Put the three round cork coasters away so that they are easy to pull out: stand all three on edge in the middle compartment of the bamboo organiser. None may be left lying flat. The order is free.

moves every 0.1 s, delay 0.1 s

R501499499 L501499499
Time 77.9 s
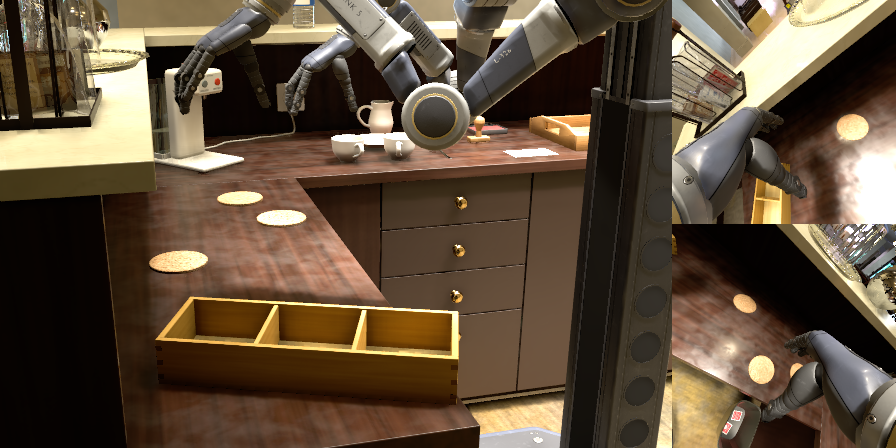C518 R495565622500600500403500477096t515488623i521606624m504606625r487607622l472604602e566567661 L460548536500600500597500523096t515512623i521394624m504394625r487393622l472396602e536551519

R501501499 L501501499
R501506499e500507500 L502506499e500507500
R502513499e499514501 L502513499e500515500
R502519500e500520500 L501520499e500520500
R501524500e503523497 L501524500e501522500
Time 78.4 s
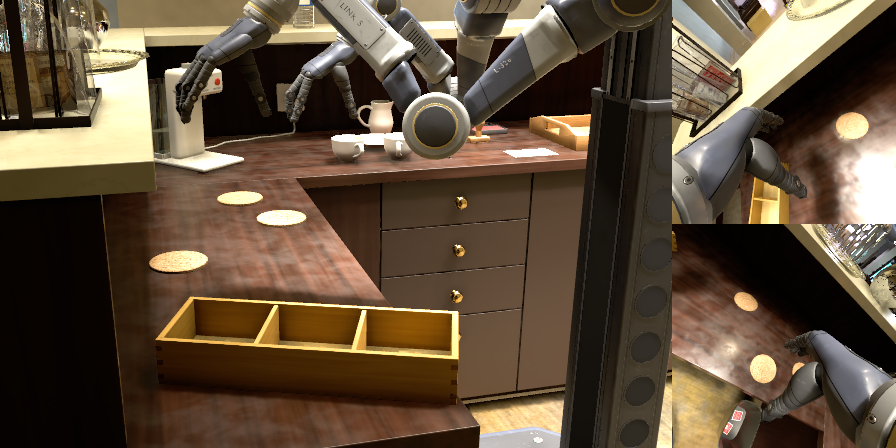C518 R495570622500600500403500477096t515488623i521606624m504606625r487607622l472604602e566571660 L460553536500600500597500523096t515512623i521394624m504394625r487393622l472396602e536554519

R501525499e504524496 L501525500e502523499
R501522499e501522498 L501522499e501521499
R501519499e499520500 L502519498e500520500
R501518499e499519501 L502518499e500519500
R502517500e498518502 L501517500e499518500
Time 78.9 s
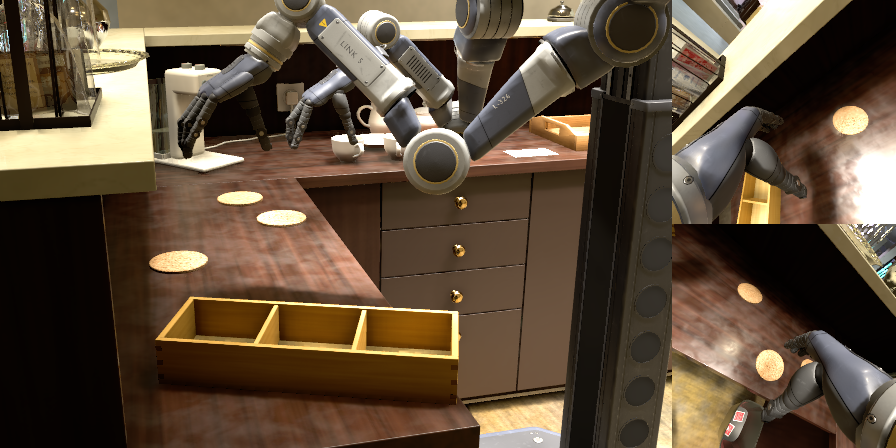C518 R495582622500600500403500477096t515488623i521606624m504606625r487607622l472604602e567583659 L460566536500600500597500523096t515512623i521394624m504394625r487393622l472396602e537566519

R502518500e499519501 L501518499e499519500
R501518499e498519501 L501518499e499519500
R501519499e499520500 L501520499e500520500
R501519500e499520501 L501519499e500520500
R501519500e498519502 L502518500e499520500
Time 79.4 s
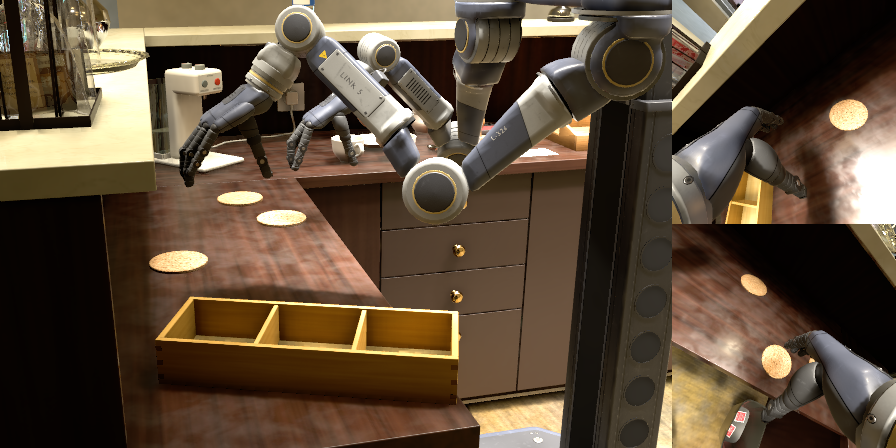C518 R495593622500600500403500477096t515488623i521606624m504606625r487607622l472604602e567594659 L460577536500600500597500523096t515512623i521394624m504394625r487393622l472396602e537577519

R501515499e494517505 L502514500e497517500
R501509499e494511505 L501509499e497512500
hold
hold
hold
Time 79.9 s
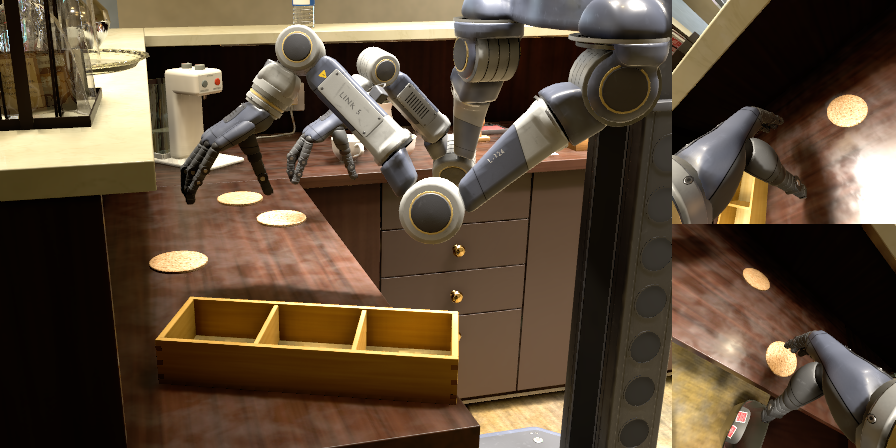C518 R495599622500600500403500477096t515488623i521606624m504606625r487607622l472604602e565601661 L460582536500600500597500523096t515512623i521394624m504394625r487393622l472396602e536585519

hold
L501500500
hold
Li501500500r500505501
Lm501500500r500528499l501515506
Li502500500m502500500r501560478l505546502
Lr502558452l507563477
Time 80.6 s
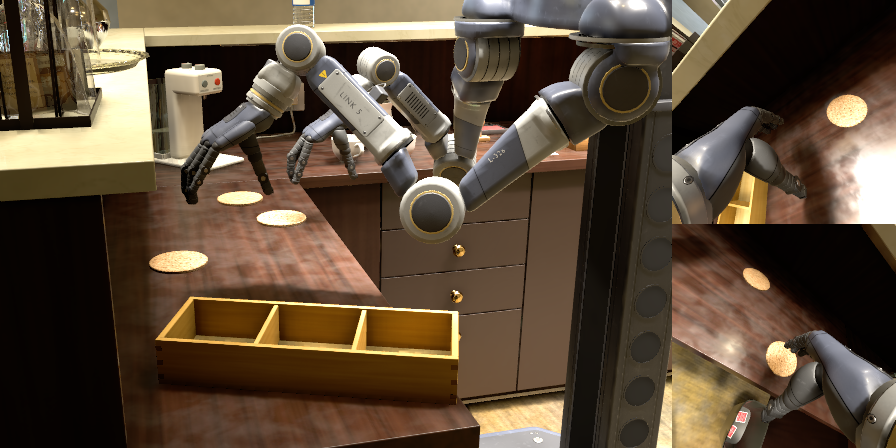C518 R495599622500600500403500477096t515488623i521606624m504606625r487607622l472604602e566601661 L460582536500600500597500523096t515512623i522395624m504394625r487403623l472399604e536585519

Lr504532448l506546454
Lr502507468l503516460
Ll501501482
Lr500500498l500498495
R500499505 L502501504r500500499l500499497
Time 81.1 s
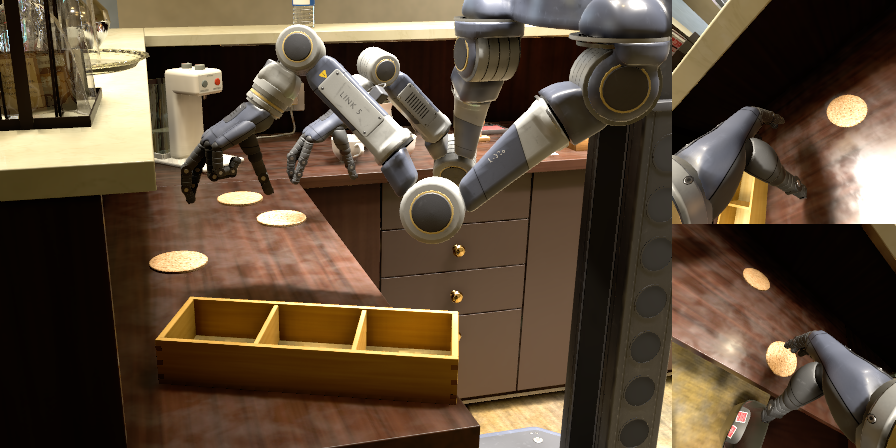C518 R495599622500600500403500477096t515488623i521606624m504606625r487607622l472604602e566601661 L460582536500600500597500523096t515512623i523394624m506394625r490460567l478461564e536585519

R497499519 L504504517500501500500l500499497
R493499533 L505508531500503500500
R491500544 L507510542500503500500l501501499
R490500550e509491512 L508511547500502500500
R489499551 L508512548500502500500
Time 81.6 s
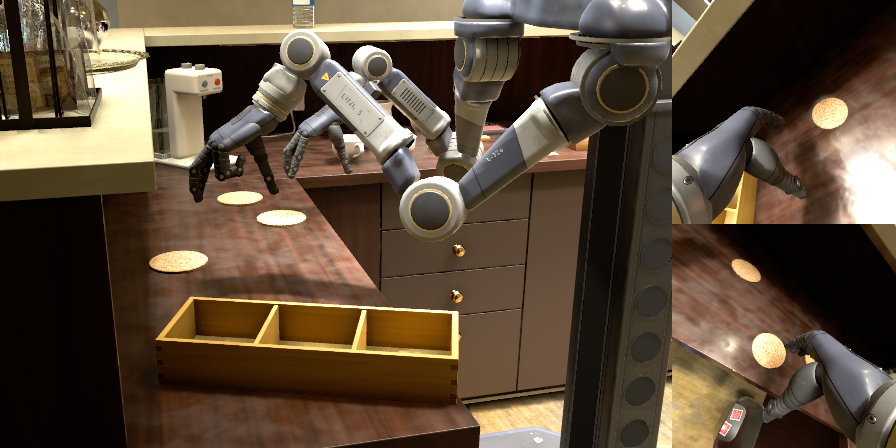C518 R492599636501600500403500477096t515488623i521606624m504606625r487607622l472604602e569600663 L461585549500600500598500520096t515512623i523394624m506394625r490460566l478461560e537585524

R489499551e498494507 L508512547501503500500
R489499550e495495506 L508512547501503500500
R489499549 L509512547500502499500
R489499551 L509512548500502500500
R489499551 L508512548500503500500
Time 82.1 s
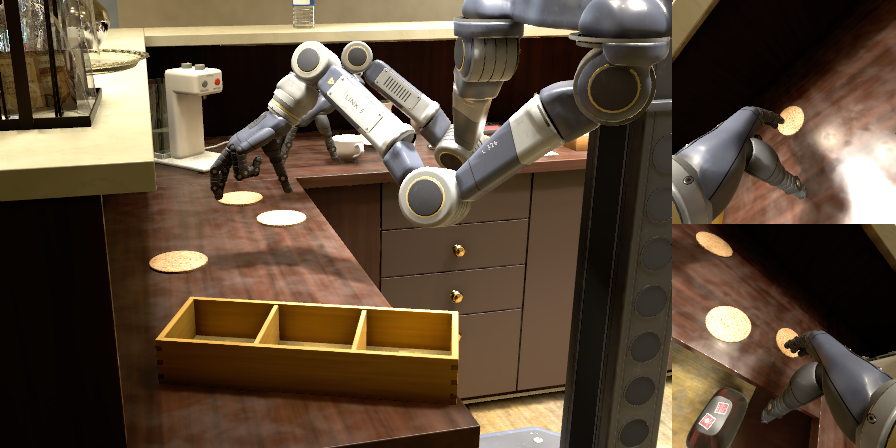C518 R485599664501600499403500477096t515488623i521606624m504606625r487607622l472604602e569595669 L465592576502600500599499516096t515512623i523394624m506394625r490460566l479461560e539584536

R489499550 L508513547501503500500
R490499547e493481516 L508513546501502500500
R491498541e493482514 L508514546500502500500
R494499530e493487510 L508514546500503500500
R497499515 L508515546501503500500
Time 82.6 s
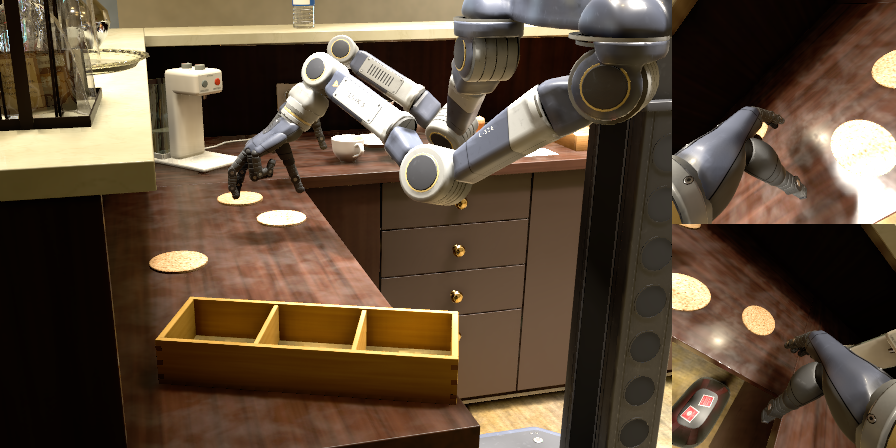C518 R479599691501600499403500477096t515488623i521606624m504606625r487607622l472604602e565585677 L469600602502600500599498511096t515512623i523394624m506394625r490460566l479461560e541579549

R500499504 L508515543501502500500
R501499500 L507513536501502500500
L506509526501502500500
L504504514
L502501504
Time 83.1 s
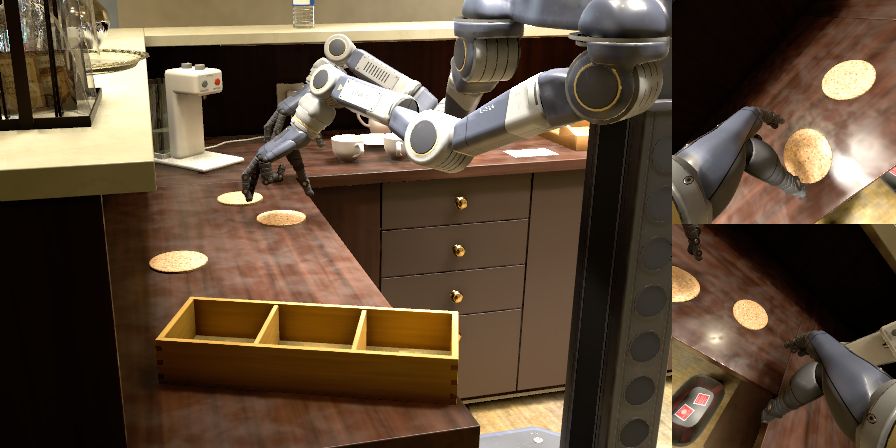C518 R478599695500600500403500477096t515488623i521606624m504606625r487607622l472604602e564584679 L472608624503600500600497507096t515512623i523394624m506394625r490460566l479461560e544568562

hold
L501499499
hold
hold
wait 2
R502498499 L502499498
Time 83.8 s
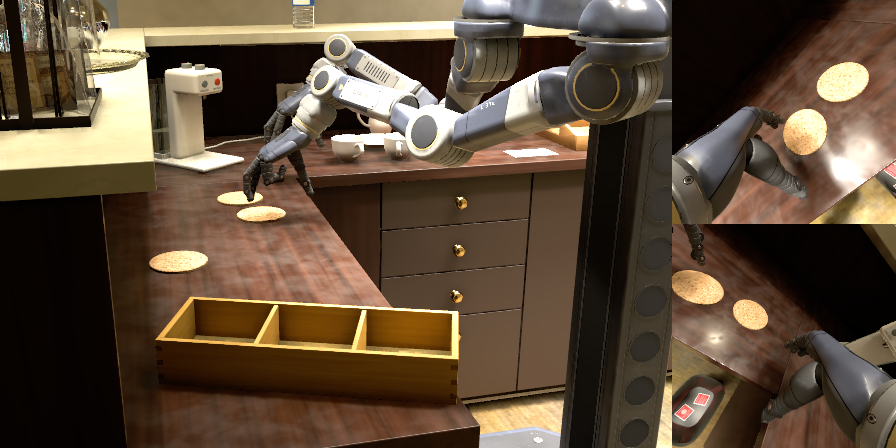C518 R478599695500600500403500477096t515488623i521606624m504606625r487607622l472604602e564584679 L473608626503600500600497506096t515512623i523394624m506394625r490460566l479461560e544567563

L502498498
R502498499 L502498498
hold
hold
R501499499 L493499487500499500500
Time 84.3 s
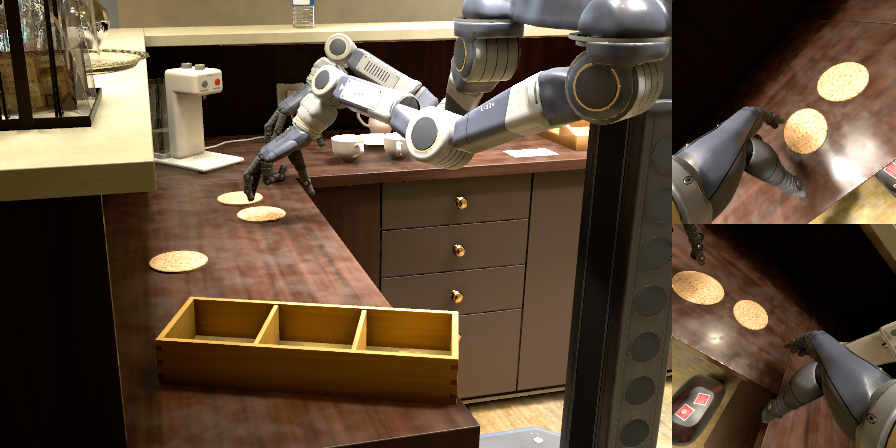C518 R478598695500600500403500477096t515488623i521606624m504606625r487607622l472604602e564584679 L473608625503600500600497506096t515512623i523394624m506394625r490460566l479461560e544568563

L484498473500498500500
L477497463500497500500
L474497458500497500500
L472497457500497500500
L472498457500497500500
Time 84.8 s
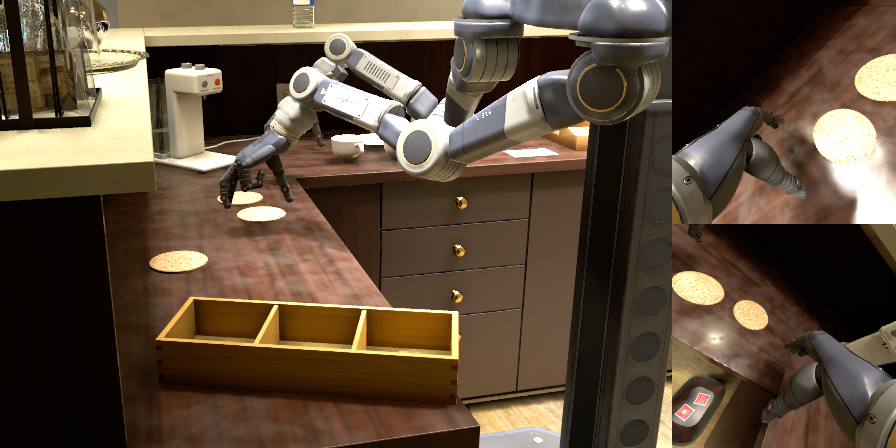C518 R478598695500600500403500477096t515488623i521606624m504606625r487607622l472604602e564584678 L462607608503600500599497511096t515512623i523394624m506394625r490460566l479461560e540571555

L473497457500497501500
L473498456500497501500
L472499456500497500500
L472499456500497500500
L473500457500497500500
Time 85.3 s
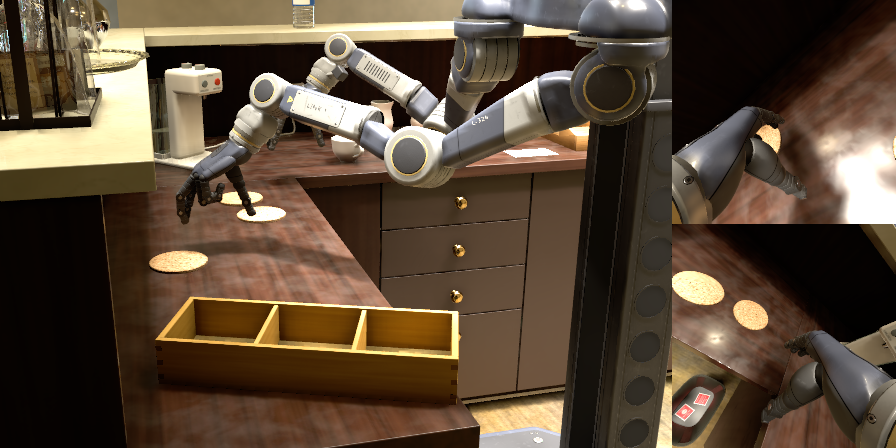C518 R478598695500600500403500477096t515488623i521606624m504606625r487607622l472604602e564584679 L445607584503600501599497516096t515512623i523394624m506394625r490460566l479461560e534571544

L474502458500497501500
L477502463500497501500
L482502470500497500500
L490500483
L497500493500499501500
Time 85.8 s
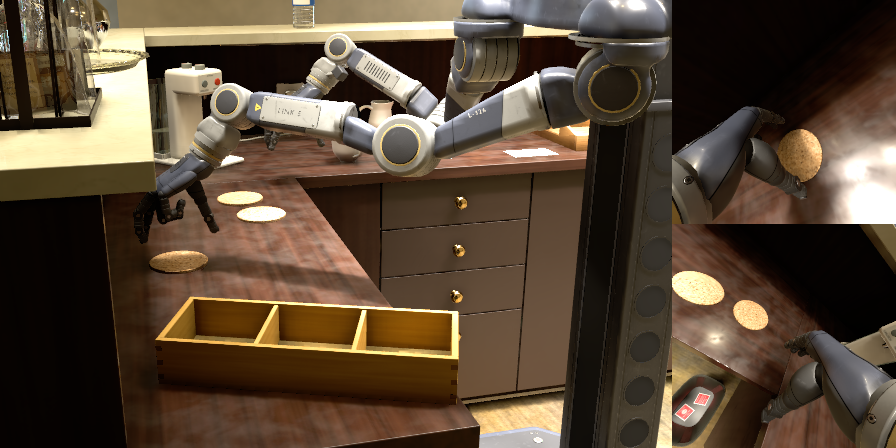C518 R478598695500600500403500477096t515488623i521606624m504606625r487607622l472604602e564584678 L432608565503600501598497522096t515512623i523394624m506394625r490460566l479461560e529565537

hold
hold
hold
L500510501498497500500
L498521502497495499500
L500522501
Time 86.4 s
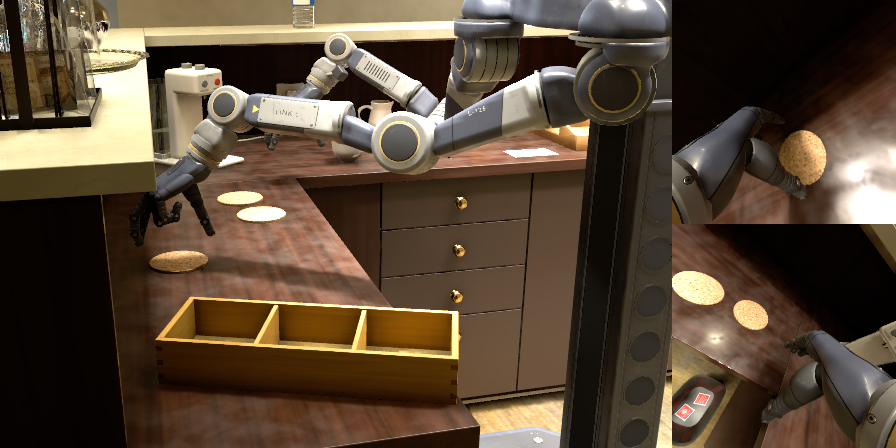C518 R478598695500600500403500477096t515488623i521606624m504606625r487607622l472604602e564584679 L432610564503600500597498524096t515512623i523394624m506394625r490460566l479461560e528563537

L502518499
L504513498500500501500
L505506500
L511502501
L519501503
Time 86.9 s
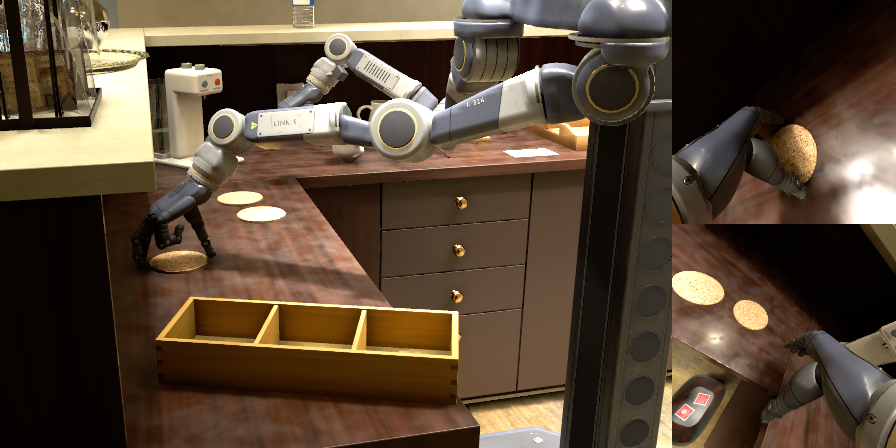C518 R478598695500600500403500477096t515488623i521606624m504606625r487607622l472604602e564584679 L431619565503600498596498527096t515512623i523394624m506393625r490460566l479461560e528561540

L529501505
L538500507
L542500508
L542500509m501502501
L542500509
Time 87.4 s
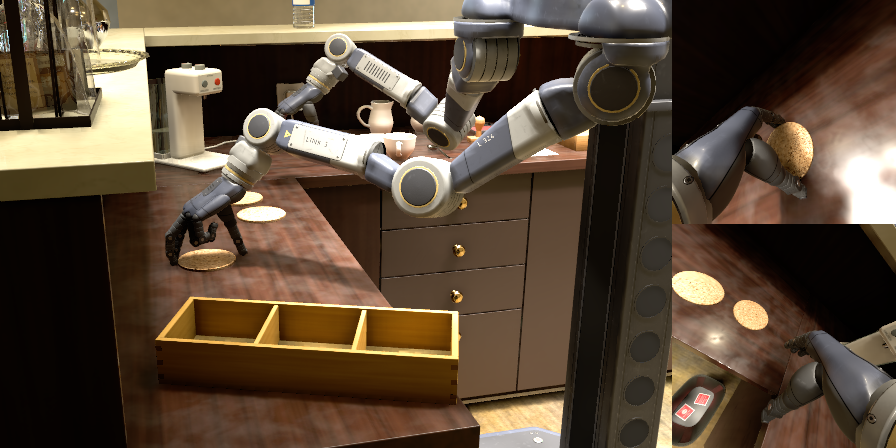C518 R478598695500600500403500477096t515488623i521606624m504606625r487607622l472604602e564584679 L447619569502600498596499527096t515512623i523394624m506393625r490460566l479461560e537583534

L542500509e517521494
L542501509m500502500
L541501508
L542501509
L542501509
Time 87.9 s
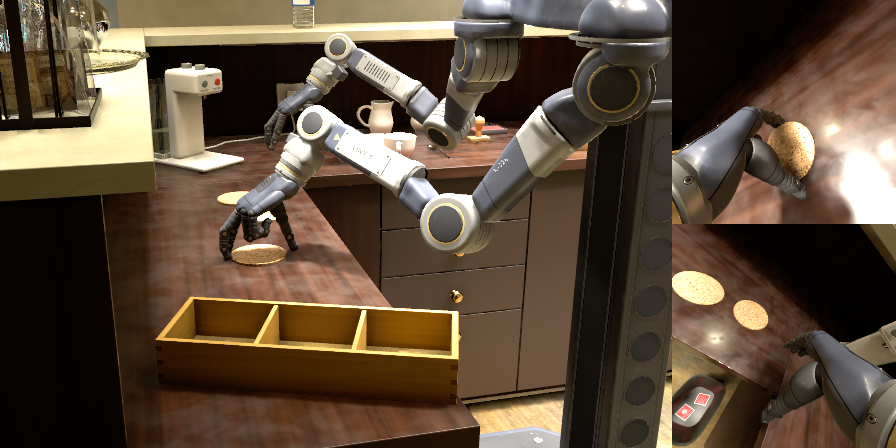C518 R478598695500600500403500477096t515488623i521606624m504606625r487607622l472604602e564584679 L469619574502600498596499527096t515512623i523394624m507393625r490460566l479461560e548596532

L541500509m499502500
L541500509
L541501509m500502501
L540501508m500502501
L534501507
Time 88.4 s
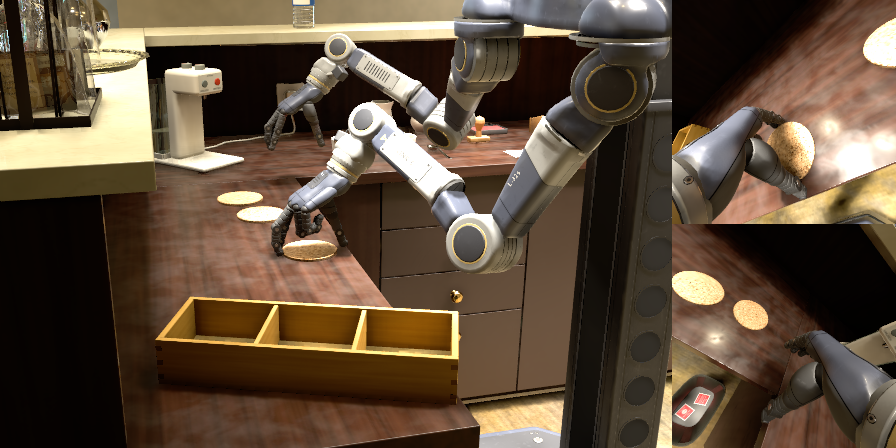C518 R478598695500600500403500477096t515488623i521606624m504606625r487607622l472604602e564584679 L491619579502600498596499527096t515512623i523394624m506393625r490460566l479461560e559603531

L526501506
L516501504m500504501
L508501501
hold
hold
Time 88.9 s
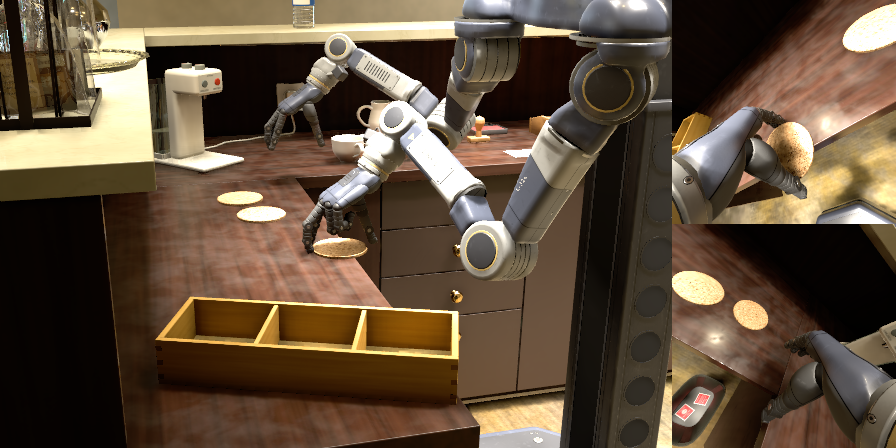C518 R478598695500600500403500477096t515488623i521606624m504606625r487607622l472604602e564584679 L503619582502600498596499527096t515512623i523394624m506393625r490460566l479461560e563605531

hold
L501496499499500504500t500493501i500511501m500510500
L503492500497500510500t500488501i500515501m500513500
L510492501497501514500t500488501i501513501m500511500
L518495502497501515500t500488500i501511500m500512500
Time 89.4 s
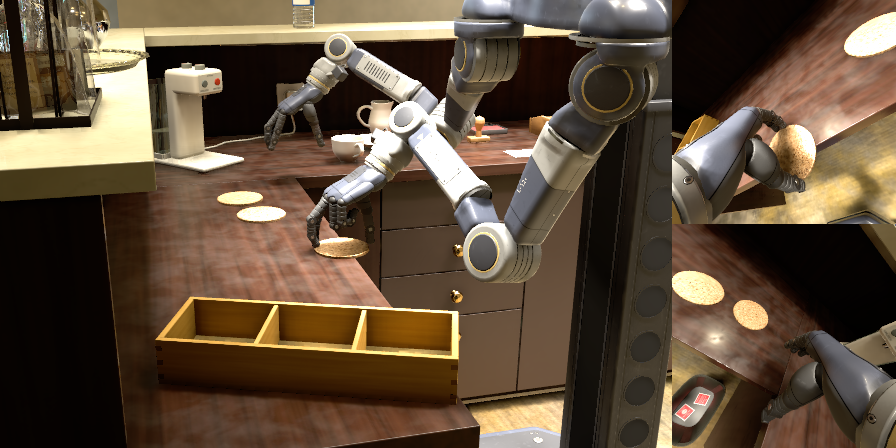C518 R478599695500600500403500477096t515488623i521606624m504606625r487607622l472604602e564584679 L504617582492600495596509526082t515503624i523407625m506404625r490460566l479461560e565606531

L523496503496501516500t500488500i500511500m500512500
L524497504496501516500t500487500i500510500m500512500
L522499503496501516500t500488500i500511500m500512500
L518502502496501516500t500490500i500505500m500507500
L509508500497500516500t500497500i500505500m500505500
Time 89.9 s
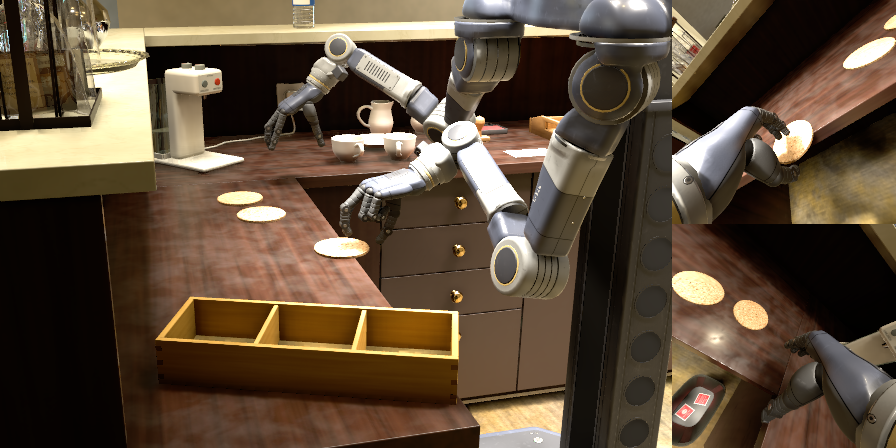C518 R478598695500600500403500477096t515488623i521606624m504606625r487607622l472604602e564584679 L514615584462592489589539523047t515485624i524424626m506422625r490460566l479461560e574611526

L499512498497500517500t500498500m500503500
L494512497496501516500t500498499i500503499m500502499
L493510498496501516500t501485497i499508498m500508498r500499498l500500498
L494507498496501516500t500497500i500502500m500502500r500500499l500500499
L495505498497501515500t501490498i499505499m500506499r500500498l500499498
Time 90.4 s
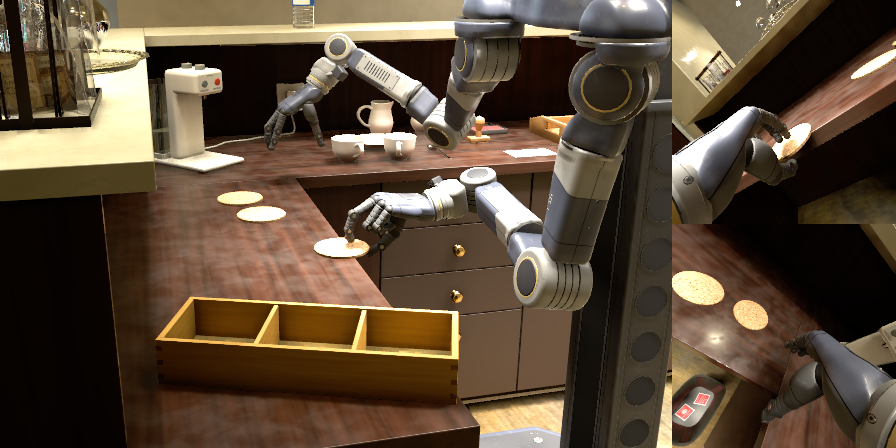C518 R478598695500600500403500477096t515488623i521606624m504606625r487607622l472604602e564584679 L512620583436575484573566518029t516474623i523431624m506430624r490460565l479461559e582613521

L497503499498501510500t499506501i500496501m500497501r500500501l500500501
L499501499499500505500
L500500499i501495501m500496501
Lt500503501
hold
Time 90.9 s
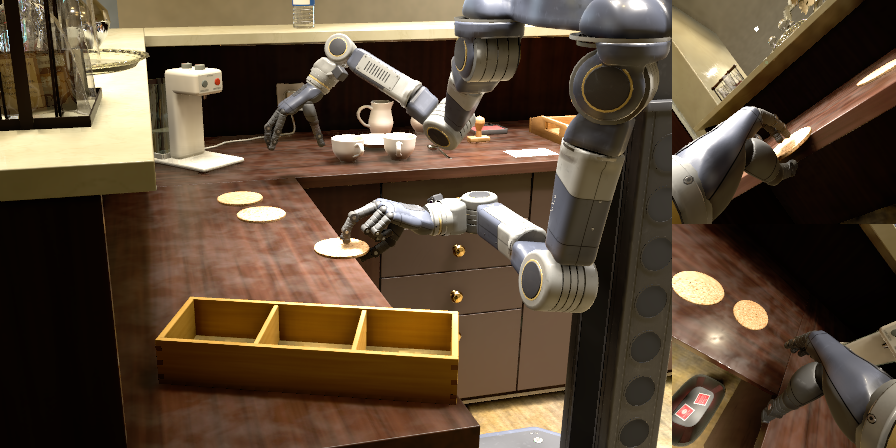C518 R478598695500600500403500477096t515488623i521606624m504606625r487607622l472604602e564584679 L510621583426565482563576515037t515479624i524427626m506427625r490460566l479461560e583613519

hold
Lt500494500i500506500m500505500
hold
Lt500494500i500506500m500505500
Lt500495500i500506500m500505500
Lt500496500i500506500m500505500
Lt500496500i500506500m500505500
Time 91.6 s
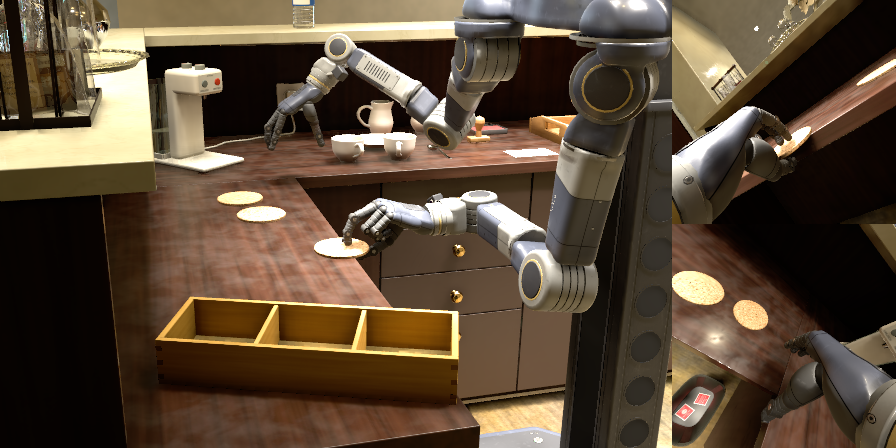C518 R478598695500600500403500477096t515488623i521606624m504606625r487607622l472604602e564584679 L510621583427565482564576515024t515473624i524434626m506433625r490460566l479461560e583613519

Lt500496500i500506500m500505500
Lt500496500i500501500m500505500
Lt500497499i499503499m500501499
Lt501492497i499505498m500503498r500500498l500500499
Lt501487496i499508498m500506497r500500497l501500497
Lt501487496i499508497m500507497
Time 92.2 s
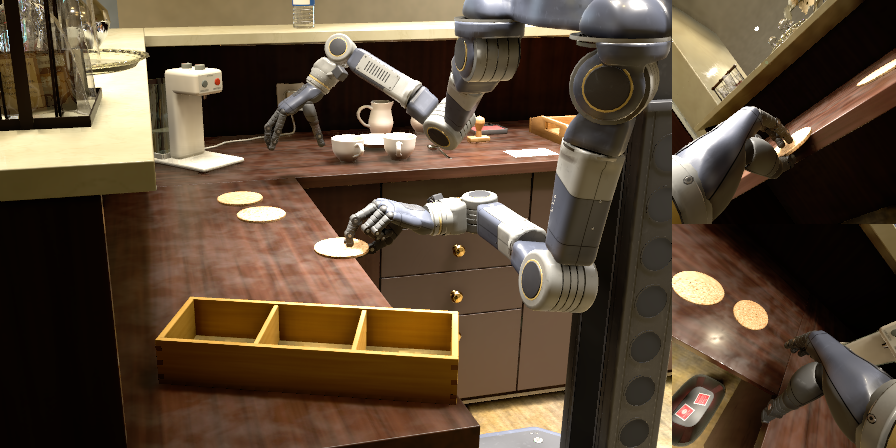C518 R478598695500600500403500477096t515488623i521606624m504606625r487607622l472604602e564584679 L510621583426565482563576515015t515469624i524439626m506438625r490460566l479461559e583613519

L499494498500501497500m499508497r500500497l501499497
L495483497500503492500t500490497i498508497r500500497l501500497
L490472491501504488500l500500498
L486463481501504488500r500500497l500500498
L485463470501504488500l500500498
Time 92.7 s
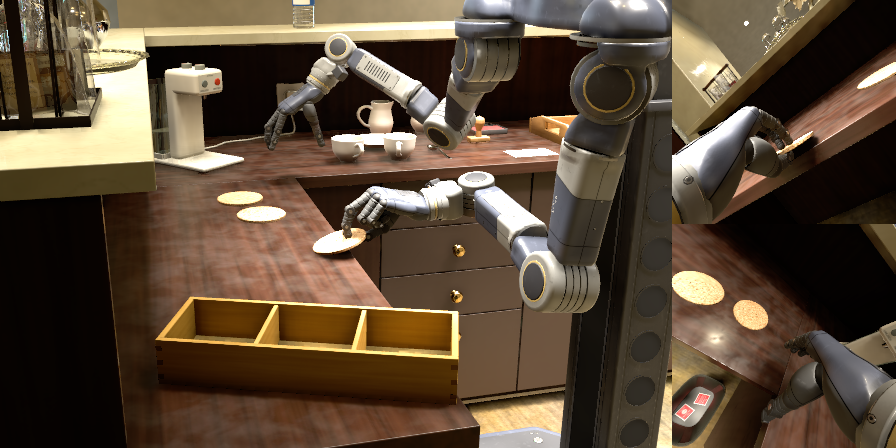C518 R478598695500600500403500477096t515488623i521606624m504606625r487607622l472604602e564584679 L508614581433572485571569513005t515463622i523443624m506442624r491460561l479461555e584613518

L485469460500504488500t501494498i499505499r499499497l500499498
L486476454500504489500l500499498
L487482450500504489500m500503499
L487486449500504489500t501494498r500499499l500499499
L487487449500503489500i500505498m500504499
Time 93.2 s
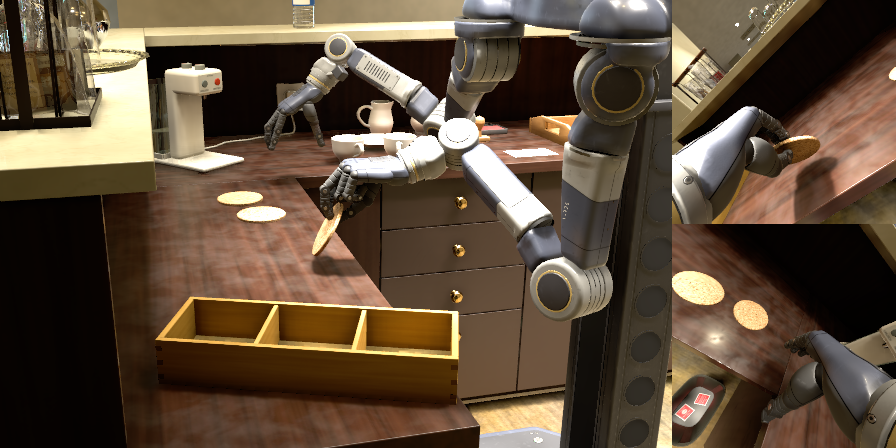C518 R478598695500600500403500477096t515488623i521606624m504606625r487607622l472604602e564584679 L500599560450586490586551508002t515461622i523445625m506443623r490459557l479460552e588614515

L488487449501503489500t500493498r500499499l500499499
L488488449501504489500r500499499
L488488449500505489500
L487487449500504489500m500504498r500499499
L487488450500504488500e459485481
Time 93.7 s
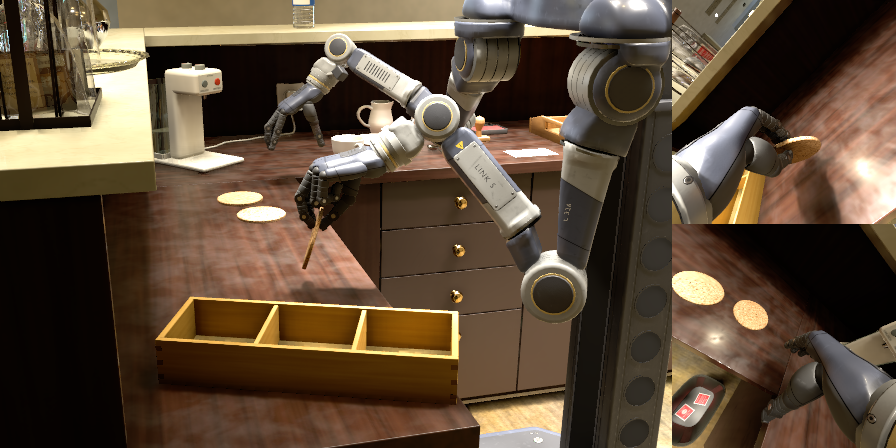C518 R478598695500600500403500477096t515488623i521606624m504606625r487607622l472604602e564584679 L493593531469595494595532502002t515462622i524445624m506444624r490458556l478458551e579612513

L488488450500504488500
L488487449501504489500
L488487449501504489500
L488488450501504488500
L487488450500504488500
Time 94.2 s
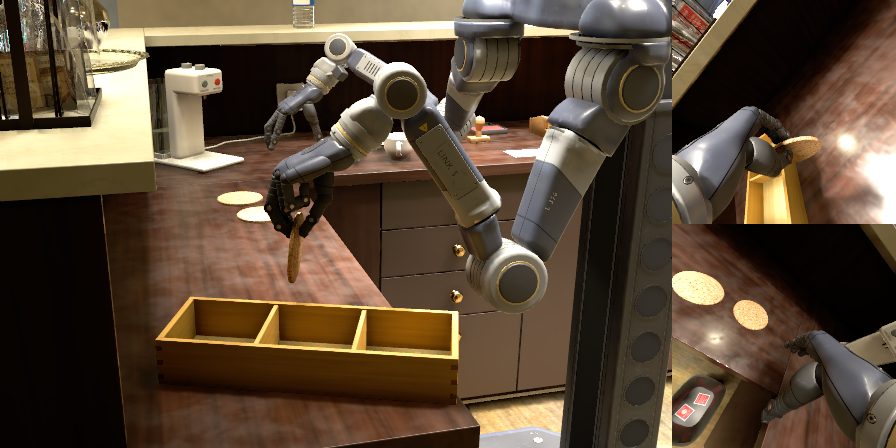C518 R478598695500600500403500477096t515488623i521606624m504606625r487607622l472604602e564584679 L486587503490599497599510494002t515462622i524445624m506444624r490457556l478458551e558602501

L487489449500504489500
L488491450500504489500
L490496457500503491500
L492503468500502493500
L496507481500501496500
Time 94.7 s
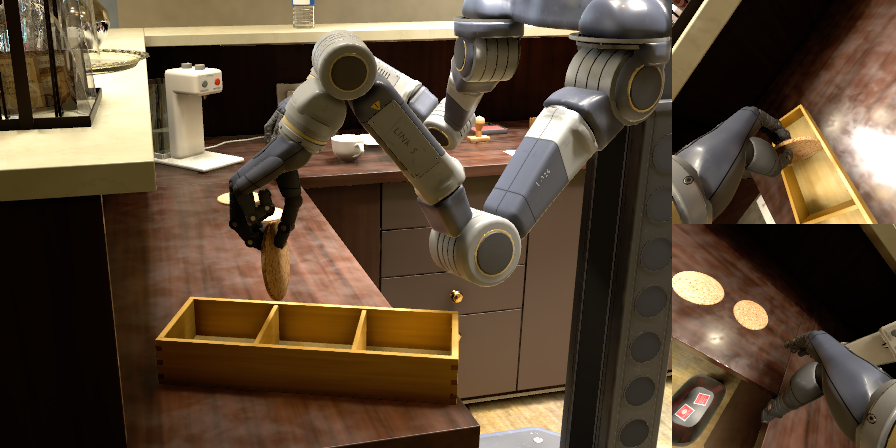C518 R478598695500600500403500477096t515488623i521606624m504606625r487607622l472604602e564584678 L480582477512599498598488487002t515462622i524445624m506444624r490457556l478458551e545586487

L499505492
hold
hold
L501500500500500500500
hold
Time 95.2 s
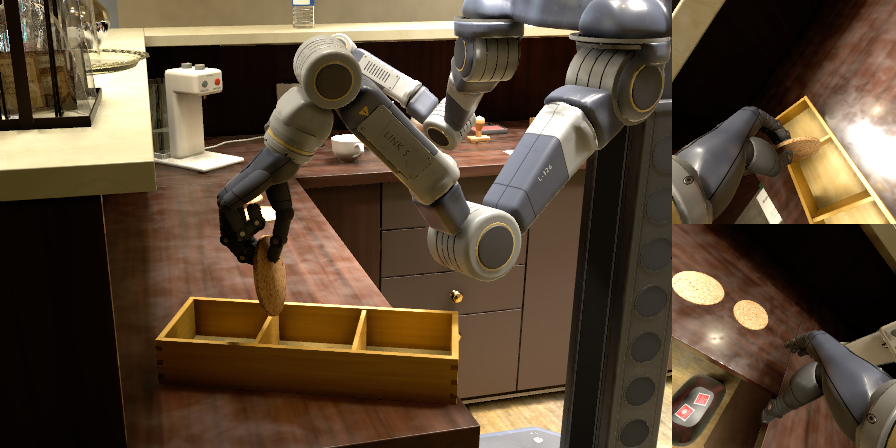C518 R478598695500600500403500477096t515488623i521606624m504606625r487607622l472604602e564584679 L479584472515599497598485486002t515462622i524445624m506444624r490457556l478458551e545584485

hold
hold
hold
L501500500
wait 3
L502509500500496501500
L502520500500493502500
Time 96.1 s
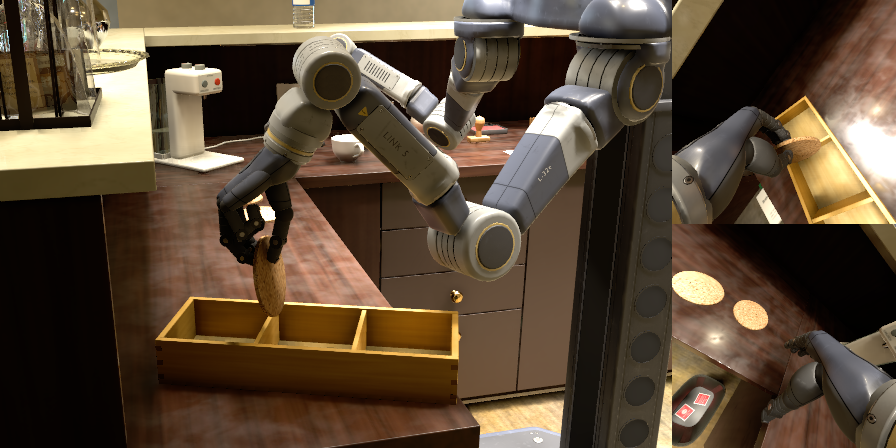C518 R478598695500600500403500477096t515488623i521606624m504606625r487607622l472604602e564584678 L479584472515599497598484486002t515462622i524445624m506444624r490457556l478458551e545584485

L501525500500495502500
L501525500
L501524500
L502520499
L502514499
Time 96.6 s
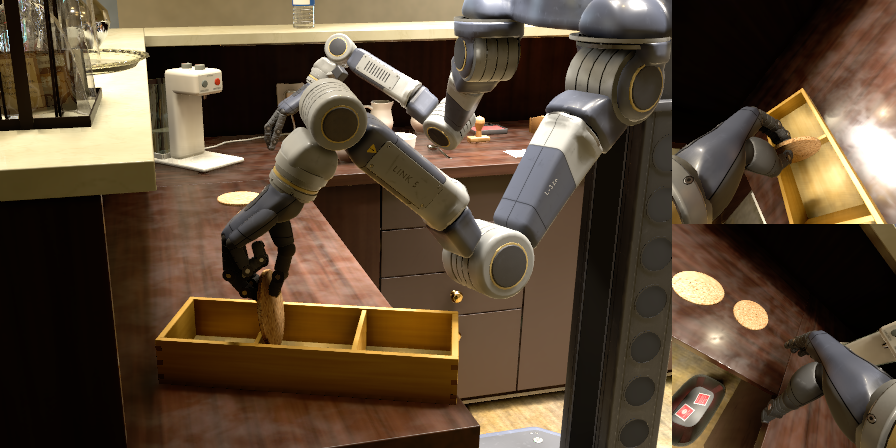C518 R478598695500600500403500477096t515488623i521606624m504606625r487607622l472604602e564584679 L479597472514599498599486492002t515462622i524445624m506444624r490457556l478458551e551593489

L501509499
L501506499
L501504499
hold
hold
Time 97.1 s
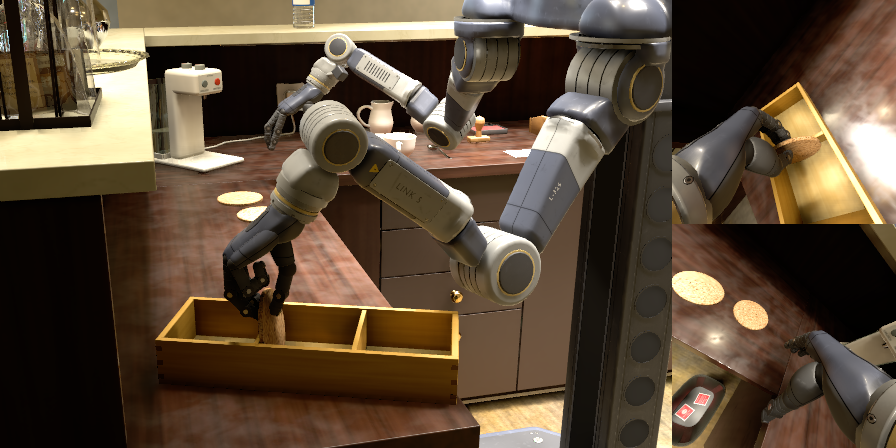C518 R478598695500600500403500477096t515488623i521606624m504606625r487607622l472604602e564584678 L479602472513599498599487492002t515462622i524445624m506444624r490457556l478458551e553595490

hold
Rr500499500
Ri501500500m501500500r500480501l501492504
Ri502500500m502500500r501448487l503463506
Ri502500500r502438457l507439486
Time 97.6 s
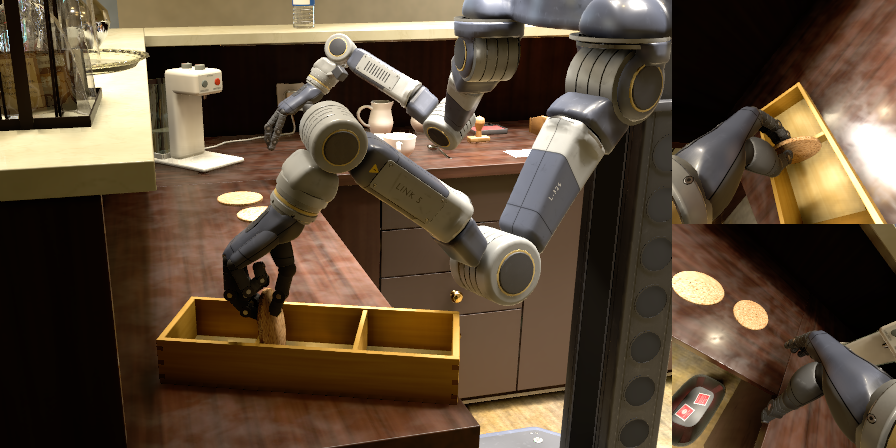C518 R478598695500600500403500477096t515488623i521606624m504606625r487601622l472603603e564584678 L479602472513599498599487492002t515462622i524445624m506444624r490457556l478458551e553595490

Rr502459447l506448460
Rl504475456
Rr501499488l501496474
Rr501500498
R499499497t500504501i500493501m500496500r500501497l500500495 Lt501495499i499503499
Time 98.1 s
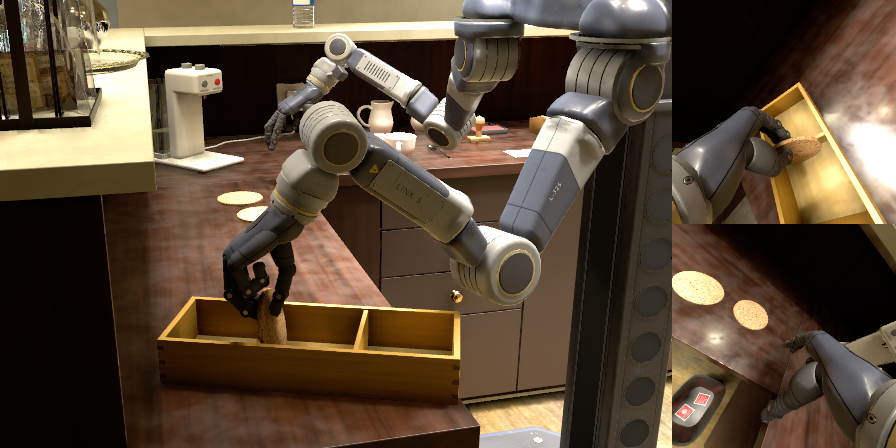C518 R478598695500600500403500477096t515488623i523606624m506606625r490540569l479539565e564584678 L479602472513599498599486492002t515462622i524445624m506444624r490457556l478458551e553595490

R489500488501498498500t500512501i500485501m500488500 Lt500498500i500501500m500501500
R477502477502496496500i501486501m500488500 L501499500t500501500i500499500m500499500
R468503468502496495500t500513500i501489500m500488500r500500499 Lt500502500i500498500m500498500
R463504462502496495500t500512500i500489500m500488500 Lt500503500i500497500m500496500
R461505460502495496500t500513500i500489500m500488500e464487497 Lt500504500i500496500m500495500
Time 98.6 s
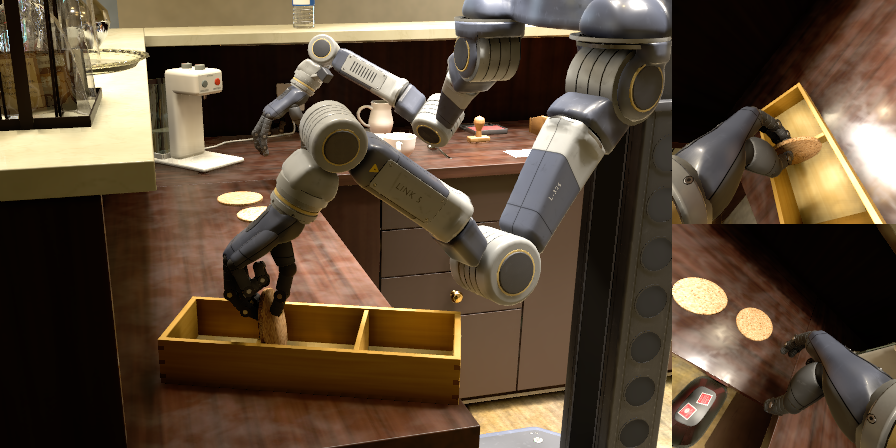C518 R469600686506600502404506473075t515501624i524589626m506593625r490541566l478539560e556582679 L479602472514599498599486492005t514463623i524444624m506443624r490457556l478458551e553595490

R461506461502495496500t500513500i500490500m501488500 Lt500513501i500486501m500487501r500501504l500501504
R462507462501496496500t500505500i500495500m501495500 Lt500515501i500484501m500486501r500501503l500501503
R463509462501496496500t500503500i500497500m500495500 L501497499t501512501i500487501m500489501r500502506l501502506
R467509467502496496500t500503500m500496500 L502486499500500501500r500501504l500501503
R474508473502496496500i500497500m500498500 L505474499500499503500t500503500l500500503
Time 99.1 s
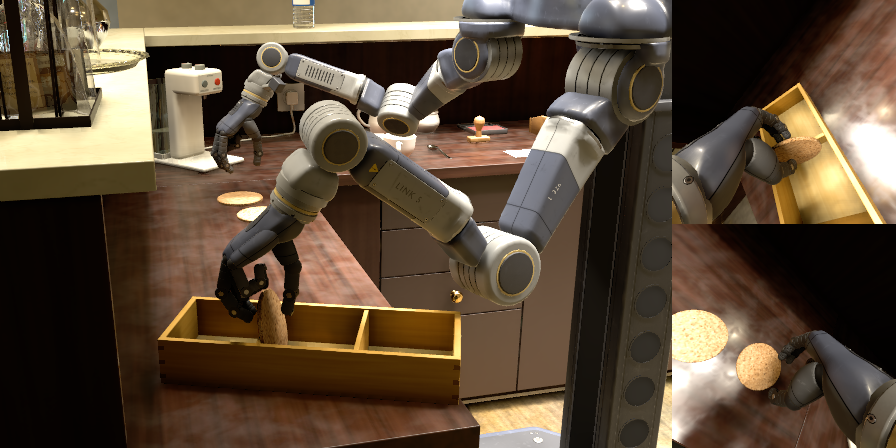C518 R447604665515599505408516465048t515515624i524577626m507579625r490540566l478539560e535575674 L479601472513599498599486492036t515478624i524427625m506427625r490459560l478460555e553595490

R486505484501497497500t501516497i499491498m500492498r500500498l501501498 L515465498499497508500t500502500i500499500m500499500r500500502l500500502
R495501494t500504500i500498500m500497500r500500499l501500500 L528464497499495513500r500500502
Rt500497500i500503500m500501500r500500501 L541476495499495515500r500500502
Rr500500501l500500501 L549491493499495515500r500500502l501500501
L552501493500495514500
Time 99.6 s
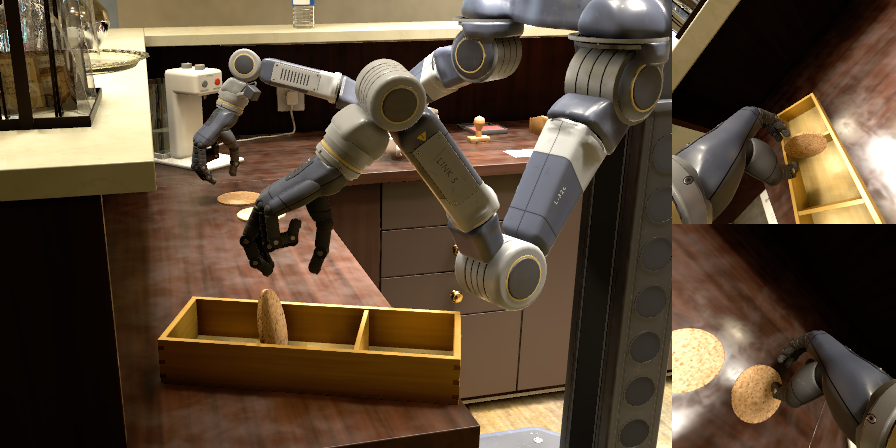C518 R439607658519598508410521461035t515523624i524573625m506573625r490540565l479539559e526571669 L489586471496600497600504499042t515482624i524425626m506425625r490459564l478461558e557598489

L552506493500495514500
L552508492499495514500r500500501l500500501
L553508493499495514500
L552508493499495514500
L552508493499495514500
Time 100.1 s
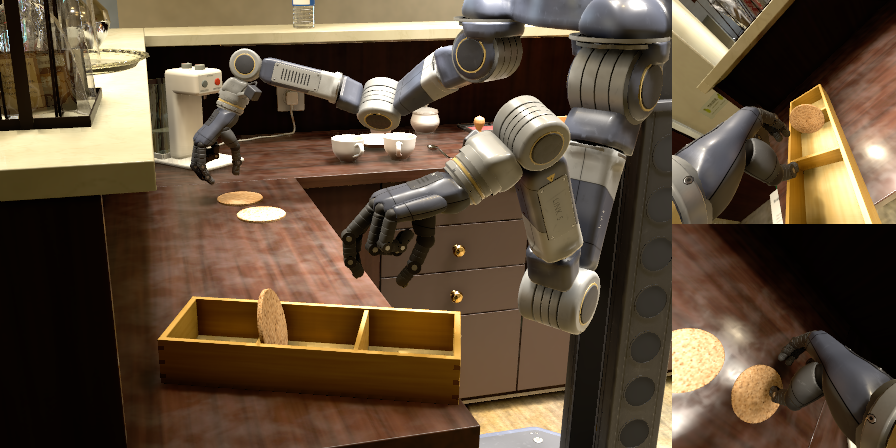C518 R439607658519598508410521461042t515518624i524575625m507576625r490540566l479539560e526571669 L517588467468595493594532508042t515482624i524425626m506425625r490459566l479461560e582612503

L552508493499495515500
L550508493499496515500
L543507494500496514500
L534506496500496513500
L521504497500497509500
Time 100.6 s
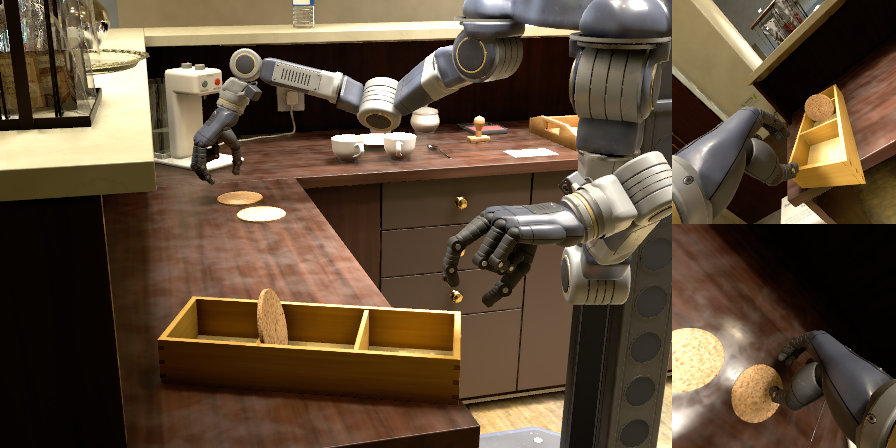C518 R440607658519598508410521461042t515518624i524575625m507576625r490540566l479539560e526571669 L543591464444582487580557515042t515482624i524425626m506425625r490459566l479461560e600613529

L509502498500498504500
hold
hold
hold
hold
hold
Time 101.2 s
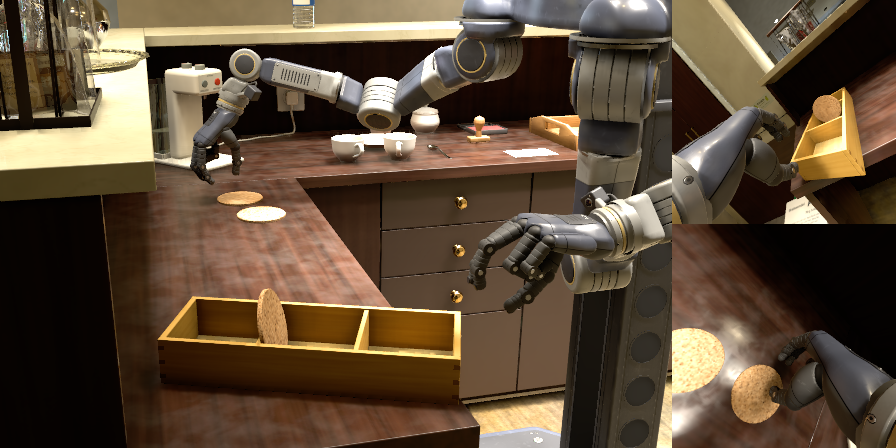C518 R439607658519598508410521461042t515518624i524575625m507576625r490540566l479539560e526571669 L548592463438577485575564518042t515482624i524425626m506425625r490459566l479461560e602612535

R502510499501500500500
R502521498502500501500e505508499
R502523499
R501518500
R502513500
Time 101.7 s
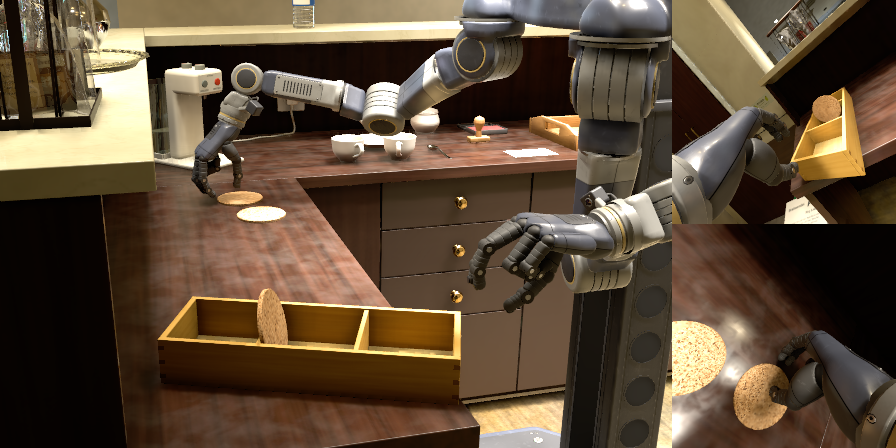C518 R440615658518598510410521462042t515518624i524575625m507576625r490540566l479539560e528574668 L548592463438577485575564518042t515482624i524425626m506425625r490459566l479461560e602612535

R504506501
R512501504
R521500508
R530500513
R537500516
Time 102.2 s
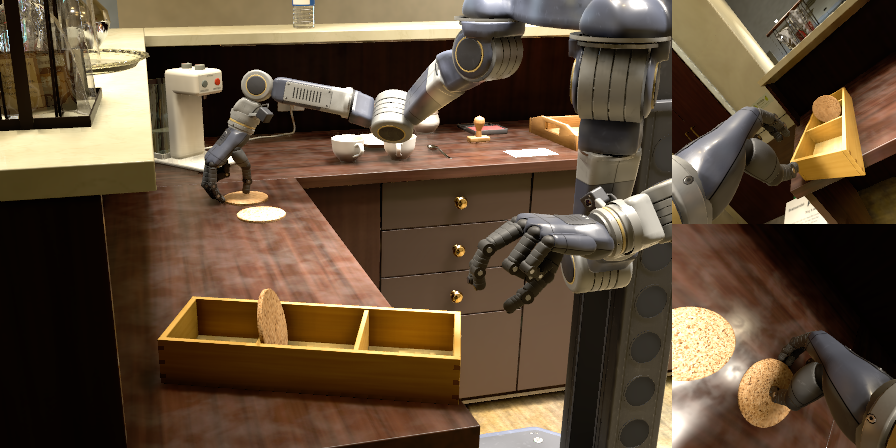C518 R446618660518598510410520462042t515518624i524576625m507576625r490540566l479539560e533578669 L548592463438577485575564518042t515482624i524425626m506425625r490459566l479461560e602612535

R541500517e534513510
R541500517500500499500i500499500e534512509
R540500516e532512505
R538500515e530511502
R529500512e523507500
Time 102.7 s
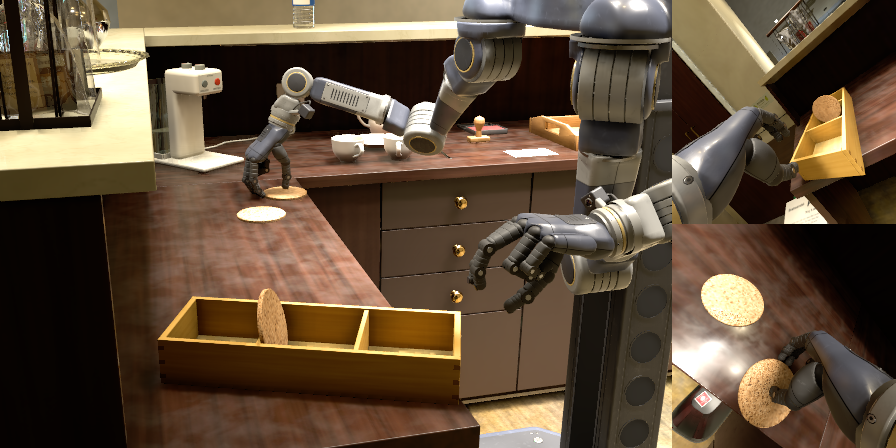C518 R467618669518598509410520462042t515518624i524575625m507576625r490540566l479539560e551586674 L548592463438577485575564518042t515482624i524425626m506425625r490459566l479461560e602612535

R520499508500500500500e516505499
R511494504499501504500e514506498
R507489503497501510500
R513490507495501514500
R523494512494502516500e530526475
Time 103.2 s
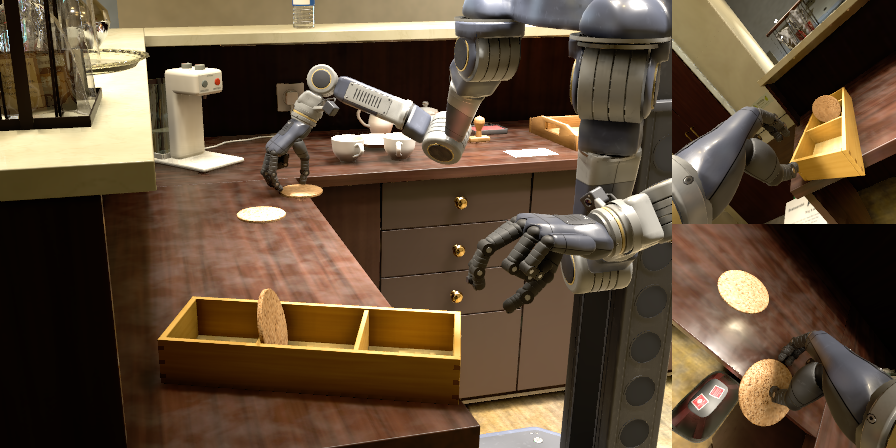C518 R475615673508600506408510462042t515518624i524575625m507576625r490540566l479539560e562591672 L548592463438577485575564518042t515482624i524425626m506425625r490459566l479461560e602612535

R528497516494503517500e526531463
R529499517494503517500e518530458
R528502516494502516500e511525460
R523504513494502516500e506519464
R513507508495502517500e501515467
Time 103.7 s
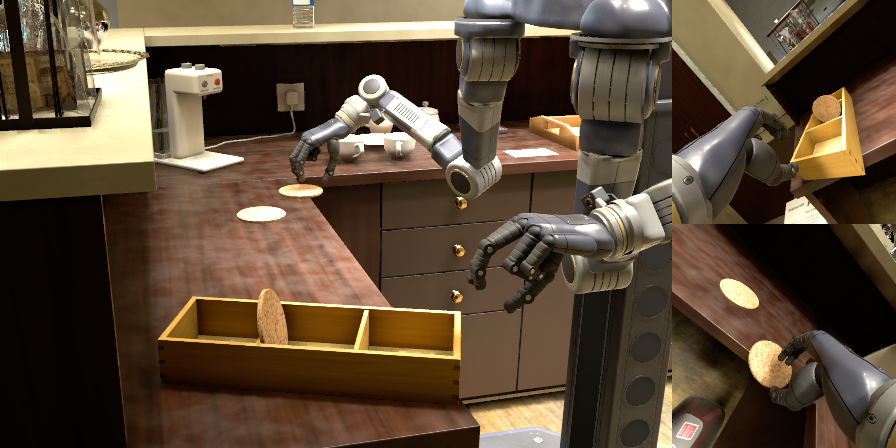C518 R489615682475597495409475468042t515518624i524575625m507576625r490540566l479539560e574606653 L548592463438577485575564518042t515482624i524425626m506425625r490459566l479461560e602612535

R504510502495502517500e497512469
R499511500494502517500e494509472
R497510499494502516500e494507476
R497508499495502516500e495506480
R497506499495502517500e495504483
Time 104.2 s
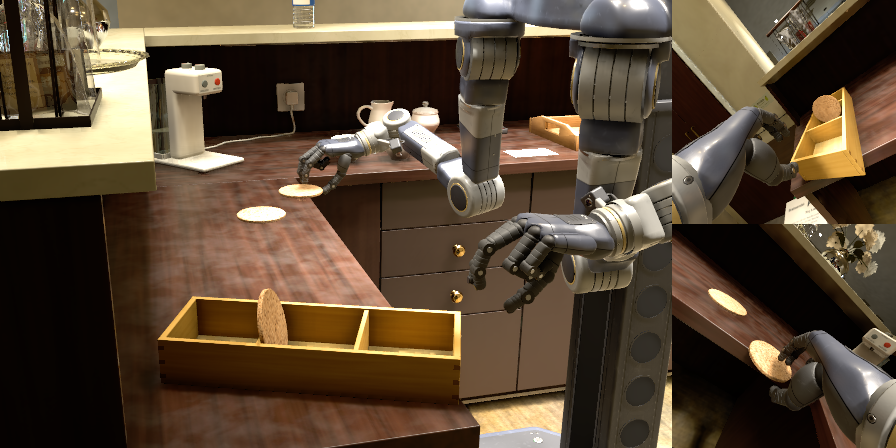C518 R489619682446583486421444476042t515518624i524575625m507576625r490540566l479539560e573612637 L548592463438577485575564518042t515482624i524425626m506425625r490459566l479461560e602612535

R498504499494502517500e495503485
R498503500494502516500e496502488
R499502500496502510500
R499500500499501504500
hold
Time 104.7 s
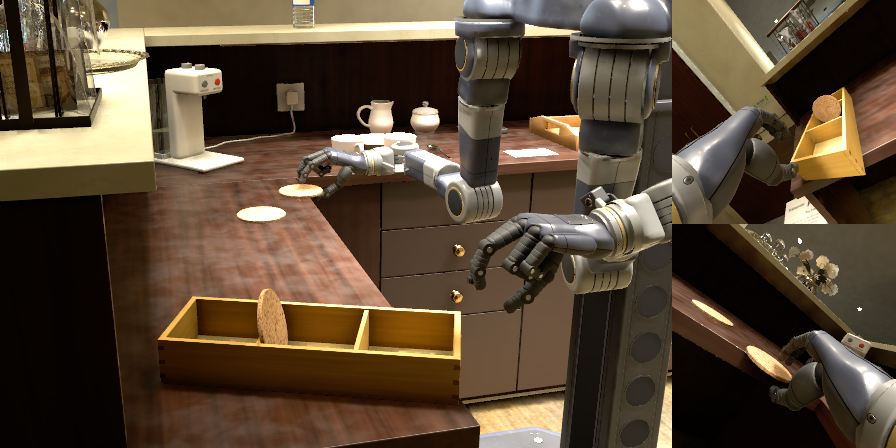C518 R487621682426565482437424485042t515518624i524575625m507576625r490540566l479539560e571613630 L548592463438577485575564518042t515482624i524425626m506425625r490459566l479461560e602612535

R501499499500500501500
hold
hold
Rt500503500i500496500m500496500
Rt500504500
Ri500496500m500495500
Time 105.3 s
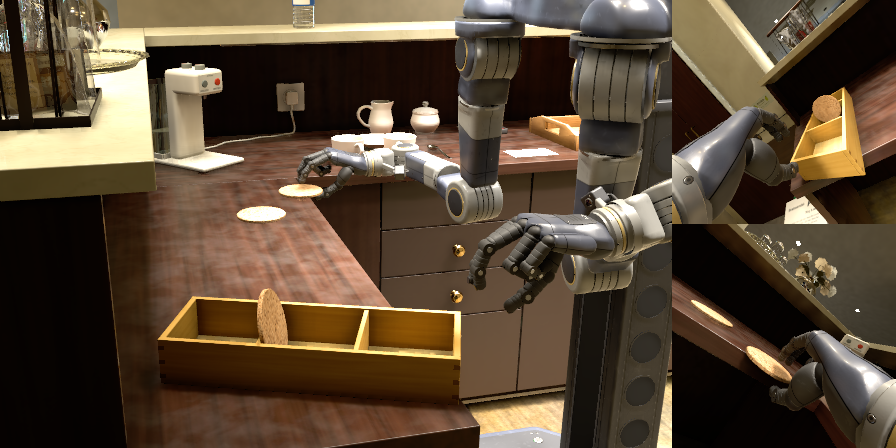C518 R486621682425564482438423485041t515519624i524574625m507575625r490540566l479539560e571614630 L548592463438577485575564518042t515482624i524425626m506425625r490459566l479461560e602612535

Rt500503500i500496500m500495500
Rt500503500i500496500m500496500
Ri500496500m500495500
Rt499503500i500496500m500495500
Rt499503500i500496500m500495500
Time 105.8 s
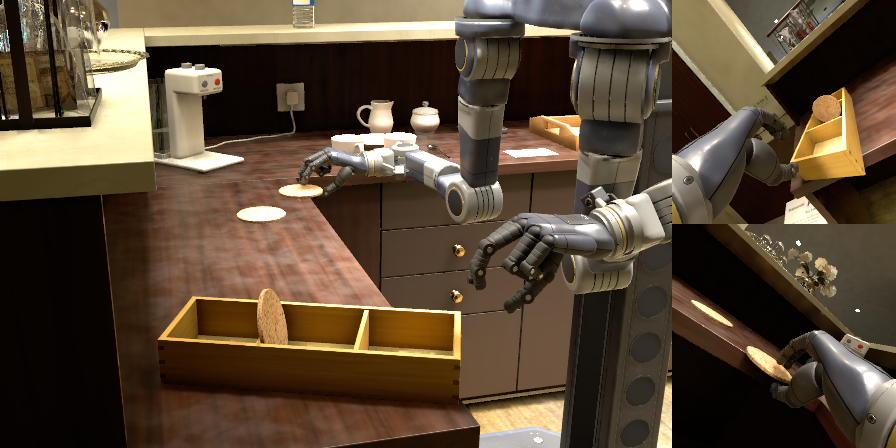C518 R486621682425564482438423485028t516524624i524567625m506567625r490540566l479539560e571614630 L548592463438577485575564518042t515482624i524425626m506425625r490459566l479461560e602612535

Rt500503500i500496500m500495500
Rt500503500i500496500m500495500
Rt500504500i500495500m500495500
Ri500495500m500495500
Rt500504500i500495500m500498500
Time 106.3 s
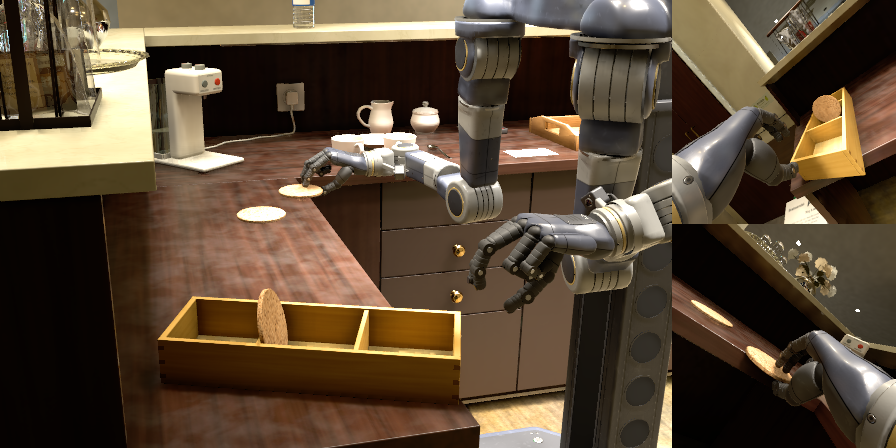C518 R486621682425564482438423485017t515528624i524561625m506559625r490540566l479539560e571614630 L548592463438577485575564518042t515482624i524425626m506425625r490459566l479461560e602612535

Rt500499500i500495500m500500499
Rt500501500i500499500m500498499
Rt501507499i499498499m500496499r500500499l500500499
Rt501513497i499495498m499494498r500500497l500500497
Rt501515496i499493497m499492497l501500497
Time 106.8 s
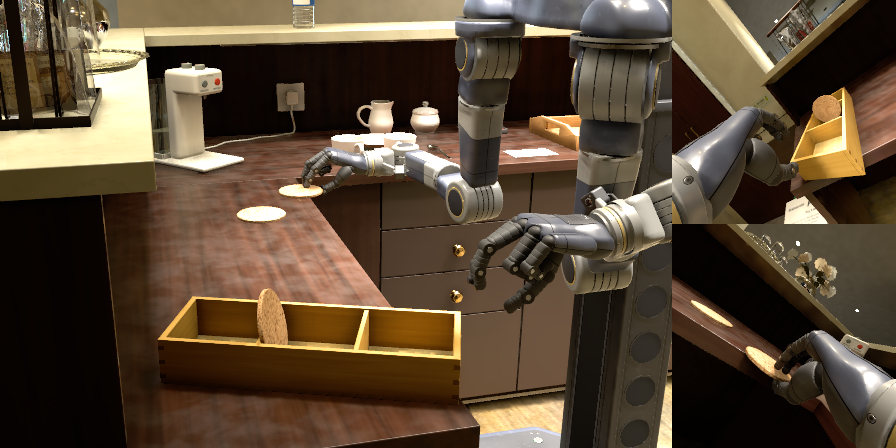C518 R487620682425564482438423485013t515530624i524557626m507558625r490540565l479539559e571614630 L548592463438577485575564518042t515482624i524425626m506425625r490459566l479461560e602612535

R499499500500499500500r500500497
R497490499503495503500t501512496m500491496r500500497l501501498
R494478496506490506500l501500498
R493469486507488508500t501509497r500500497l500500498
R494465474507487508500i499494498l500500498
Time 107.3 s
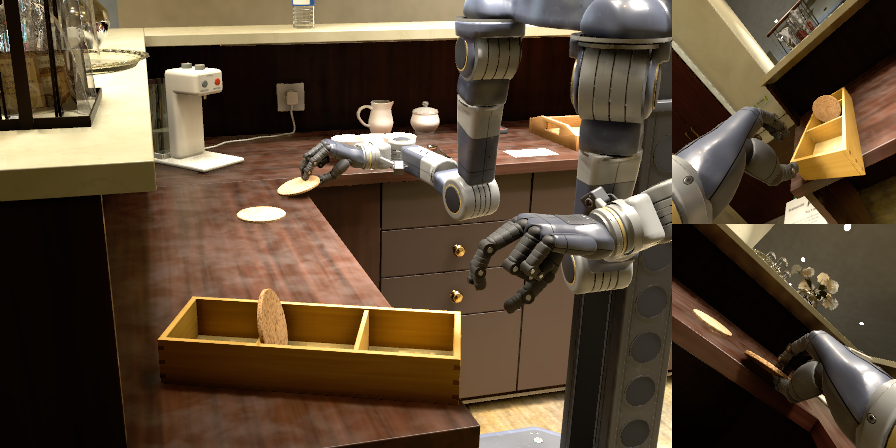C518 R485614681423560478446420474003t516536622i524554624m507553623r490540561l479539555e570613634 L548592463438577485575564518042t515482624i524425626m506425625r490459566l479461560e602612535

R498470462508487509500t500507498r500501497l500500498
R502479454507488509500l500501498
R505487450507488509500t500508498m499495498r500501498
R507491448507487509500l500501499
R508493448507487509500r499501498l500501499
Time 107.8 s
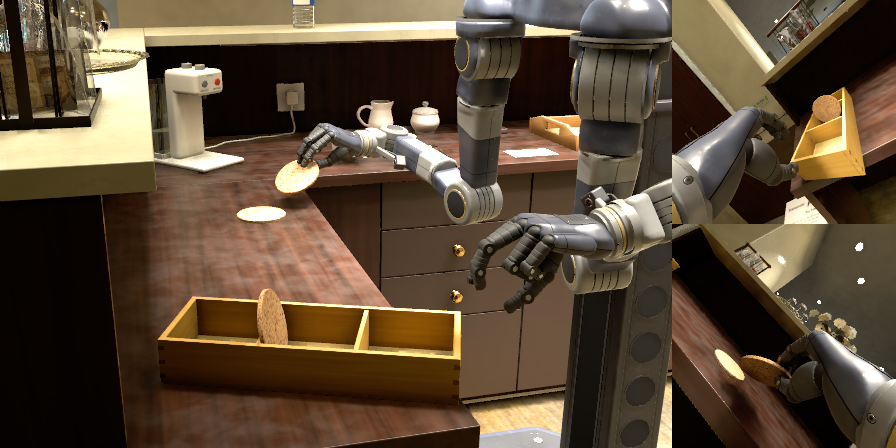C518 R485601657420551467468418452002t515536623i524553624m506553624r490541557l479540552e570614629 L548592463438577485575564518042t515482624i524425626m506425625r490459566l479461560e602612535

R507494449507487509500
R507494449506487509500
R507494448506487508500 L501500500
R507494449507488508500
R507494449507487509500
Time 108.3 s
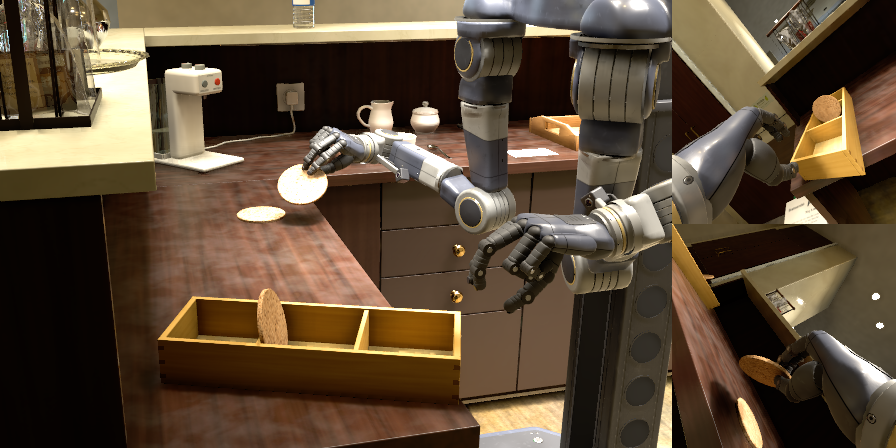C518 R488598628422543455494423437002t515536623i524553624m506553624r490542556l478541551e574614616 L548592463438577485575564518042t515482624i524425626m506425625r490459566l479461560e602612535

R507494449507487509500
R507494449507488509500
R507493450506488509500
R507493450506487508500
R507494449507487508500
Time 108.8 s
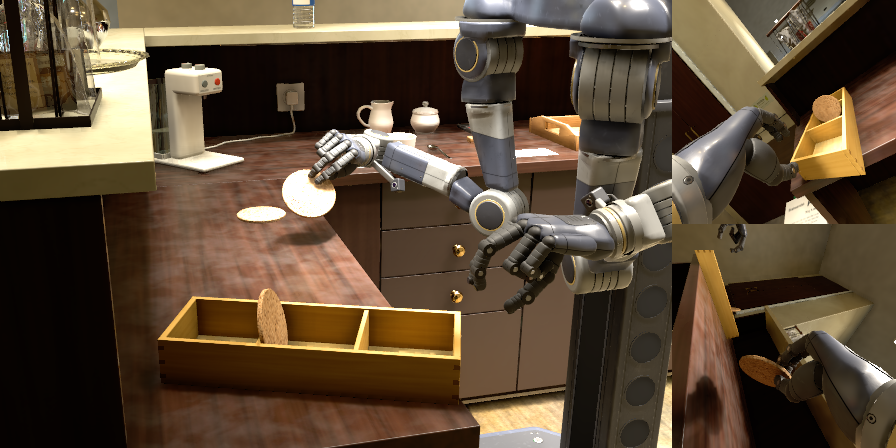C518 R492594599427537442523433429002t515536623i524553624m506553624r490542556l478541551e580613610 L548592463438577485575564518042t515482624i524425626m506425625r490459566l479461560e602612535

R507494449507488509500
R507493449507488509500
R506493449507487509500
R506493450507487509500
R506493450506488509500
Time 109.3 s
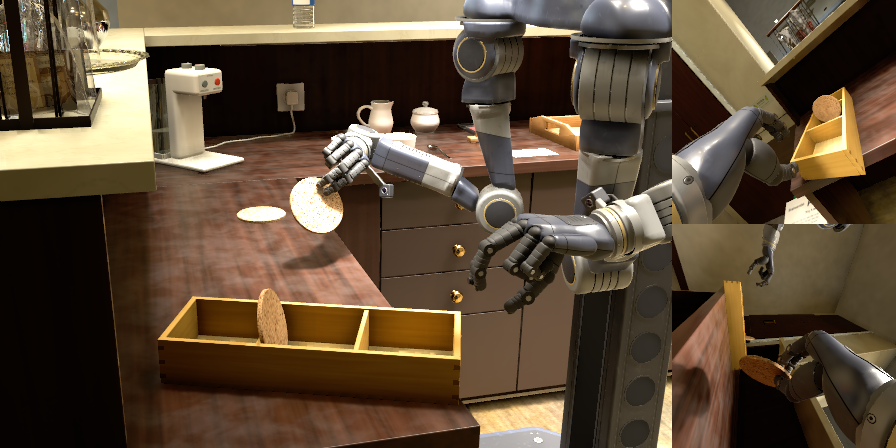C518 R496591569437535430550449430002t515536623i524553624m506553624r490542556l478541551e581614614 L548592463438577485575564518042t515482624i524425626m506425625r490459566l479461560e602612535

R506493449506488508500
R506493449507488508500e462498533
R506493450507488509500
R506494451507488509500
R506493449507487509500
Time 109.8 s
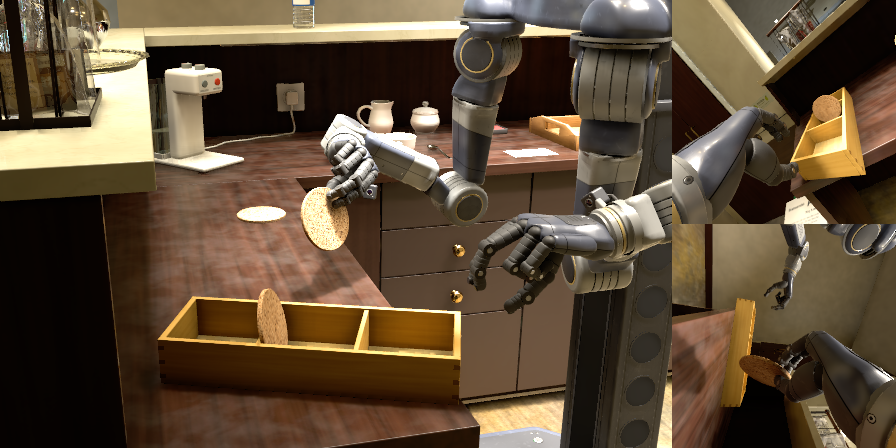C518 R499587540449535422573469439002t515536623i524553624m506553624r490542556l478541551e563613629 L548592463438577485575564518042t515482624i524425626m506425625r490459566l479461560e602612535

R505493449506488508500
R505493449506488508500
R505492448507488509500
R505491448507488509500
R505491449506488509500e454464464
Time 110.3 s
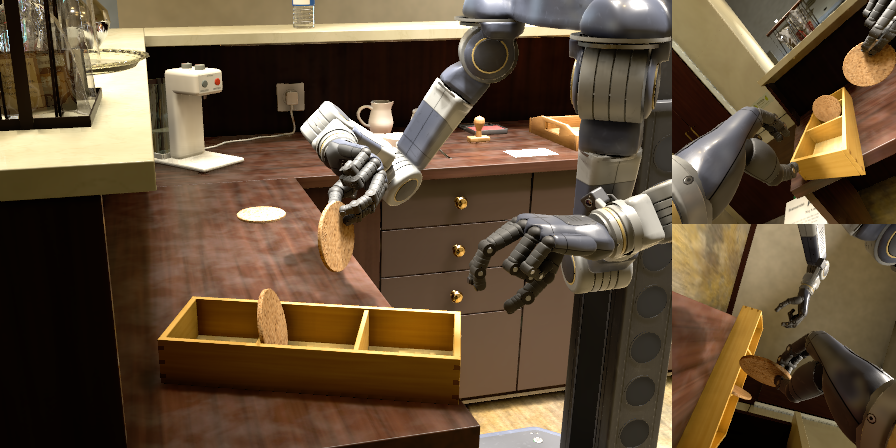C518 R503584511463539416589490456002t515536623i524553624m506553624r490542556l478541551e529600627 L548592463438577485575564518042t515482624i524425626m506425625r490459566l479461560e602612535

R505491449506488509500e462462458
R504492448507488508500e471461451
R504493449507488508500e480460447
R505494451506489508500e489461448
R504500462504491507500
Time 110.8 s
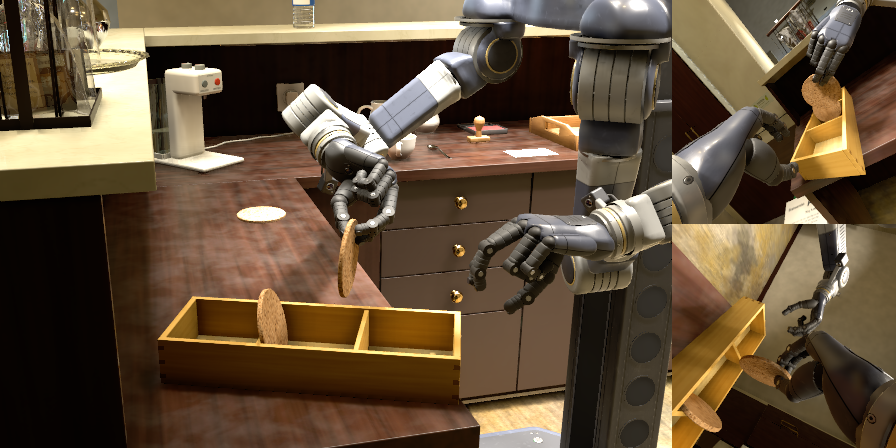C518 R507581482476546414597509478002t515536623i524553624m506553624r490542556l478541551e511580602 L548592462438577485575564518042t515482624i524425626m506425625r490459566l479461560e602612535

R503506475503494505500
R501506488
R500503498t499508498m500494498r500501500
hold
hold
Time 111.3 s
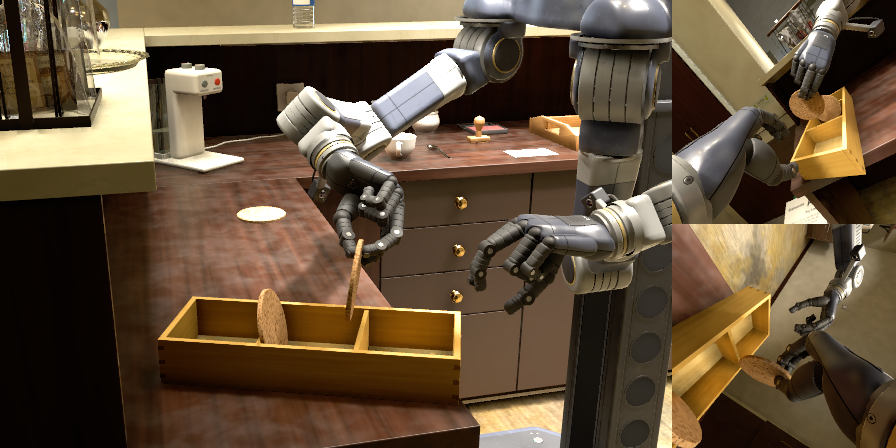C518 R508584472480548415598515486002t515536623i524553624m506553624r490542556l478541551e511571588 L548593462438577485575564518042t515482624i524425626m506425625r490459566l479461560e602612535

Rt500510497i498494499m499494497
hold
hold
hold
R501499502
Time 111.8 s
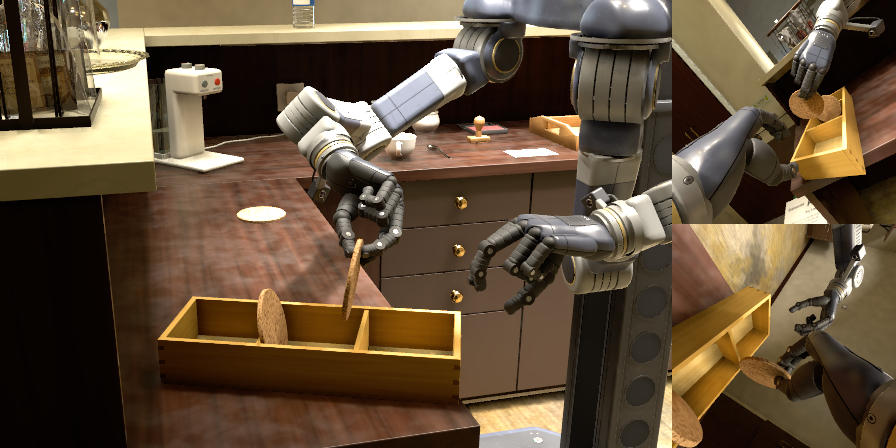C518 R508584472480548415598515486002t515536623i523552625m506552624r490543556l478541551e511571589 L548593462438577485575564518042t515482624i524425626m506425625r490459566l479461560e602612535

R500499503
hold
hold
hold
R502508502505500499500
R503518502509500498500t500511497m500493497
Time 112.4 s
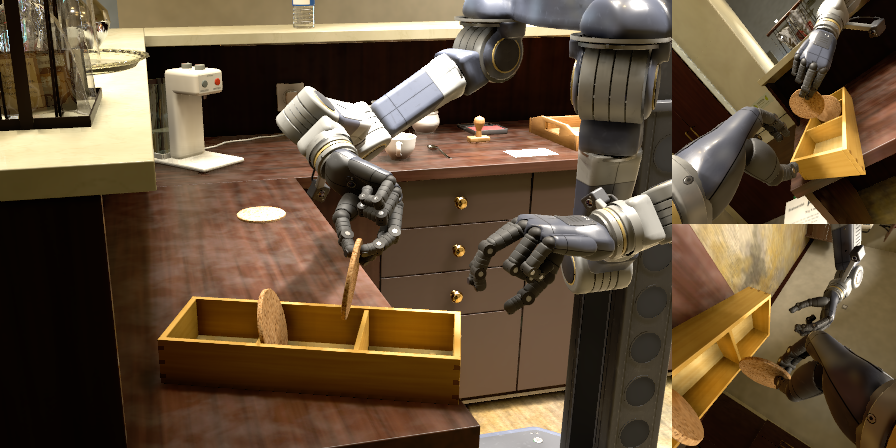C518 R508584473480548415598515485002t515536623i523552625m506552624r490543556l478541551e511572589 L548593462438577485575564518042t515482624i524425626m506425625r490459566l479461560e602612535

R502523501506499498500
R501524501
R501523501500500500500
R501519501
R501513501
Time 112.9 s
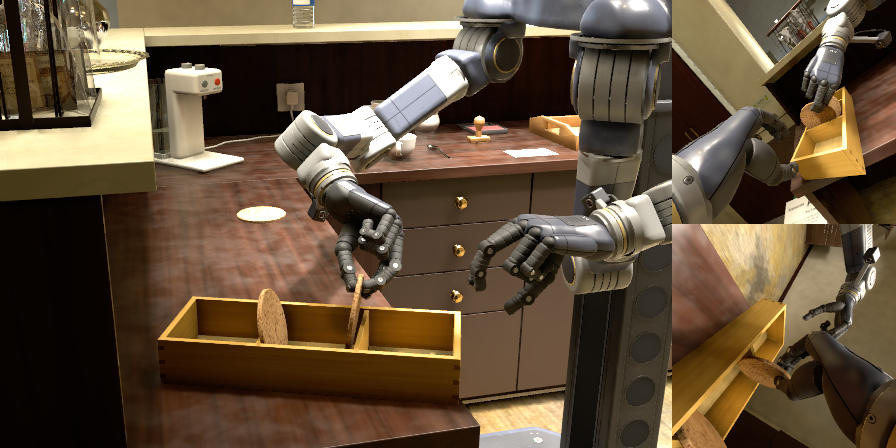C518 R508596473482556419598514488001t514536624i523552625m507552625r490543556l478541551e513574587 L548593462438577485575564518042t515482624i524425626m506425625r490459566l479461560e602612535

R501509501
R500505501
R500503502
hold
hold
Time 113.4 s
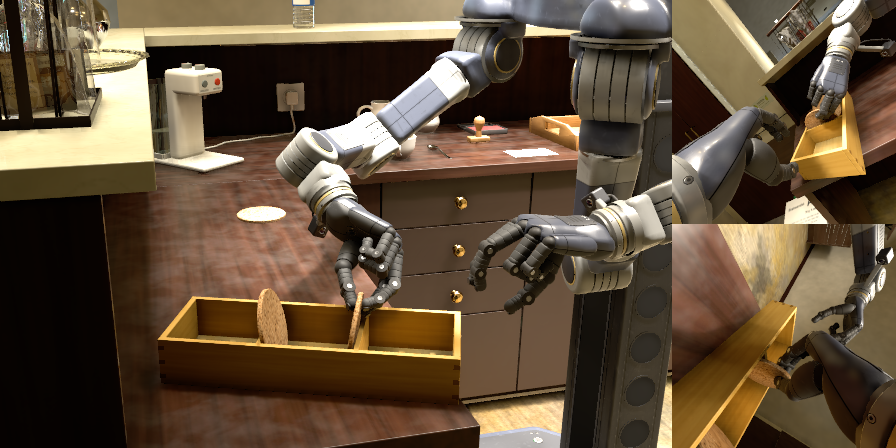C518 R508601473482555419598514487001t514536624i523552625m507552625r490543556l478541551e514576587 L548593462438577485575564518042t515482624i524425626m506425625r490459566l479461560e602612535

hold
Rt500508497i500496498m499495497
Rt500503499i500499499m500498499
Rt500499500i500501500m500501500
R501499500t500498500i500503500m500502500
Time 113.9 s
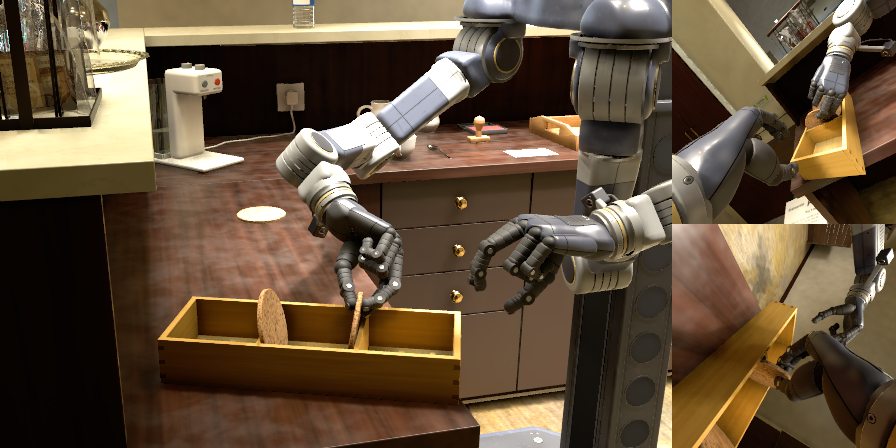C518 R508601473482555419598514487003t514534624i523552625m507552625r490543556l478541551e514576587 L548593462438577485575564518042t515482624i524425626m506425625r490459566l479461560e602612535

Rt500497500i500504500m500504500
Rt500496500i500505500m500504500
Rt501489500i500514500m500515500r500499502l500499502
R500496502t501485501i500519501m500519501r500498506l501498505
R500485503500502499500t501490501r500500505l500499504e494493504
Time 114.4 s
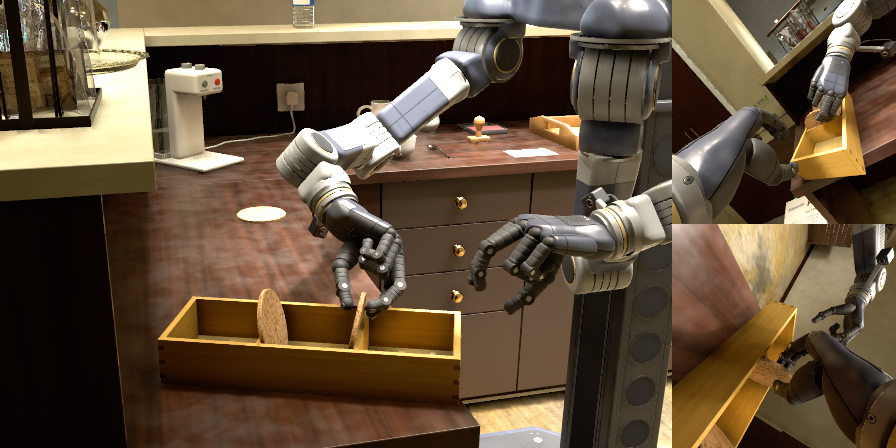C518 R508601473482556419598514487022t514526624i523563625m507563625r490542558l478541552e514576587 L548593462438577485575564518042t515482624i524425626m506425625r490459566l479461560e602612535

R499473506500504498500m499508500r500500503
R496470516501509496500t500499500i501502500r500500502l500500502
R493474527502514493500r500500502
R490483535503516491500r500500502
R489491539503517491500r500500502l501500502
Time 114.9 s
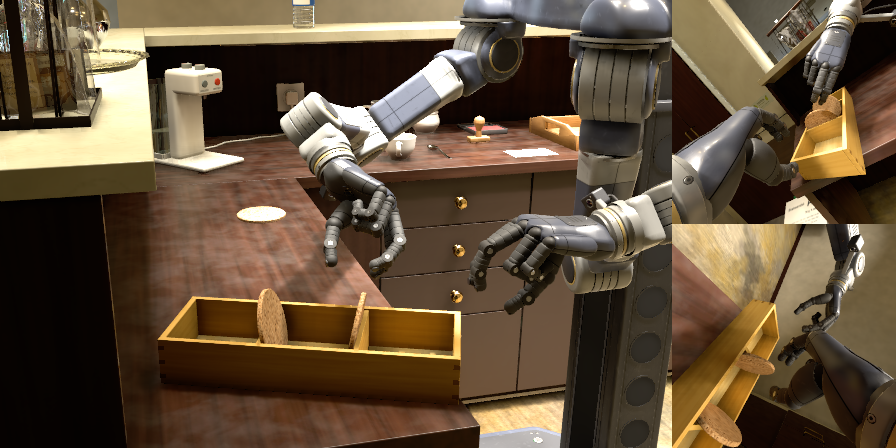C518 R505589482473559424596507471042t515519625i524575626m506575625r490541563l478540557e510575595 L548593462438577485575564518042t515482624i524425626m506425625r490459566l479461560e602612535

R488497540502517491500e498512538
R488499539502516491500r500500502e500511537
R488501539503516491500r500499501l500500501
R488502539503517491500r500499501
R488502539503517492500
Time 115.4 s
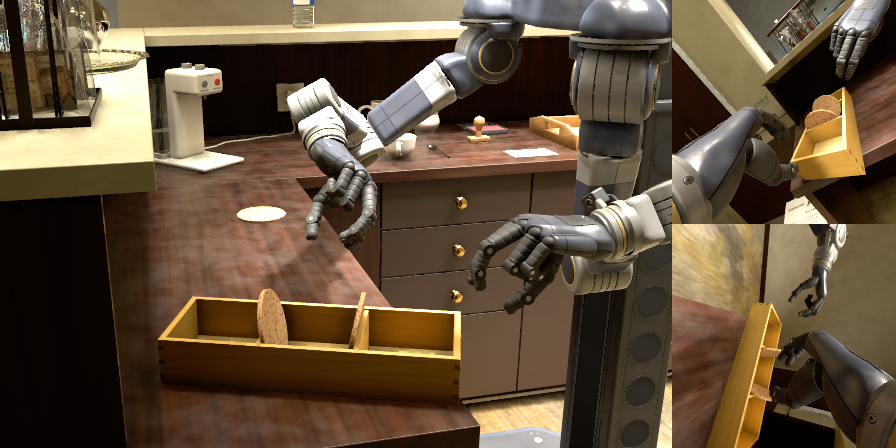C518 R498588504462568438582494443042t515518625i524575626m506575625r490541566l479539559e510581615 L548593463438577485575564518042t515482624i524425626m506425625r490459566l479461560e602612535

R488503538503516492500
R487504538503516491500
R487505538503517491500e512509527
R487505538503517492500e513508526
R487505538503516492500e514508522
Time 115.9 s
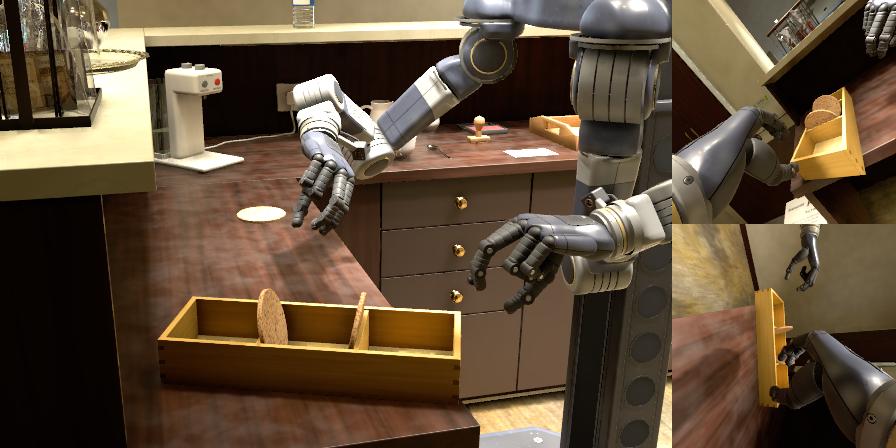C518 R490591526456578455557485419042t515518625i524575626m506575625r490540566l478539559e516588631 L548592463438577485575564518042t515482624i524425626m506425625r490459566l479461560e602612535

R487505538503516491500e515508520
R487505538503517491500e515507519
R487505538503517492500e514506517
R487505538503516492500e513505516
R487504538503516491500
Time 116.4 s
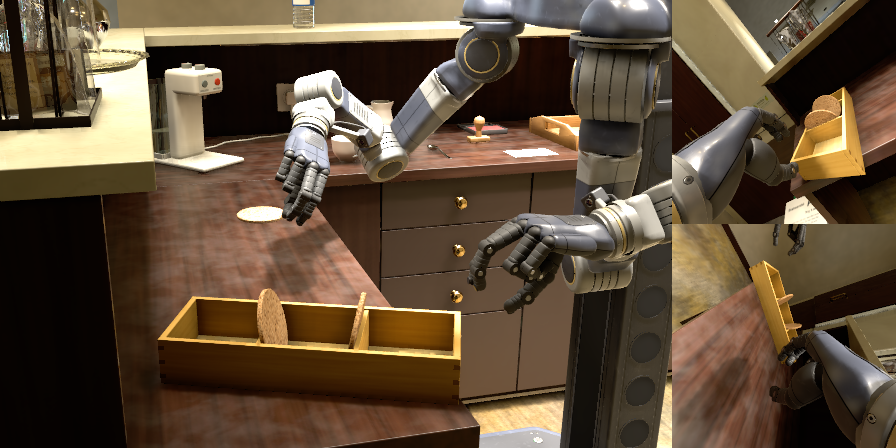C518 R482594548458587473526483405042t515518625i524575626m506575625r490540566l478539559e524592642 L548593463438577485575564518042t515482624i524425626m506425625r490459566l479461560e602612535

R486504538503517491500
R486505538503517492500
R486505538503517492500
R486505538503516492500
R486505538503516491500
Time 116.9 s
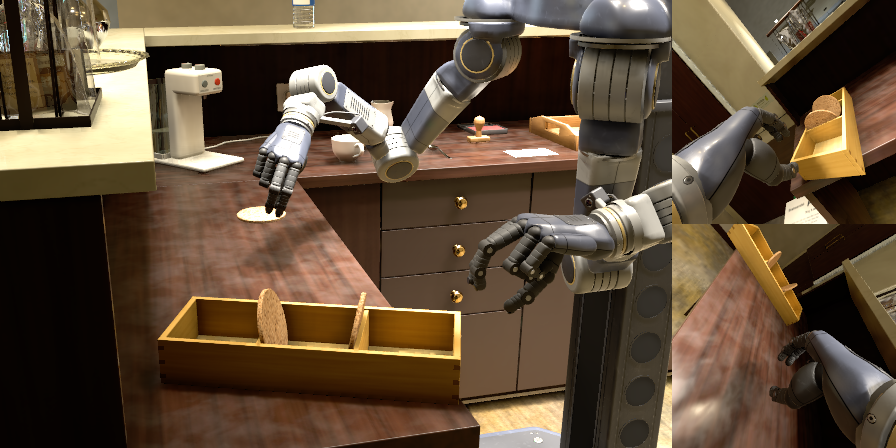C518 R475597570467594489492486401042t515518625i524575626m506575625r490540566l478539559e531594649 L548592463438577485575564518042t515482624i524425626m506425625r490459566l479461560e602612535

R486505538503517491500e505496512
R486505539503517492500e504495512
R486505539503516492500e503496510
R486505538503516492500e501495509
R485505538503517492500
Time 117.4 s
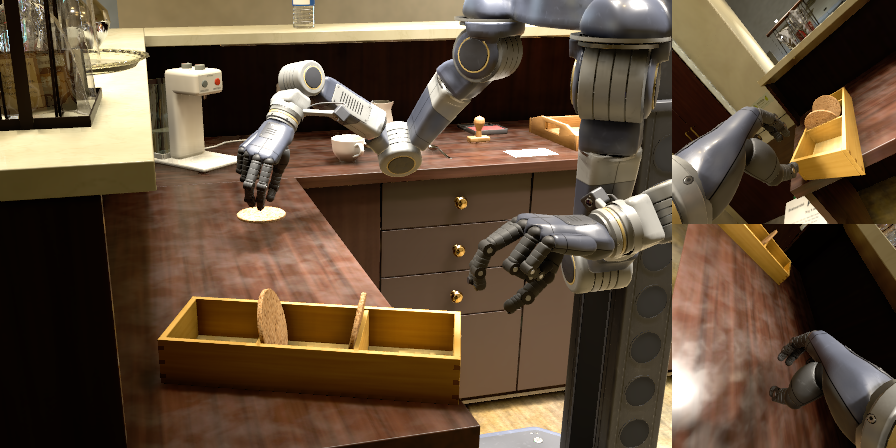C518 R467601592482598502460495409042t515518625i524575626m506575625r490540566l478539559e534593655 L548592463438577485575564518042t515482624i524425626m506425625r490459566l479461560e602612535

R486505539503517491500
R486505538503516491500
R485505538503516492500
R486505538503517492500
R487505537502517492500e495489509
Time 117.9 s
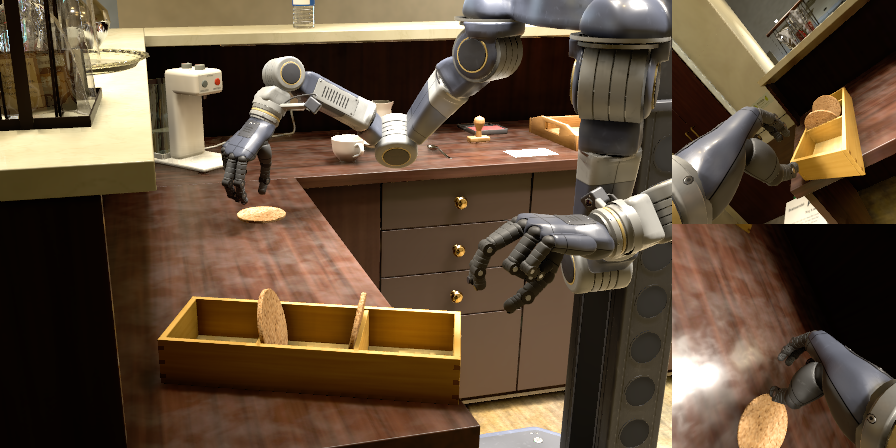C518 R459604613501599510433508426042t515518625i524575626m506575625r490540566l478539559e533589659 L548592463438577485575564518042t515482624i524425626m506425625r490459566l479461560e602612535

R488504531503516492500
R490503524503515492500
R495501514502510495500
R499500505501505498500
hold
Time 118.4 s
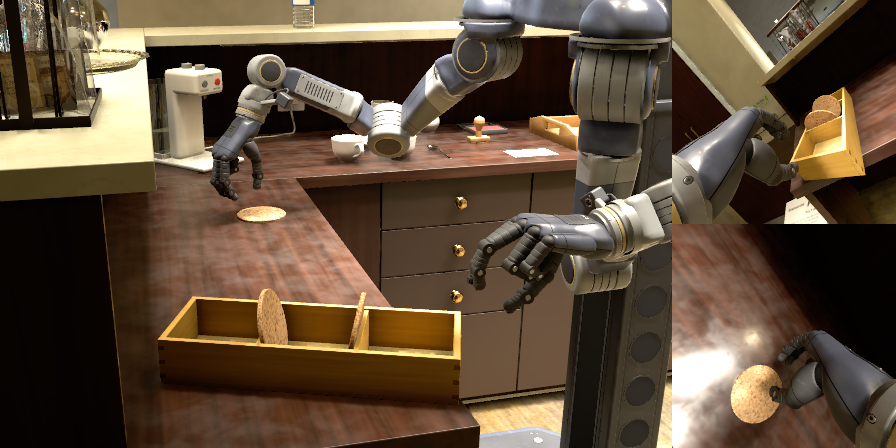C518 R454606627517598511419521446042t515518625i524575626m506575625r490540566l478539559e530584662 L548592463438577485575564518042t515482624i524425626m506425625r490459566l479461560e602612535

hold
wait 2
R501499499
R501499498
hold
hold
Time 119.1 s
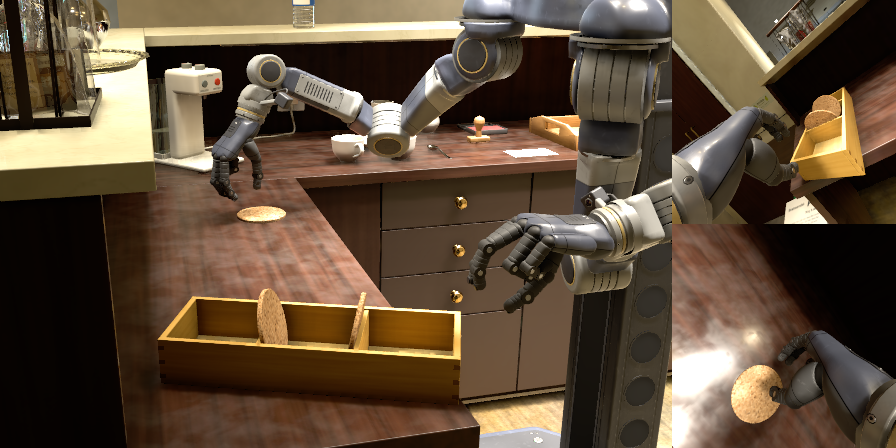C518 R454606626517598512418521446042t515518625i524575626m506575625r490540566l478539559e530584662 L548592463438577485575564518042t515482624i524425626m506425625r490459566l479461560e602612535

hold
R502510499501501501500
R503521499
R502523499501501501500
R502520500
R502513501
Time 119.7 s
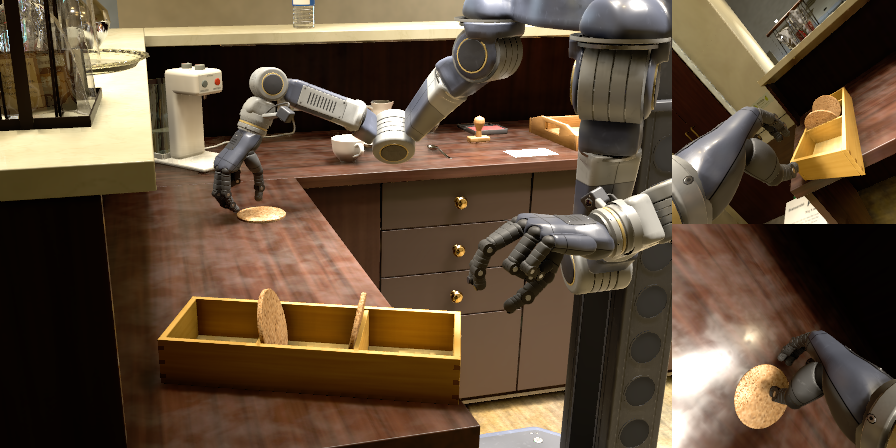C518 R455613626517598512417521447042t515518625i524575626m506575625r490540566l478539559e533588660 L548592463438577485575564518042t515482624i524425626m506425625r490459566l479461560e602612535

R503506502
R509502505
R516500509
R523500514
R529500518e526509507
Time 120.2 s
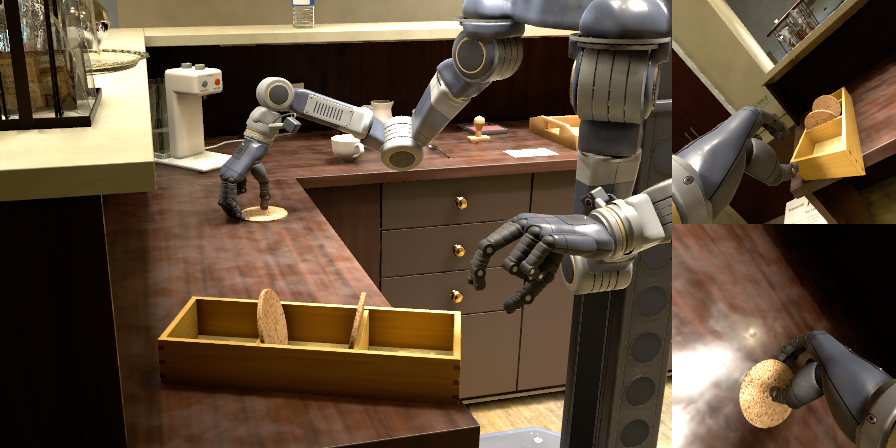C518 R459617628516598513417521448042t515518625i524575626m506575625r490540566l478539559e537592660 L548592463438577485575564518042t515482624i524425626m506425625r490459566l479461560e602612535

R533500521
R533500521
R531500520
R528500518i499500500
R522500514
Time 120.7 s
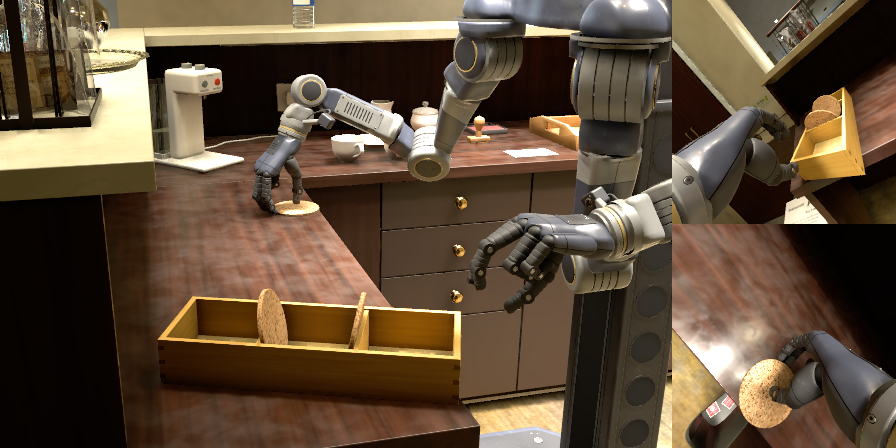C518 R475617639516598512417520448042t515518625i524575625m506575625r490540566l478539559e553598662 L548592463438577485575564518042t515482624i524425626m506425625r490459566l479461560e602612535

R515499509500500500500
R509493505498501504500
R507488502496503509500
R514491504494504513500i501500500
R524496508493504516500
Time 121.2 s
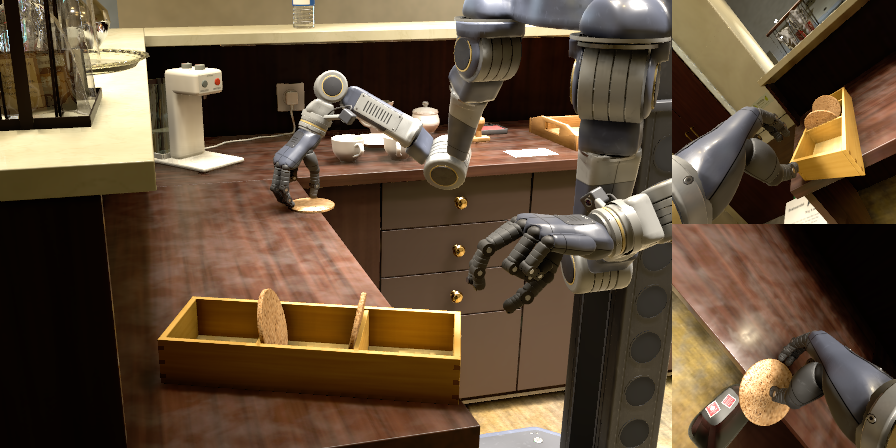C518 R482615644509599509415513449042t515518625i523575625m506575625r490540566l478539559e562602659 L548592463438577485575564518042t515482624i524425626m506425625r490459566l479461560e602612535

R531498511493505517500e531527436
R532499511493505516500e517523424
R529502510493505516500e505514426
R525504508493505516500e499505436
R514508505493504516500e497500450
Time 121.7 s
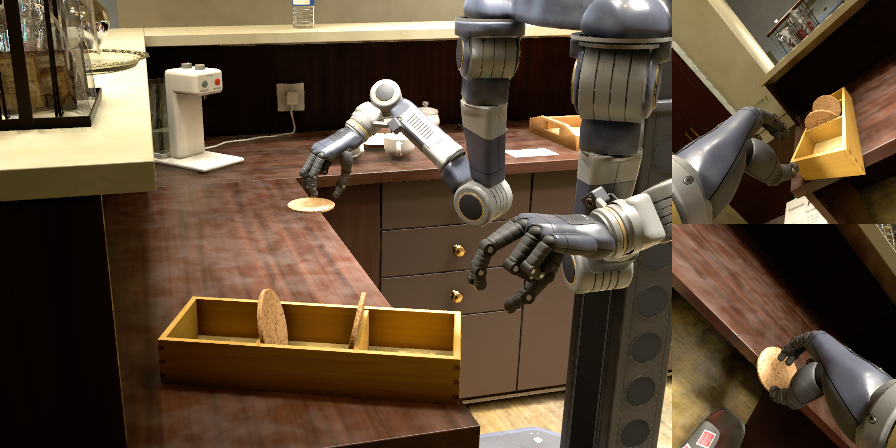C518 R496614649478597496412478458042t515518625i524575625m506575625r490540566l478539559e575614625 L548592463438577485575564518042t515482624i524425626m506425625r490459566l479461560e602612535

R503511502493504516500e498497461
R499512500493505515500e501496469
R497510499493505516500e504496475
R496508499493504516500e505496480
R496506499493505516500e506496484
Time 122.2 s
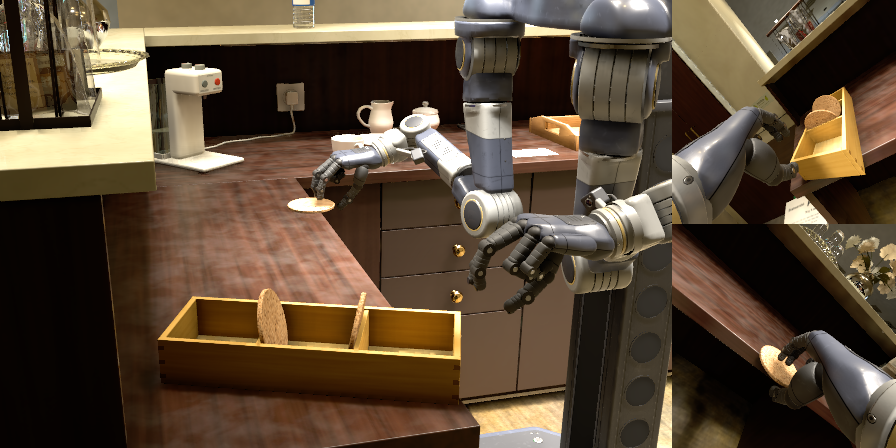C518 R498619650448584487421446471042t515518625i524575625m506575625r490540566l478539559e575613603 L548592463438577485575564518042t515482624i524425626m506425625r490459566l479461560e602612535

R497504500493505517500e508496487
R498503500493504516500e506496490
R499502500495503510500
R499501500498502504500
hold
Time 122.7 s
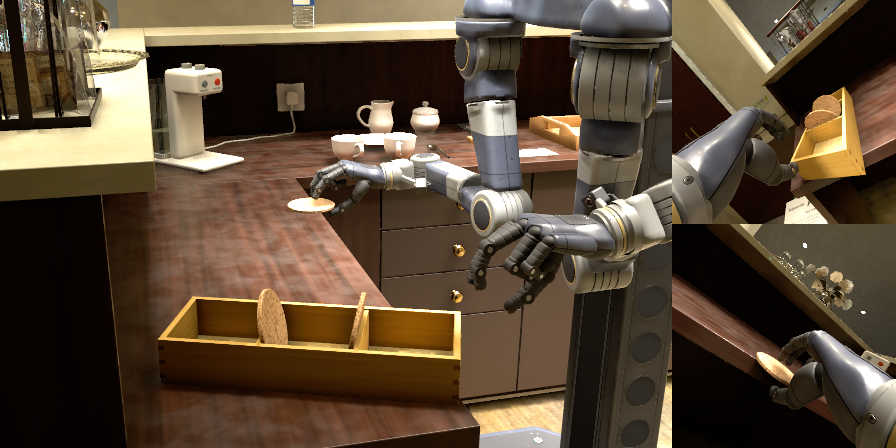C518 R495621649426565482437424485042t515518625i524575625m506575625r490540566l478539559e578611596 L548592463438577485575564518042t515482624i524425626m506425625r490459566l479461560e602612535

R500500500
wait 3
Rt500505500i500495500m500496500
Rt500506500
Ri500494500m500496500
Rt500505500i500494500m500496500
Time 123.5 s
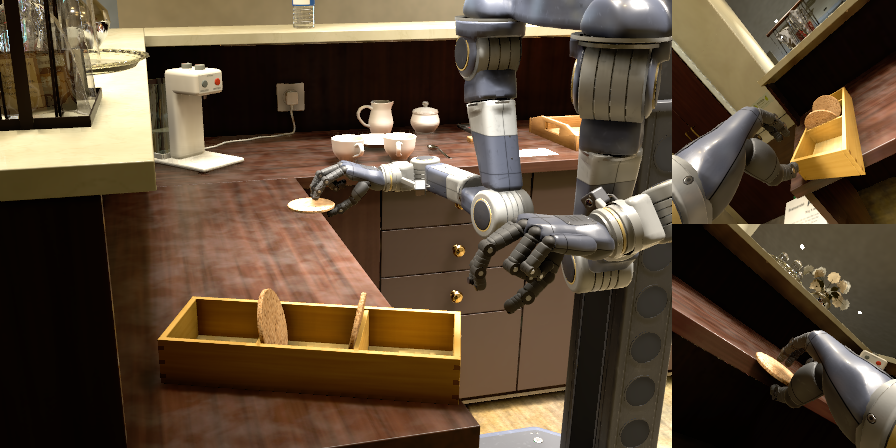C518 R495621649425564483437423485035t515522625i524571626m506572625r490540566l478539559e578611596 L548592463438577485575564518042t515482624i524425626m506425625r490459566l479461560e602612535

Rt500505500i500494500m500496500
Rt500505500i500494500m500496500
Rt500505500i500494500m500496500
Rt500505500i500494500m500496501
Rt500505500i500494500m500496501
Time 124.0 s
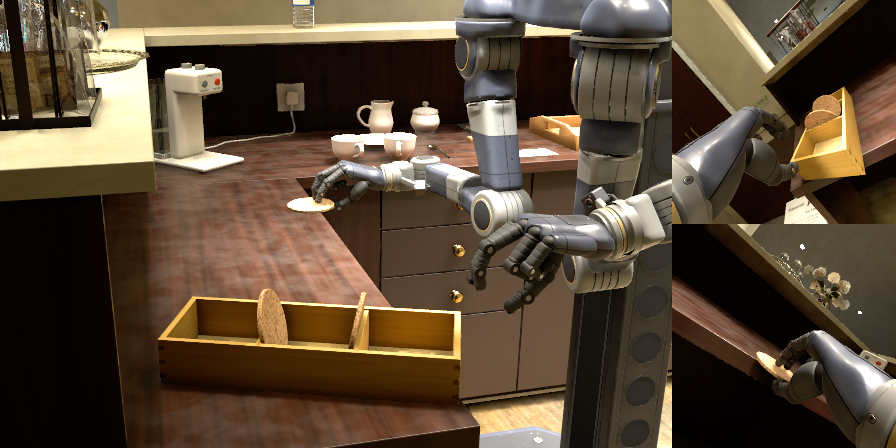C518 R495621649425564483437423485020t515529625i524562626m506566625r490540566l478539559e578611596 L548592463438577485575564518042t515482624i524425626m506425625r490459566l479461560e602612535

Rt500503500m500495500
Rt500500499i499499499m500494499
Rm500494499
Rt500502499i499497499m500499500
Rt501509498i500495499m500499499r500500499
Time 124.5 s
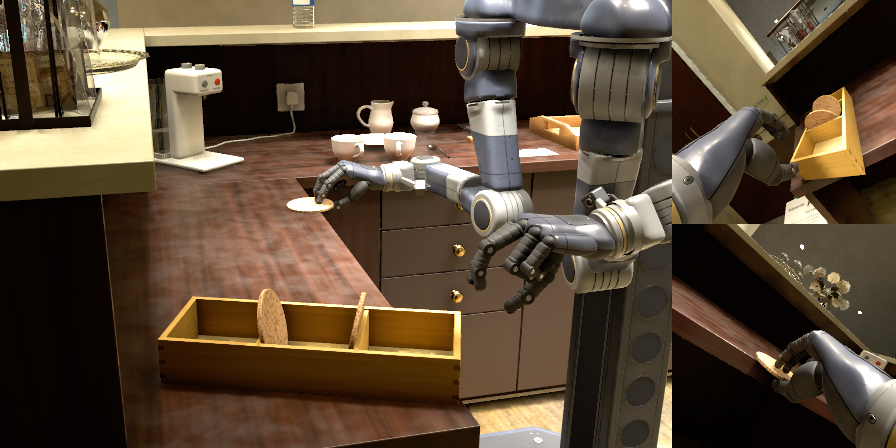C518 R495621649425564483438423485014t515530625i524559625m506560626r490540566l478539559e578611596 L548592463438577485575564518042t515482624i524425626m506425625r490459566l479461560e602612535

Rt501515497i499493499m500496498r500500497l501500498
Rt501517495i498491497m500493497
R500499500500499500500t501514496r500500497l501500497
R497489499502496498500i498490496m499492496r500500497
R493478496505492496500l501500498
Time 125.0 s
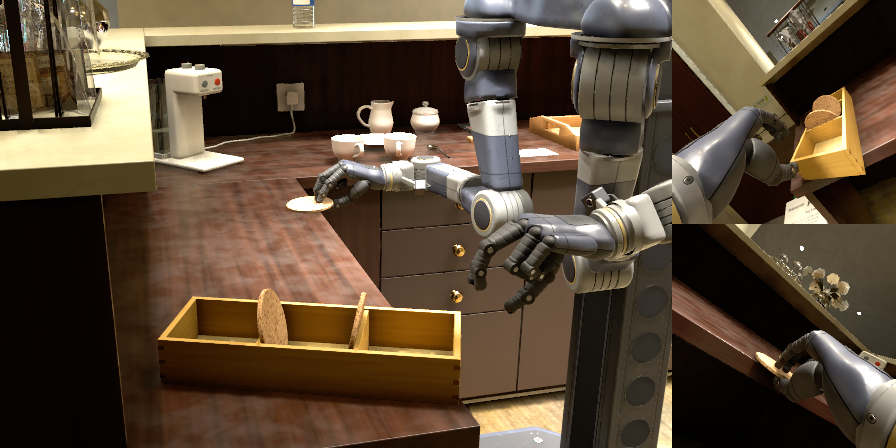C518 R495620649425563482438423485010t515535624i524558626m507560625r490540563l479540557e578611596 L548592463438577485575564518042t515482624i524425626m506425625r490459566l479461560e602612535

R491468487506491495500r500500497l500500498
R491462475505491496500
R494467463505491496500m500498500r500501497l500500498
R497476454505491496500
R500484450505491497500t500509497m500497499r500501498l500501498
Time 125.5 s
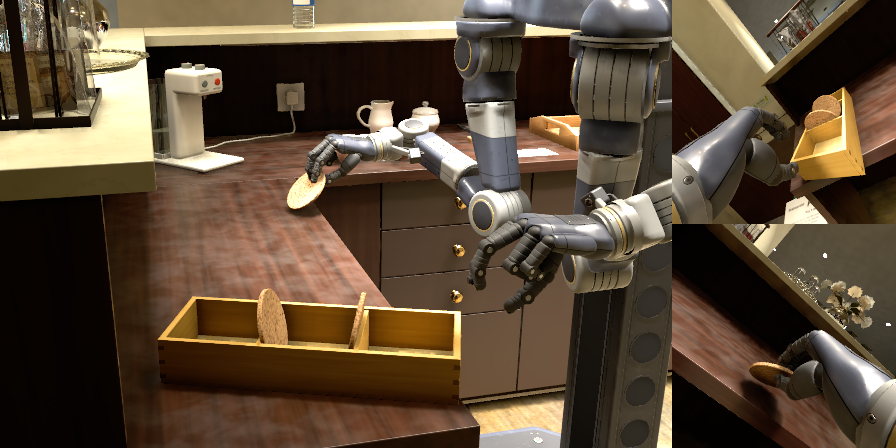C518 R491604638433571477436430468002t515538623i523554624m506556623r490540559l479540554e579612602 L548592463438577485575564518042t515482624i524425626m506425625r490459566l479461560e602612535

R502489448505490497500
R502491448505490497500
R502491448505491497500i499494498r499501499l500501499e513496492
R503490448505491497500e512497497
R503490448505491497500e511499506
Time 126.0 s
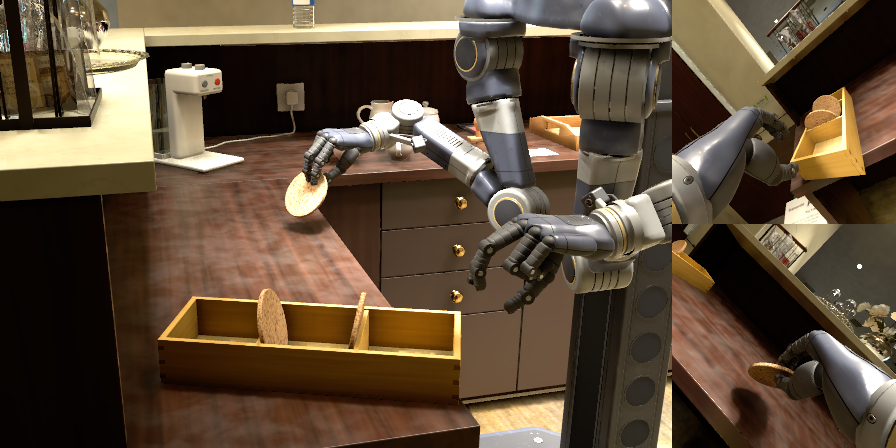C518 R491598610443578474439438450002t515538623i523554624m506556624r490541557l478541552e587610597 L548592463438577485575564518042t515482624i524425626m506425625r490459566l479461560e602612535

R502491448505491497500m500496499r500502499e506502515
R502491449504491496500e498506523
R502491449504491496500
R502491448505491497500
R502492448505491497500
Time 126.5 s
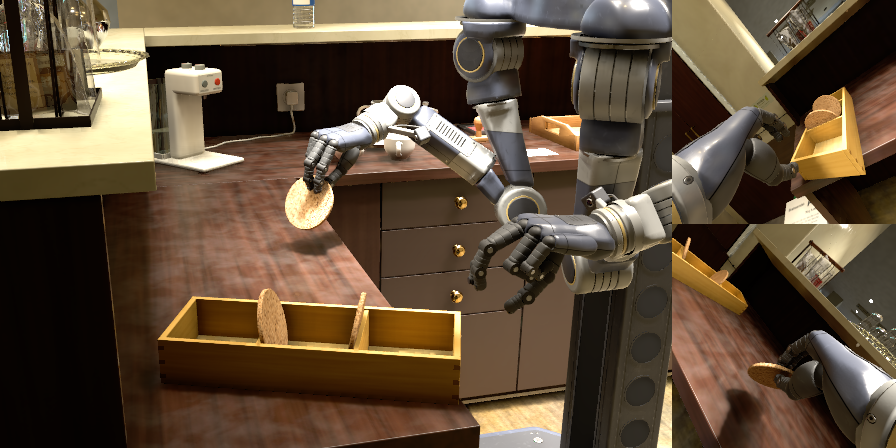C518 R493593580453584473445448435002t515538623i523554624m506556624r490543556l478541551e587612607 L548592463438577485575564518042t515482624i524425626m506425625r490459566l479461560e602612535

R502492448505490496500e430502559
R501492448505490496500
R501490448504491497500
R501490448504491497500
R501490447505491496500
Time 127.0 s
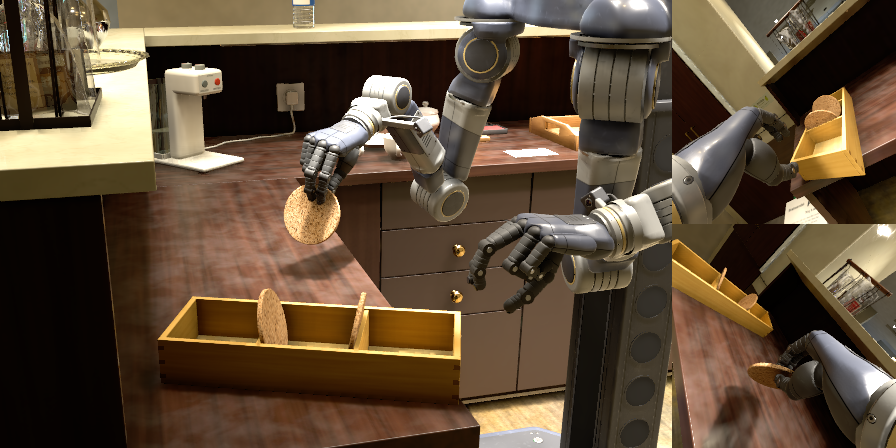C518 R494589551464590474455459421002t515538623i523554624m506556624r490543556l478541551e549610632 L548592463438577485575564518042t515482624i524425626m506425625r490459566l479461560e602612535

R501490447505491496500
R501490447504491496500
R502490448504491496500
R502490448504491496500
R501490448504491496500e475466460
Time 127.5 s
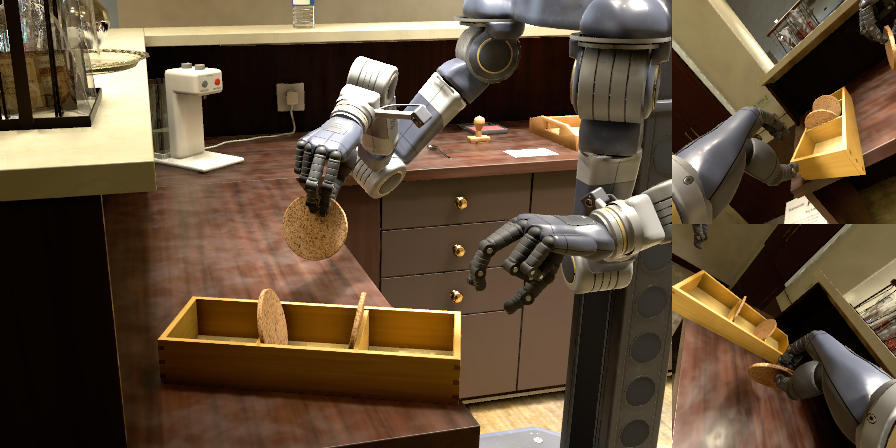C518 R495585522475594479467471410002t515538623i523554624m506556624r490543556l478541551e519592617 L548592463438577485575564518042t515482624i524425626m506425625r490459566l479461560e602612535

R501490448504491496500
R501492448505491496500
R501494451504491497500
R501500462503493497500
R500506474502495497500
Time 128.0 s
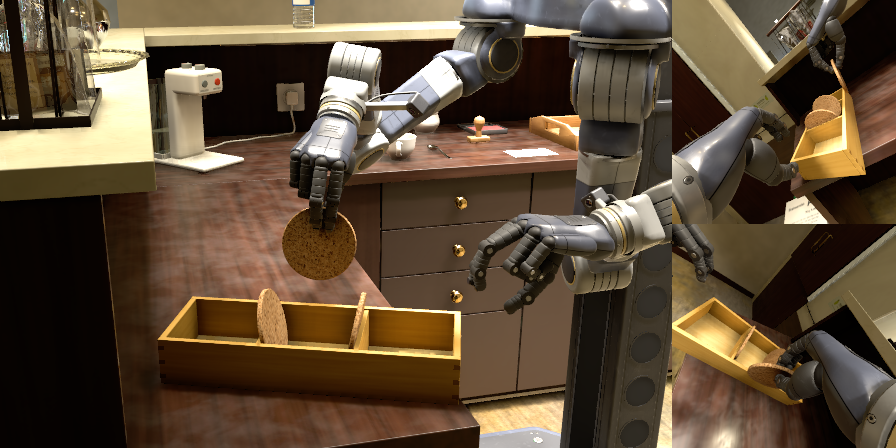C518 R497581493484598485481482403002t515538623i523554624m506556624r490543556l478541551e510574593 L548593462438577485575564518042t515482624i524425626m506425625r490459566l479461560e602612535

R500506488
R500503498499499500500
hold
hold
hold
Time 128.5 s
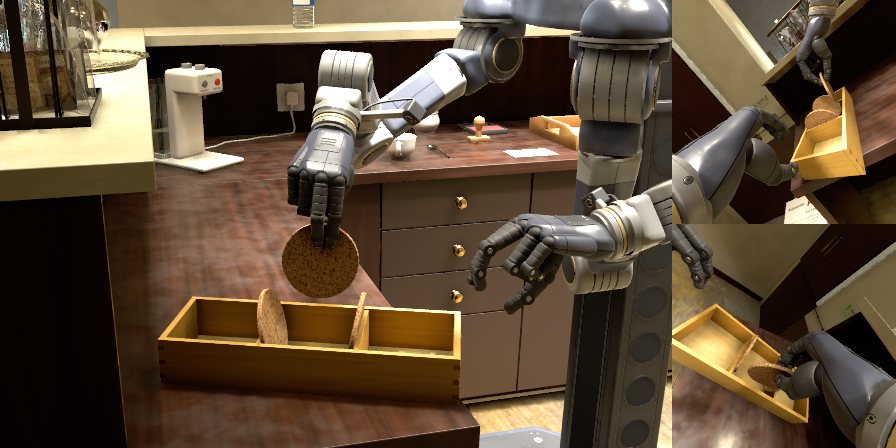C518 R497583486487598486486484402002t515538623i523554624m506556624r490543556l478541551e511572588 L548592463438577485575564518042t515482624i524425626m506425625r490459566l479461560e602612535

hold
Ri499493498
R500499502
R500499503
hold
Rm499495498
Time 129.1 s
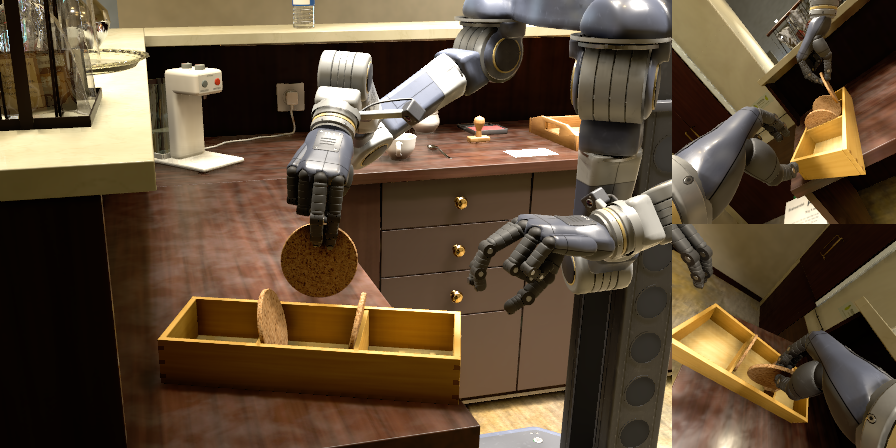C518 R497583486487598486486484402002t515538623i523553625m506556624r490543556l478541551e511572588 L548593462438577485575564518042t515482624i524425626m506425625r490459566l479461560e602612535

hold
hold
R502504501498503500500
R503508501495507499500
R503510501494509499500
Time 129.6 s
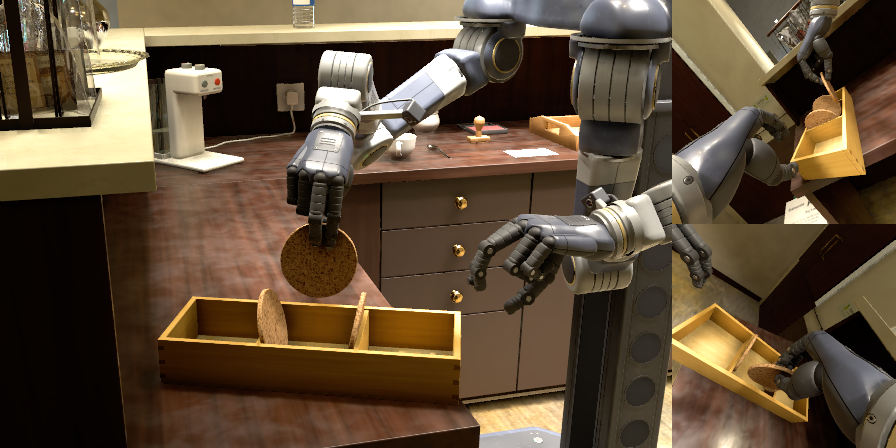C518 R497584486487598485484483403002t515538623i523553625m505556624r490543556l478541551e512573589 L548593462438577485575564518042t515482624i524425626m506425625r490459566l479461560e602612535

R503512501495508500500
R502517501
R501522501499501500500e504510507
R500523501
R500520501
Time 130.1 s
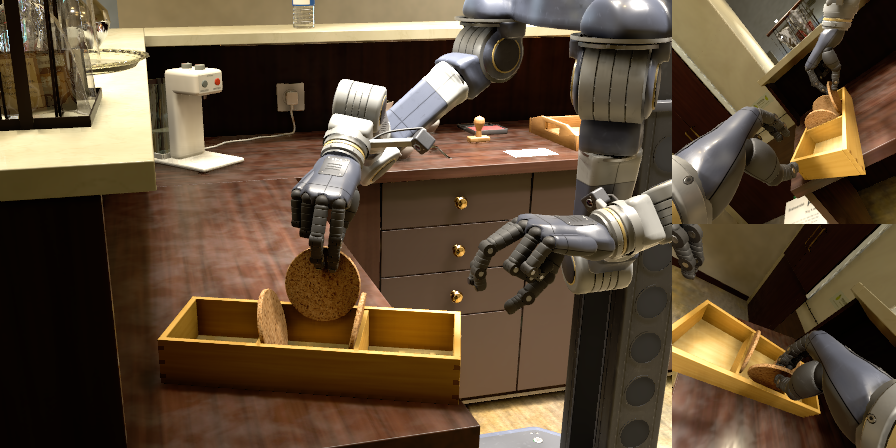C518 R498593486486597480474477406002t515538623i523553625m505555624r490543556l478541551e515581592 L548592462438577485575564518042t515482624i524425626m506425625r490459566l479461560e602612535

R501514501
R501509501
R500505501
R501503501
R501502502
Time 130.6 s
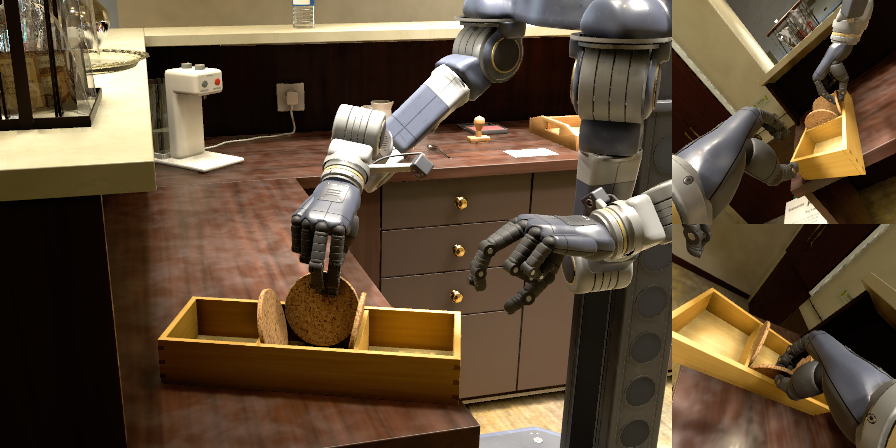C518 R498601486486597479474476406002t515538623i523553625m505556624r490543556l478541551e517584594 L548593462438577485575564518042t515482624i524425626m506425625r490459566l479461560e602612535

hold
Ri499493497m500496498
hold
R501499501t500507498i499494498m500497499
Rt500502500i499498500m500499500
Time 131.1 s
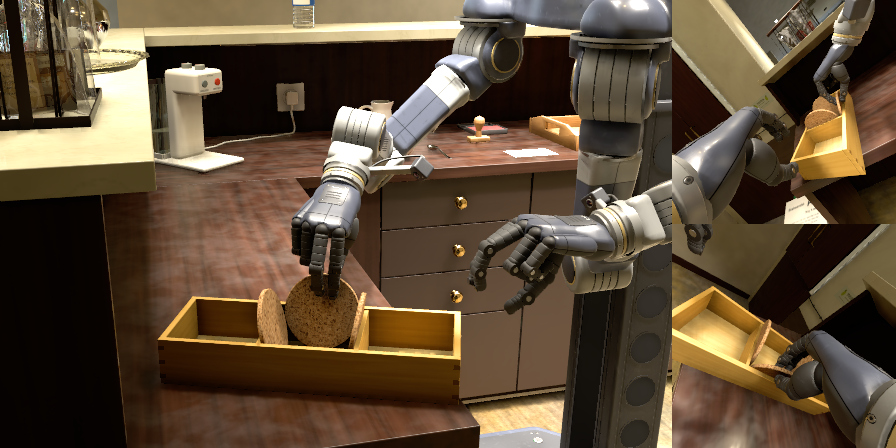C518 R498601486486597480474476406002t515537623i524553625m506555624r490543556l478541551e517584594 L548593462438577485575564518042t515482624i524425626m506425625r490459566l479461560e602612535

R501498501t500499500i500501500m500501500
Rt500499500i500503500m500502500
Rt500498500i500504500m500504500
Rt500496500i500505500m500505500
Rt500488500i500514500m500512500r500498503l500499502
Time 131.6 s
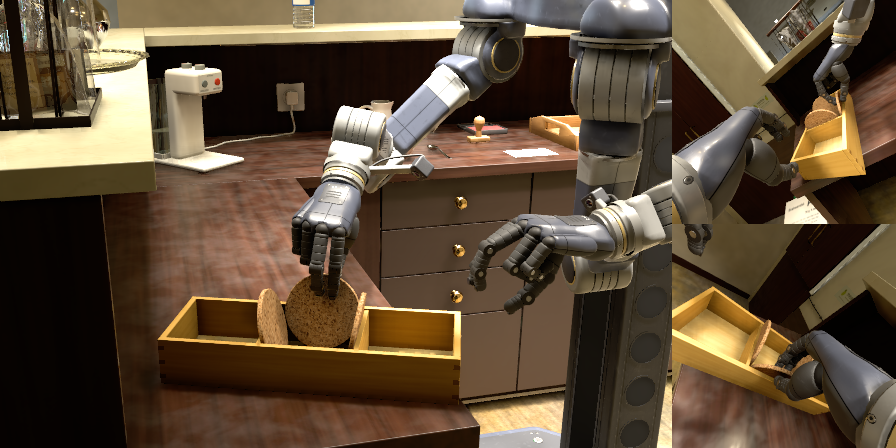C518 R498601486486597480474477406007t514535624i523556625m506558624r490543556l478541551e517584594 L548593462438577485575564518042t515482624i524425626m506425625r490459566l479461560e602612535

Rt501480500i500520500m500520501r500499503l501498506
R500497501t501479500i500523500m500521501r500498506
R501487501r500499503l500500502
R502476504i500508500l500500502
R508470513m501502500r500500502
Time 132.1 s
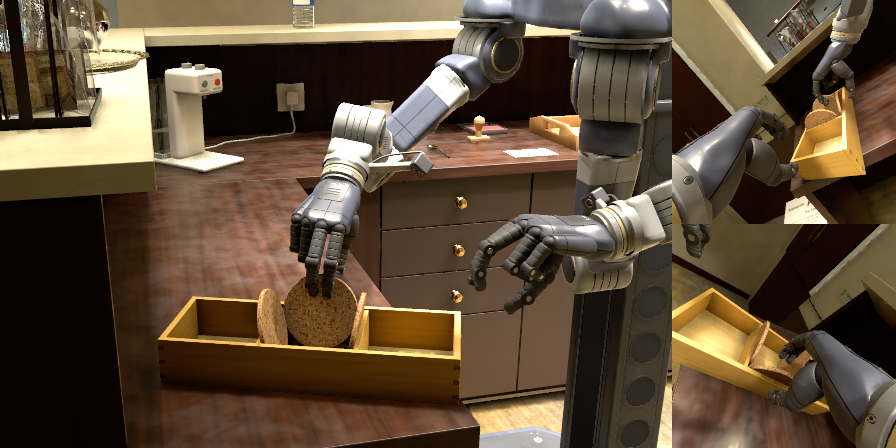C518 R498599486486597480474477406055t515512624i523582625m506582625r490541561l478540557e516583594 L548593462438577485575564518042t515482624i524425626m506425625r490459566l479461560e602612535

R514471524l501499503
R519481533r500500502l501500502
R522490539r500500502e501512524
R523492540r500500502e502512524
R522489538e502509519
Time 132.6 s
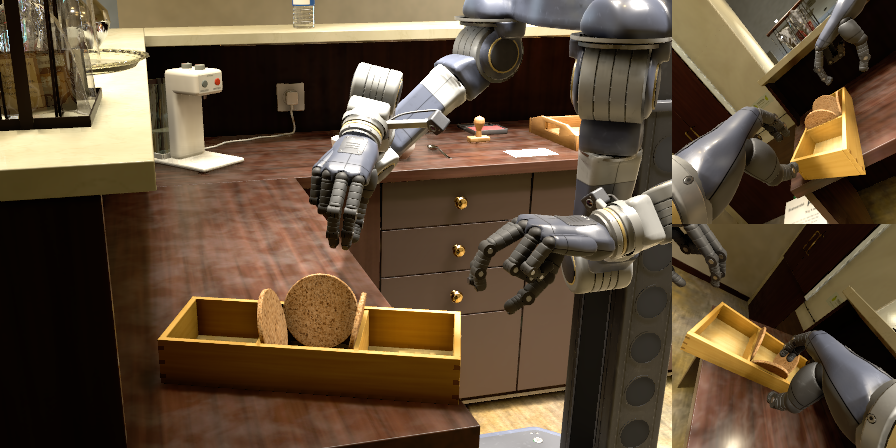C518 R505587499486597479474476407059t515510624i524584625m507584625r490541564l479539559e515585601 L548593462438577485575564518042t515482624i524425626m506425625r490459566l479461560e602612535

R519485531r500499501
R514484523r500499501
R508489513
R503496505
hold
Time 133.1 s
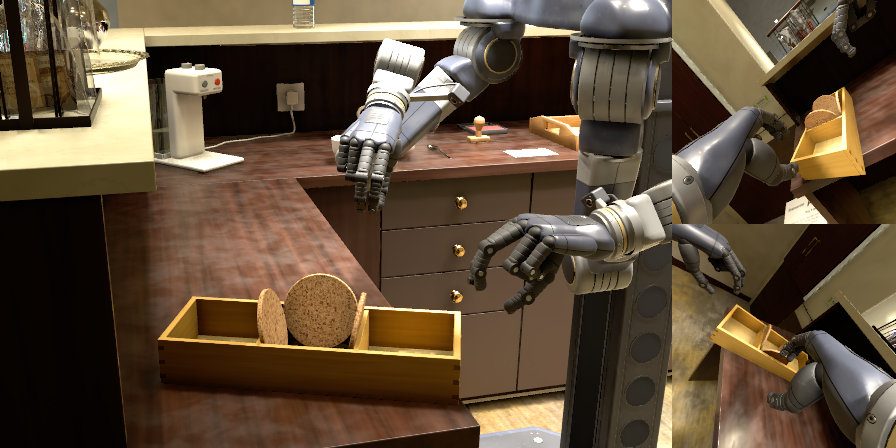C518 R514580514486597479474476407059t515510624i524584625m507584625r490540566l479539560e515587607 L548592463438577485575564518042t515482624i524425626m506425625r490459566l479461560e602612535

hold
R501499501
hold
hold
hold
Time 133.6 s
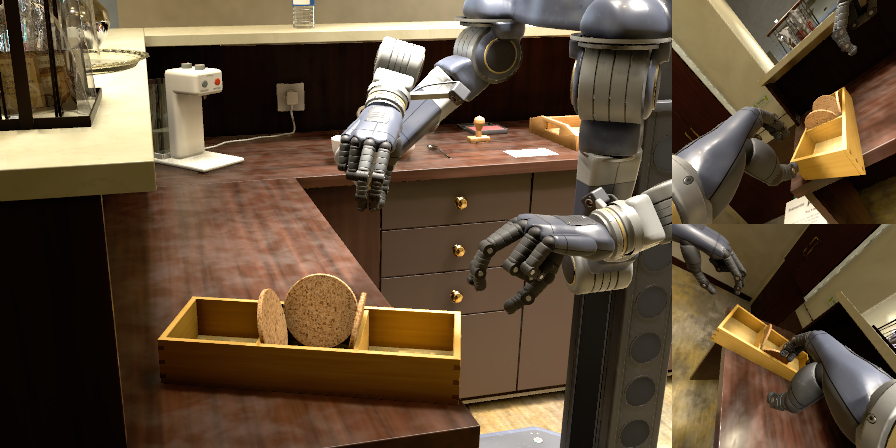C518 R514580514486597480474477406059t515510624i523584625m507584625r490540566l479539560e515587607 L548592463438577485575564518042t515482624i524425626m506425625r490459566l479461560e602612535

hold
hold
hold
hold
hold
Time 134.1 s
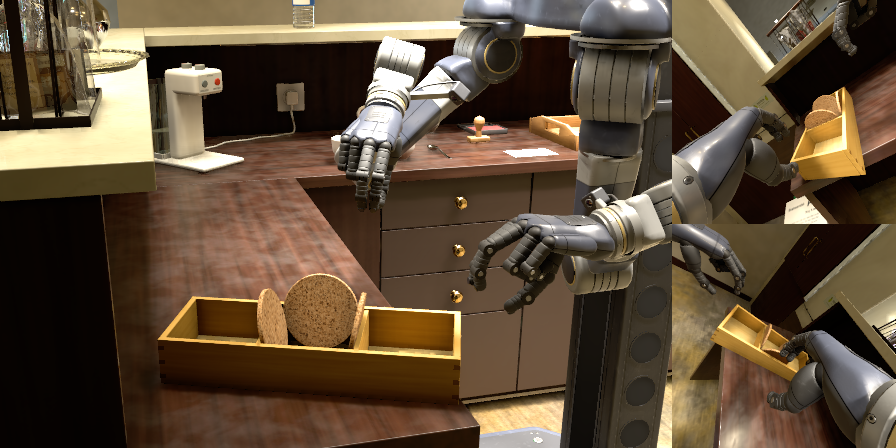C518 R514580514486597480474477406059t515510624i523584625m507584625r490540566l479539560e515587607 L548592463438577485575564518042t515482624i524425626m506425625r490459566l479461560e602612535

done
